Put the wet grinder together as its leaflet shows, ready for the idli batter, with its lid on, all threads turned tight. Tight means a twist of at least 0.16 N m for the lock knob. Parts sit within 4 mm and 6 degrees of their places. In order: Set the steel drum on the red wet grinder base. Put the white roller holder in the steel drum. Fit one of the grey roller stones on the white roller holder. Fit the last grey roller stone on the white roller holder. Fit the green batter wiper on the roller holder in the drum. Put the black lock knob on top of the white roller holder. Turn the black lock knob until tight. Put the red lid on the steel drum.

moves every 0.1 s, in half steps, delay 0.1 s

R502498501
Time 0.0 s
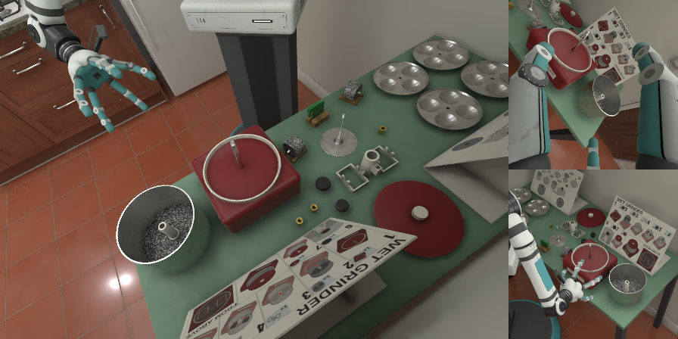C558 R404594366568543441431510428158t500410647i585472647m553573647r447573647l415472647e416485429

R506504486502500501500t500504500i496501500m498497500r502497500l504501500
R513514463505500505500t500507500i493502500m496494500r504494500l507502500
R518526439515502517500t500510500i491503500m494492500r506492500l509503500
R525532418527502530500t500510500i490503500m494491500r506491500l510503500
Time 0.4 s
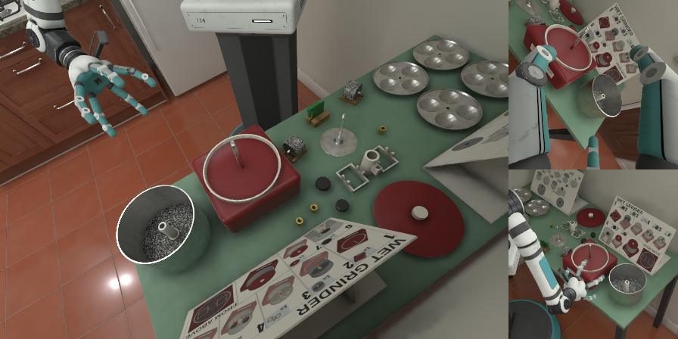C558 R406597360567547442431511428153t500415647i580474647m550568647r450568647l420474647e417486427

R530534407535502538500t500509500i490504500m494491500r506491500l510504500
R532538404538504541500t500507500i490504500m494491500r506491500l510504500
R529538403539504543500t500505500i490504500m493491500r507491500l510504500
R529536403539504543500t500505500i490503500m493491500r507491500l510503500
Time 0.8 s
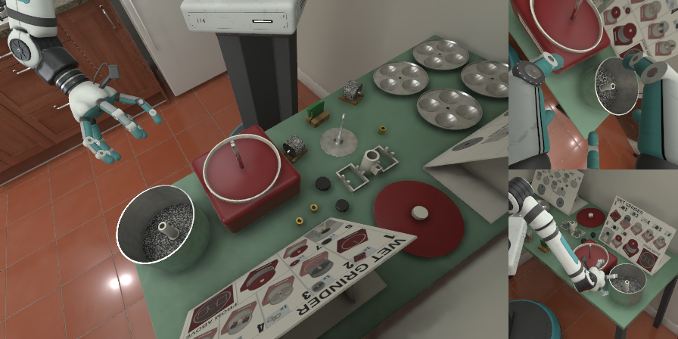C558 R411606340549577459427510433129t500426647i568478647m542558647r458558647l432478647e427483417

R530536405536506542500t500506500i489503500m493491500r507491500l511503500
R529534409534506540500t500507500i489503500m493491500r507491500l511503500
R527534410534506540500t500508500i489503500m493491500r507491500l511503500
R528536407534506540500t500509500i489504500m493491500r507491500l511504500
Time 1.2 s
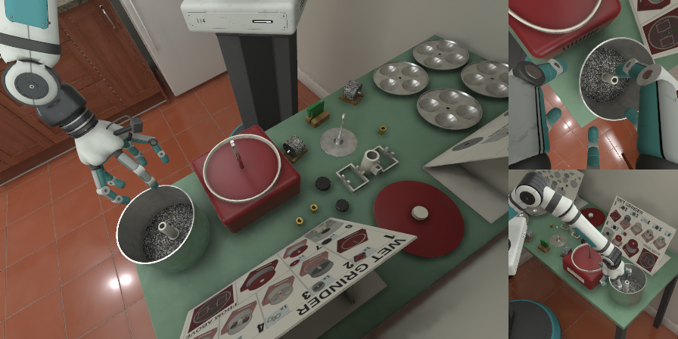C558 R416615319521596482423506437106t500434647i556482647m534547647r466547647l444482647e438488402

R527536416526506534500t500509500i489504500m493490500r507490500l511504500
R519530435517504522500t500509500i489504500m493490500r507490500l511504500
R509518458507502511500t500509500i489504500m493490500r507490500l511504500
R503508482t500510500i488504500m493490500r507490500l512504500
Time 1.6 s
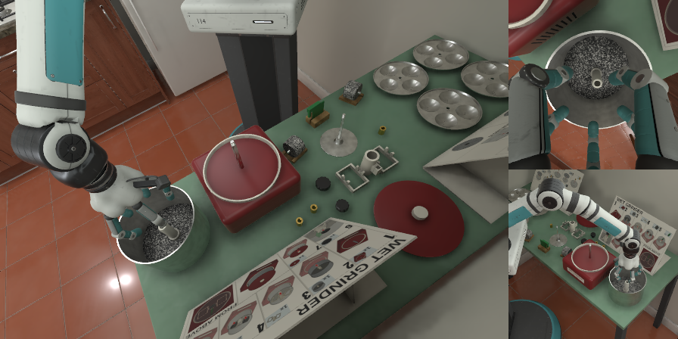C558 R421622302501600500420500440081t500444647i544486647m526537647r473537647l456486647e445502385

R500500500t500511500i488504500m493490500r507490500l512504500
Rt500511500i488504500m493490500r507490500l512504500
Rt500511499i488504499m493490499r507491499l512504499
Rt500511499i494502499m496495499r504495499l506502499
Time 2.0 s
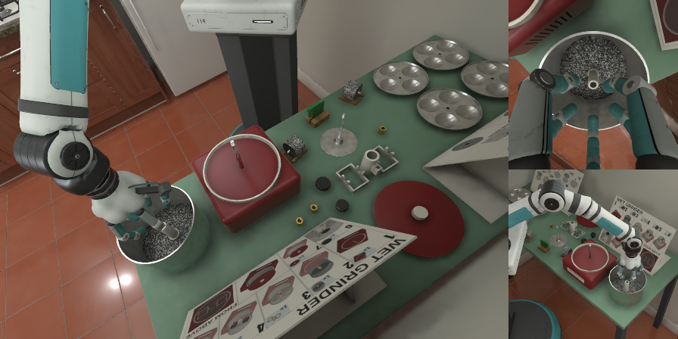C558 R421623301500600500420500440055t500457647i531490647m519526647r481526647l469490647e446504383

Rt500511500i495501500m497496500r503496500l505501500
R497496503t500512500m499498500
R497496505t500502500i496501499m498497499r502497499l504501499
Rt500511495i482506491m489485491r511485491l518506491
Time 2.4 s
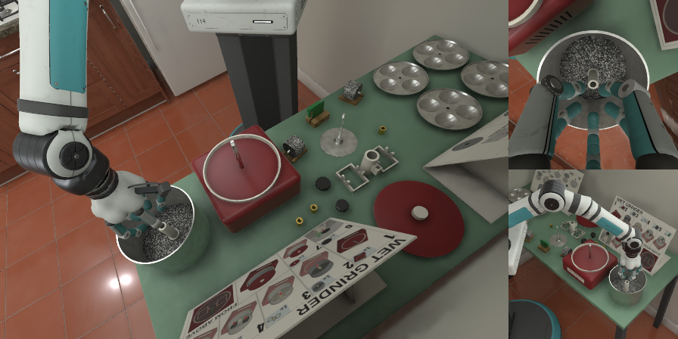C558 R421623301500600500420500440038t500471647i525492647m515521647r485521647l475492647e446504383

Rt500502500i499500500m499500500r500499500l501500500
Rt500503499i497501499m498498499r502497499l503501499
R499500502t500509497i491503495m494492495r506492495l509503495
R498518501t500499501i506498502m504504502r497505502l494498502
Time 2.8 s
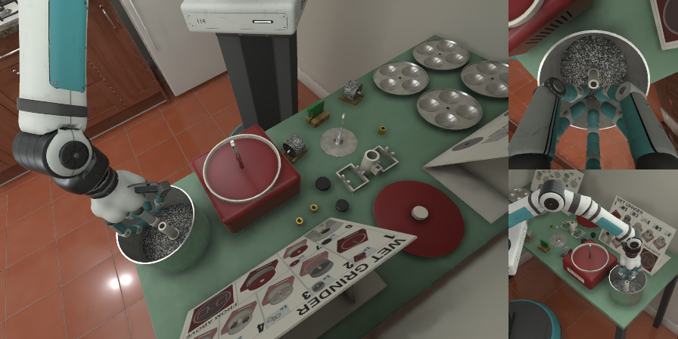C558 R421623301500600500420500440027t500474645i518494645m511516644r489515645l482494645e446504383

R498540501t500500501i501500501m501501501r499501501l499500501
R500558500t500495503i511497505m507509505r493509505l489497505
R501566502
R499568502
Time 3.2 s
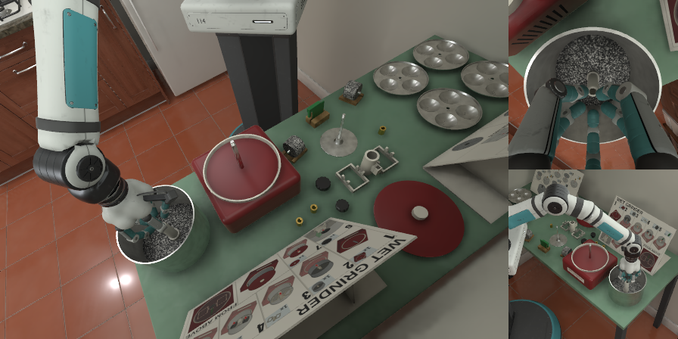C558 R421632301500600500420500440029t500475646i520494646m513517645r488517646l480494646e445508381

R499566502
R499554502
R499540504
R499520502
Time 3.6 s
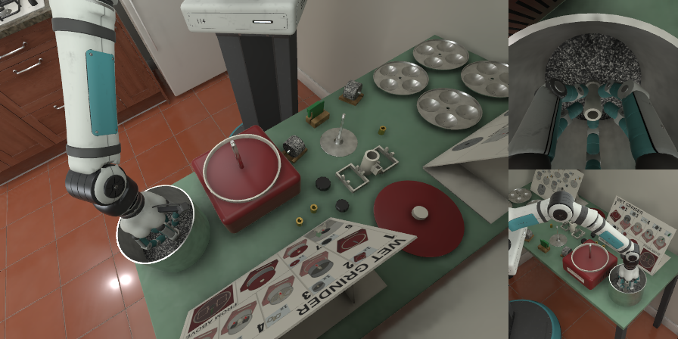C558 R420646301500600500420500440033t500475646i524493647m514520647r486520647l476493647e444517376

hold
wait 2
Rt500501500i499500500m499499500r501499500l501500500
Rt500504500i495501500m497496500r503496500l505501500
Rt500508500
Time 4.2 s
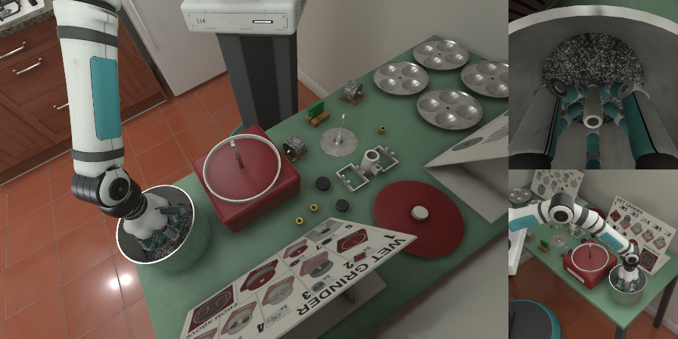C558 R420648301500600500420500440033t500475646i523493647m514519647r486519647l477493647e443519376

Rt500505500i495501500m497496500r503496500l505501500
Rt500505500i495502500m497496500r503496500l505502500
Rt500501500i499501500m499499500r501499500l501501500
Rt500509495i488504493m493490493r508489493l512504493
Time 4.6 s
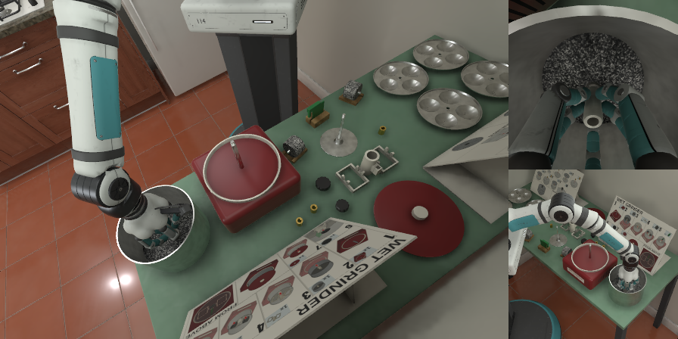C558 R420648301500600500420500440022t500481647i518494647m511515647r489515647l482494647e443519376

Rt500517490i478507485m486481485r514480484l522507485
Rt500519487i474508481m484478481r517477480l526508481
Rt500519487m484478481l526508481
Rt500520488i474508481m483478481r518477480l526509481
R501494502
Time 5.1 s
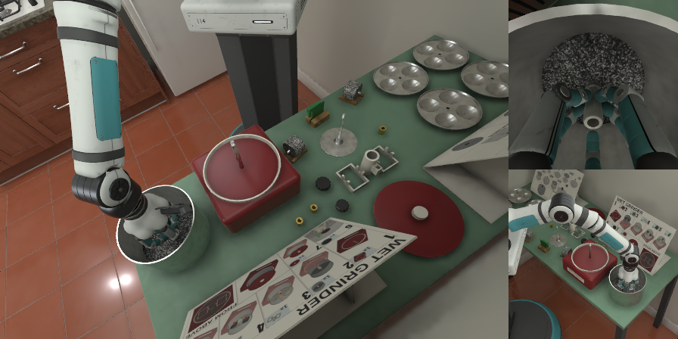C558 R420648301500600500420500440018t500483645i516495645m510513645r489513645l484495645e443519376

R501492502
R501478502t500519488
R501460502t500522485i470509477m481475476r520474475l530509477
R498428499t500525482i467510473m479472472r522472471l533510473
R498390501t500528480i464511468m477469468r523469467l536512468
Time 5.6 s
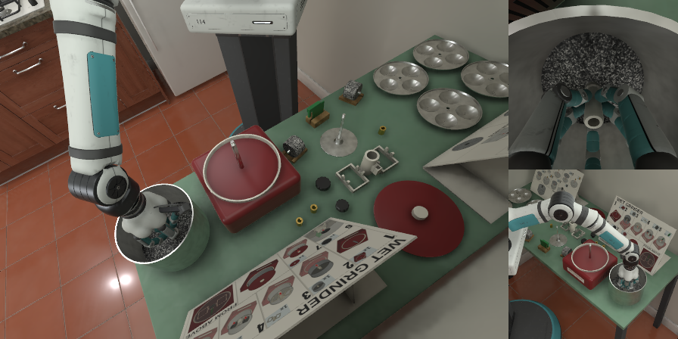C558 R421644301500600500420500440018t500483645i516495645m510513645r489513646l484495645e444517376

R499376502
R499380502t500527480m477469467
R499386502
R498386501
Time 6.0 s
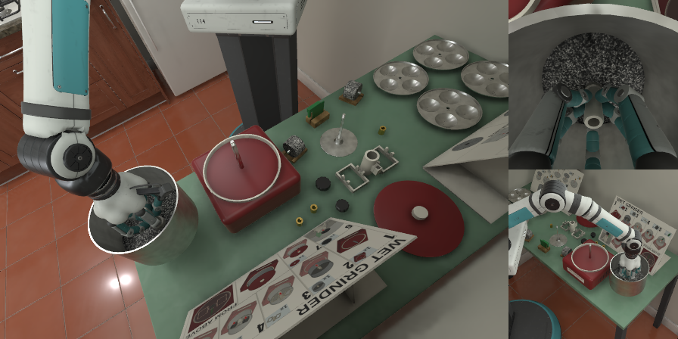C558 R421621301500600500420500440017t500484645i516496645m510513645r489513645l485495645e446504383

R498384501
R499386502
R502386501
R507388504
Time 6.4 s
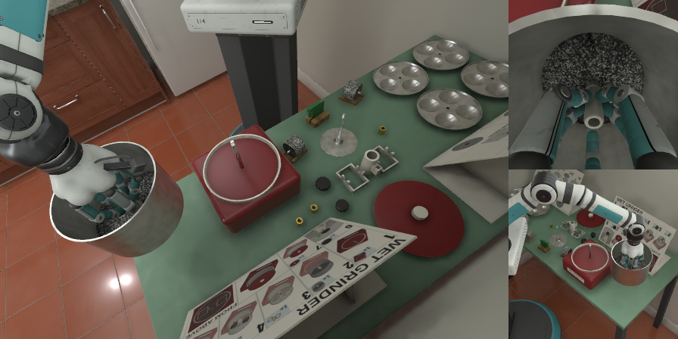C558 R421599301500600500420500440017t500484645i516496645m510513645r489513645l485495645e448495390

R521394507
R537406513
R558428523
R574450536
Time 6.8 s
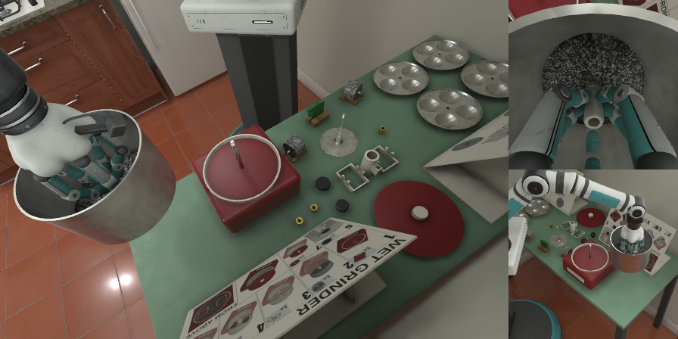C558 R427580302500600500420500440017t500484645i516496645m510513645r489513645l485495645e451487397

R582474548r524470467
R582490556
R579500561
R574504567
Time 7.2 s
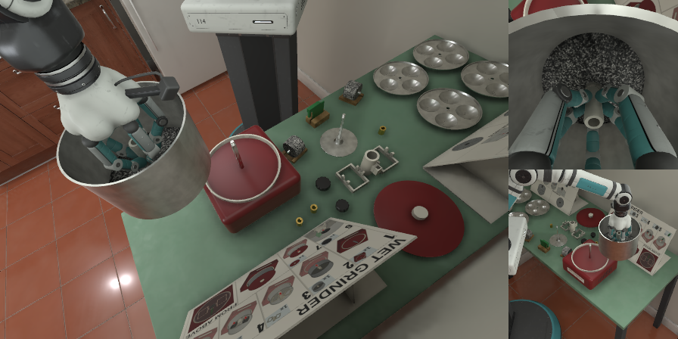C558 R445577312500600500420499440017t500484645i516496645m510513645r489513645l485495645e459479406

R572508571
R570510572
R566508573
R558508569
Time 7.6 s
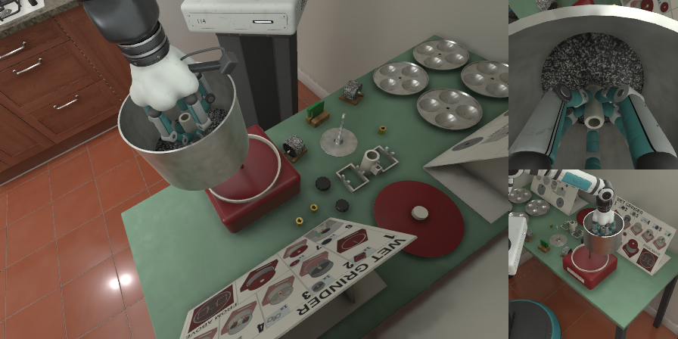C558 R461581327500600499420499440017t500484645i516496645m510513645r489513645l485495645e465472417

R545504558
R530500541
R513492523
R503490510
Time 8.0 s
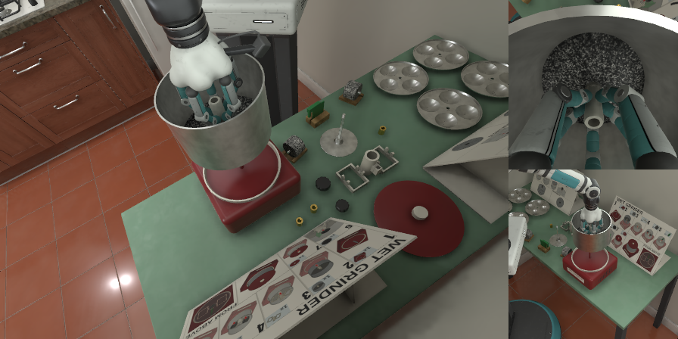C558 R471584337500600500420500440017t500484645i516496645m510513645r489513645l485495645e468469425

hold
hold
R497504503
R497522505
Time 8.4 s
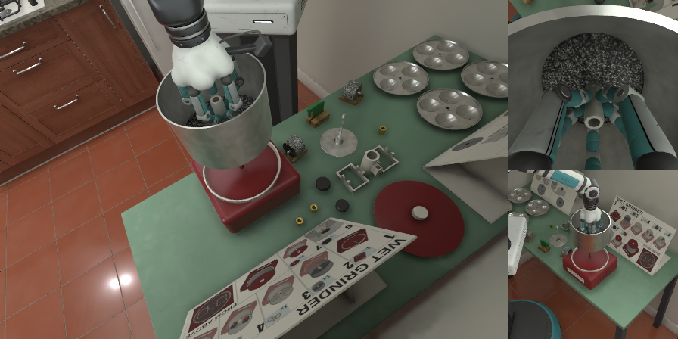C558 R471585338500600500420500440017t500484645i516496645m510513645r489513645l485495645e468469425

R497534505498500501500
R499532502
R499526502
R499524504
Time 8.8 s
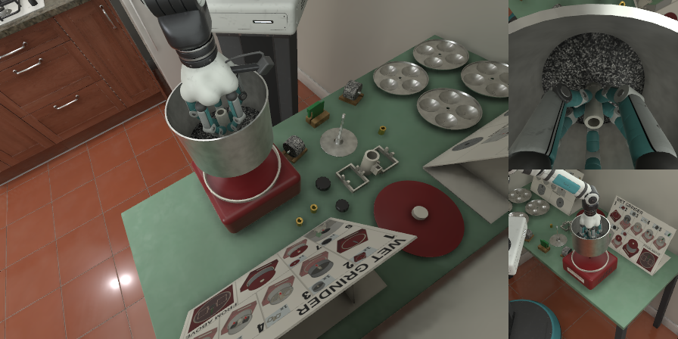C558 R471594338500600499420499440017t500484645i516496645m510513645r489513645l485495645e468470421

R497532505
R499542502
R499554502
R499558502
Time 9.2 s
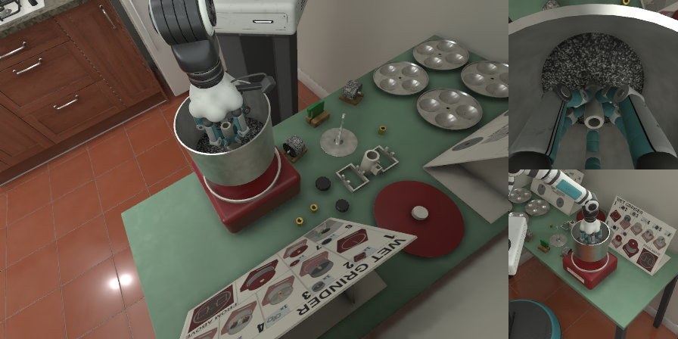C558 R471605338500600499420499440017t500484645i516496645m510513645r489513645l485495645e468473416

R499558504
R499550502
R499536502
R499518502
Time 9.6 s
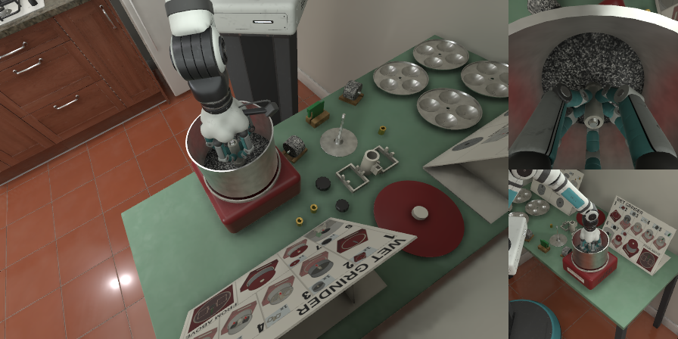C558 R471619338500600499420499440017t500484645i516496645m510513645r489513645l485495645e469478406

R499502504
hold
hold
R499498502t500514491i479506486m487482486r513482486l520507486
R499496502t500499500i499500500m500499500r500499500l501500500
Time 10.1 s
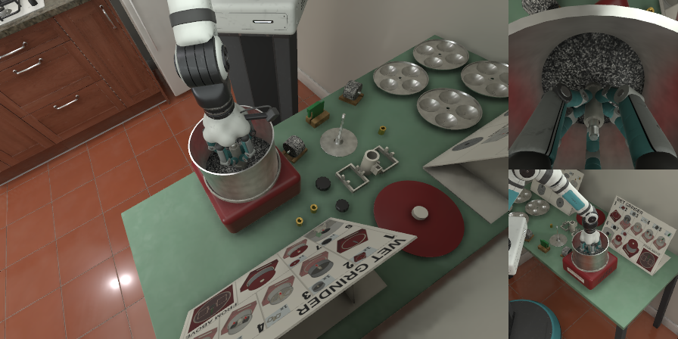C558 R471621338500600499420499440017t500484645i516496645m510513645r489513645l485495645e469480404

Ri501500500m500501500r500501500l499500500
hold
Rt500500499i500500499m500500499r500500499l500500499
R499494502i500500499m500500499r500500499l500500499
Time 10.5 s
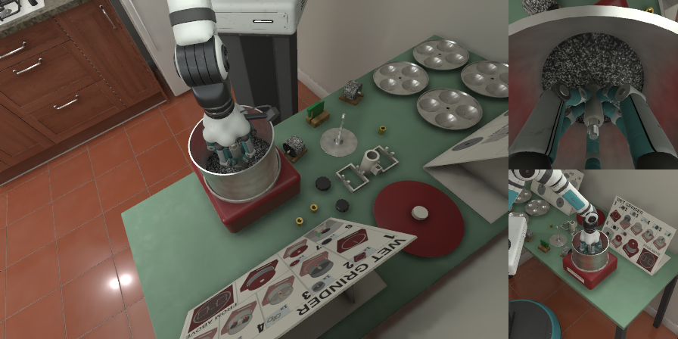C558 R471621338500600499420499440022t500481646i518496646m511516646r488515646l482494646e469480404

R497474503t500496499i504499499m503503499r497503499l496499499
R499450504t500490500i509496500m506508500r494509500l490497500
R505426505t500485501i512495501m507510501r493511501l486496501
R518412503500498500500t500490501l490497501
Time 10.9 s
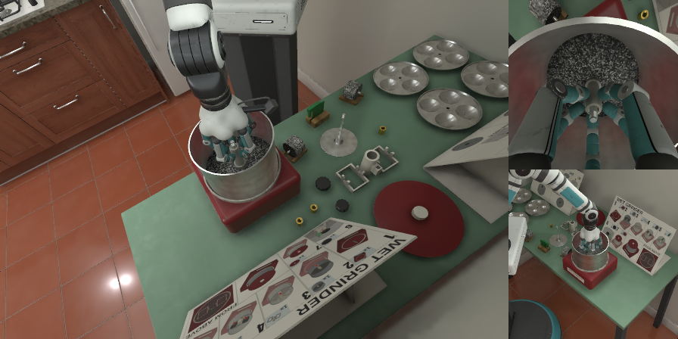C558 R471614338500600499420499440033t500475645i523494645m515519645r485519645l477492645e469478407

R539414506t500495501i505498501r498504501l495498501
R560426508502496499500t500500501i502499501
R579448509502494499500
R592468510500494500500
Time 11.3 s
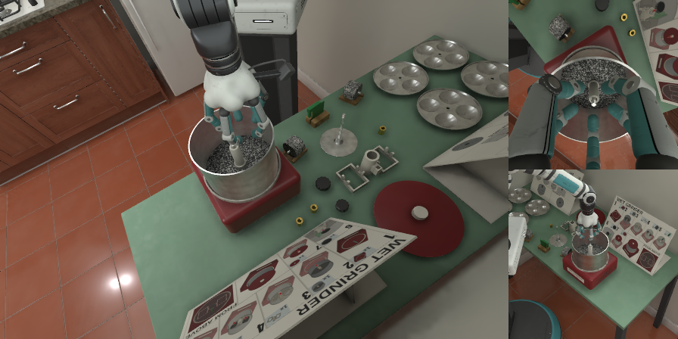C558 R481597339500600499422499438048t500468646i530491646m519526646r481525647l470490646e471472418

R598486510500494500500
R601498512500492500500
R601508512501494498500
R599514512501494498500r500501500
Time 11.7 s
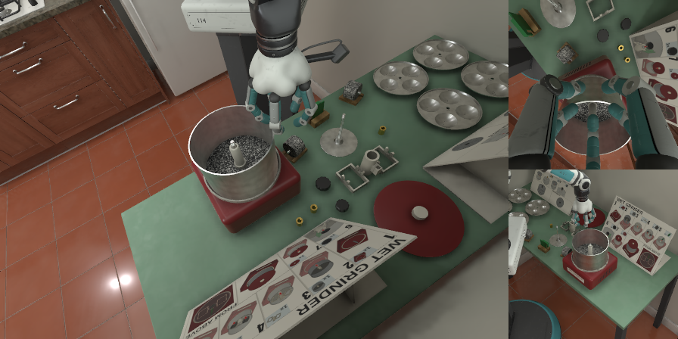C558 R503595340499600499425499434048t500468647i531490647m519526646r481525647l470490646e478472420

R596522511499494498500
R596530511499494498500
R594536511499494498500
R591542512500494500500
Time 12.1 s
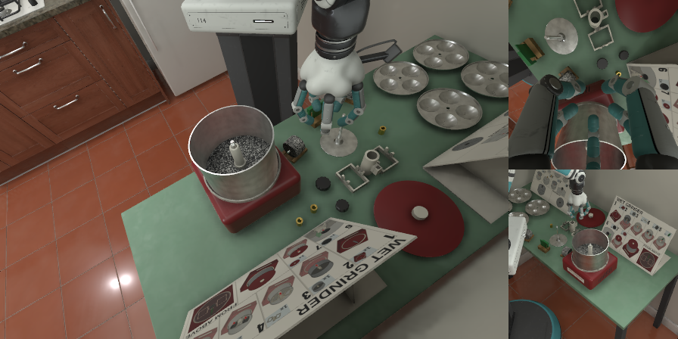C558 R525601342499600500428499431048t500468647i531490647m519526646r481526647l470490646e487476415

R586548511500492500500
R584556510499492498500
R575564508499494498500
R566572507499494498500
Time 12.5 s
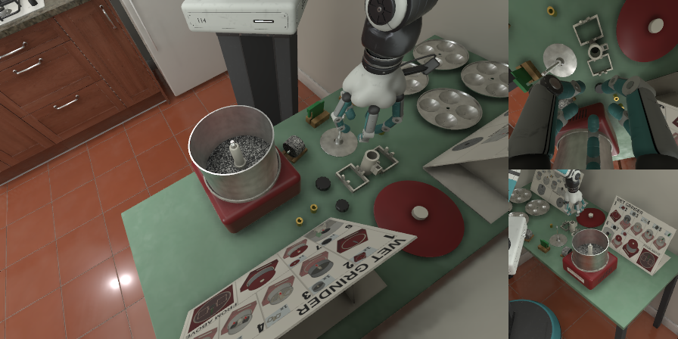C558 R544613343499600500432499427048t500468647i531490647m519526646r481526647l470490646e498483409

R552580506499494498500
R539584506
R522572504499498498500
R507554504
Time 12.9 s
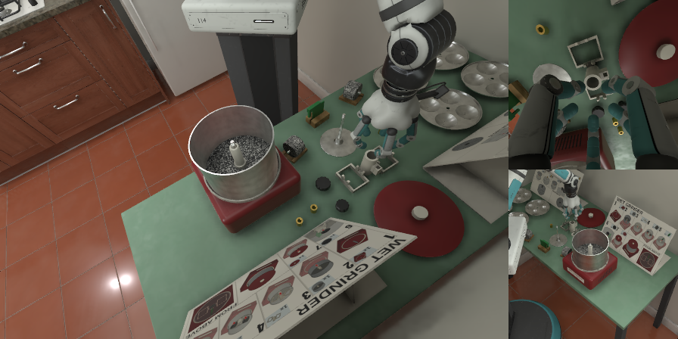C558 R555631344499600500434499425048t500468647i531490647m519526646r481526647l470490646e509495401

R501528502
R499508502
hold
hold
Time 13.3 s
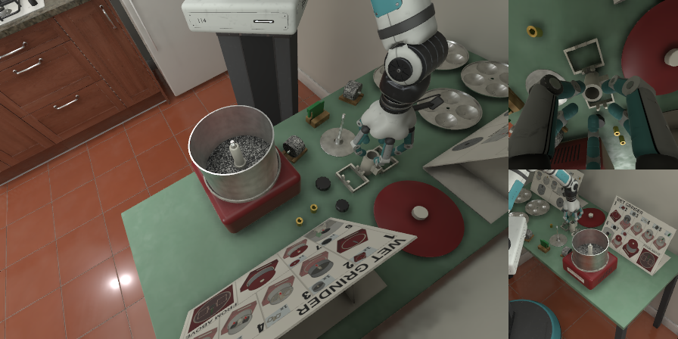C558 R555637344500600500434500425048t500468647i531490647m519526646r481526647l470490646e512499399

hold
hold
R499522502
R499546502
R499552502
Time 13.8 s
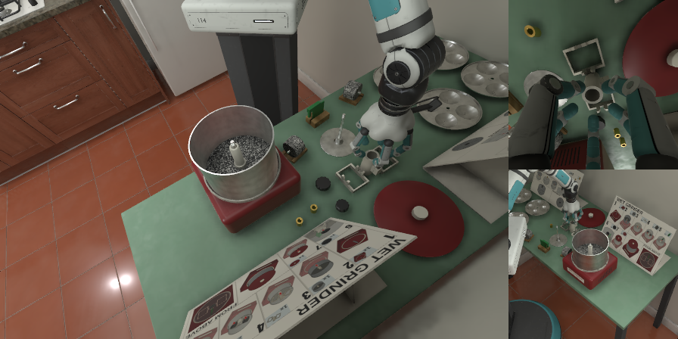C558 R555640344500600500434500425048t500468647i531490647m519526646r481526647l470490646e512500398

R499542502
R497522503
R499506502
R499498502
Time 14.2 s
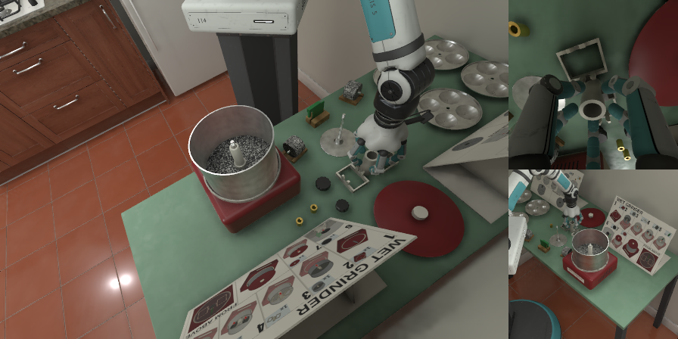C558 R555648344500600500434500425048t500468647i531490647m519526646r481526647l470490646e515506395

hold
Rt500502500i498500500m499499500r501498500
Rt500505500i495501500m497496500r503496500l504502500
Rt500505500
Rt500505500i495502500r503496500
Rt500505500i495502500m497496500r503495500l504501500
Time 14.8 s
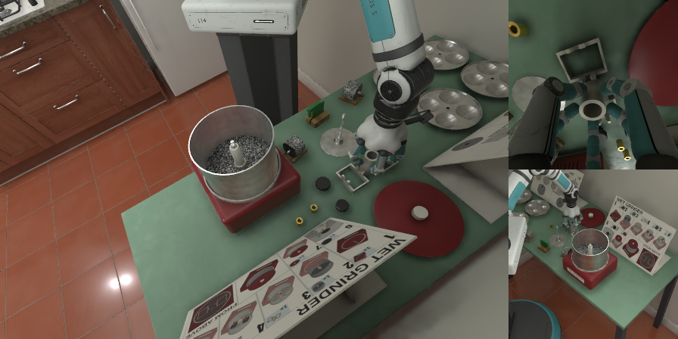C558 R555648344500600500434500425040t500473647i527491647m517523646r484523647l473491646e515506395

Rt500505500i495502500m497496500r503496500l504501500
Rt500505500i495502500r503495500
Rt500500499i494502499m497496500r500499499l504501500
Rt500507496i490503495m495492496r506491495l508503496
Rt500520489i475508484m485479485r516478484l524508486
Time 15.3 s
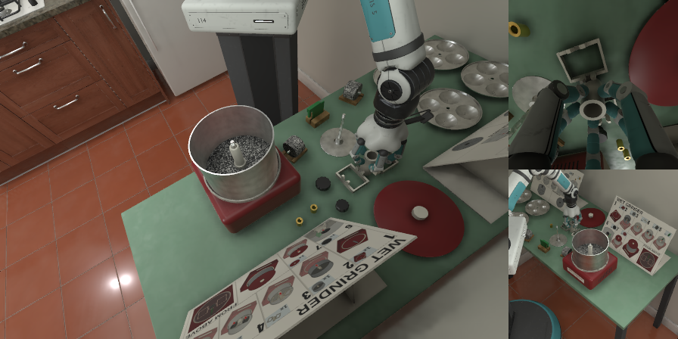C558 R555648344500600500434500425033t500476647i522493648m514520647r485520647l475492647e515506395

Rt500530481i463512470m478469471r524467470l537512472
Rt500531479i461513467m476467468r525466467l539513469
R499494502
R499478502i462513469r524465467l537513470
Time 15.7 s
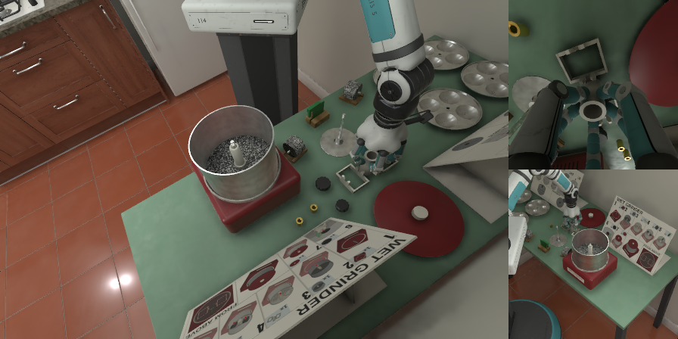C558 R555648344500600500434500425029t500478646i520493646m513518646r487519646l478492645e515506395

R499456502t500529480
R499430502
R501408502
R499396502
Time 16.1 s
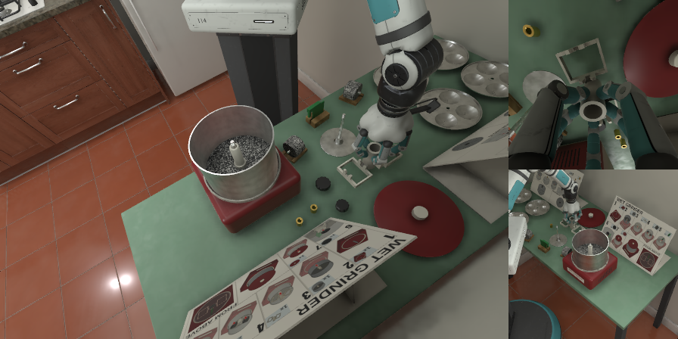C558 R555637344500600500434500425029t500479646i520493646m513518646r487519646l478493645e512501398

R496392501
R485392500
R475396499
R458402497
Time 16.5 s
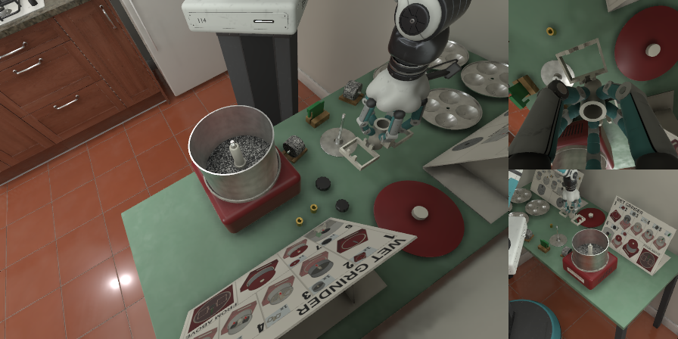C558 R553614344500600500434500425029t500479646i520493646m513518646r487519646l478493645e505489406

R441410498
R427420497t500529481i463514469m477467468r523465467
R419430493
R413438493
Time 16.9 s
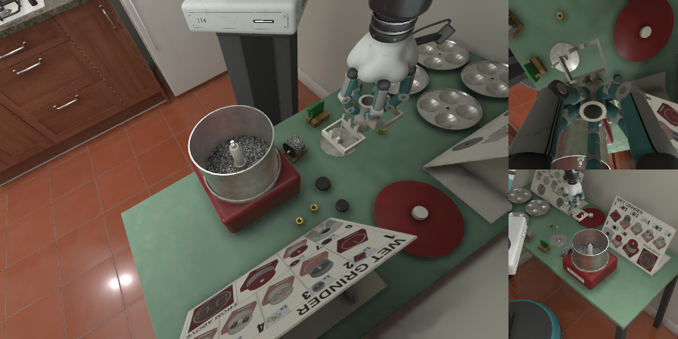C558 R540596343500600500434500425029t500479646i520493646m513519646r487519646l478493645e494478414

R407446493
R403452494
R401456494
R400462492m478466468l537514470
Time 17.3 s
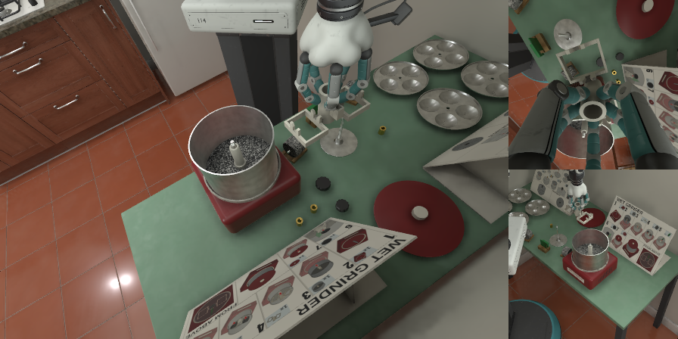C558 R520584341500600500434500425029t500479646i520493646m513519646r487519646l478492645e483472421

R398468493
R396474493
R395480494
R394488492
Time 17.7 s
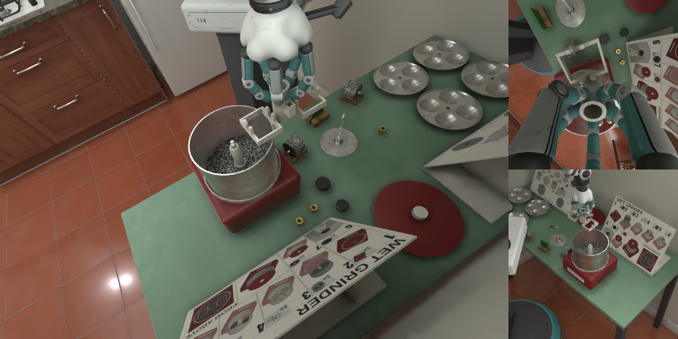C558 R497578340500600500434500425029t500479646i520493646m513518646r487519646l478493645e475469427

R396498491
R405512493
R420528495
R448540498
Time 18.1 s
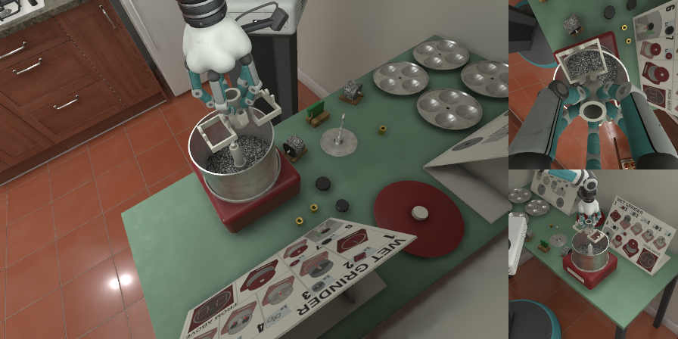C558 R476580338500600500434500425029t500479646i520493646m513518646r487519646l478493645e470468428

R471542500
R488526503
R497508503
Ri463515469r522464467l537515470
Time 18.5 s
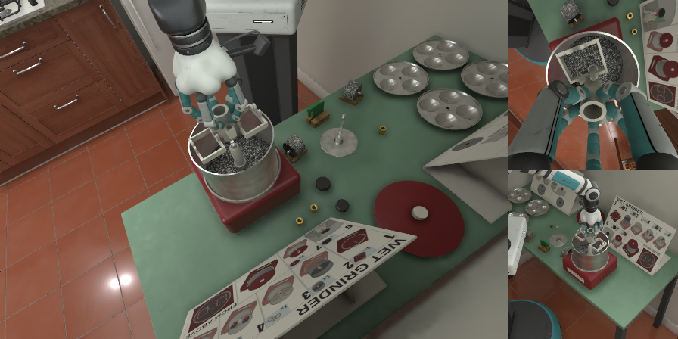C558 R471587338500600500434500425029t500479646i520493646m513518646r487519646l478493645e468470424

hold
R499500502
R501512502501502502500
R501526502501504502500
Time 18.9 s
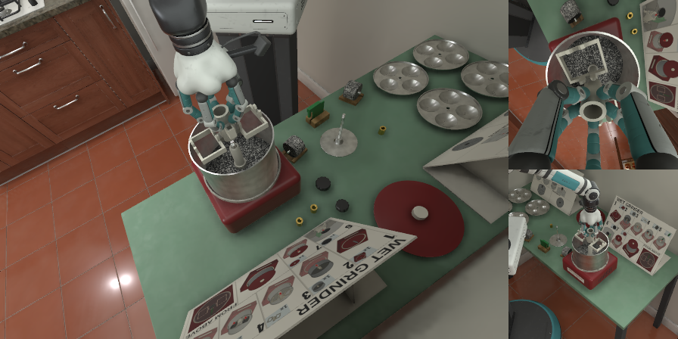C558 R471588338500600500434500425029t500479646i520494646m513518646r487519646l478493645e468470424

R501540502
R499548504
R499544504
R499538502
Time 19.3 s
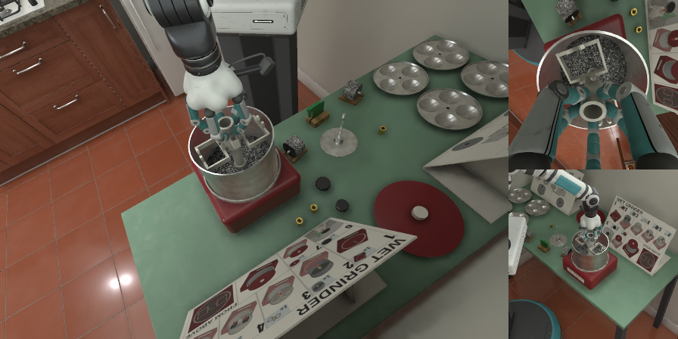C558 R471597338499600500433499426029t500479646i520494646m513518646r487519646l478493645e469472419

R499542502
R497550505
R499550502
R499546502
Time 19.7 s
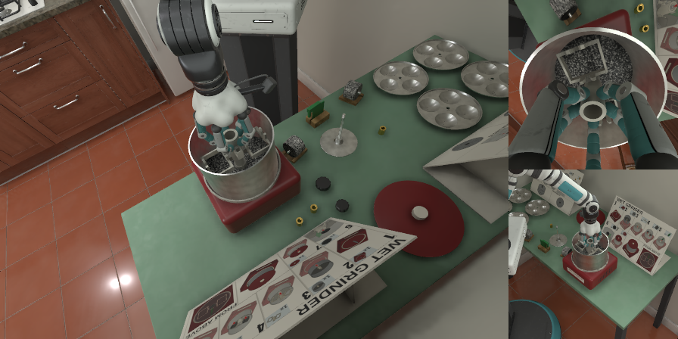C558 R471608338499600500433499426029t500479646i520494646m513518646r487519646l478493645e469475413

R499534504
R499522504
R499510502
Rt500528481i464515469m478466467l537516469
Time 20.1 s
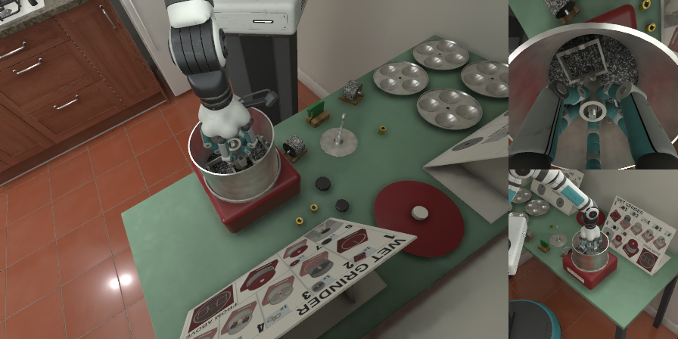C558 R471615338499600500433499426029t500479646i520494646m513518646r487519646l478493645e469477407

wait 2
R499498502t500515492i479509487m487480486r513479486l521509487
R499496502t500500501i499500500m500499500r500499500l501500500
Rt500499500i501500500m500501500r499500500l500499500
Rl500499500
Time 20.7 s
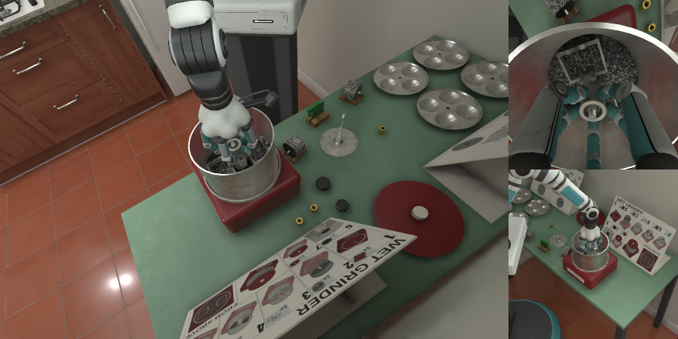C558 R471615338499600500433499426032t500477646i521493646m514519646r486520647l476492646e469478407

Rt500500499i500500499m500500499r500500499l500500499
Rt500500499i500500499l500500499
Rt500496499i504499499m503503499r498503499l496499499
Rt500490500i510497500m506507500r495507500l491498500
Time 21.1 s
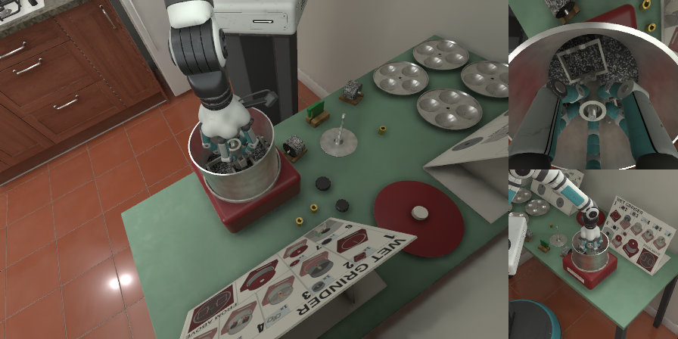C558 R471615338499600500433499426034t500476646i523493646m514521646r485521646l475492646e469478407

Rt500486500i513496500m509511500r492510500l487496500
R499494502t500487501i513496501m508511501r492510501l487496501
R499474502t500488501i512496501m507510501r493510501l488496501
R499450502t500489501i512496501m507509501r493509501l489496501
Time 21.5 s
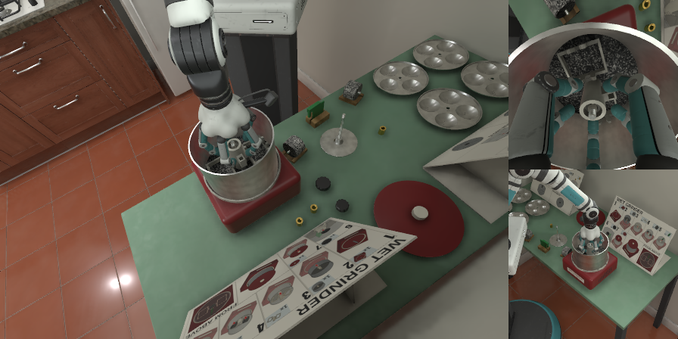C558 R471614338499600500433499426061t500461646i535489646m522531646r478531647l463488646e469477407

R499430504t500489500i512496500m507509500r493509500l489496500
R505424509500502500500t500489500i512496500m507510500r493510500l488496500
R525424522502502499500t500489500i512496500m507510500r493510500l488496500
R546428539504500499500t500488500i512496500m507510500r493510500l488496500
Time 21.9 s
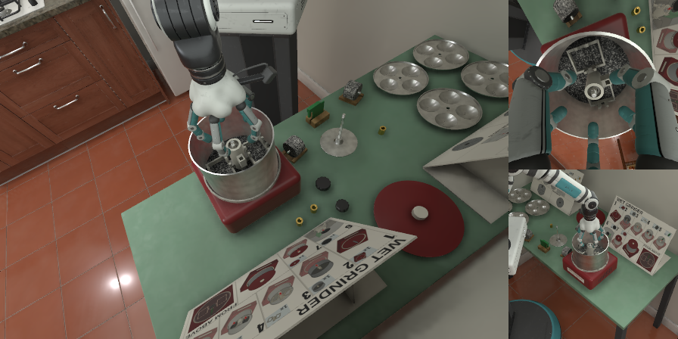C558 R472599339499600500432499426087t500448647i549484647m530541647r470541647l450484647e469473416

R560436552506500498500t500488500i512496500m507510500r493510500l488496500
R568448560508502498500t500488500i511496500m507510500r493510500l489496500
R576466564509502495500t500489500i511496500m507510500r493510500l489496500
R579482567509502495500l493498500
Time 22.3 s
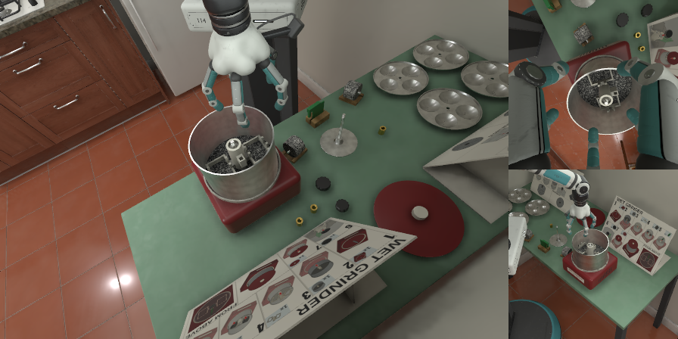C558 R486587350500600504432503427115t500434647i562480647m538553647r462553647l436479647e471468429

R578506566510502497500l497499500
R575530562509502495500
R565556555509500495500
R552576544509500495500
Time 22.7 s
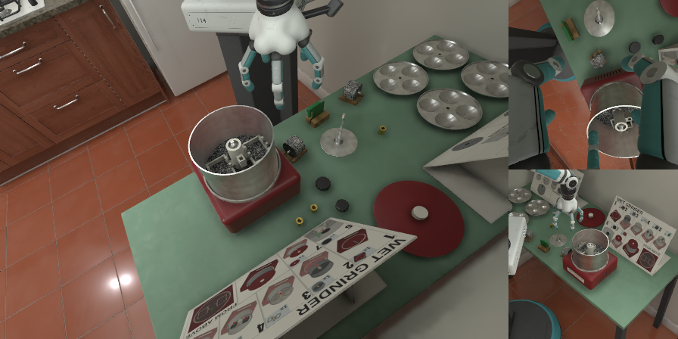C558 R504590363502599510431509428127t500428647i568478647m542558647r458558647l432478647e474467434

R538592533509502495500
R527598524507502496500
R517602518507502496500
R510604514507502496500
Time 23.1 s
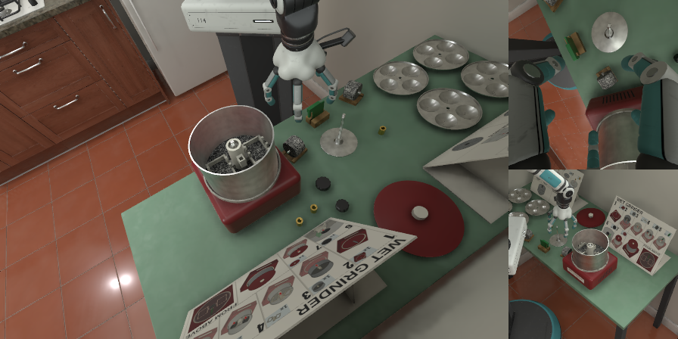C558 R512611370504598517431515429127t500428647i568478647m542558647r458558647l432478647e481471423

R507600509507502496500
R504594505
R501580504501500498500
R501562504
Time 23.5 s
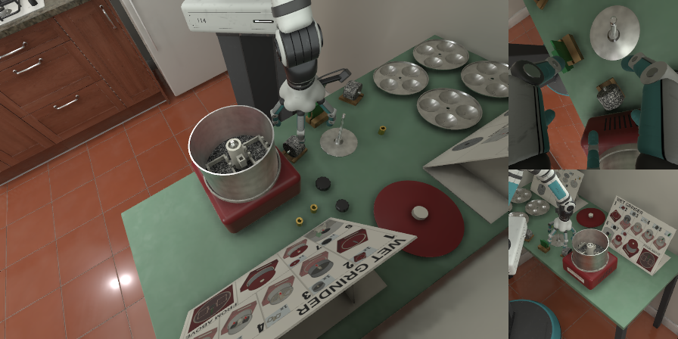C558 R514632371506597522430520431127t500428647i568478647m542558647r458558647l432478647e488481406

R499534502500500500500
hold
hold
hold
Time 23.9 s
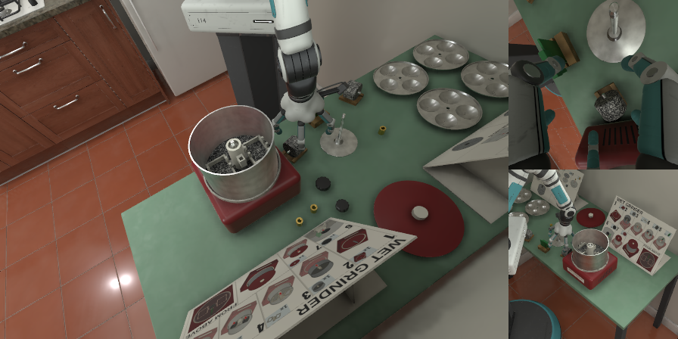C558 R514639371506597522431520431127t500428647i568478647m542558647r458558647l432478647e491487400

R499526502
R501552502499502498500
R501558502
R499546502
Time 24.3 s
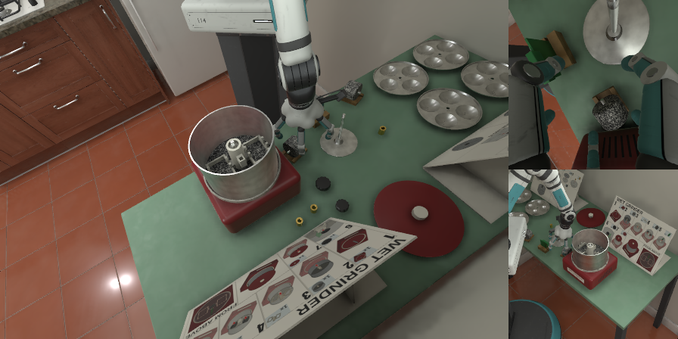C558 R514646372507597522430521432127t500428647i568478647m542558647r458558647l432478647e493491396

R497526503
hold
R499498502
hold
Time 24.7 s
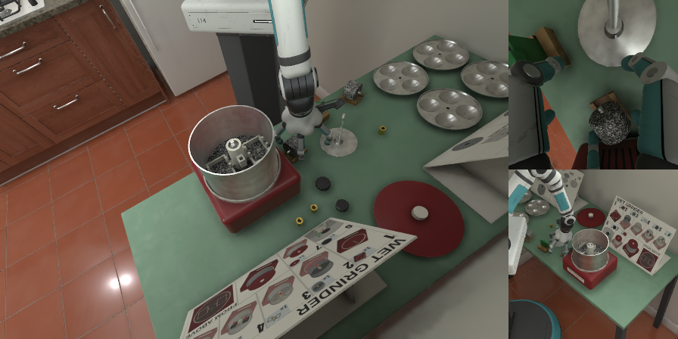C558 R514651372507597522430521432127t500428647i568478647m542558647r458558647l432478647e494495392

Rm494491500r505492500
Rm489484501r511484501
Rm496494504r504494504
Rm492488501r509487501
Rm489485498r512485498
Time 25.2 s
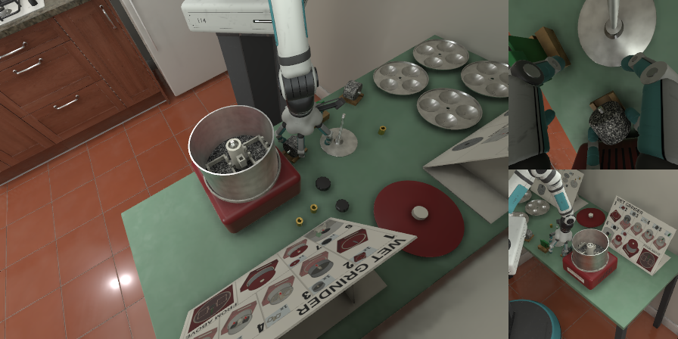C558 R514651372507597522430521432112t500428647i568478647m535548648r464548649l432478647e494495392

Rm488485499r512485499
Rm486487498r514487498
Rm481491497r519491497
Rm479494496r521494496
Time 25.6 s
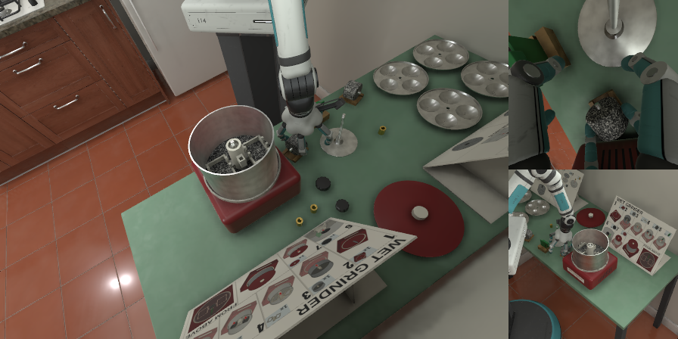C558 R514652372508597522430521432099t500428647i568478647m534537649r466537649l432478647e494495392

hold
Rm479496497r520496497
hold
hold
hold
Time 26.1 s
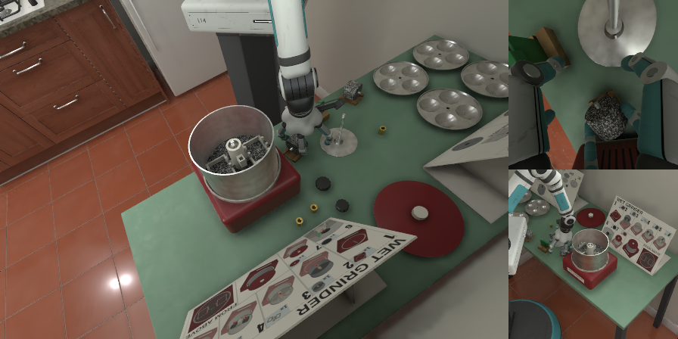C558 R514651372508597522430521432098t500428647i568478647m534536649r466536649l432478647e494495392

hold
hold
R501494502
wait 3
R498480501
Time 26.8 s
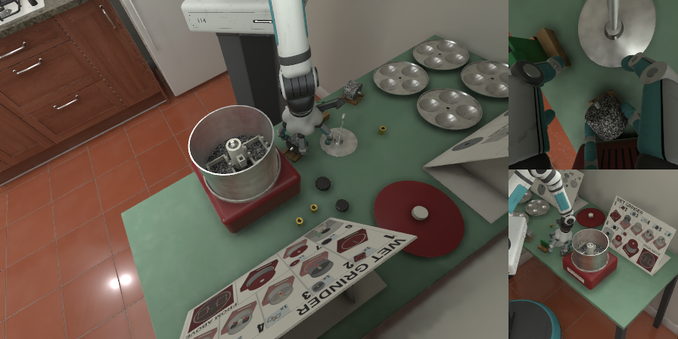C558 R514651372508597522430521432098t500428647i568478647m534536649r466536649l432478647e494495392

R498460501
R499434502
R499412502
R499400502
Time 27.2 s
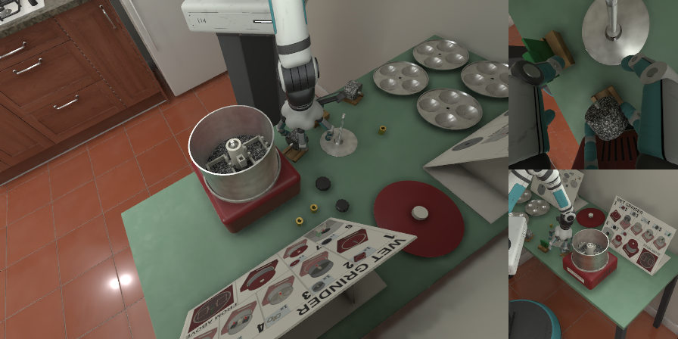C558 R514643371508597522430521432098t500428647i568478647m534536649r466536649l432478647e492490397

R498396501
R499396502
R498396501500502500500
R493396498496506501500
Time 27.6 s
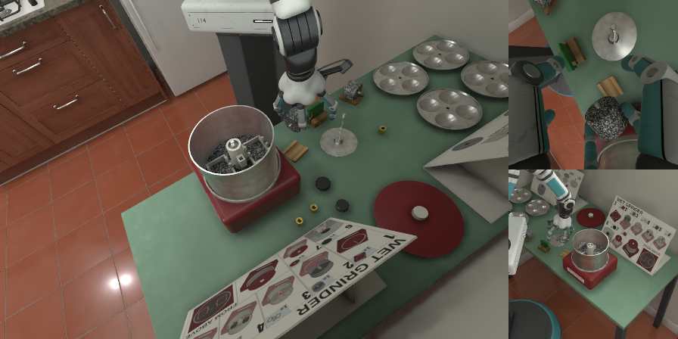C558 R514622371508597521430521432098t500428647i568478647m534536649r466536649l432478647e486477412

R485398492494512502500
R474402482494514500500
R464412468494514500500
R450428456492516500500
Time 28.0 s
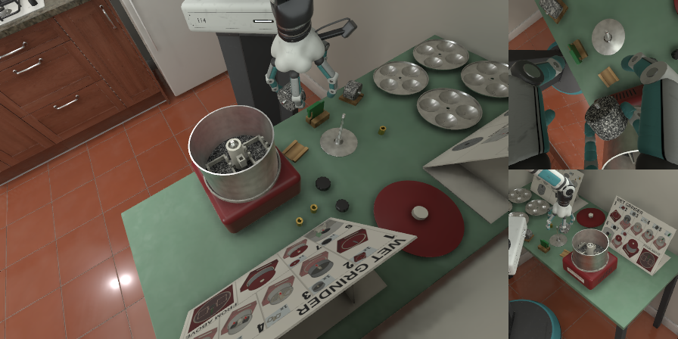C558 R511600369509598517425518436098t500428647i568478647m534536649r466536649l432478647e478469428

R439448444492516500500
R429470439492516500500
R429490439494514500500
R442508450496510499500
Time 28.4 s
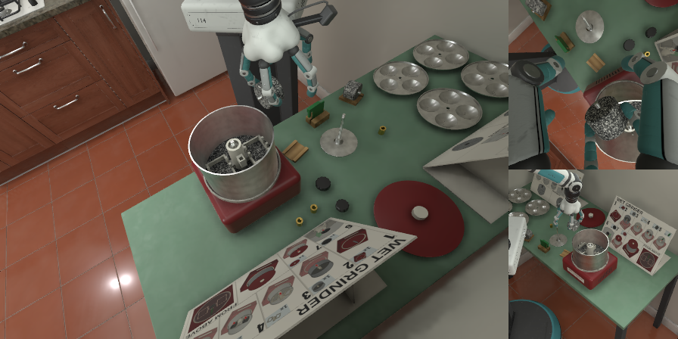C558 R498589357512599510418515445098t500428647i568478647m534536649r466536649l432478647e472467432

R459520464496506501500
R477534484
R491542496
R499548502
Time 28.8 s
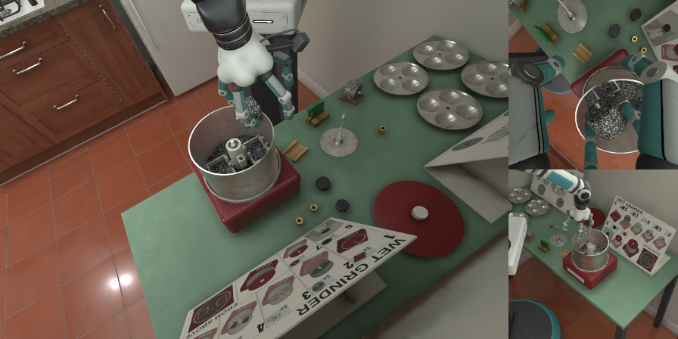C558 R489593349513599508415515449098t500428647i568478647m534536649r466536649l432478647e471469425

R499544502
R499526502
hold
R499498504
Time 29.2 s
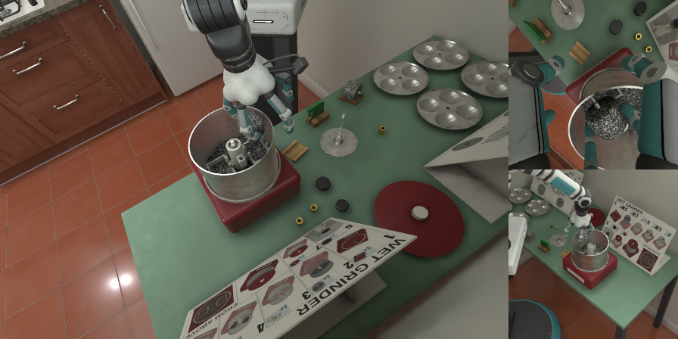C558 R489603349512599508415514449098t500428647i568478647m534536649r466536649l432478647e472472419

hold
hold
hold
R499512502498500501500
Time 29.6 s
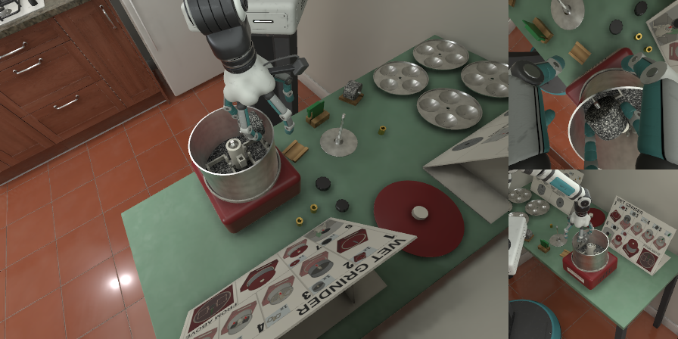C558 R489603349512599508415514449098t500428647i568478647m534536649r466536649l432478647e472472419

R499528502
R501542502499500502500
R500548500
R499548502
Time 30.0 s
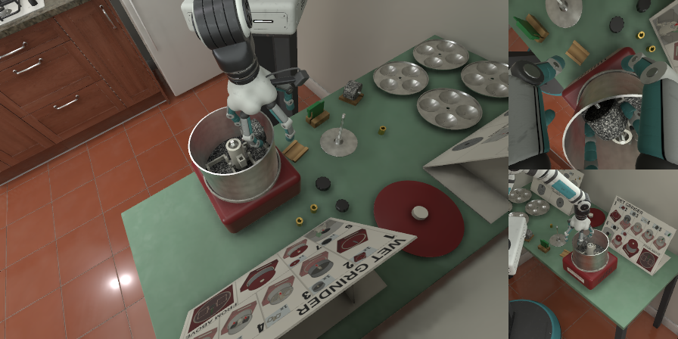C558 R489610349511599507415513449098t500428647i568478647m534536649r466536649l432478647e472474415

R499544502
R499532502498502501500
R499520502
R497512503498500501500
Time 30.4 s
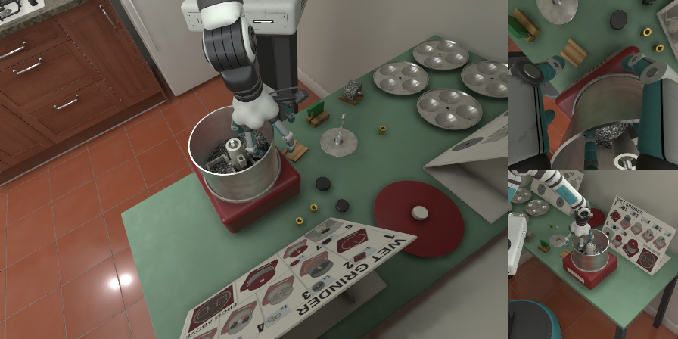C558 R489620348511599507415513450098t500428647i568478647m534536649r466536649l432478647e473477408

R497512503
R499506502
hold
hold
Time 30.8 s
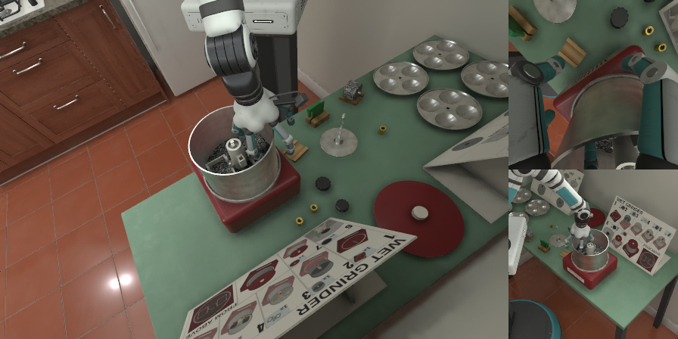C558 R489622349511599506415513449098t500428647i568478647m534536649r467536649l432478647e474479406

hold
Rm492496499r507496499
R499496502m500500501r500499500
Rt500499500m500501500r500501500l499500500
Ri501500500m500501500r500502500
Rt500498500i502499500m500501499l498499500
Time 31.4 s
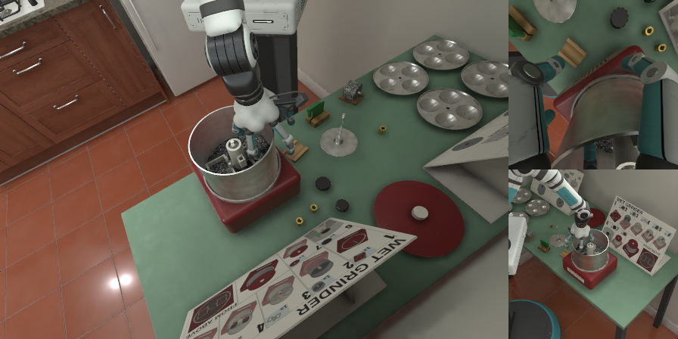C558 R489622349511599506415513449099t500428647i568478647m536537649r465535649l432478647e474478406

R499494502t500498500i503499500m500501500r500502500l498499500
R499474502t500495499i505498500m502505499r498505499l495498500
R499450502t500495500i508497500m502510499r498510498l492497500
R502426506500494500500t500497500i507498500m502511498r498511498l493498500
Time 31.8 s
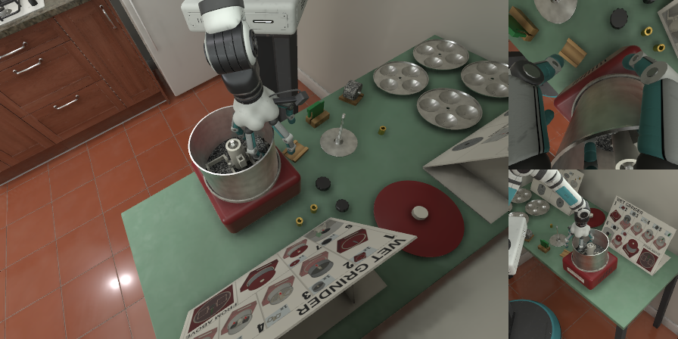C558 R489620348511599506415512449103t500425647i571477647m536538649r464538649l429477647e474477408

R505410509500488500500t500501500i504499499m502511498r499510498
R514406519498476501500t500504500i500500499m503510499r498509499l500500499
R524414533499466502500t500504500m504510499r496509499
R534436549499458502500t500504500i498501500m504508500r495509500l502501500
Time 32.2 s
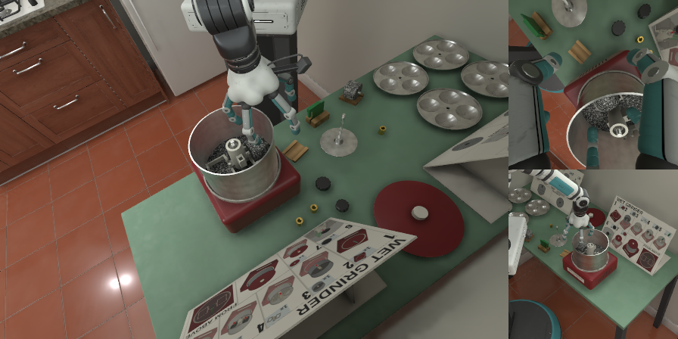C558 R490602350510599506420512441118t500424647i577475647m538551647r463550647l423475647e473471421

R546460562499454502500i498501500l502501500
R555486572499452502500i497501500l503501500
R559508577501448504500i497501500l503501500
R559524579501446504500i497501500l503501500
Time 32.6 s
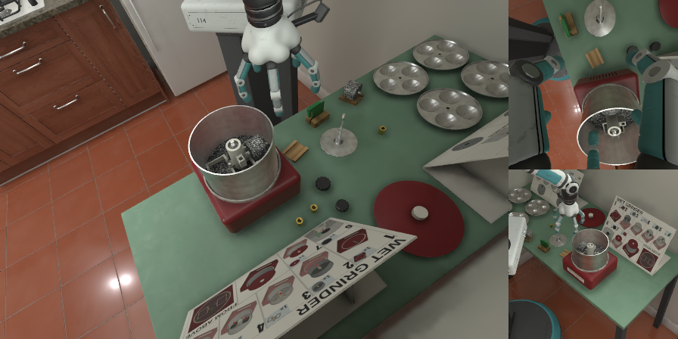C558 R500593363505600507444509418128t500428647i574476646m542558647r458558647l425476647e473467434

R559534577502446501500i497501500l503501500
R556542576502448501500i497501500l503501500
R553546572502448501500i497501500l503501500
R553550571504448501500l503501500
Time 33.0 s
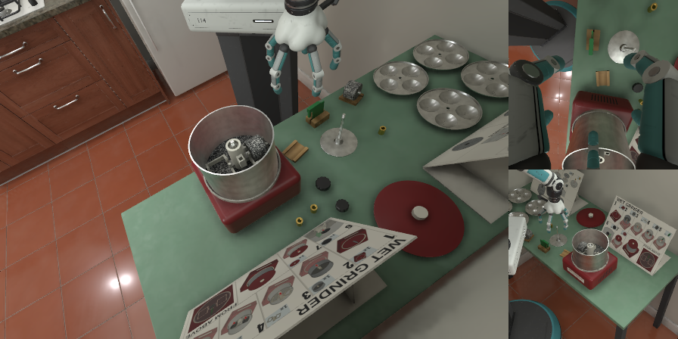C558 R514600379499600509481508402128t500428647i571477646m542558647r458558647l429477646e477466437

R553552571506448500500
R554552568506448500500
R552554569506448500500
R552556569506446500500
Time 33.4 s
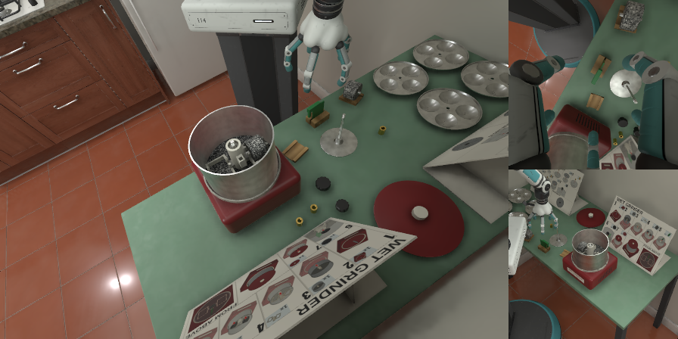C558 R526611394493599511521512403128t500428647i569477646m542558647r458558647l431478646e487469433

R550558567508448500500
R549558565508448500500
R551558565508450500500
R549558565508458500500
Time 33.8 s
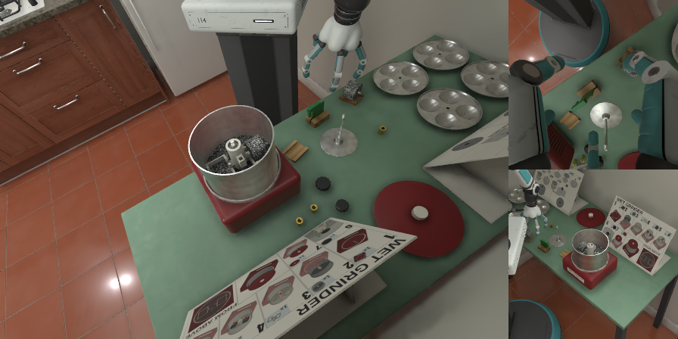C558 R537624408487598512557517420128t500428647i569477646m542558647r458558647l432478646e502475430

R546556560508468498500
R537546550505482496500
R527534536501492498500
R514516519
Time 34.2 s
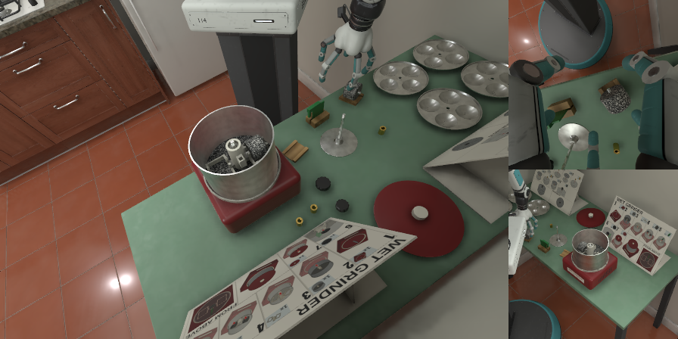C558 R548636421484598513575521437128t500428647i569477646m542558647r458558647l432478646e517483431

R504504505502500499500
hold
hold
hold
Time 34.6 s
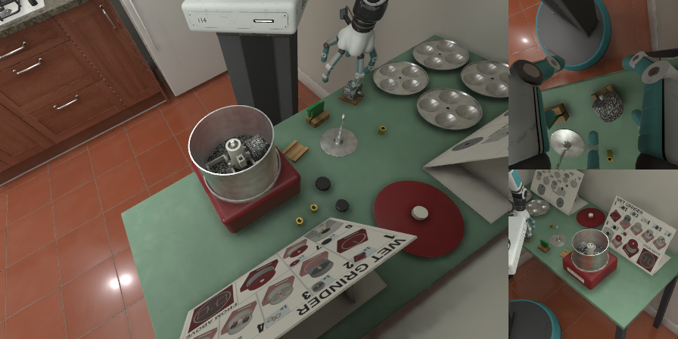C558 R550639424484598514576521438128t500428647i569477646m542558647r458558647l432478646e520485432

hold
hold
R498500499
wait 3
R498526501
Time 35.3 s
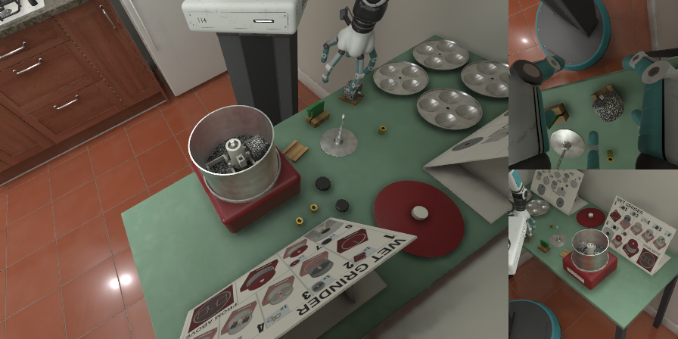C558 R550639423484598514576521438128t500428647i569477646m542558647r458558647l432478646e520485432

R498554501498498501500
R500558500
R499546502
R498526501
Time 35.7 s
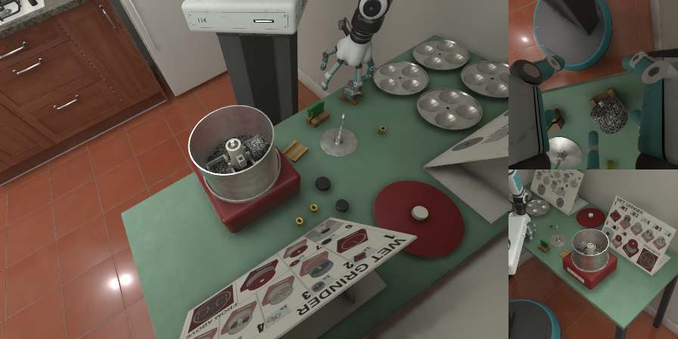C558 R550648423483598513576521439128t500428647i569477646m542558647r458558647l432478646e526491429

R496508501
hold
hold
Rm494492500r506491500
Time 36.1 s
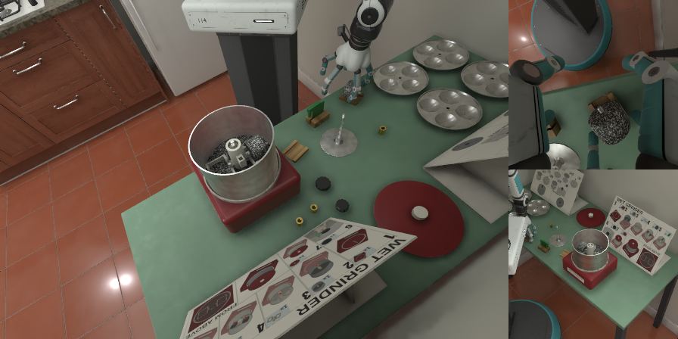C558 R550651423484598513576521439128t500428647i569477646m542558647r458558647l432478646e529494429

Rm489485501r511485501
Rm496494504r504494504
Rm491488501r509488501
Rm489485498r511485498
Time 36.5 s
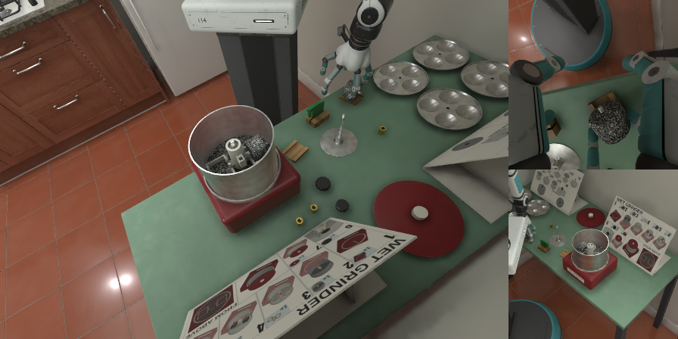C558 R550651423484598513576521439113t500428647i569477646m536549648r464549648l432478646e529494429

Rm488485498r512485498
Rm486487497r514487497
Rm482490497r518491497
Rm479493496r521493496
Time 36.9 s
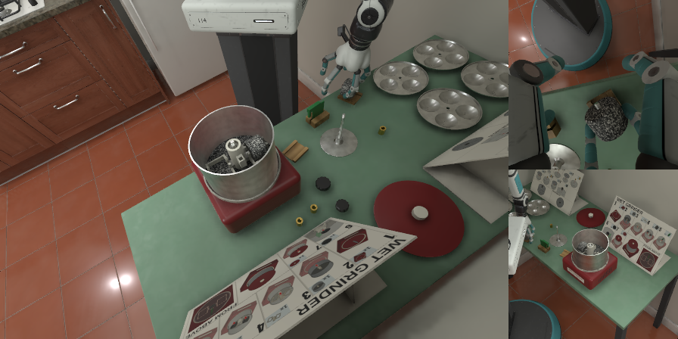C558 R550652424484598513576521439100t500428647i569477646m534538648r466538648l432478646e529494428

Rm479495496r521495496
Rm479496497r521496497
hold
R498494501
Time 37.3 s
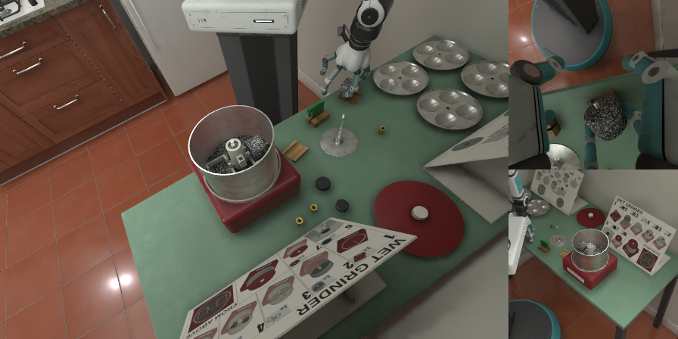C558 R550652424484598513576521439098t500428647i569477646m534536648r466536648l432478646e529494428

R498480499
R495462495
R480444481499498498500
R463434465499494498500
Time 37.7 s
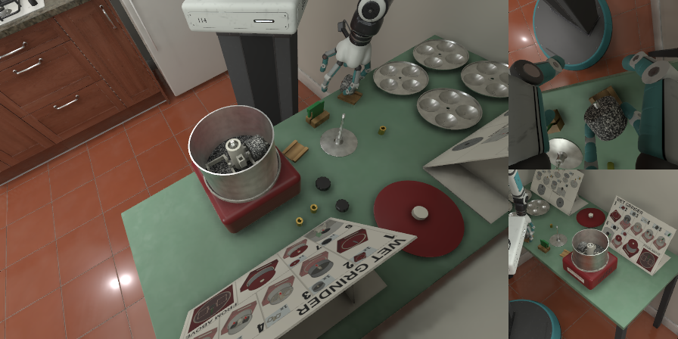C558 R549646423484598513577521439098t500428647i569477646m534536648r466537648l432478646e526491429

R451430449499488498500
R443432443499484498500
R440436440499480498500
R439438438499474498500
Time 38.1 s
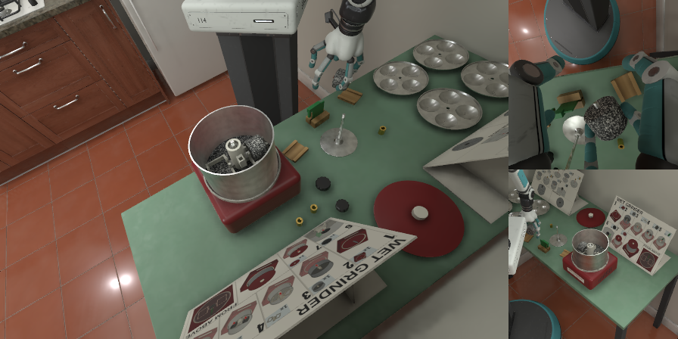C558 R538632412484598511582519447098t500428647i569477646m534536648r466537648l432478646e511480428

R439440436499472498500
R443448445498476499500
R466468468498486499500
R487488491
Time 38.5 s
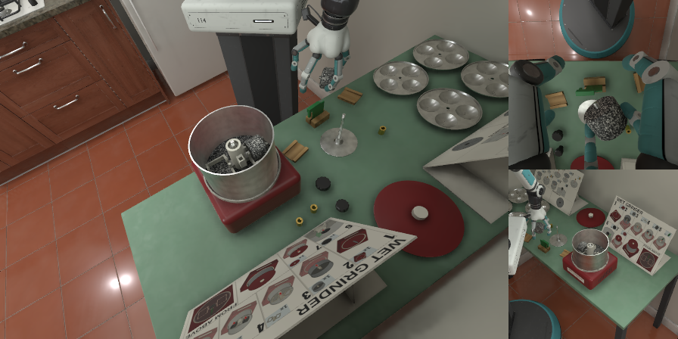C558 R526621400485598508591517462098t500428647i569477646m534536648r466537648l432478646e496473429

hold
R500498500
hold
hold
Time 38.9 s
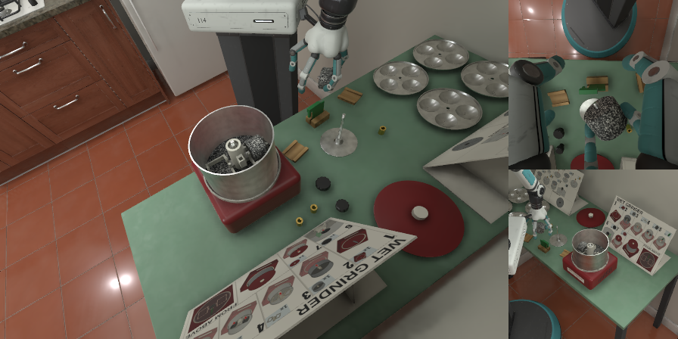C558 R525620399484598508591518463098t500428647i569477646m534536648r466537648l432478646e495472430

hold
hold
hold
R499498502
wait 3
R498478492499498498500
R496456485499494498500
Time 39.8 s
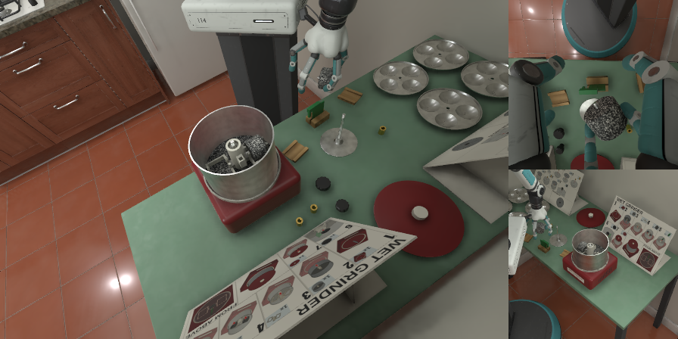C558 R525620399484598508591518463098t500428647i569477646m534536648r466537648l432478646e495472430

R493434473500492500500
R488420464500488500500
R481416453500486500500
R471420446500482500500
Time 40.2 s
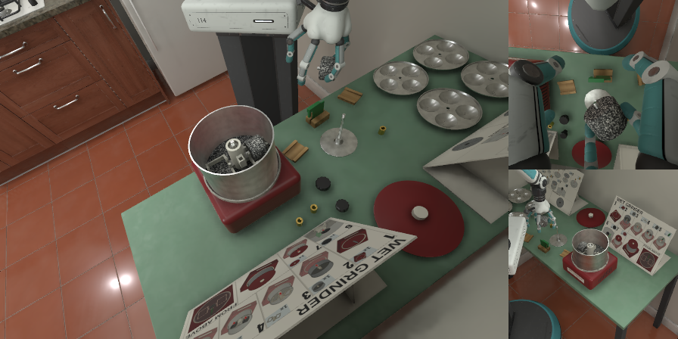C558 R523606392484599507594517470098t500428647i569477646m534536648r466537648l432478646e486468435

R460432436498480501500
R450444433498478501500
R442456431498476501500
R437462430498474501500
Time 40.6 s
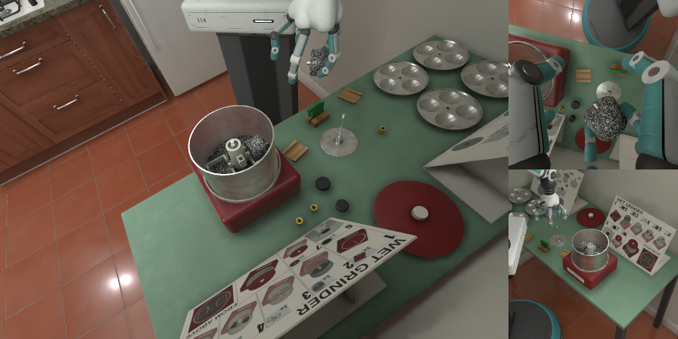C558 R514592378483599504597517485098t500428647i569477646m534536648r466537648l432478646e478466440

R433470429498474501500
R429478432500474500500
R424486434499474502500
R422490436499476502500
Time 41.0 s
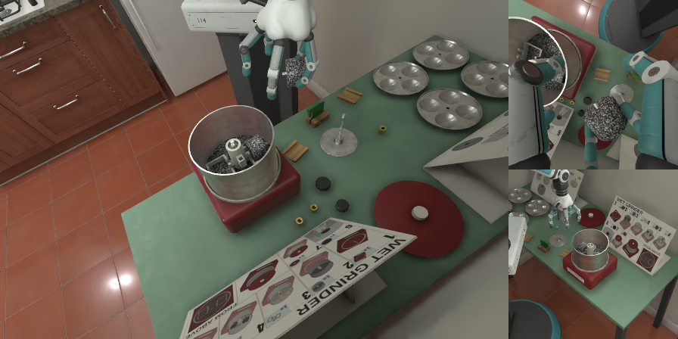C558 R499587363483599501598517505098t500428647i569477646m534536648r466537648l432478646e475466439

R421494439498476501500
R421498439498476501500
R421500439498476501500
R419498439498474501500
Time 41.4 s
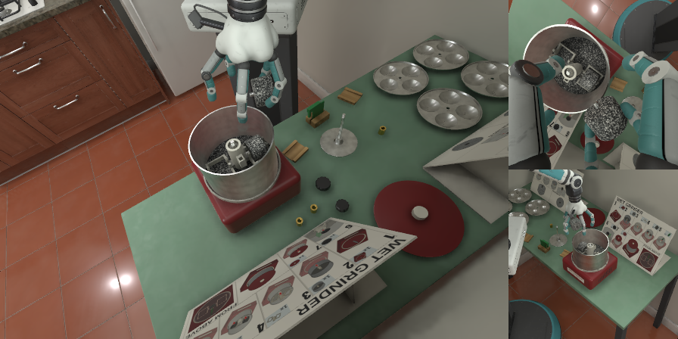C558 R482586349483598497596518523098t500428647i569477646m534536648r466537648l432478646e473467434

R419498439498474501500
R419498439498476501500
R421504441498476501500
R426514444498478501500
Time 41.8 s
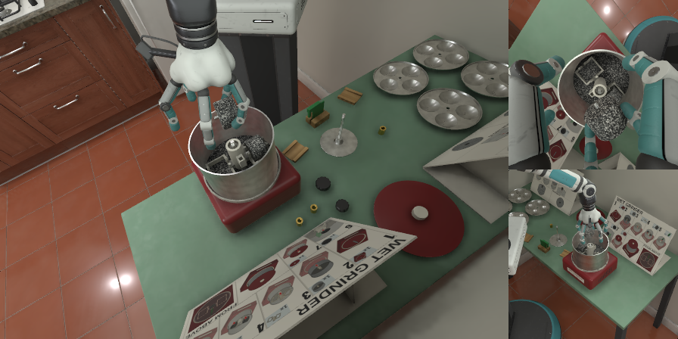C558 R464587335483598494590518540098t500428647i569477646m534536648r466537648l432478646e470469426

R445542457498482501500
R464566475498488501500
R485568492
R496552501
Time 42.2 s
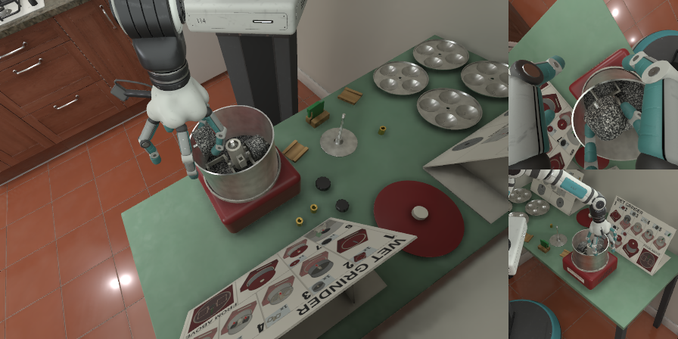C558 R453597327484598491584518550098t500428647i569477646m534536648r466537648l432478646e466473415

R501528504
hold
hold
hold
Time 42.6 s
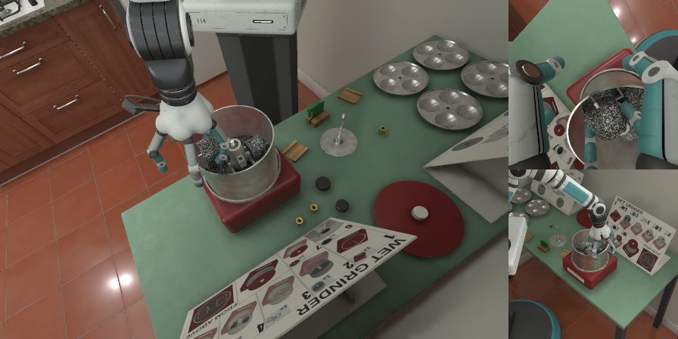C558 R453603327484598491584519550098t500428647i569477646m534536648r466537648l432478646e466476411

hold
hold
R499496504
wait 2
R499496502
hold
R499498502
R497516503501500498500
R495538504503502497500
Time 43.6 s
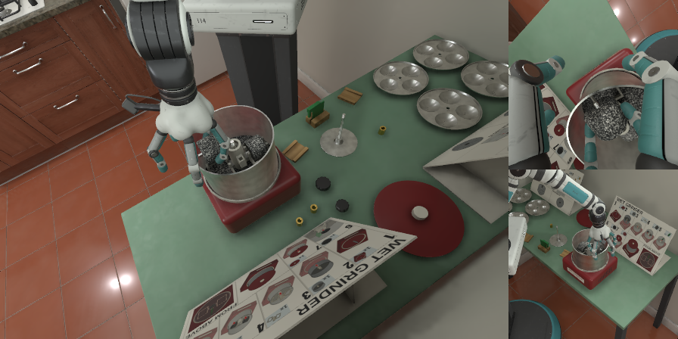C558 R453604327484598491584519550098t500428647i569477646m534536648r466537648l432478646e466475411

R497554503
R499558502
R499550504
R499536504
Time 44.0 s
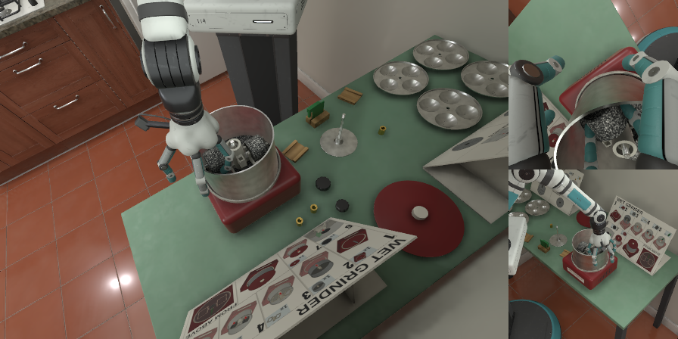C558 R453616327485599493585517550098t500428647i569477646m534536648r466537648l432478646e465480404

R499524502
R499518502
R499508502
hold
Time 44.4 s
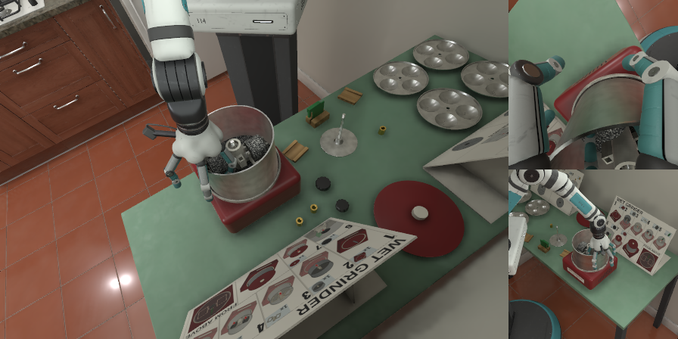C558 R452622327485599492585517550098t500428647i569477646m534536648r466537648l432478646e465483400

hold
Rm487494498r513494498
R499496502m495499500r505499500
Rm500501500r500501500
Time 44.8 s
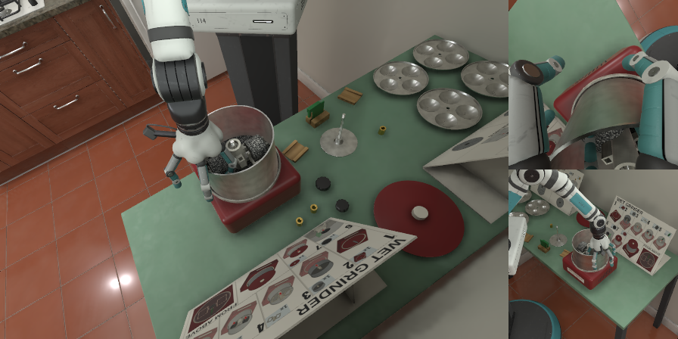C558 R452622327485599492585517550098t500428647i569477646m534536648r466536648l432478646e465483399

Rt500499500i501500500r500501500l499500500
Rt500498500i502499500m500501500r500501500l498499500
R499494502m500501500r500501500
R499474502t500496500i504499500m501503500r499503500l496499500
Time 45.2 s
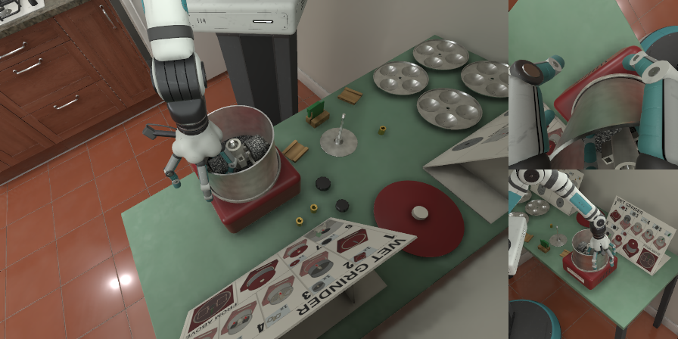C558 R452621327485599492585517550102t500427647i570477646m536537649r464537648l431477647e465483400

R499450502t500495500i506498500m502508499r498509499l494498500
R499426502t500496500i506498500m502511498r497512498l493498500
R503412503t500501500m503512498r497512498l496499500
R517412508499504498500t500503500i501500500m503511499r496511499l499500500
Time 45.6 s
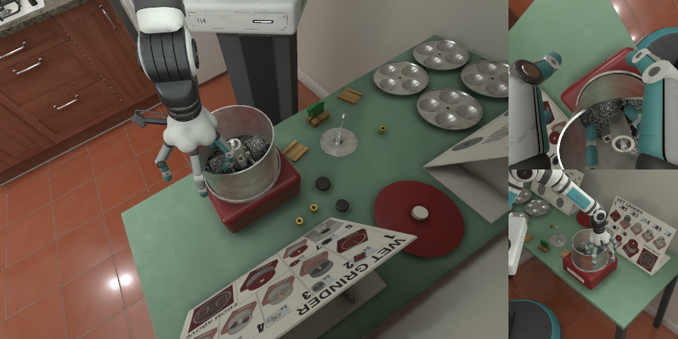C558 R452609327485599492585517550114t500422647i576475646m537545648r463546647l424475647e465479405

R535422513501510496500t500504500i498501500m504510499r495510499l502501500
R558438523502520493500t500504500i497501500m504508500
R577452531502530491500i497501500l503501500
R587468538503536489500i497501500r499502500l503501500
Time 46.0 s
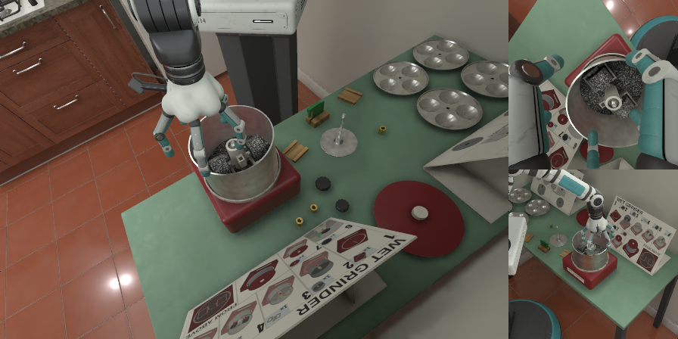C558 R463594331488599494591514540126t500427647i575476646m541556647r458557646l426476647e468473416

R589482544503538487500i497501500l503501500
R588492548503540487500i497501500l503501500
R589498552505540488500i497501500l503501500
R588506555508540490500i497501500l503501500
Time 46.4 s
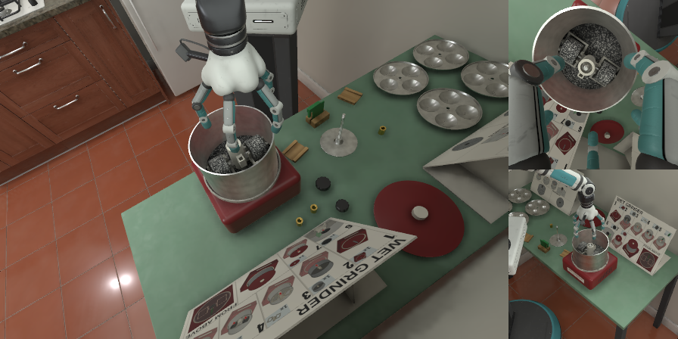C558 R483591340495600498599505512128t500428647i571477646m542558647r457558646l429477647e472470423

R584512558508540490500
R581518561507538488500
R578520564508538490500
R574526567508540490500
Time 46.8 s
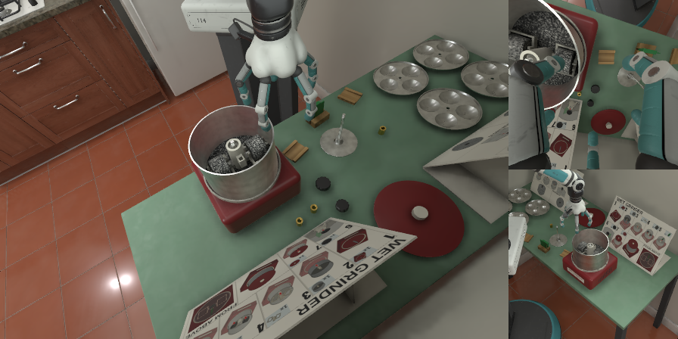C558 R502594352503600503598498482128t500428647i569478646m542558647r457558646l431478647e476469426

R569532568510540491500
R563538572510540491500
R558542573510538491500
R548548576511538493500
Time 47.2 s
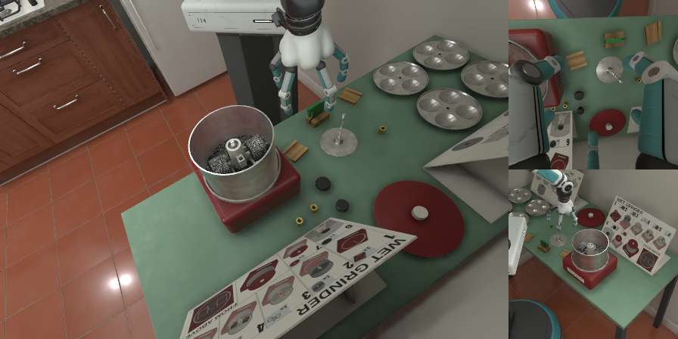C558 R518601367510599508588495453128t500428647i569478646m542558647r457558646l431478647e479469428

R539556574512540492500
R527566574512538492500
R513574569513536494500
R498578561511530495500
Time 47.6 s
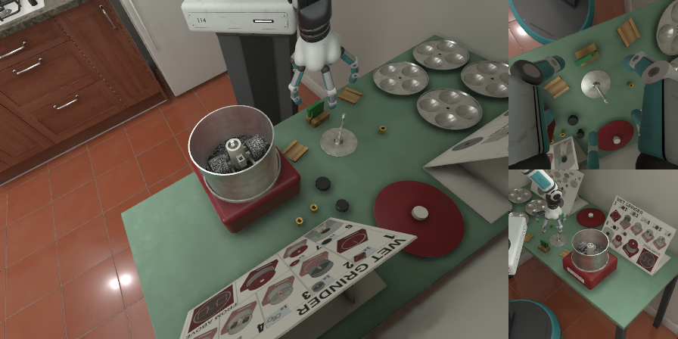C558 R526615382517598513571496430128t500428647i569478646m542558647r457558646l431478647e484470426

R487578551509524495500
R481568536505514496500
R482552524502506499500
R487528512
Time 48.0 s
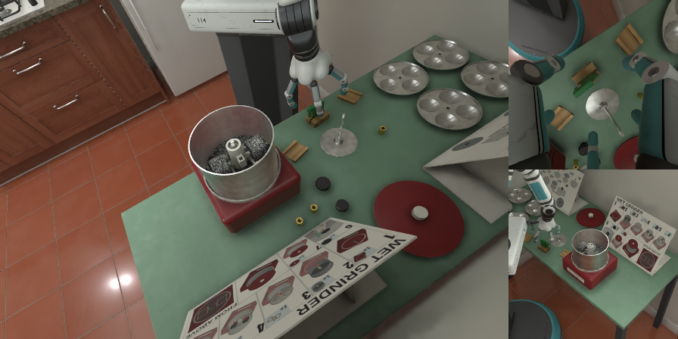C558 R524631392522596515559499420128t500428647i569478646m542558647r457558646l431478647e490475417

hold
hold
hold
Rt500523500i506498501m489485501r511485501l494498500
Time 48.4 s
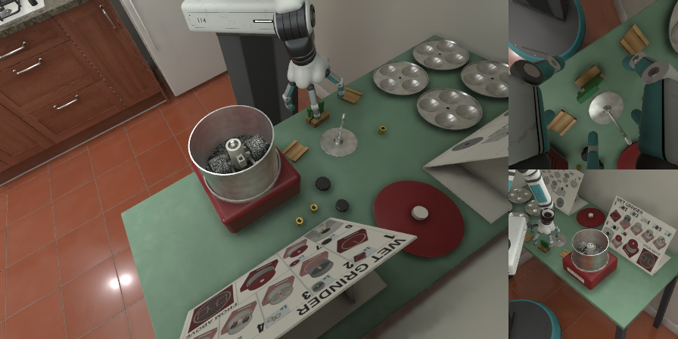C558 R523633393522596515559500419128t500428647i569478646m542558647r457558646l431478647e491477414

Rt500525503i512496498m490487502r509488502l482494495
Ri512496498m491488502r509489502l482494495
Rt500519501i512496497m492489501r507490502l483494494
Rt500521499i509497498m492489500r508490501l489496496
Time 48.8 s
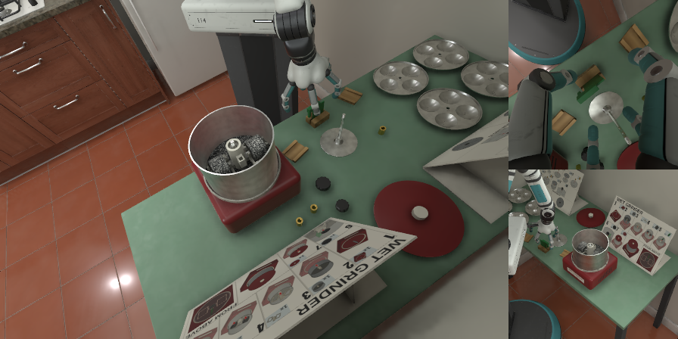C558 R523633393522596515559500419092t500452649i580474645m533545649r466546648l416473643e491477414

R499500502t500522498i508498498m492489500r508489501l491497497
Rt500516498i507498498m492489500r508489500l493498498
Rt500509498i507498498m492490499r508489499l494498498
Ri506498498m492489499r508489499l494498498
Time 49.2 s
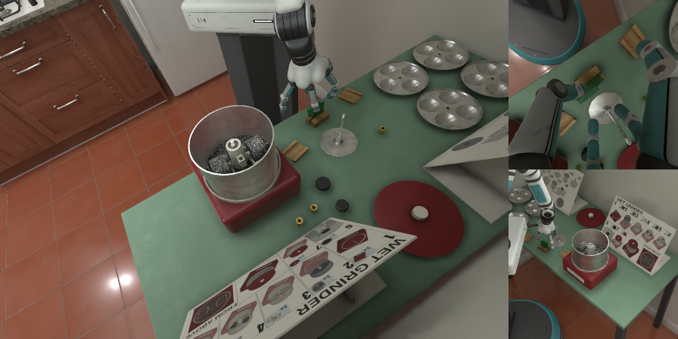C558 R523633393522596515559500419056t500475648i589471643m524533649r475534649l405469639e491477414

Ri506498498m492489498r508489498l494498497
Ri505498498r507490498l494498497
Rl495499497
R498502501
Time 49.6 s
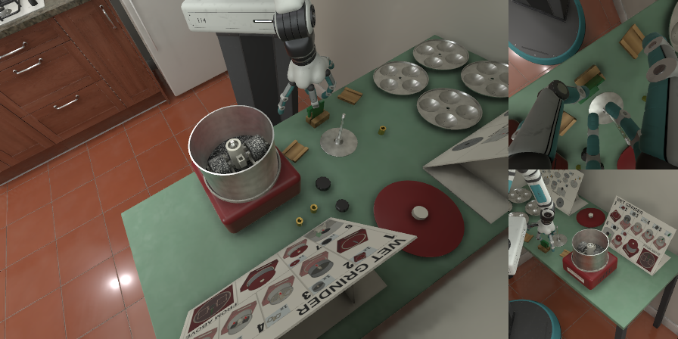C558 R523633393522596515559500419035t500478647i597469640m516521647r484522647l398467636e491477414

R500524500
R502546499
R501552502501500502500
R499544502
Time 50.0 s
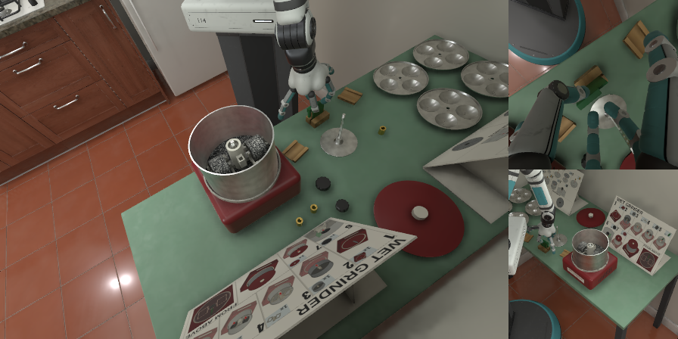C558 R524640393521596516559500419032t500478646i598468640m515520647r486520647l396467635e494481410

R499524502
hold
hold
Rt500510500m495493500r505494500
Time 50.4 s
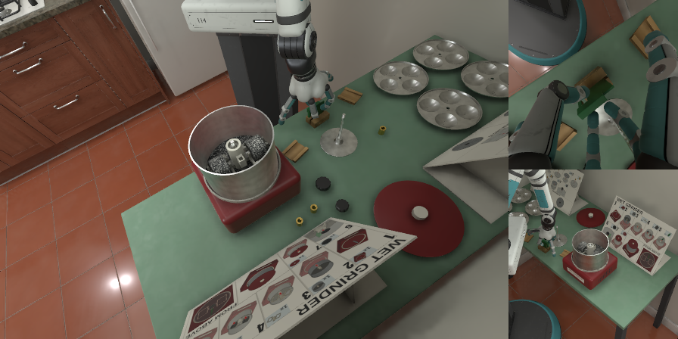C558 R524644393521597516559500419032t500478646i598468640m515520647r486520647l396467635e497485405

hold
Rm495493500r505493500
Rm496495499
hold
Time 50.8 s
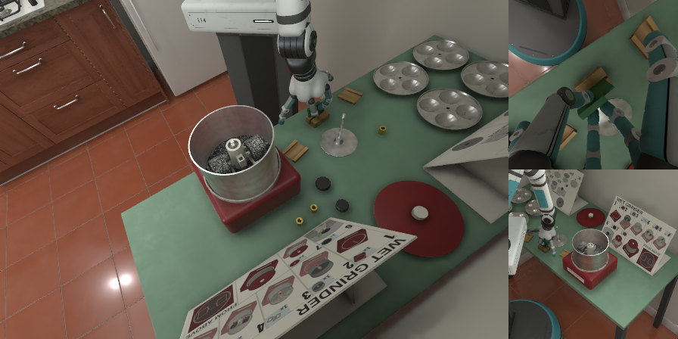C558 R524644393521597516559500419016t500487647i598468640m510514647r490514647l396467635e497485405

Rt500502500r502497499
Rm498497499r503496498
Rt500504499m498496498r503495498
Rt500504498m497495498r504494497
Rt500505497m497494497
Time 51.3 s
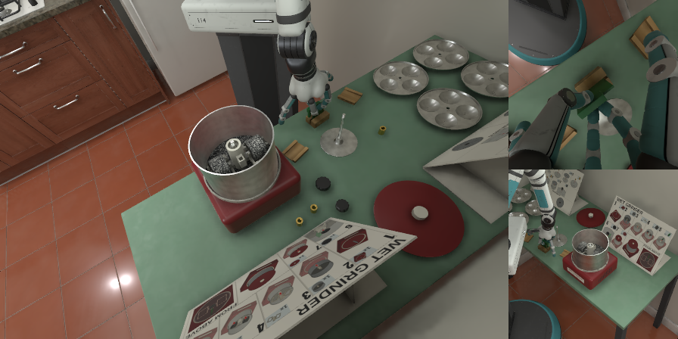C558 R524644393521597516559500419012t500487648i598468640m509512647r491512647l396467635e497485405

Rt500506497r504494497
Rt500507496
hold
R498490501
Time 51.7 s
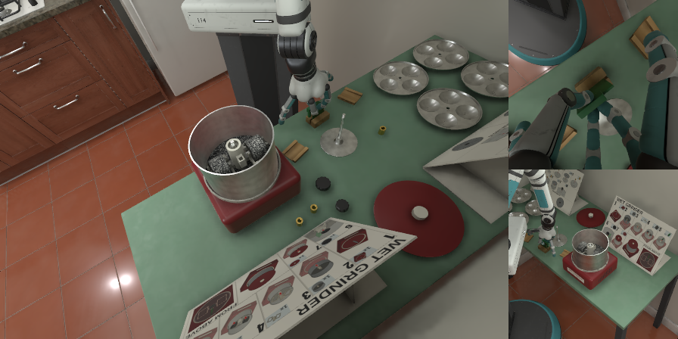C558 R524644393521597516559500419011t500487647i598468640m508511647r492511647l396467635e497485405

R498482501
R499476502
R499472502
R498462501500502500500
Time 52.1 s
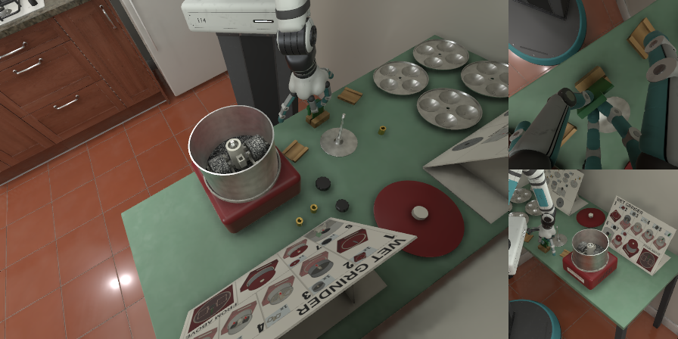C558 R524641393521597515559500419011t500487647i598468640m508511647r492511647l396467635e496483407

R498448501500504500500
R497430497500510500500
R495414491501520498500
R490406480501534498500
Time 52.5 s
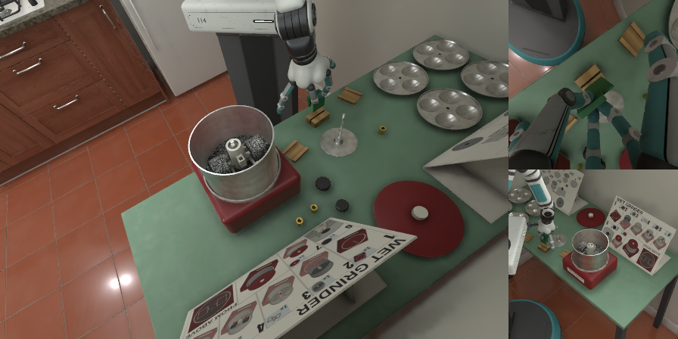C558 R523630392521597515556500417011t500487647i598468640m508511647r492511647l396467635e490476417

R484406471502544499500
R481408460502548499500
R477414448502550499500
R471422440500552500500
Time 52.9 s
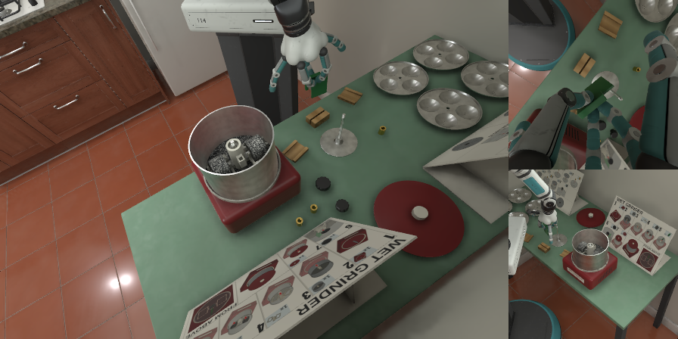C558 R521610386526596508529500404011t500487647i598468640m508511647r492511647l396467635e477467434

R465430435500552500500
R462438430502552499500
R459444426502552499500
R454450424500550500500
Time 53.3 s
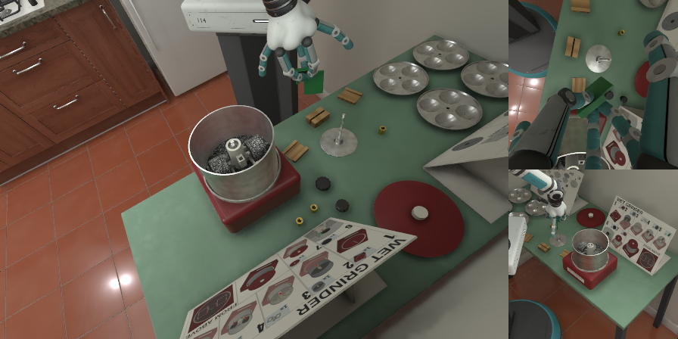C558 R513594371528596498490501401011t500487647i598468640m508511647r492511647l396467635e471465443

R450458423500550500500
R446464424500552500500
R443468422501552502500
R439474423501550502500
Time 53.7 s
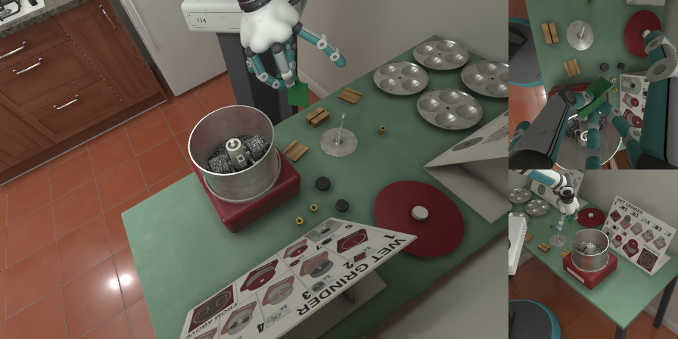C558 R503585354526596489453502412011t500487647i598468640m508511647r492511647l396467635e470465442

R434480427500550500500
R429488430500550500500
R428496435499544502500
R436508447499532502500
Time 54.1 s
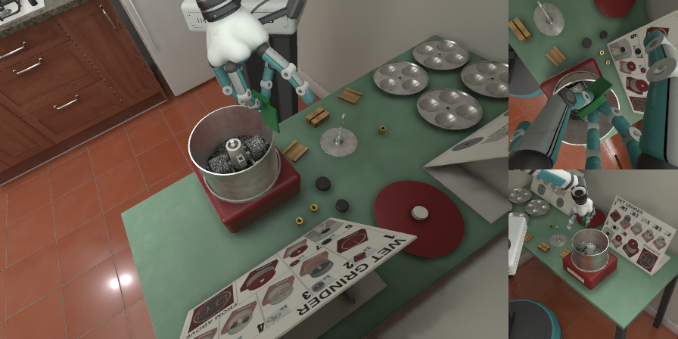C558 R488581337520596481423503436011t500487647i598468640m508511647r492511647l396467635e469466435

R446522461498518501500
R466538480498508501500
R484550494
R494570502
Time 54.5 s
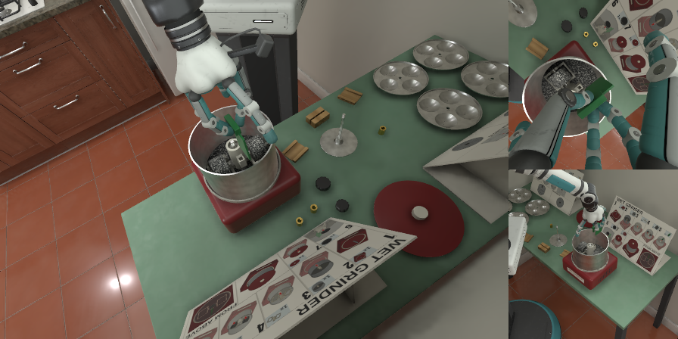C558 R476586328516596478414503450011t500487647i598468640m508511647r492511647l396467635e467469427

R499582502500500500500
R499574504
R499556504
R499528504
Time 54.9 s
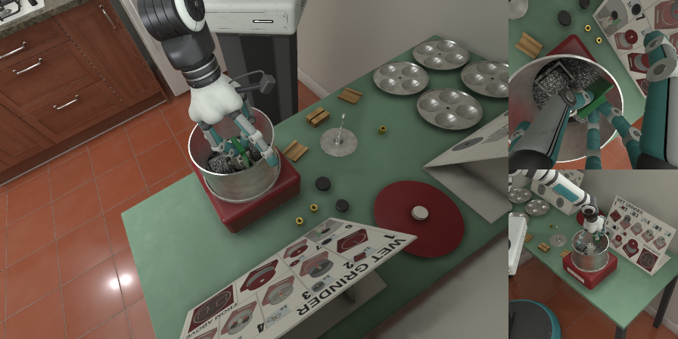C558 R476602328516596478414503450011t500487647i598468640m508511647r492511647l396467635e467473417

hold
hold
R499498502
hold
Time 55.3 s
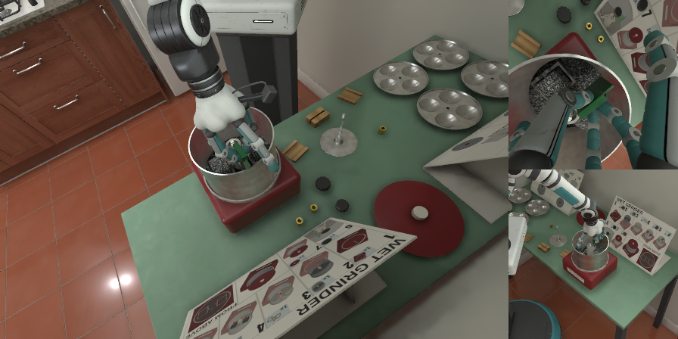C558 R476606328515596478414502450011t500487647i598468640m508511647r492511647l396467635e467474414

R498502501500502500500
R500508500501504502500
R499514498
R500516500501502502500
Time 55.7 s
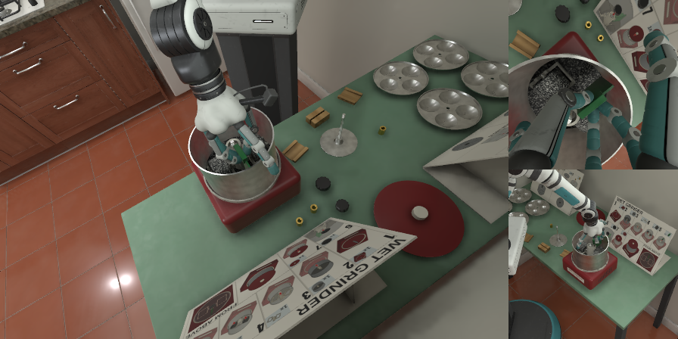C558 R476608328514597478413502451011t500487647i598468640m508511647r492511647l396467635e467474413

R498516501
R499518502
R499520504500498500500
R501520504498494501500
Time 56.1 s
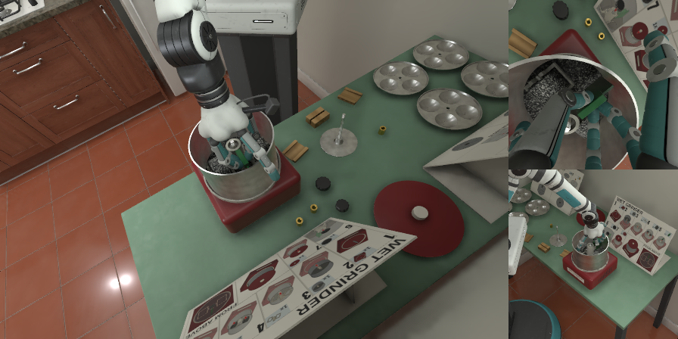C558 R476612327514597479413502452011t500487647i598468640m508511647r492511647l396467635e467476410

R501516504
R499508502500498500500
hold
hold
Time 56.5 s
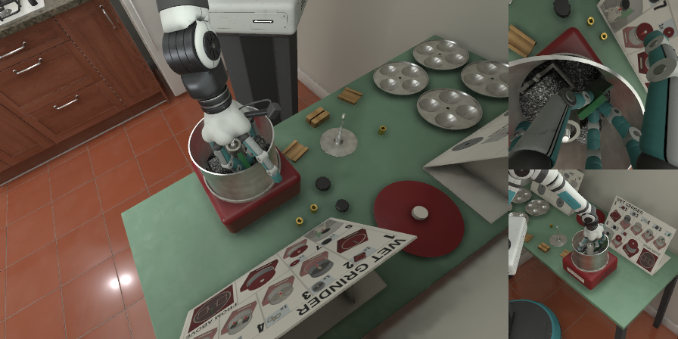C558 R476615327514597479414501449011t500487647i598468640m508511647r493511647l396467635e468477408

hold
Rt500489498i513496490m505507500r495507500l493497494
hold
Rt500489498i512496490
Rt500492500i506498495m505507500r495507500
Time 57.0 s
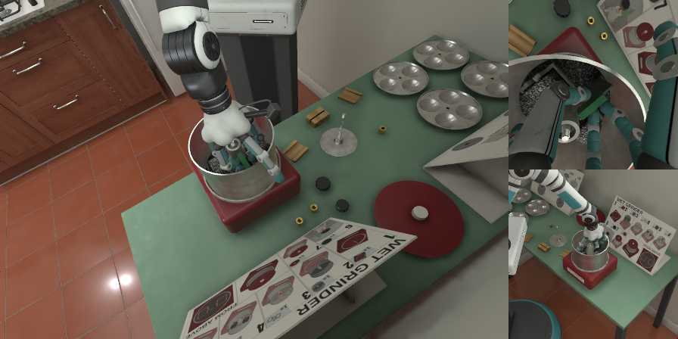C558 R476615327514597479414501449024t500479645i607465633m512516646r489516647l391464631e467477408

Rt500498501m503504500r497504500
Rt500501502m501502500r498502500
Rt500503501
hold
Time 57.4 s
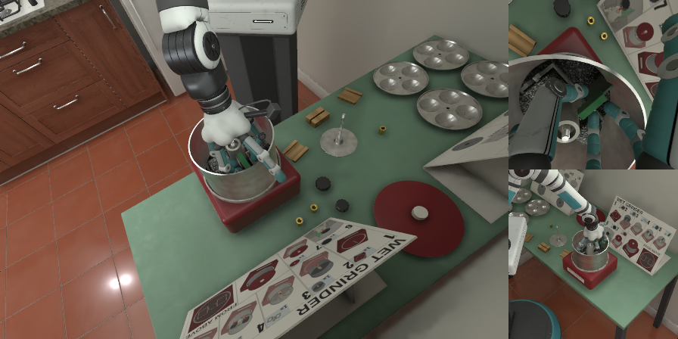C558 R476615327514597479414501449033t500475646i611464629m515520646r486520647l390464631e467477408

hold
R499472502t500490500i477507515m505507500r495507500l522507514
R501444504i469510517l530510516
R512430507500498500500i469510515l531510514
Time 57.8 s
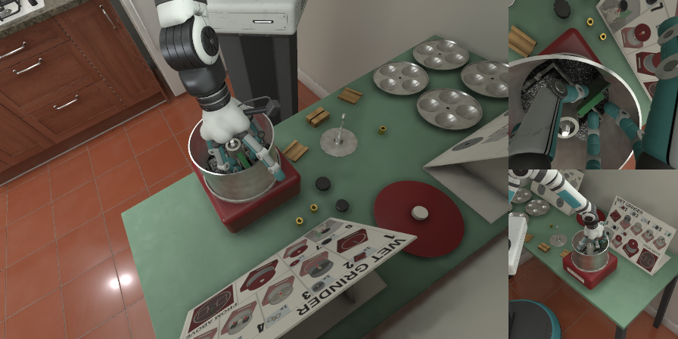C558 R476611327514597478414501449039t500473646i603466636m516522647r484522647l398467636e467476409

R529428507501494502500i478507506l522507506
R556430507504486505500i485505502l515505502
R580440511505480509500i487504501l512504501
R595458513505476509500i488504500l511504500
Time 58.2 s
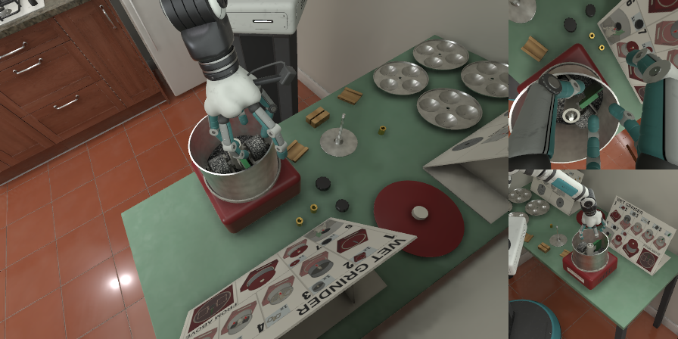C558 R486596328513597481418499443050t500467646i574476646m519527647r481527647l427476646e470472419

R602476515505472509500i489504500l511504500
R599504514505472509500i489504500l511504500
R593532514505472509500i489504500l512504500
R578560512506472507500i488504500l512504500
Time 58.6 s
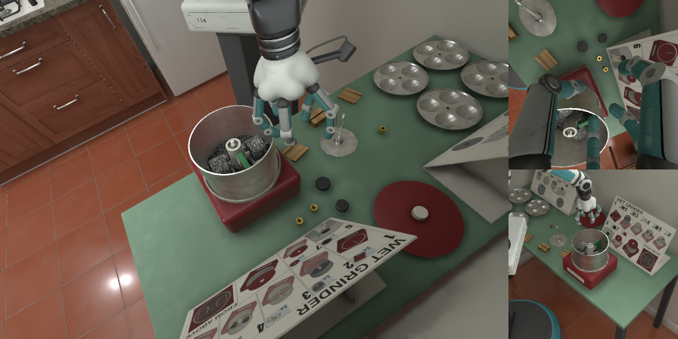C558 R507594331508599486431496428050t500467646i561480646m519527647r481527647l440481646e477472419

R561580510506472507500i488504500l512504500
R544594509506472507500i488504500l511504500
R533598505505472505500i489504500l511504500
R522602504505474505500i489504500l511504500
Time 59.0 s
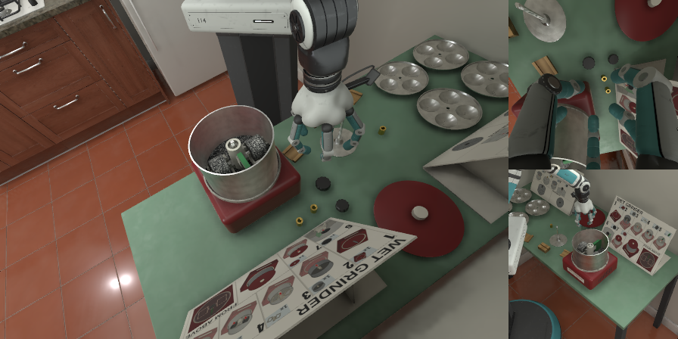C558 R520613332504600493448496414050t500467646i547485646m519527647r481527647l453485647e487480408

R514604505506474507500i489503500l511503500
R509600504505476505500i489503500l511503500
R507594502505478503500t500506498i493502498m495493497r505493497l507502498
R503580503502486501500t500500501i499500500m499500500r499500500l501500500
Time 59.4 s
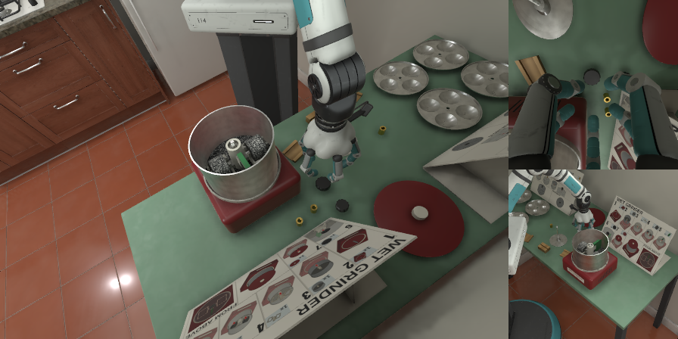C558 R523636333501600499465499406050t500467646i535489647m519527647r481527647l465489647e495493395

R499562504500494500500t500499500i499500500m501501500r499501500l501500500
R499532502500498500500t500497501i498501501l501500501
R499508502
R499498502
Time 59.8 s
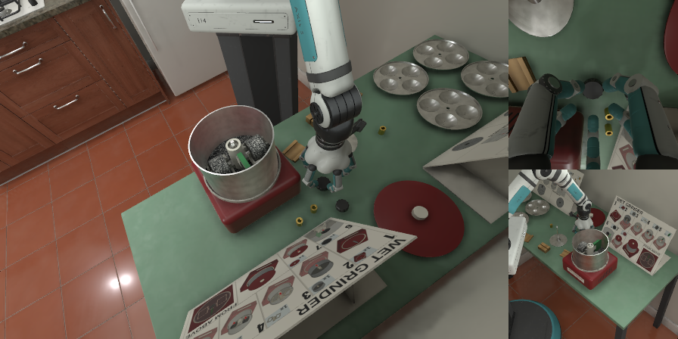C558 R524647333500600500470500404049t500467646i533489646m519526646r481526646l467489646e498502388

Ri499500500
R499502502
R499522502
R499542502
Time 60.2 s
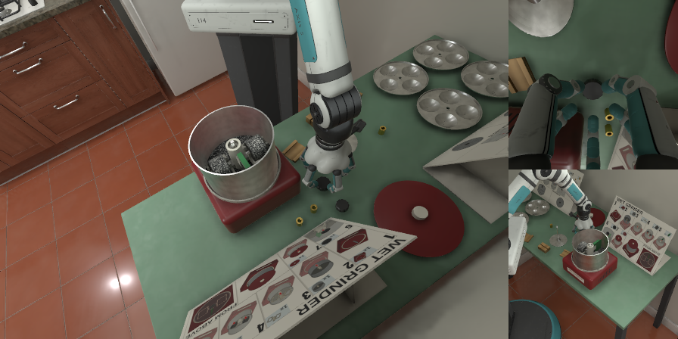C558 R524648333500600500470500405050t500467647i531490646m520527646r481527646l468489647e498502388

R499550502
R500542500
R499522502
R499504502
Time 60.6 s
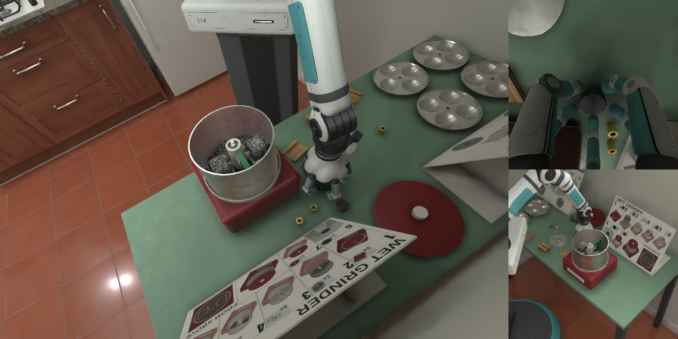C558 R524658333500600500470500405050t500467647i531490646m520527646r481527646l468489647e500509384

hold
hold
Rt500503500i497501500m498498500r502498500l503501500
Rt500505500i496502500m497497500r503497500l504502500
Ri496502500r503496500l505502500
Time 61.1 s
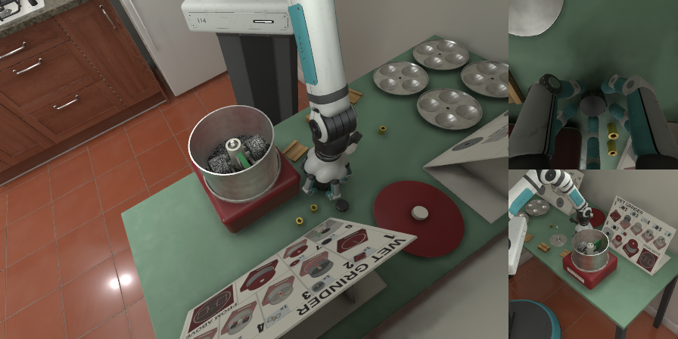C558 R524658333500600500470500405048t500468647i530490646m519526646r481526646l469490647e500510384

Rt500505500i495502500m498496500r502496500l505502500
Rt500505500i495501500m498496500r502496500l505501500
Rt500505500i495501500m498496500r502496500l505501500
Rt500503500i495501500m497497500r503496500l505501500
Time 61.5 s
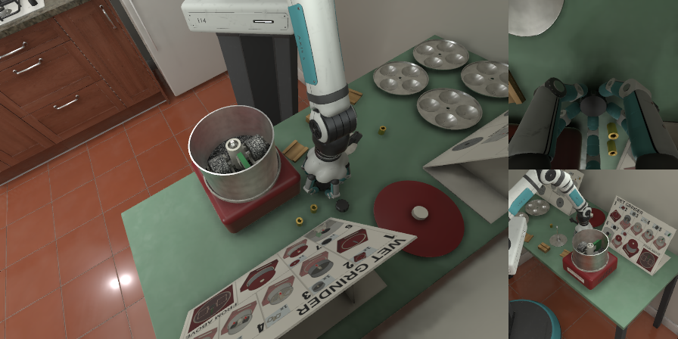C558 R524658333500600500470500405038t500474647i525492647m516522646r484522647l474492647e500510384

Rt500505498i492502497m496494497r505494497l508502497
Rt500518491i476508486m486481487r515480487l524508486
Rt500528482i463512472m478470474r523469473l537512472
R498488501500498500500t500531479i460513467m476467469r524466468l540513467
R498468501500496500500i461512468m476467470l539512468
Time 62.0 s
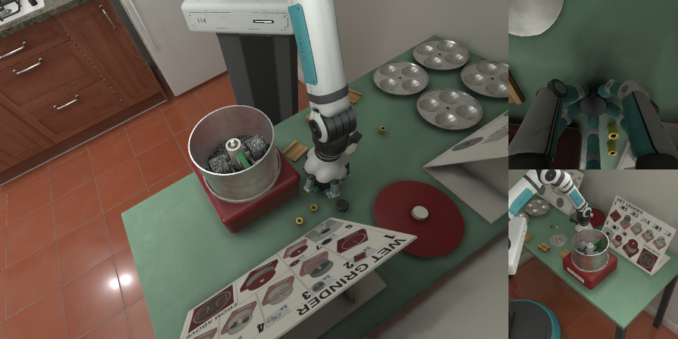C558 R524658333500600500470500405034t500476646i523493646m515520646r485521646l477493646e500510384

R498446499500486500500i461512469l539512469
R496424495500470500500
R493414491500452500500
R490412488500438500500
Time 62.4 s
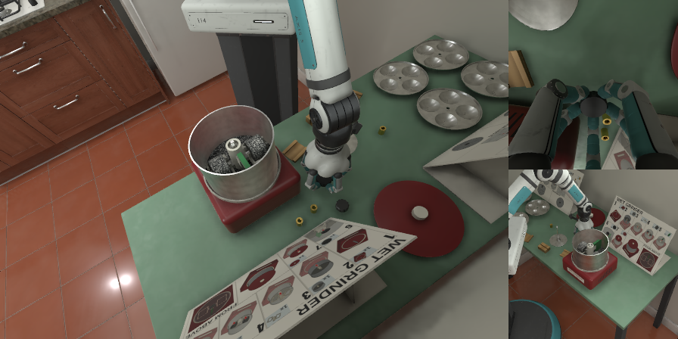C558 R523648332500600500482500402033t500477646i523493646m515520645r485521646l477493646e498503388

R487416485500430500500
R485420483500426500500
R482422480500426500500
R478422479501426502500
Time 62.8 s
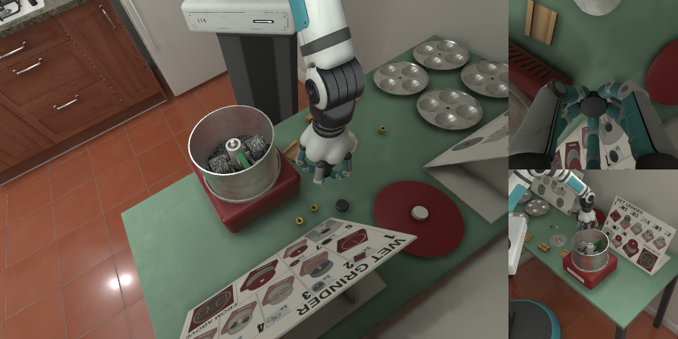C558 R521629329501600500532499405033t500477646i523493646m515520645r485521646l477493646e493493394

R473424478501426502500
R469426479500426500500
R466428480500426500500
R462430482500426500500
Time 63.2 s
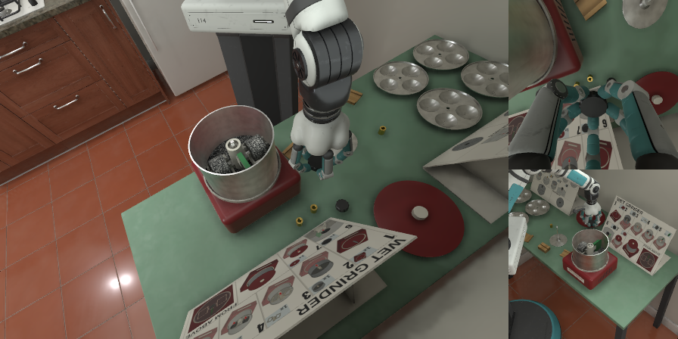C558 R515613324500600500577500437033t500477646i523493646m515520645r485521646l477493646e488487399

R455432486500426500500
R450436491500426500500
R445440497500426500500
R438444502501426502500
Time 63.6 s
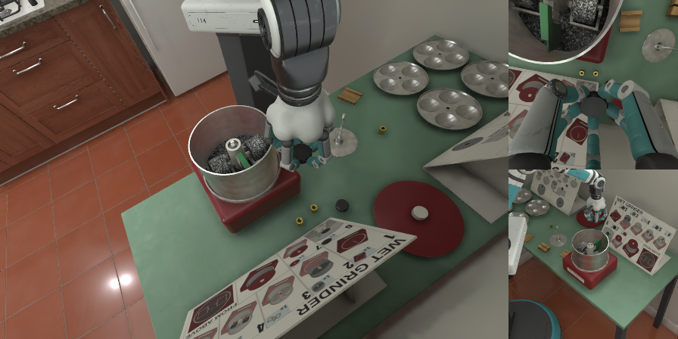C558 R506599320501600500599499487033t500477646i523493646m515520645r485521646l477493646e482482403

R435450512501426502500
R433458521500426500500
R429468530500426500500
R430480538500424500500
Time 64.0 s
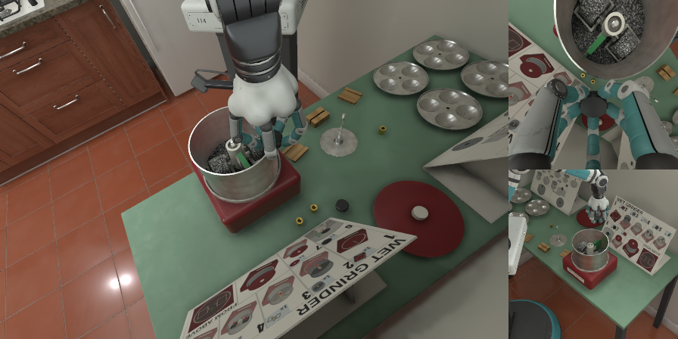C558 R492588322500600501591500542033t500477646i523493646m515520645r485521646l477493646e476476410

R433494543500426500500
R436508547501428502500
R444528545501434502500
R453550542500442500500
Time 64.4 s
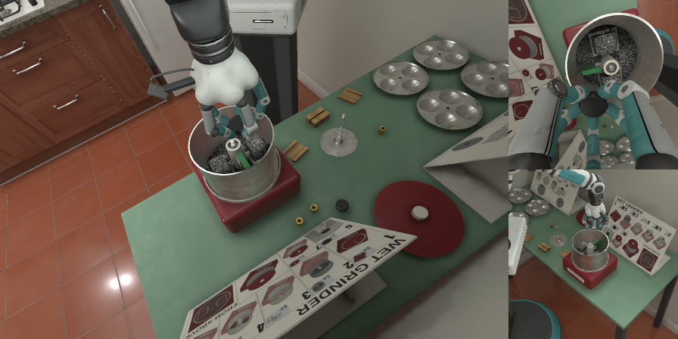C558 R478587331500600501555500584033t500477646i523493646m515520645r485521646l477493646e470472418

R467560532500458500500
R483558519500476500500
R492542510
R497518505500498500500
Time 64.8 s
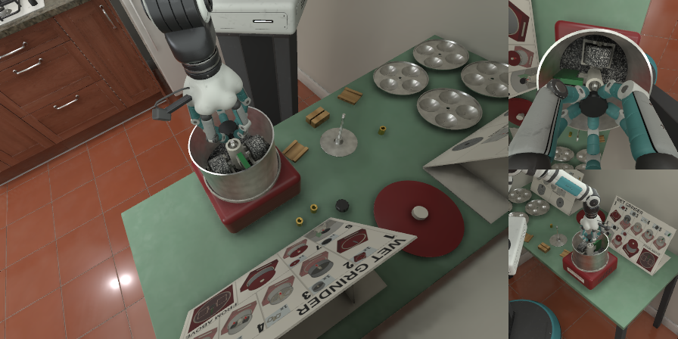C558 R471599337500600501526499597033t500477646i523493646m515520645r485521646l477493646e469472417

hold
R499496502
hold
R499502502
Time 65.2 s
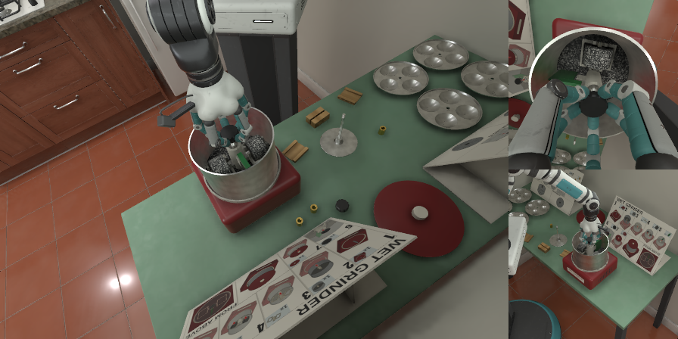C558 R471601338500600501525499597033t500477646i523493646m515520645r485521646l477493646e468473415

R498508501
R496512501
R497510503498500501500t500528481m477467471l538513470
R499510502
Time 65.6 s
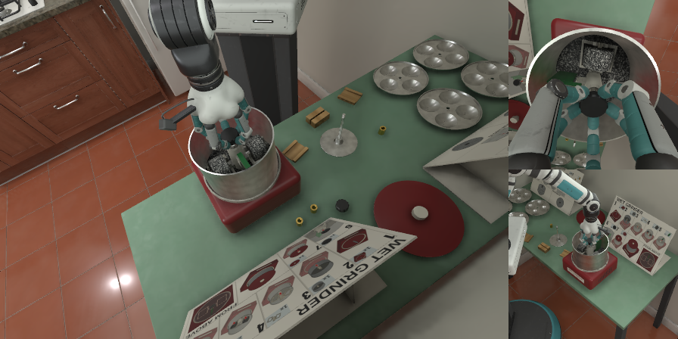C558 R470604337500600501525499597033t500477646i523493646m515520645r485521646l477493646e468474414

R499510502
R499508502500522500500
R499504502500564500500
R499500502500596500500
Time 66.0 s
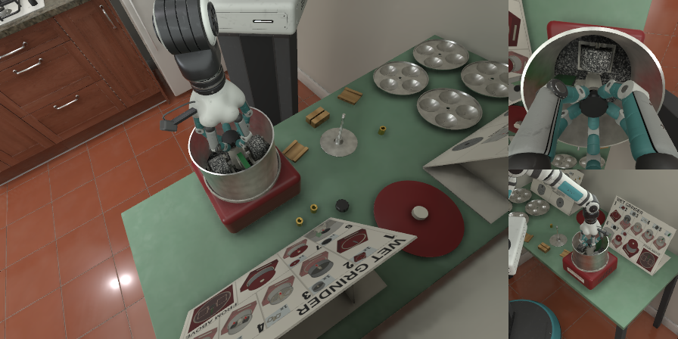C558 R470606338499600500537500593033t500477645i523493646m515520645r486521646l477493646e469474413

R499500502500606500500
R501500502500606500500
R501500502500606500500
R500500500500608500500
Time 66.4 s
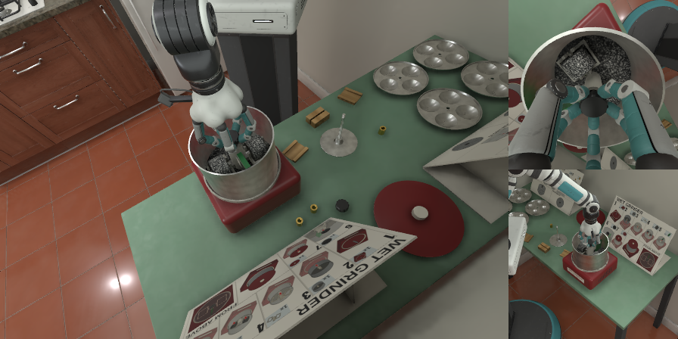C558 R470606338500600501591500541033t500477646i523493646m515520645r486521646l477493646e468474413

R500500500500608500500
R500500500498606501500
R500500500498606501500
R500500500500606500500
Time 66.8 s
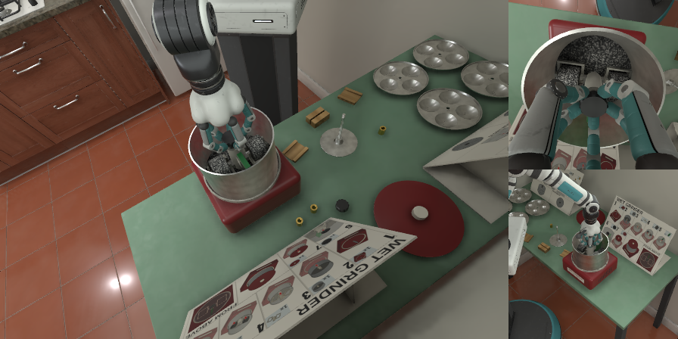C558 R470606338500600500593500463033t500477646i523493646m515520645r486521645l477493646e468474413

R500500500499606498500
R499500498499608498500
R499500498500608500500
R499500498500606500500m476468471l538511470
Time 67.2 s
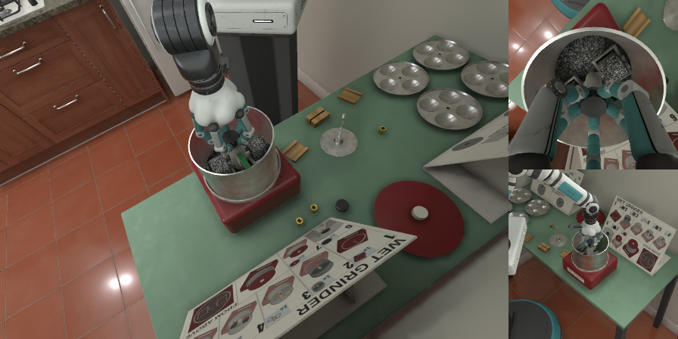C558 R470606338501600501539500408033t500476646i523492646m515520645r486520645l477493646e468474413

R499500498498606501500
R499500498498606501500
R498500499498606501500
R498500499498608501500
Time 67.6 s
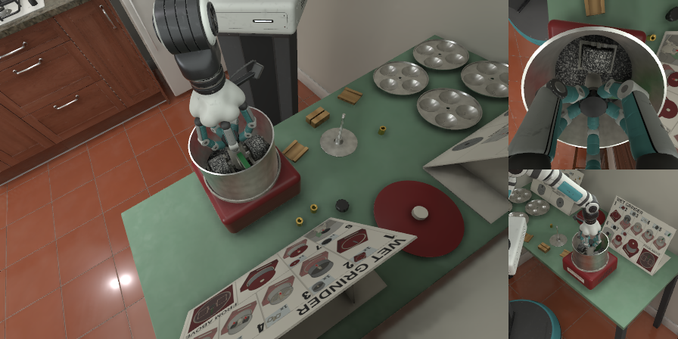C558 R471606338500600500462500407033t500476646i523492646m515520645r485520645l477492646e468474413

R498500499499608498500
R498500499499606498500
R498500499498606501500
R498500499499606502500
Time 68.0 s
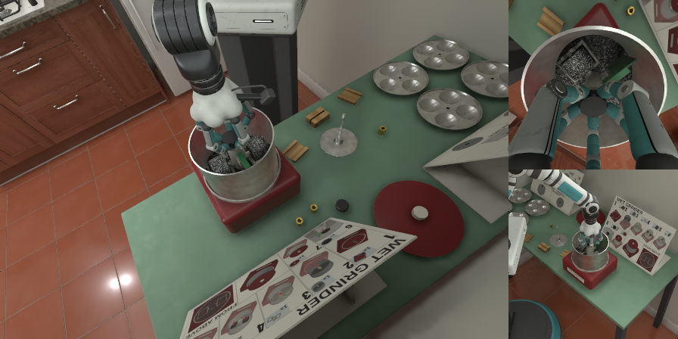C558 R471606338501600500407501462033t500476646i523493646m515520645r485520645l477492646e468474413

R498500501500606500500
R498500501500606500500
R498500501498608501500
R498500501498608501500
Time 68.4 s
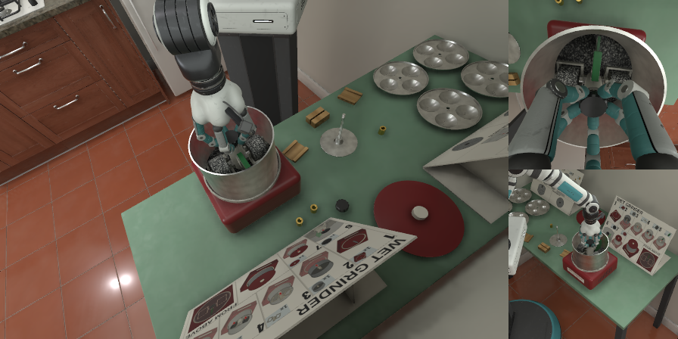C558 R471606338500600500408500539033t500477646i523493646m515520645r485520645l477492646e468474413

R498500501500606500500
R498500501500606500500
R498500501500596500500
R498500501500558500500
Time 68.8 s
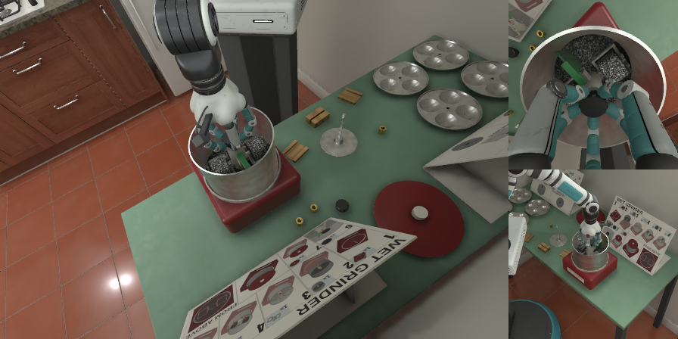C558 R470606338500600500463500593033t500477645i523493646m515520645r485520645l477493646e468474413

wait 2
Rt500527482i463512471m478469473r522467471l537512472
Rt500514493i480507489m488483490r512482489l520506489
Rt500499500i499500500m500499500r500499500l501500500
Ri501500500m500501500r500501500l499500500
hold
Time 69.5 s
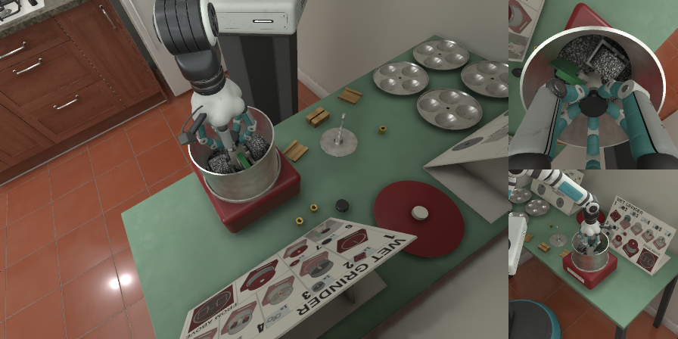C558 R470606338500600500479500598036t500475646i524493646m515521646r484521646l476492646e469474413

Rt500500499m500500499r500500499
Rt500499500i501499500l500499500
Rt500495500i505498500m503503500r497503500l496498500
Rt500493500i507497500m504504500r497504500l494497500
Rt500494501i505498500m504505501r496505501l494498500
Rt500497501m502503501r498502501l497499501
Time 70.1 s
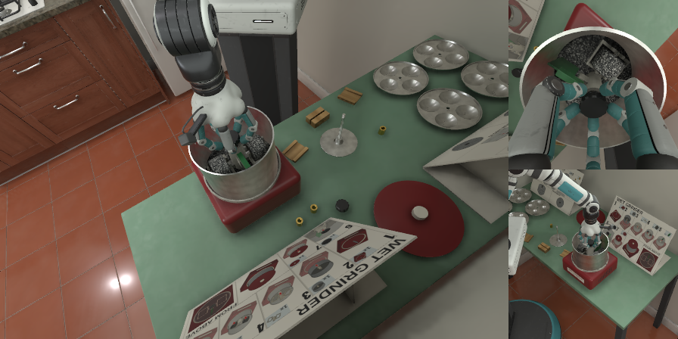C558 R470606337500600500479500598044t500471646i528491646m518524646r482525646l472491646e469475412

R499498502500474500500m500501501r500500501
R499498502500430500500
R499498502500404500500
R499496504498396501500
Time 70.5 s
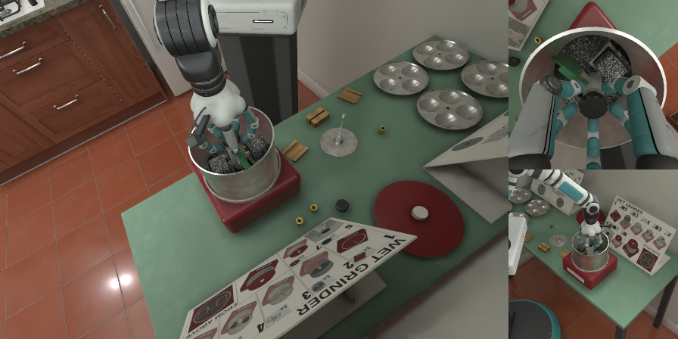C558 R470606337499600500456499590050t500468647i531490646m520527647r481526647l469490647e469475412

R499496504499396498500
R499498502500396500500
R497500503500396500500
R499498502500396500500
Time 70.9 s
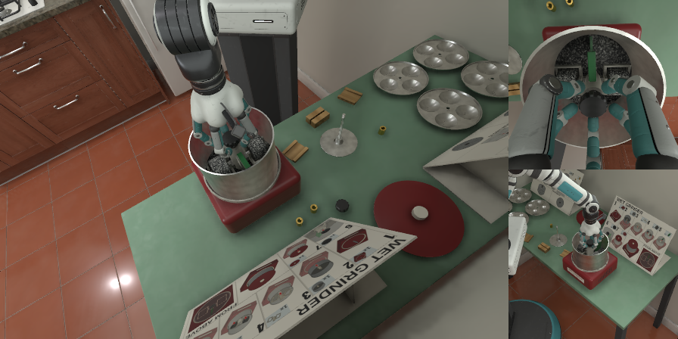C558 R470606337500600500406500533049t500468647i531490646m519527647r481526647l469490647e469474413

R499498502500396500500
R499498502500396500500
R499498504500396500500
R499498502500394500500
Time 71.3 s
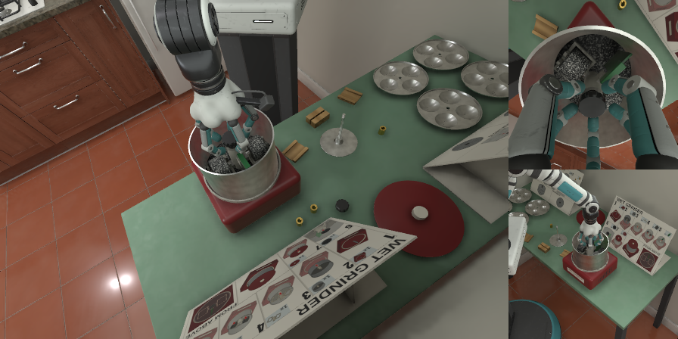C558 R470606337500600499410500457049t500468647i531490646m519527647r481526647l469490647e468474413

R499498502500394500500
R497498503502396499500
R499496502502396499500
R499498502500396500500
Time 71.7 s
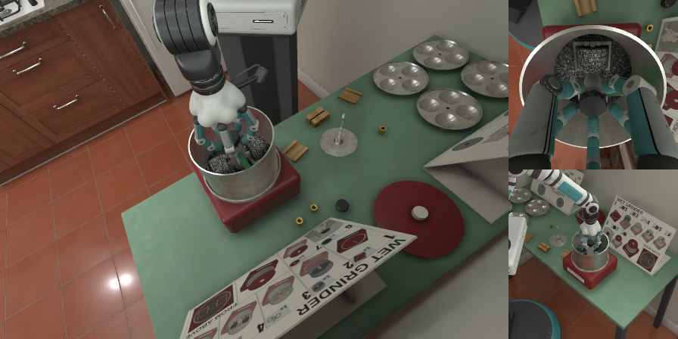C558 R470606338500600500468500405049t500468647i531490646m519527647r481526647l469490647e468474413

R499498502499396498500
R499498502499396498500
R499498502500396500500
R499498502498396501500
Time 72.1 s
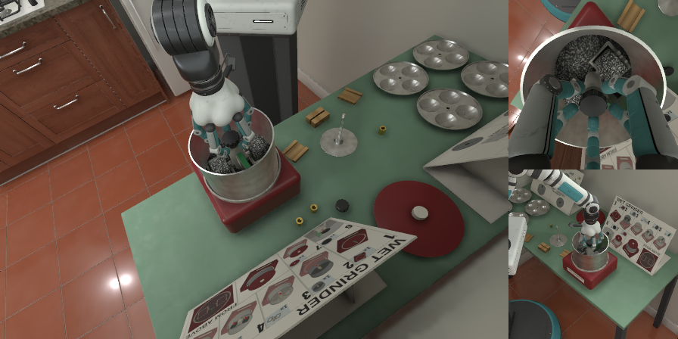C558 R470606338501600500544500410049t500468647i531490646m519527647r481526647l469490647e468474413

R499496502498394501500
R499496502500394500500
R499498504500396500500
R499498502500396500500
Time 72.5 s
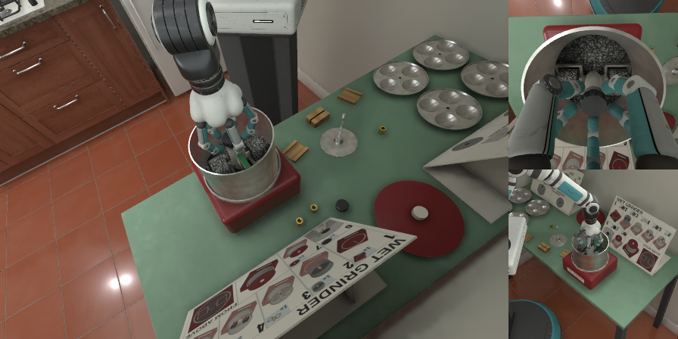C558 R470606338500600500595500468049t500468647i531490646m519527647r481526647l469490647e468474413

R499498502500396500500
R499498502500396500500
R499498504500396500500
R499498504500396500500
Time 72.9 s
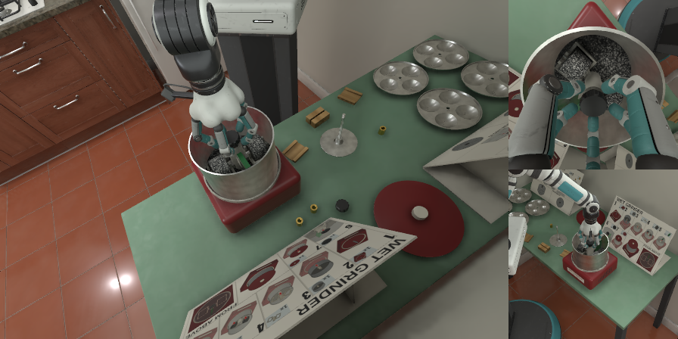C558 R470606338500600501590500544049t500468647i531490646m519527647r481526647l469490647e468474413

R499498502500396500500
R499496502500396500500
R499496502499422498500
R499498502499464498500
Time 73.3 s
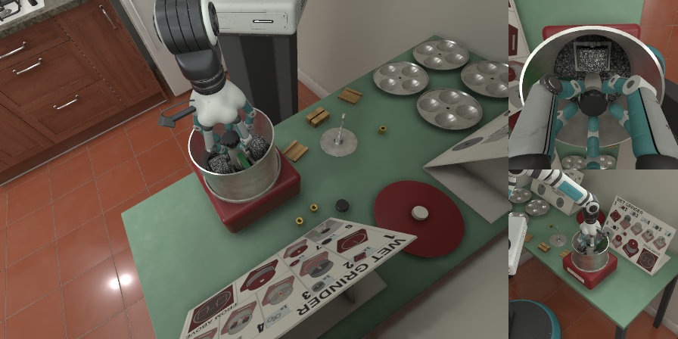C558 R470606338499600501532500595049t500468647i531490646m519527647r481526647l469490647e469474413

hold
hold
Rr501499500l501501500
Rt500504500i497501501m498497500r503496500l505502500
Rt500505500i496501501m497496500r503495500l506502500
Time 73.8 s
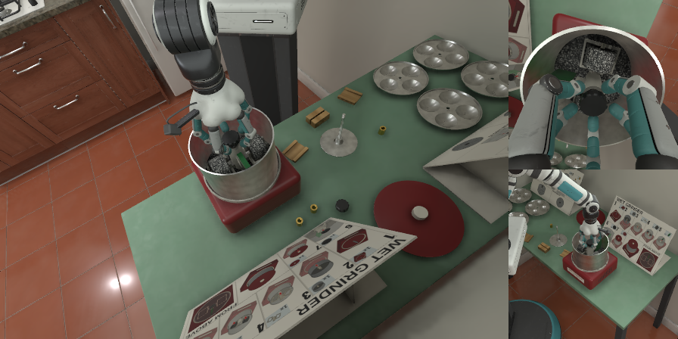C558 R470606338500600501517500599049t500468647i531490646m519527647r481526647l469490647e468474413

Rt500505500i496501500m497496500r503495499l506502499
Rt500505500i494502500m497496500r503496500l505501500
Rt500501499i498501499m499499499r501499499l502500499
Rt500508496i488504494m493490494r508490494l513504494
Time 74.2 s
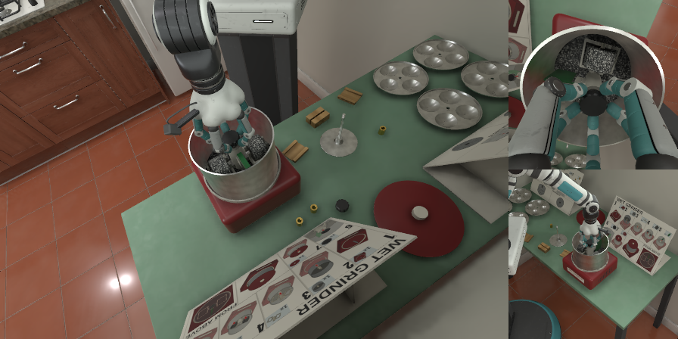C558 R471606338500600501517500599039t500473647i527491647m516523647r484522647l474492647e468474413

Rt500514493i480507489m488483489r513482488l522507488
Rt500517492i477507487m486481488r515479486l524508486
R497496503498528501500t500518491i475508485m485480486r516477484l526509484
R497496503498570501500i475508485m485480486
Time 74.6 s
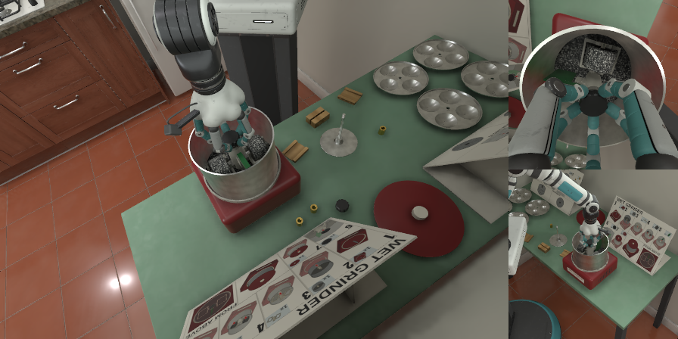C558 R471606338500600501517499599034t500475646i524492646m515520645r486520646l477493646e468474413

R499496502500596500500t500519490i474509484m484479485r517476483l528509482
R499496502500604500500t500521488i471509481m483477482r518474480l530510479
R497496503500604500500t500523487i469510479m481474480r520472478l533511477
R497496503500604500500t500524486i468510478m480473479r520471477l534511476
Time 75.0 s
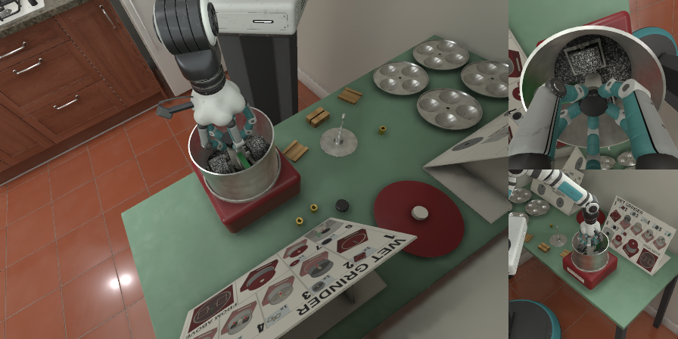C558 R471606338500600500572500570033t500475646i524492645m515520645r486520646l477493646e468474413

R499496502500606500500t500523486m481474479
R499496502500606500500l533510476
R499496504500604500500
R499496504500604500500
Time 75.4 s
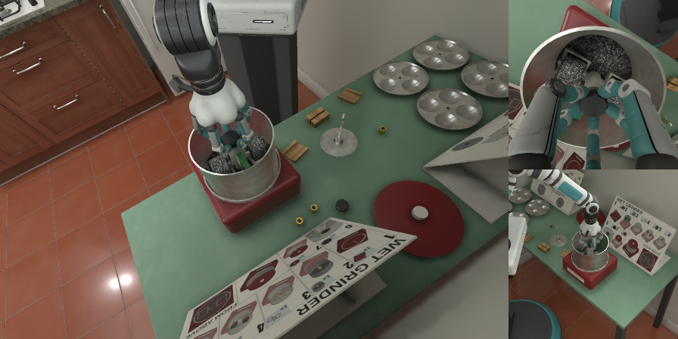C558 R470606338500600500600500498033t500476645i524492645m515520645r486520646l477493646e468474413

R499496502500604500500
R499496502500604500500
R499496502500606500500
R499496502499606498500
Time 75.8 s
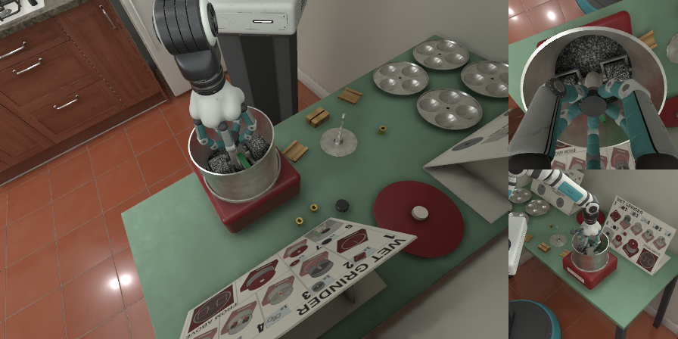C558 R470606338500600500570500428033t500476645i524492645m515520645r486520646l477493646e468474413

R499496502499604498500
R499496502500604500500
R499496502500604500500
R499496502500604500500
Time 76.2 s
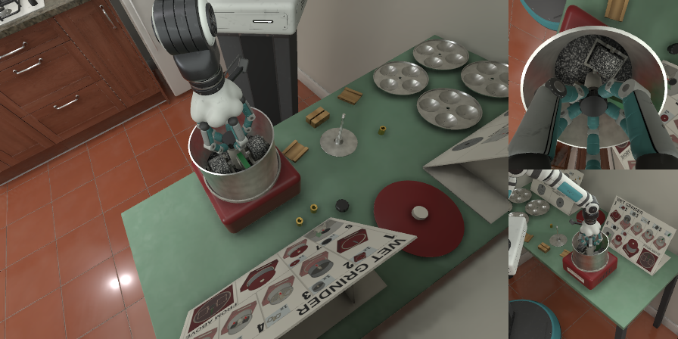C558 R470606338500600500498500400033t500476645i524492645m515520645r486520646l477493646e468474413

R499496502500606500500
R499496502500606500500
R499496502500604500500
R499496502500604500500
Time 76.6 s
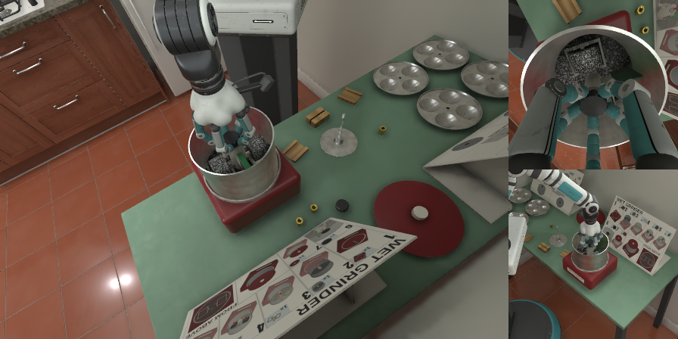C558 R470606338500600500427500431033t500476645i524492645m515520645r486520646l477493646e468474413

R499496502498604501500
R499496502498604501500
R499496502500604500500
R499496502500606500500
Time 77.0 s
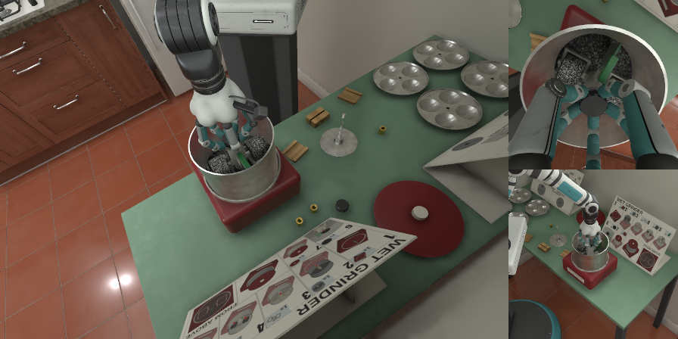C558 R470606338500600500400500502033t500476645i524492645m515520645r486520646l477493646e469474413

R499496502500606500500
R499496502498604501500
R499496502498604501500m480475480r519471476l533511476
R499496502500604500500
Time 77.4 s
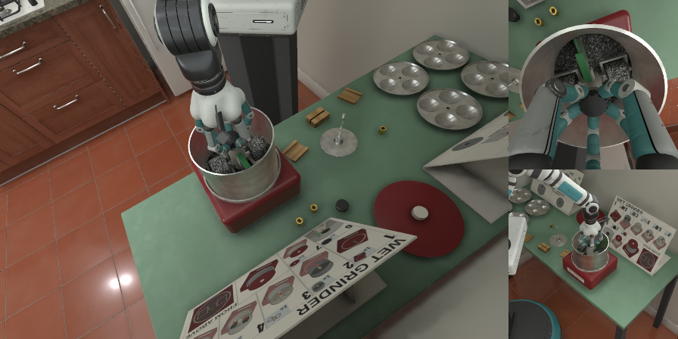C558 R471606338499600500431500572033t500476645i524492645m515520645r486520646l477493646e469474413

R497496503500578500500
R497496503500536500500
hold
hold
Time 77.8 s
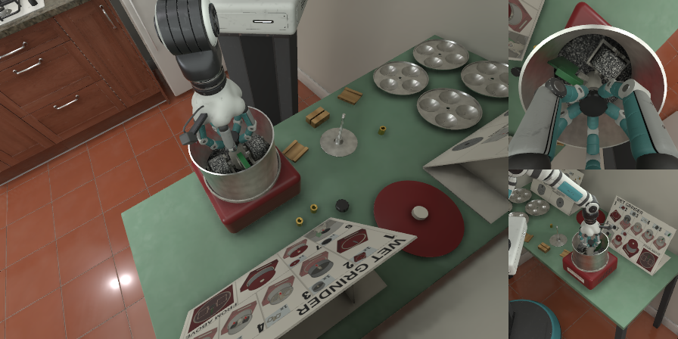C558 R471606338500600500479500598033t500476645i524492645m514520645r485519646l477493646e469474413

Rt500517491i476508486m486481487r515478485l525509484
Rt500505498i493502497m496494497r505493497l508503497
Rt500499500i500500501m500500501r500500501l500500501
Ri501500500m500501500r500501500l499500500
Rt500500499m500501499r500500499
R499498502t500500499i500500499m500501499r500500499l500500499
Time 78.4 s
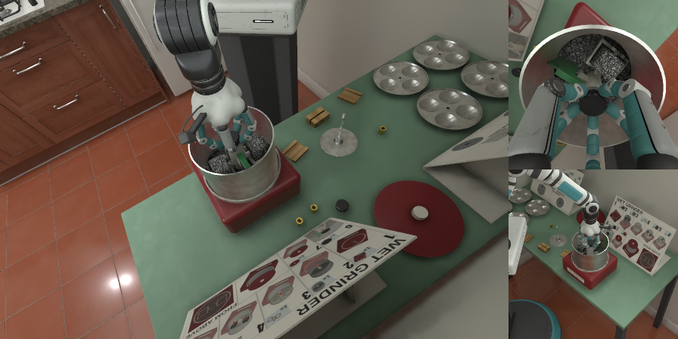C558 R470606338500600500479500598037t500473646i525492646m515522646r484521647l474492647e468474413

Rt500498499i503499499m502502499r499502499l498500499
Rt500497500i504499499m503503500r498503499l497499499
Rt500497500m502502500
Ri502499500
R499498502500490500500t500498501i501499501m501501501r499502501l498499501
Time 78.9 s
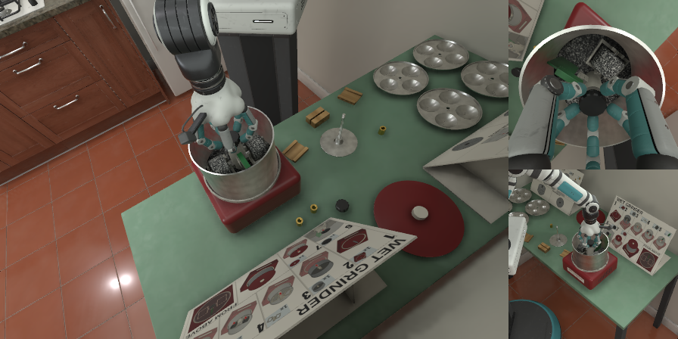C558 R470606338500600500479500598043t500470645i529491645m517524645r482523645l472491646e468474413

R499498502500452500500i501500501r499502501l498499501
R499498502500414500500i501500501m501501501
R499498502500398500500i501500501m501501501
R499498502499396498500t500499500l499500500
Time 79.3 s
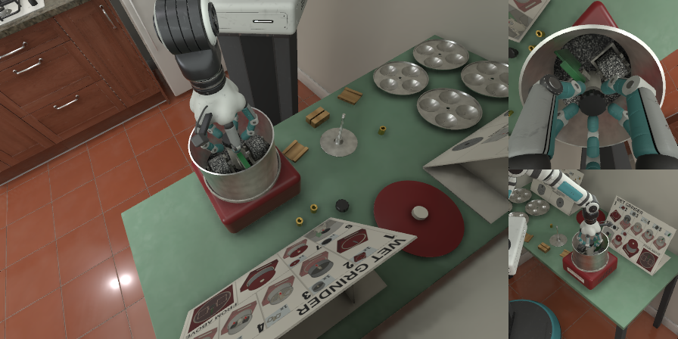C558 R470606338499600500447499585047t500468646i530490646m518525646r481525646l470490646e469474413

R499498502499396498500
R499498502500396500500
R499498502500396500500
R499498502500396500500
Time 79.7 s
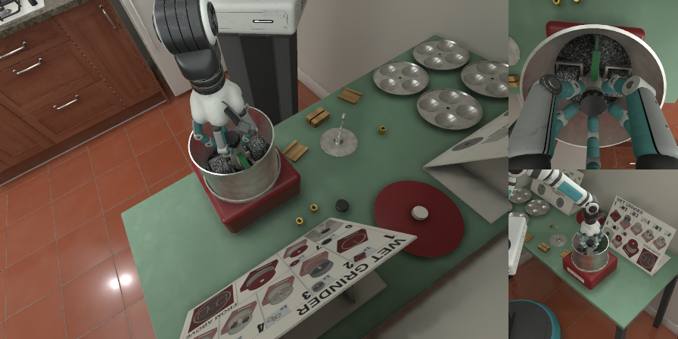C558 R470606338500600500403500523048t500468646i531490647m519526647r481526646l469490647e468474413

R499498502500396500500
R499498502499396498500
R499498502499396498500
R499498502500396500500
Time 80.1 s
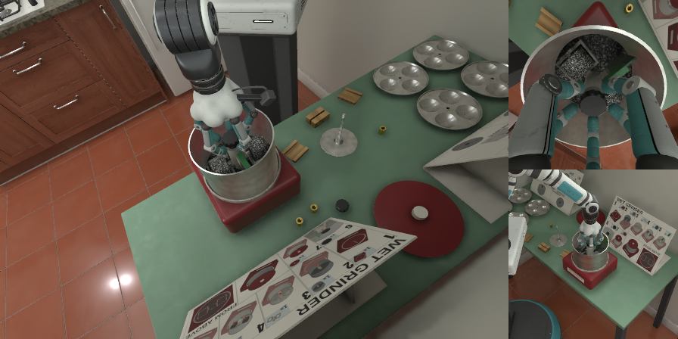C558 R470606338500600500415500448048t500467646i531490647m519526647r481526646l469490647e468474413

R499498502500396500500
R499498502500396500500
R499498502500396500500
R499498502500394500500
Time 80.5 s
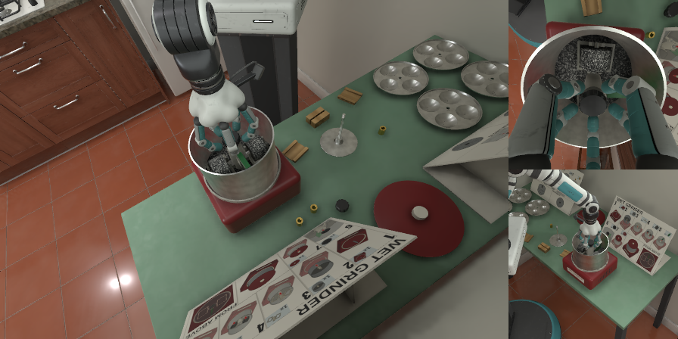C558 R470606338500600500477500403048t500467646i531490647m519526647r481526646l469490647e468474413

R499498502500394500500
R499498502500396500500
R499498502500396500500
R499498502500396500500
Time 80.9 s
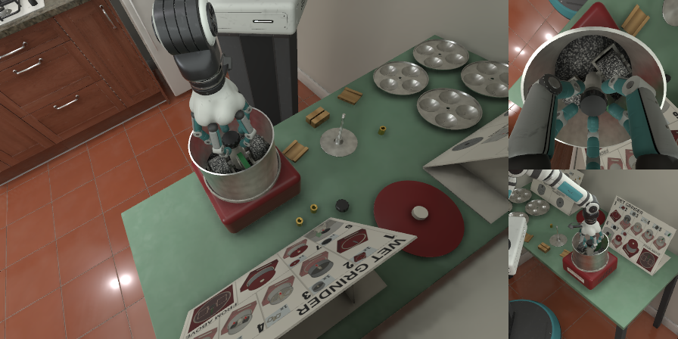C558 R470606338500600501553500415048t500467646i531490647m519526647r481526646l469490647e468474413

R499498502500396500500
R499498502500396500500
R499498502499396498500
R499498502499396498500
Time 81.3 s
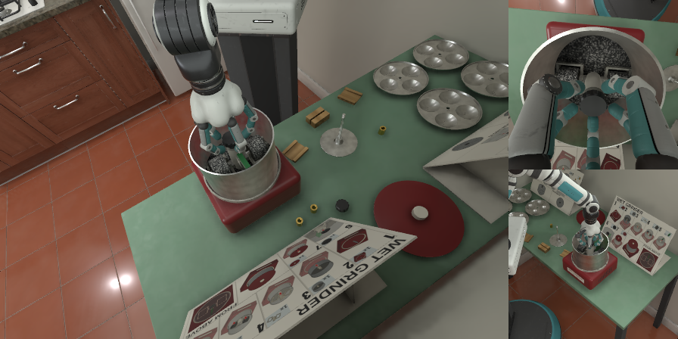C558 R470606338500600501597500477048t500467646i531490647m519526647r481526646l469490647e468474413

R499498502500396500500
R499498502500396500500
R499498502500396500500
R499498502498396501500
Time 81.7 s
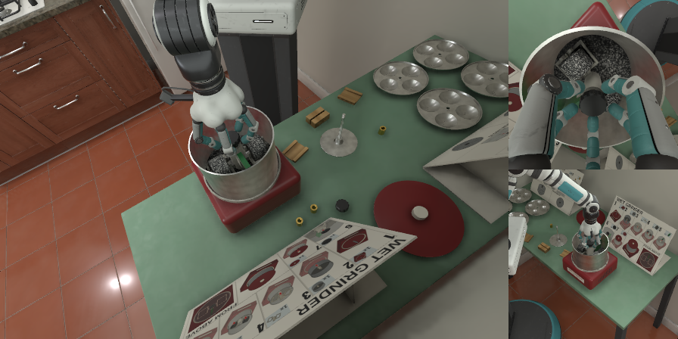C558 R470606338500600501585500553048t500467646i531490647m519526647r481526646l469490647e468474413

R499498502498396501500
R499498502500406500500
R499498502500444500500
R499498502500480500500
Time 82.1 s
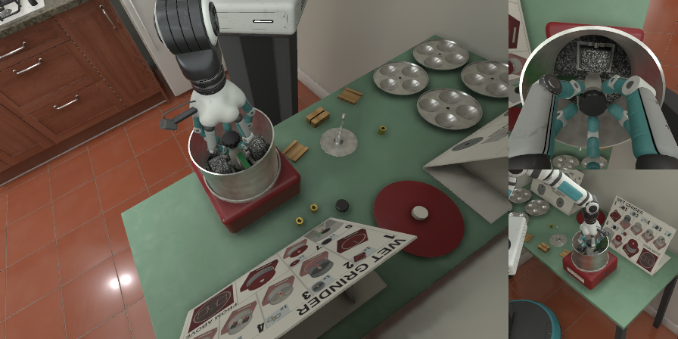C558 R470606338499600500526500597048t500467646i531490647m519526647r481526646l469490647e469474413

hold
hold
Rt500501500i498501500m499498500r501499500l502500500
Rt500504500i495502500m497496500r503497500l505501500
Rm497496500
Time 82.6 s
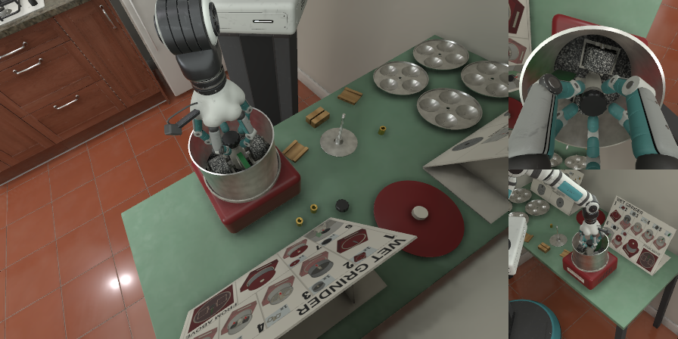C558 R470606338499600500517500599047t500468646i530490647m519526647r481525646l470490647e469474413

Rt500504500i495502500m497496500r503497500l505502500
Rt500504500i495501500m497496500r502496500l505502500
Rt500504500r502496500
Rt500503499i494502497m496495497r503496498l505502497
Rt500513494i480507489m488483489r512484490l520507489
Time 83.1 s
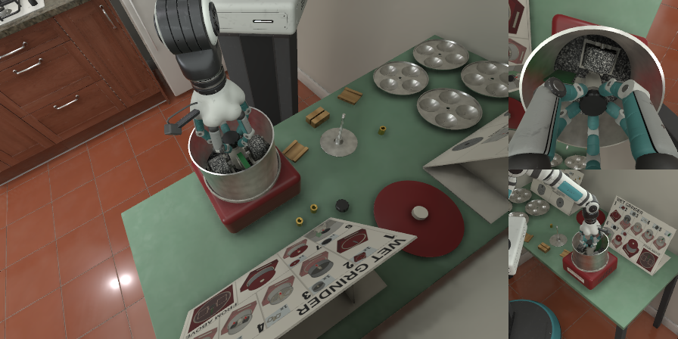C558 R470606338499600500517500599037t500473647i525492648m516522647r484522647l475492647e469474413

R499500502499510498500t500521487i469510479m481474479r518475480l531510479
R499498502499548498500
R499496502500586500500r517476482l529510481
R499496502500602500500t500522487i468511478m480473478r519473479l532511478
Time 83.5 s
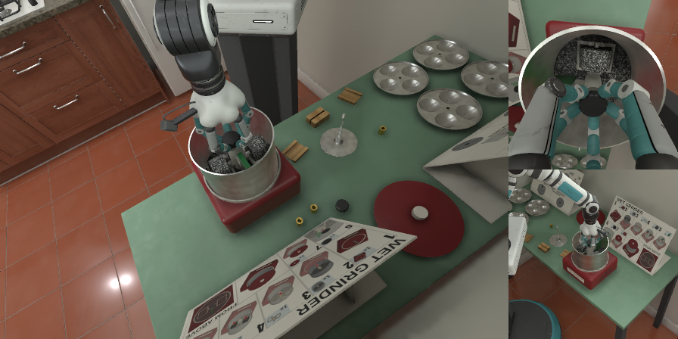C558 R470606338500600500540500591034t500475645i523492646m515520646r486520645l476492646e468474413

R499496502500604500500t500524485i465512474m478471474r520471475l535512474
R499496502500604500500t500525485i463512473m477469473r521469474l537512473
R499496502500604500500
R499496502500606500500
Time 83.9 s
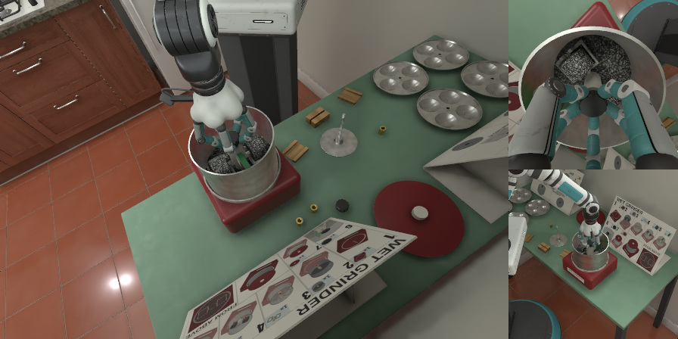C558 R470606338500600501593500537033t500476645i523493646m515520646r486520645l476492646e468474413

R499496502500606500500
R499496502500604500500
R499496502500604500500
R499496502500604500500i464512473m477470474l536512473
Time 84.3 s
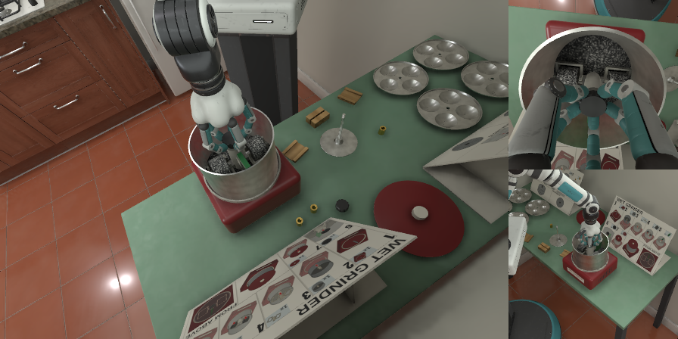C558 R470606338500600501592500460033t500475645i523492646m515519645r486520645l476492646e468474413

R499496502500604500500
R499496502500604500500
R499496502500604500500
R499496502500606500500
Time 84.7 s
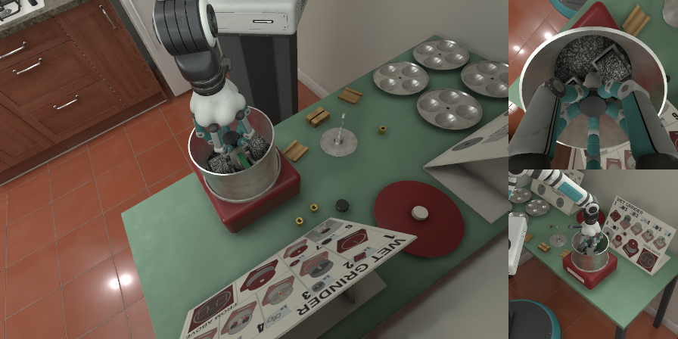C558 R471606338501600500537500407033t500475645i523493646m514520645r486520645l476492646e468474413

R499496502500606500500
R497496503500604500500
R497496503500604500500
R499496502500604500500
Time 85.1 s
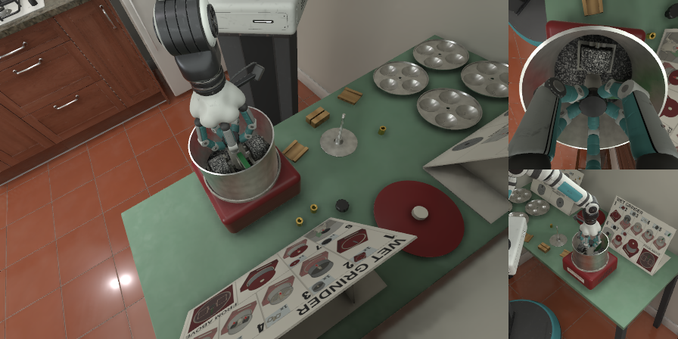C558 R471606338500600500460500408033t500475645i523493646m514520645r486520645l476492646e468474413

R499496502500604500500
R497496503500606500500
R497496503500606500500
R499496502500604500500
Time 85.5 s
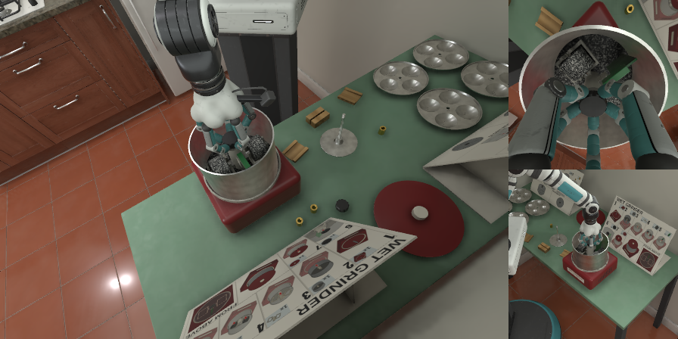C558 R470607338500600500407500464033t500475645i523493646m514520645r486520645l476492646e468474413

R499496504500604500500
R499496504500604500500
R499496502500604500500
R499496502500606500500
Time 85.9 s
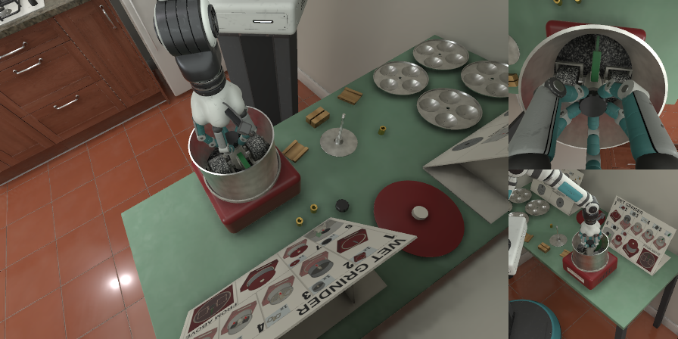C558 R470607338500600500409500540033t500475645i523493646m514520645r486520645l476492646e468474413

R499496504498606501500
R499496502498604501500
R499496502500594500500
R499496502500556500500
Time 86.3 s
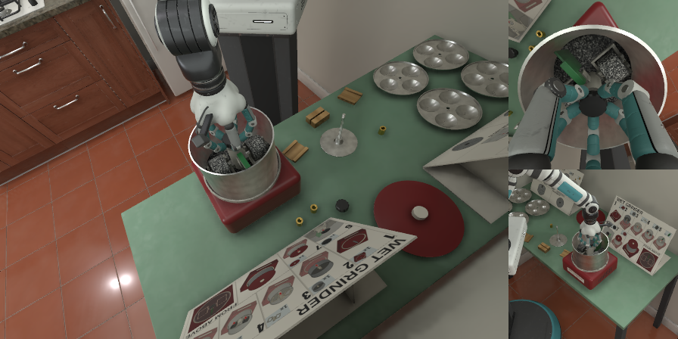C558 R470607338499600500463500593033t500475645i523493646m514520645r486520645l476492646e469474413

R499496502500520500500
hold
hold
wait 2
R499494502i465512474m477471474r520470474l536513473
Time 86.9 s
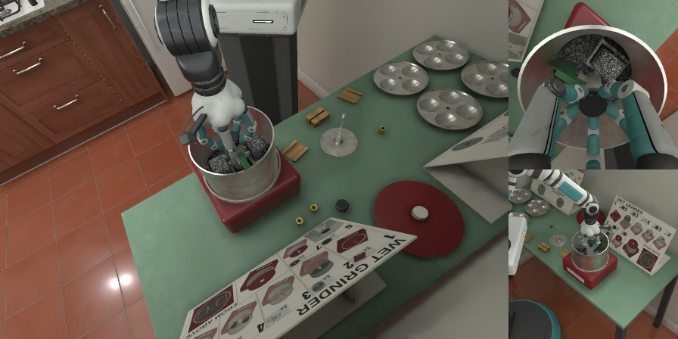C558 R470607338499600500479500598033t500475645i523493646m514520645r486520645l476492646e469474413

hold
hold
Rt500518490i473509483m483478484r515477484l527509483
Rt500505497i491503496m495493496r505493496l509503496
Rt500499500i500499500m501500500r501500500l500500501
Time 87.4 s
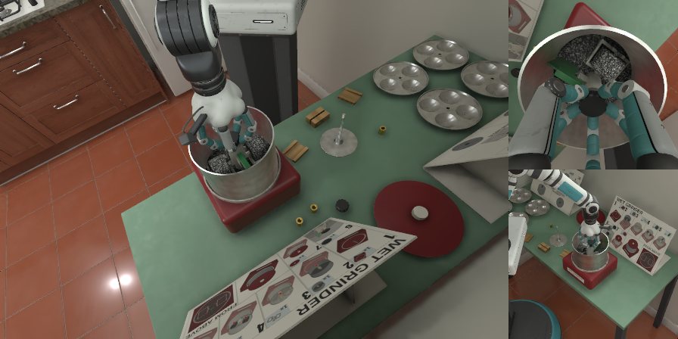C558 R470607338499600500479500598034t500475645i523493646m514520646r485520645l476492646e469474413

Rr500501500l499500500
Ri500500499m501500500
Rt500500499i500500499m500500499r500500499l500500499
Rt500497499i502499499m501502499r499502499l498500499
Ri503499499m501502499l497499499
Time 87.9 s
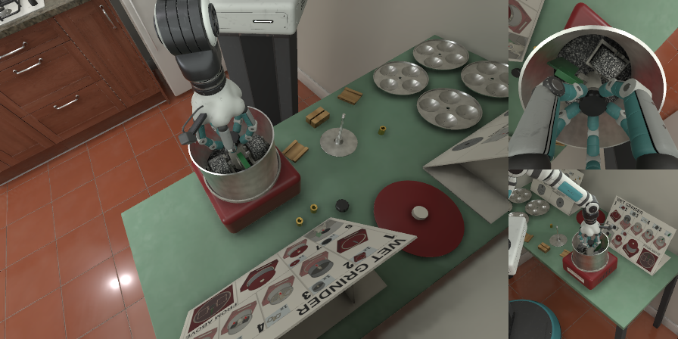C558 R470606338499600500479500598039t500473645i526492646m516522646r484522646l474491646e469474413

Rt500497500i502499500m501502500r499502500
Rt500499501i503499501m502502501l497499501
R499498504500490500500t500499502i503499501m502502501r498502501
R499498504500452500500t500498502m502502501l498500501
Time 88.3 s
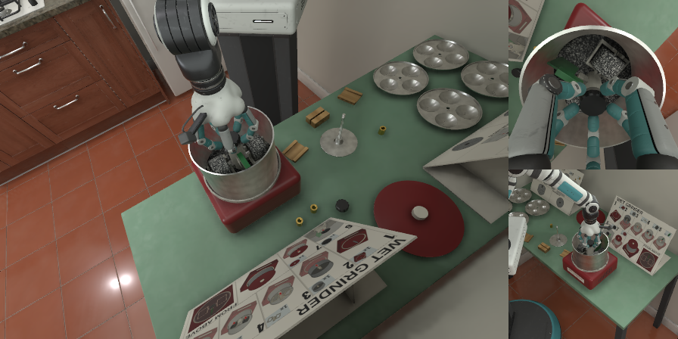C558 R470606338499600500478500598044t500470645i528491646m517524646r483524645l471490646e469474413

R499498502500416500500t500498501
R499498502500402500500r499501501
R499498502500400500500
R499498502500398500500
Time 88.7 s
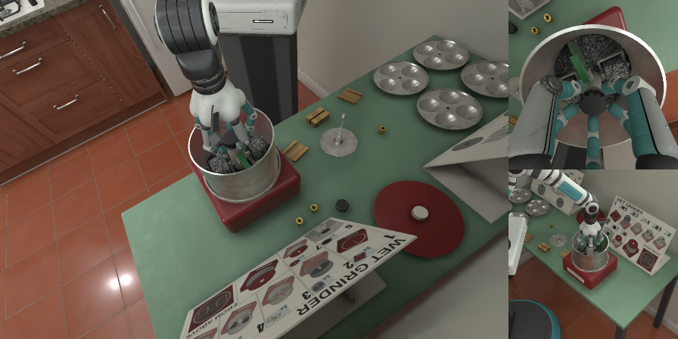C558 R470606338499600500426500568048t500468647i530490646m519526647r481526646l470490647e469474413

R499498502500398500500
R497498503499398498500
R497498503499398498500
R499498502500398500500
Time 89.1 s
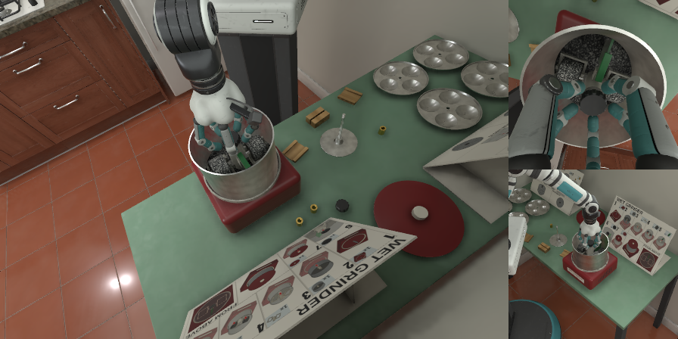C558 R470606338500600499400500497048t500468647i530490646m519526647r481526647l470490647e468474413

R501498502500398500500
R499498502500398500500
R497498503500408500500
R499498502500444500500
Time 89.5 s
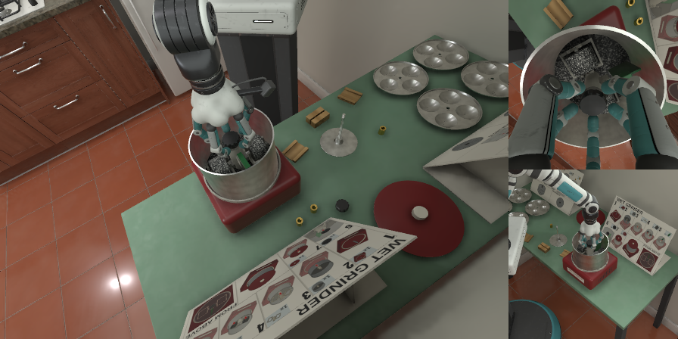C558 R470606338500600500429500429048t500468647i530490646m519526647r481526647l470490647e468474413

hold
hold
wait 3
R499500502
hold
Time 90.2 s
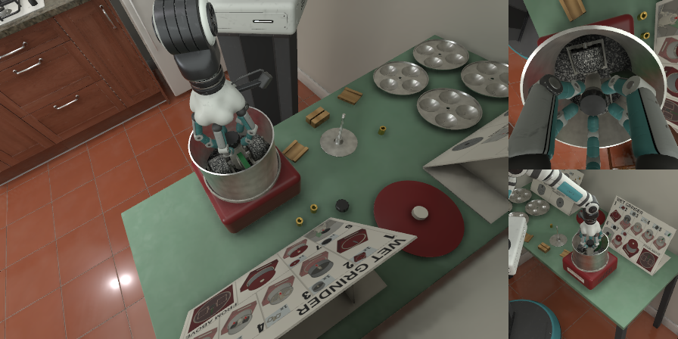C558 R470606338500600500441500419048t500468647i530490646m519526647r481526647l470490647e468474413

hold
Rr501499500
Rt500504500i497501500m498497500r503497500l504501500
Rt500505500i496501500m497496500r503496500l505501500
Rt500505500i496501500m497496500r503496500
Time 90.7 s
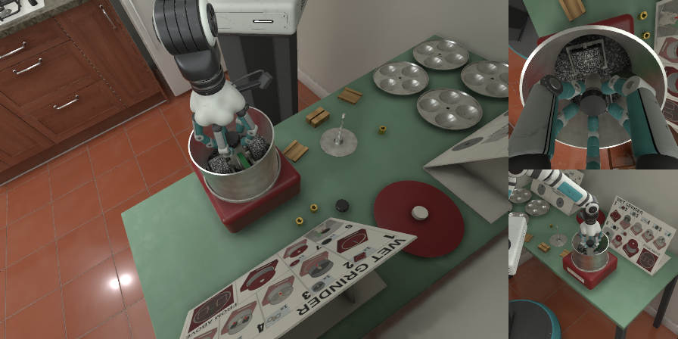C558 R470606338500600500441500419045t500470647i529491646m518525647r482525647l471491647e468474413

Rt500505500i496501500m497496500r503495500l505502500
Rt500505500i496501500m497496500r503495500l505502500
Rt500500499i496501500m497496500r502498500l505502500
Rt500501499i499500500m499499499l502501499
Rt500514493i483506491m488484490r512483489l519506490
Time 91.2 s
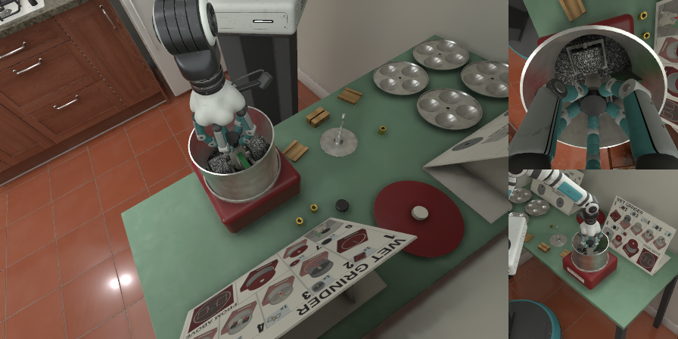C558 R470606338500600500441500419037t500473647i525492647m515521648r485521648l475492648e468474413

Rt500526486i468510479m480472477r521471477l533511477
Rt500532479i460513468m475465467r525465466l541514466
R499498502500526500500t500531480l540513467
R499496502500566500500t500525485i468510477m479471476r521471475l534511476
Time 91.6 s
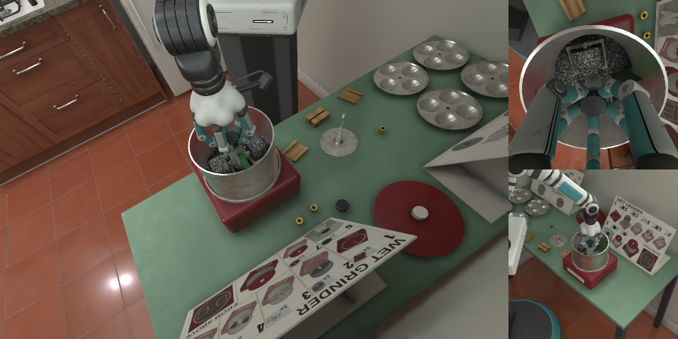C558 R470606338500600500439500420033t500476646i523492646m514520646r486520646l477493646e468474413

R499496502500592500500t500522488i472509482m481475481r518474480l530509481
R499496502500600500500t500523487i470510480m480473479r519472478l531510479
R499496502500602500500t500526485i466511476m478470475r521469474l535511475
R499498502498602501500t500529482i463512472m476468471r523466470l538512471
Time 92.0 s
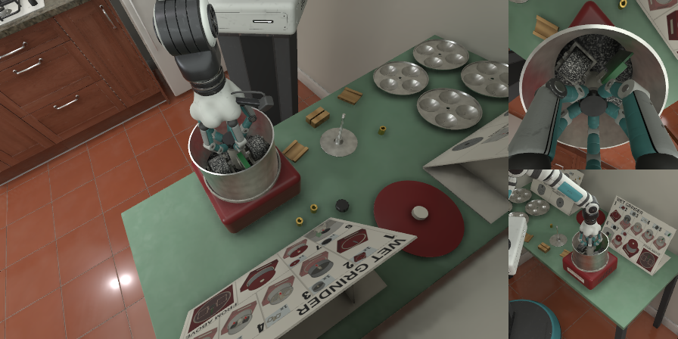C558 R470606338500600500403500476033t500475646i523492646m515520646r486520646l477493646e468474413

R499496502498600501500t500528483i465512474m477469473r522468472l537511473
R499496502500600500500t500523487i470511480m479474479r518471478l532508479
R498496501500576500500t500526484i467513475m475472474r519468474l535508475
R496496501500536500500t500529482i464517471m471471470r518464471l538505472
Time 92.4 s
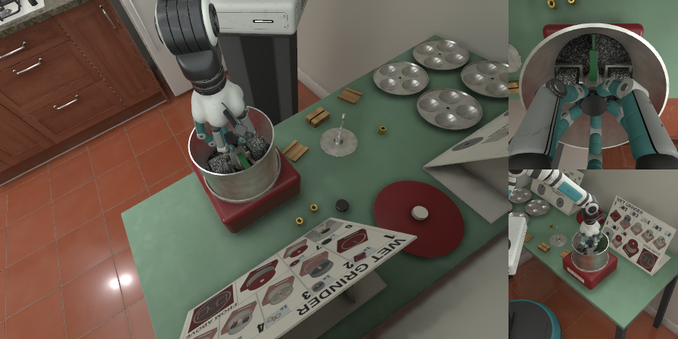C558 R471607338500600500411500546033t500476646i522488646m519517646r491522646l477497646e469474413

Rt500530481i464521470m467472468r515461469l541501470
R496496501i465523470m466473468r514460469l541498470
Rt500529482i465522470m467473469r514461469l541499470
Rt500515493i481510489m484485489r509481489l521502489
R498494501t500500499i499500500m500499500r501500500l500501500
Rt500499500i501500500m500501500r500501500
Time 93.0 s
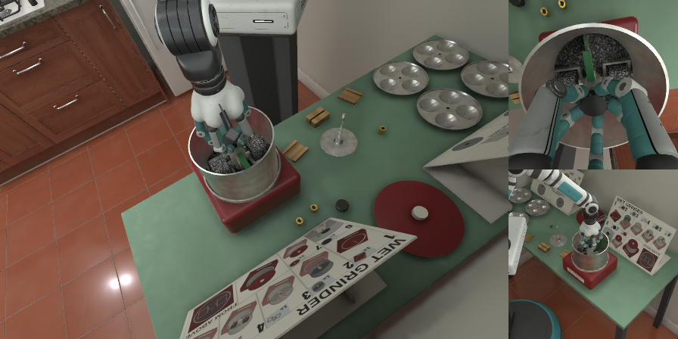C558 R471607338500600500415500553033t500475646i522486645m520515646r493523646l477498646e468474413

R496494501m500501500r499500500l500499500
Rt500500499r499500499l500499499
Rt500499499i501500499m500501499l500499499
Ri502500499m501502499r499501499
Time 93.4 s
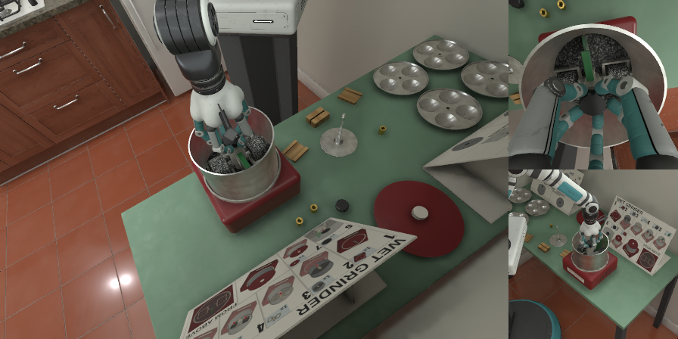C558 R470606338500600500416500554038t500473646i523485646m521517646r491525646l473498646e468474413

R499496502t500499500i502500500l500499499
R501482502m501501500l501499499
R501460502i500500501
R512446497499500498500t500501500
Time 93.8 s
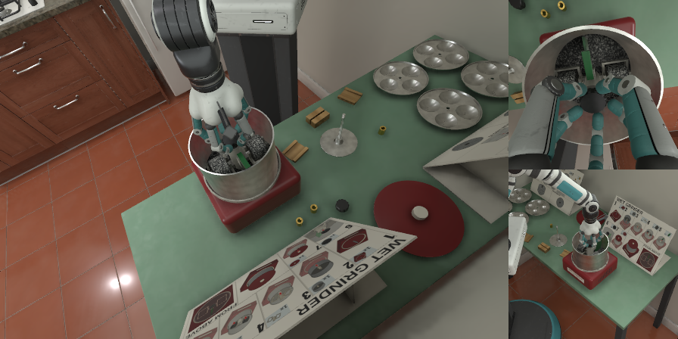C558 R470604338500600500416500554041t500471646i525485645m522518645r490526646l473497646e468474414

R528440488i500502500m498502500r497500500l499498500
R550452478498498494500t500500501i502504501m497504501r495499501l499496501
R571472470495496491500t500499501m496504501r494499501l499495501
R584494466495496491500i502503501m497504501r495499501l499496501
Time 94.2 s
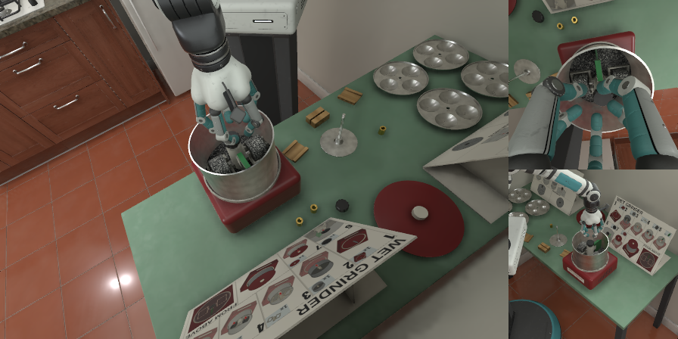C558 R479593334503600498415503553041t500472646i526488646m520521646r487525646l473495646e470472418

R590510465495496489500t500499500i501502500
R592522466494496487500r498499500
R591530469494496487500i501501500
R590536471494496485500l500499500
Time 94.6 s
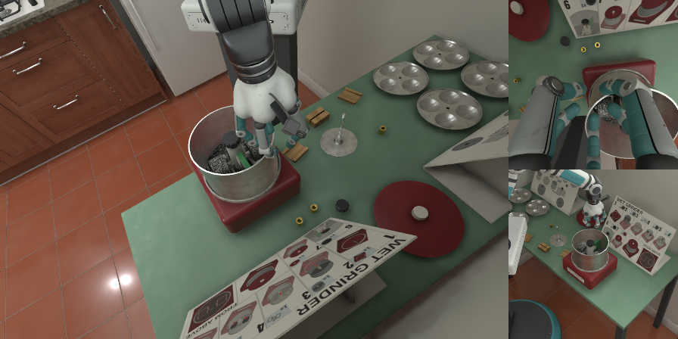C558 R499596325510599495414511550042t500471647i527490647m518523647r483524646l472492646e475475412

R588540474492496486500
R586544474492496488500
R587546476492494488500
R585550478492494486500
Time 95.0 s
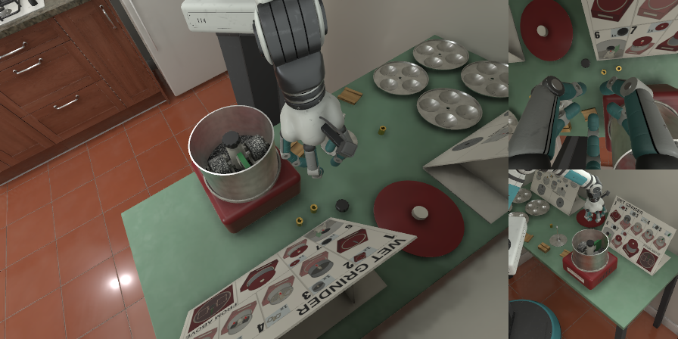C558 R519605318519598491414521547042t500471646i528491647m518523647r483524646l472491646e482482403

R584550481492496486500
R583552483492496488500
R584554483492496488500
R585556485492496488500
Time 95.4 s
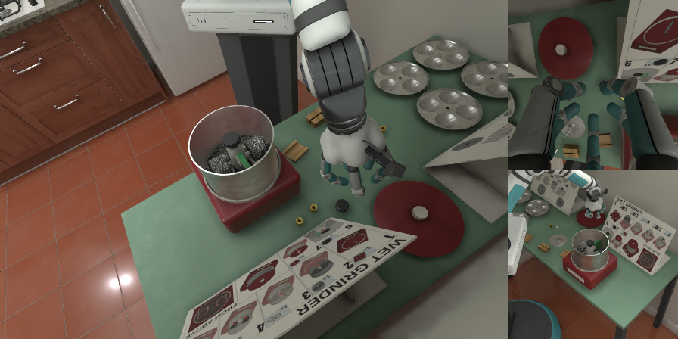C558 R538617313528595487415531542042t500471646i528491647m518523647r483524646l472491646e490490395

R581556486492496488500
R582558490492496486500
R583560492492496486500
R579560493493496489500
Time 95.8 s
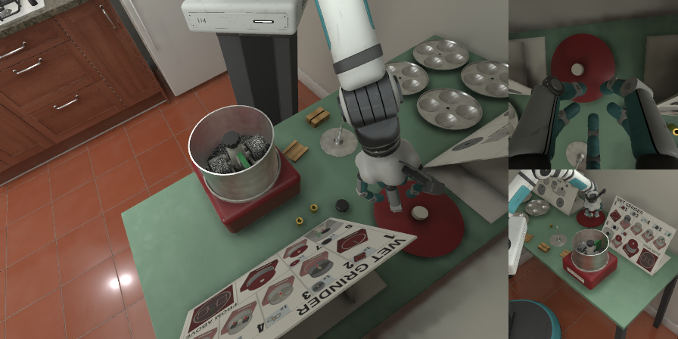C558 R557630310537591484417541538042t500471646i528491647m518523647r483524646l472491646e499502389

R578558495493498491500
R568552500496498493500
R552542502
R532524502497500497500
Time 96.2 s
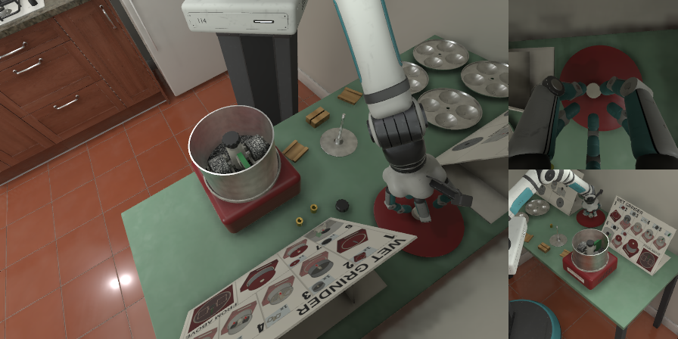C558 R573642308542589482418546535042t500471646i528491647m518523647r483524646l472491646e508515385

R511508503
hold
hold
R498502501
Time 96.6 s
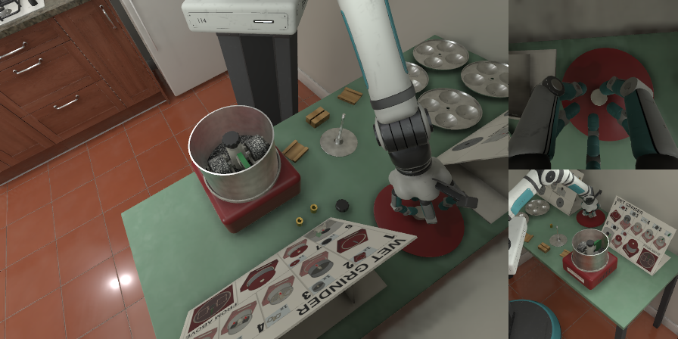C558 R576644308543588481419547535042t500471646i528491647m518523647r483524646l472491646e510519384

R500522500
R500544500
R499550502
R499540502500500500500
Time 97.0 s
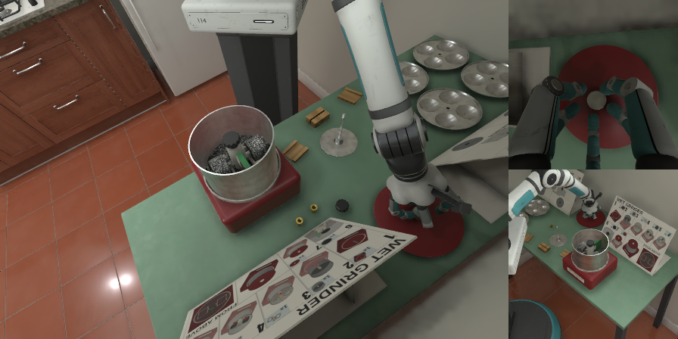C558 R576651308543588481419547535042t500471646i528491647m518523647r483524646l472491646e511523383

R498520501
R499506502
hold
hold
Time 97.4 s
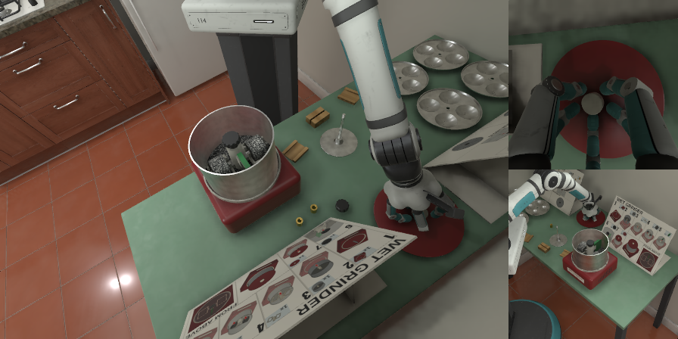C558 R576655308543588481419547535041t500471646i528491647m517523646r483523646l472491646e512527381

Rt500503500i496501500m498499501r501499501l503501500
Rt500505500i495502500m497497501r502497501l504501500
hold
Rt500505500i495502500m497496500r503497500l504501500
R499498502t500505500i495502500m496496500r503496500l504502500
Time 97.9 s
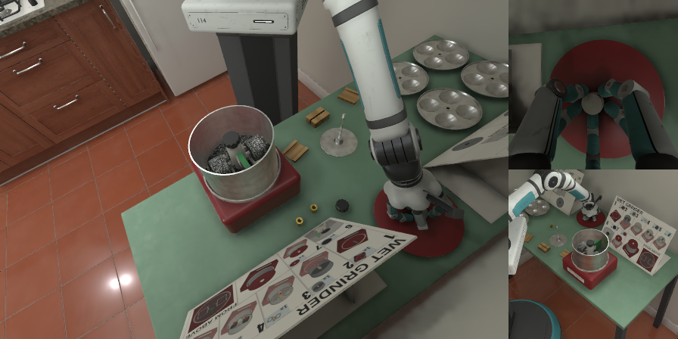C558 R576655308543588481419547535033t500475646i524492647m515519647r485520647l476492646e512527381

Rt500505500i495502500m496496500r503496500l504502500
Rt500499500i494502500m499500500r500501500l504502500
Rt500506497i492503496m494493496r506493496l507502497
Rt500519489i476508484m484479484r516479484l523507485
Rt500529481i464512470m477468470r524468471l536511471
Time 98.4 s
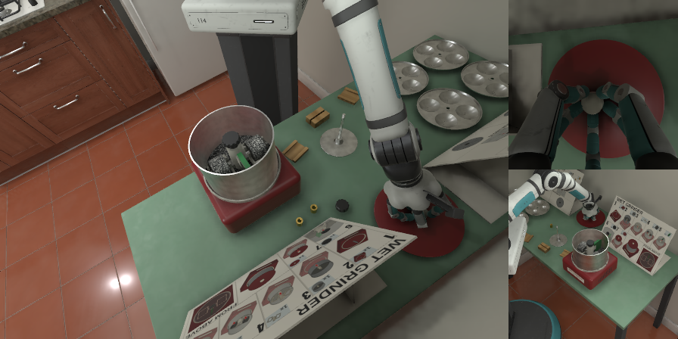C558 R576655308543588481419547535029t500478647i520494647m513518647r486518647l479493647e512527381

R497486503t500531479i461513465m475466465r526466466l539513466
R495468504t500529480m475467466l539512467
R488442503r525467467
R475420507t500524483l538512468
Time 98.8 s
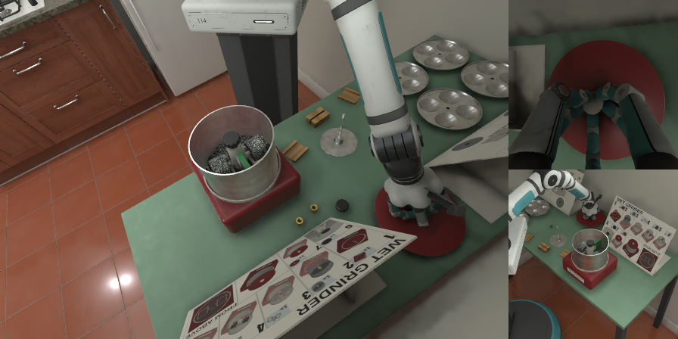C558 R576651308543588481419547535022t500484643i518494646m512515646r487517646l480493646e511525382

R462406513
R448404516
R437410520
R431416521
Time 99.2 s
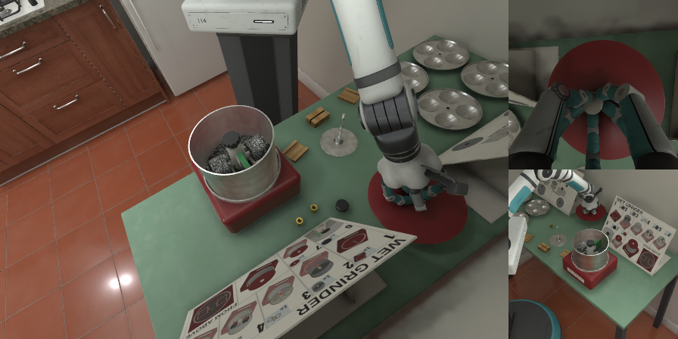C558 R567632311543588481419547535022t500484643i518494646m512515646r487517646l480493646e505508387

R425420521502502501500
R421424522502506501500
R417428523500512500500
R416430525500516500500
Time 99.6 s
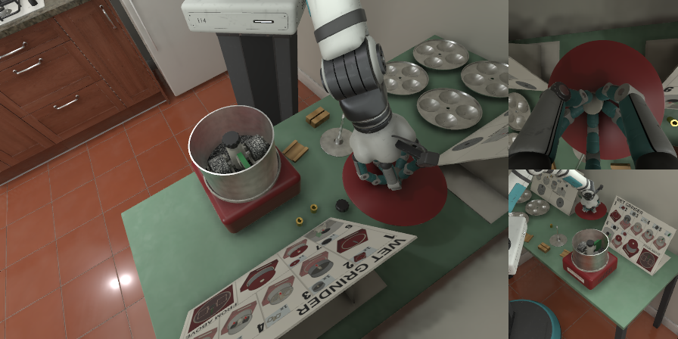C558 R551616315542588480420547538022t500484643i518494646m512515646r487517646l480493646e495492395

R414432526500520500500
R412436526501520502500
R410440527501520502500
R408442528500522500500
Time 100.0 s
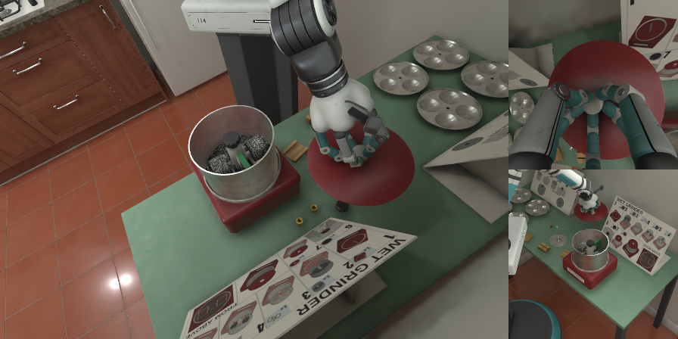C558 R532601321539588474426547548022t500484643i518494646m512515646r487517646l480493646e484479407

R406444526500522500500
R404448527501520502500
R404452529502520501500
R402454529502522499500
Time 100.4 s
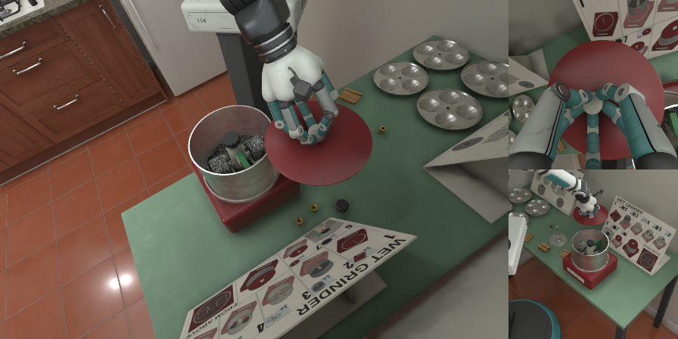C558 R512590326534588468435547559022t500484643i518494646m512515646r487517646l480493646e475471422

R400458528500522500500
R398464528501520502500
R398476528501520502500
R396490529501520502500
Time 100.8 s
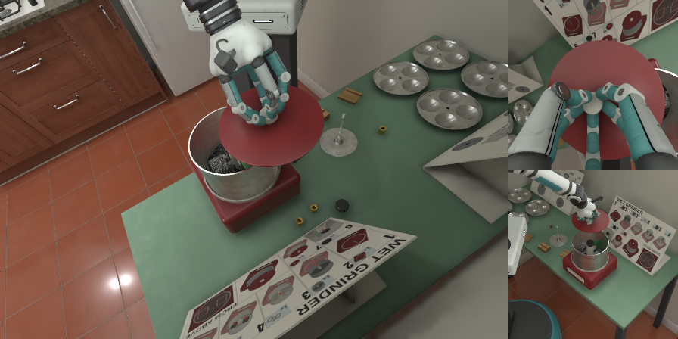C558 R491582333529588463445547569022t500484643i518494646m512515646r487517646l480493646e469466436

R406510526500518500500
R423532521500516500500
R446548515501510502500
R469554509501506502500
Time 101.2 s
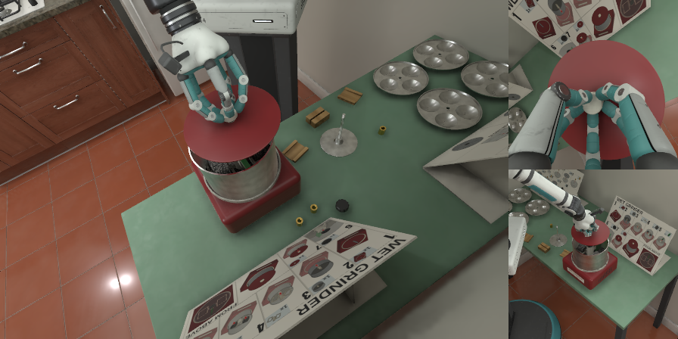C558 R472586338525588460454547575022t500484643i518494646m512515646r487517646l480493646e466465441

R487544504
R495520504
hold
hold
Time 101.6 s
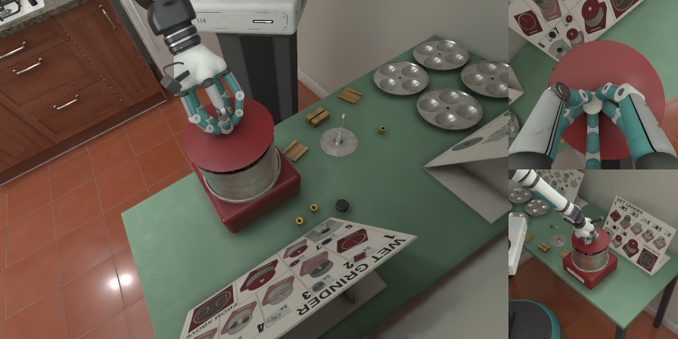C558 R470594338524588460455547576022t500484643i518494646m512515646r487517646l480493646e465466435

hold
R499508502498500499500
R497518505495500497500
R497520505
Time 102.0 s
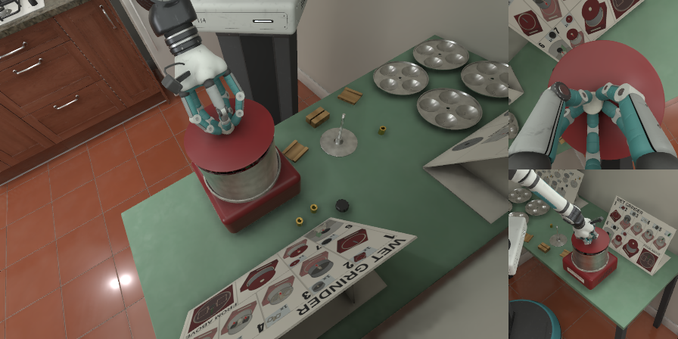C558 R470595338524588459455548576022t500484643i518494646m512515646r487517646l480493646e465466435

R497518503
R497516503
R499514504
R499510504
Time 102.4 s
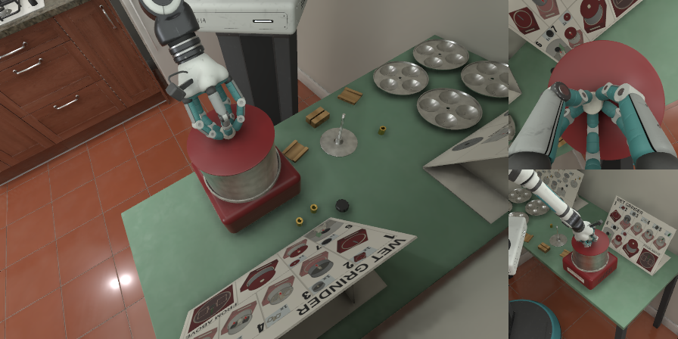C558 R470599338524587458455549575022t500484643i518494646m512515646r487517646l480493646e464467431

hold
R499508502
hold
Rt500519488i469510476m480474477r520474477l531511477
R499506502t500507497i488504494m493490494r508490494l512504494
R499504502t500499500i501500500m500500501r500500501l500500501
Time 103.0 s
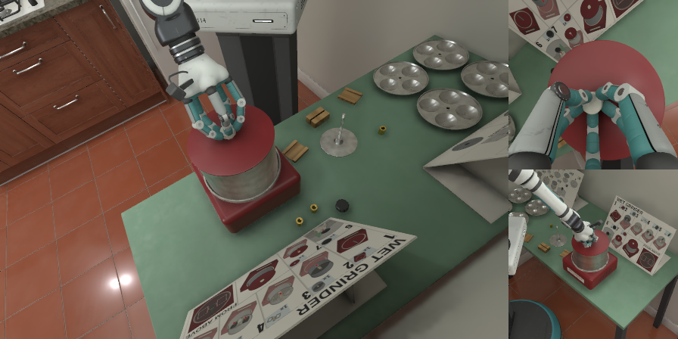C558 R470599339524587457455549575022t500484643i519494646m512515646r487516646l480493646e464467431

R499502502m500501500r500501500l499500500
R501502502m500500499
R500500500t500499500i500500499m500500499r500500499l500500499
Rt500497500i502499499m501502499r499502499l498500499
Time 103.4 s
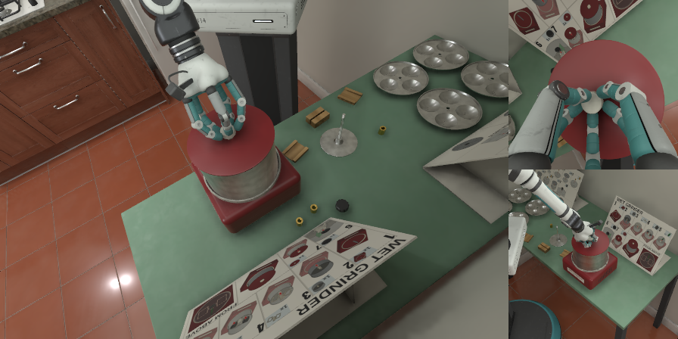C558 R470599339524587458455549575026t500482643i521493647m514517646r486518647l478492647e464467431

Rt500491501i508497499m504507499r496506499l494498499
R499496502t500483503i513496500m507512500r493510500l489497500
R499474502t500477503i513496500m508512500r493511500l488496500
R497446505t500486502m506509501r493511501
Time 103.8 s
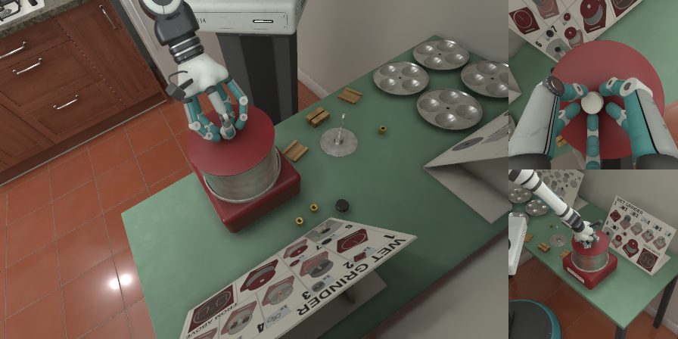C558 R470598339524587458455549575044t500470645i529491646m518524646r482524646l471490646e464467431

R494424510t500495501r497505501
R492414515
R492422515t500502500i501500500
R493440512
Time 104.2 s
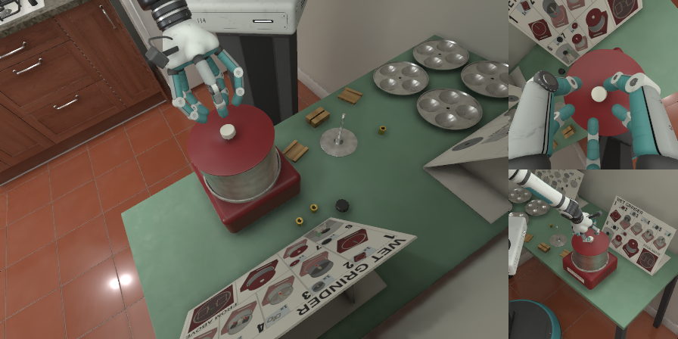C558 R469582340524587458455549575061t500461647i535488646m522530646r477531647l464488646e466465444

R495466505
R496488501
hold
hold
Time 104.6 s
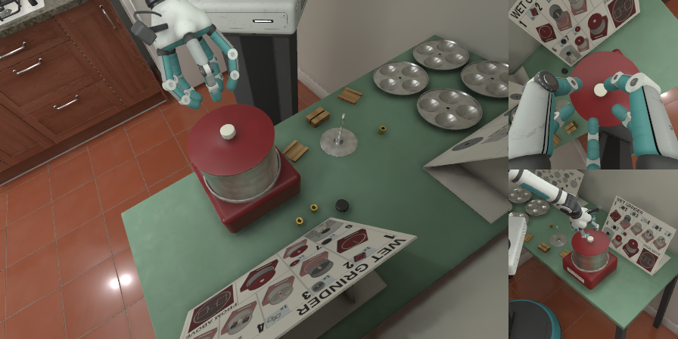C558 R468576341524587458455549575060t500462646i536489646m523531646r477531647l464488646e467464451

hold
hold
hold
hold
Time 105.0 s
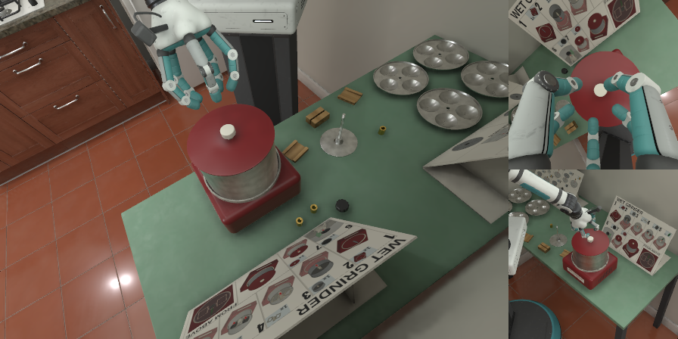C558 R468576341524587458455549575060t500462646i536489646m523531646r477531647l464488646e467464451

hold
hold
hold
hold
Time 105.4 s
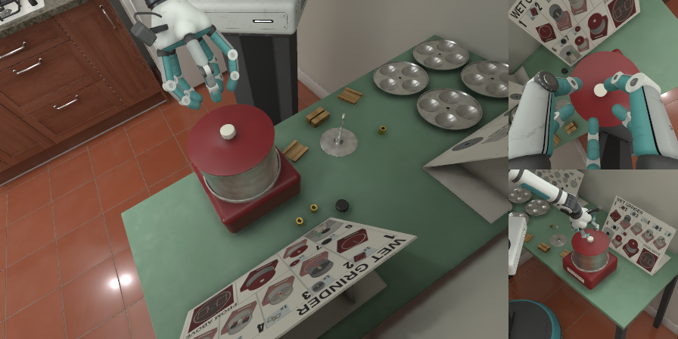C558 R468576341524587458455549575060t500462646i536489646m523531646r477531647l464488646e467464451

done
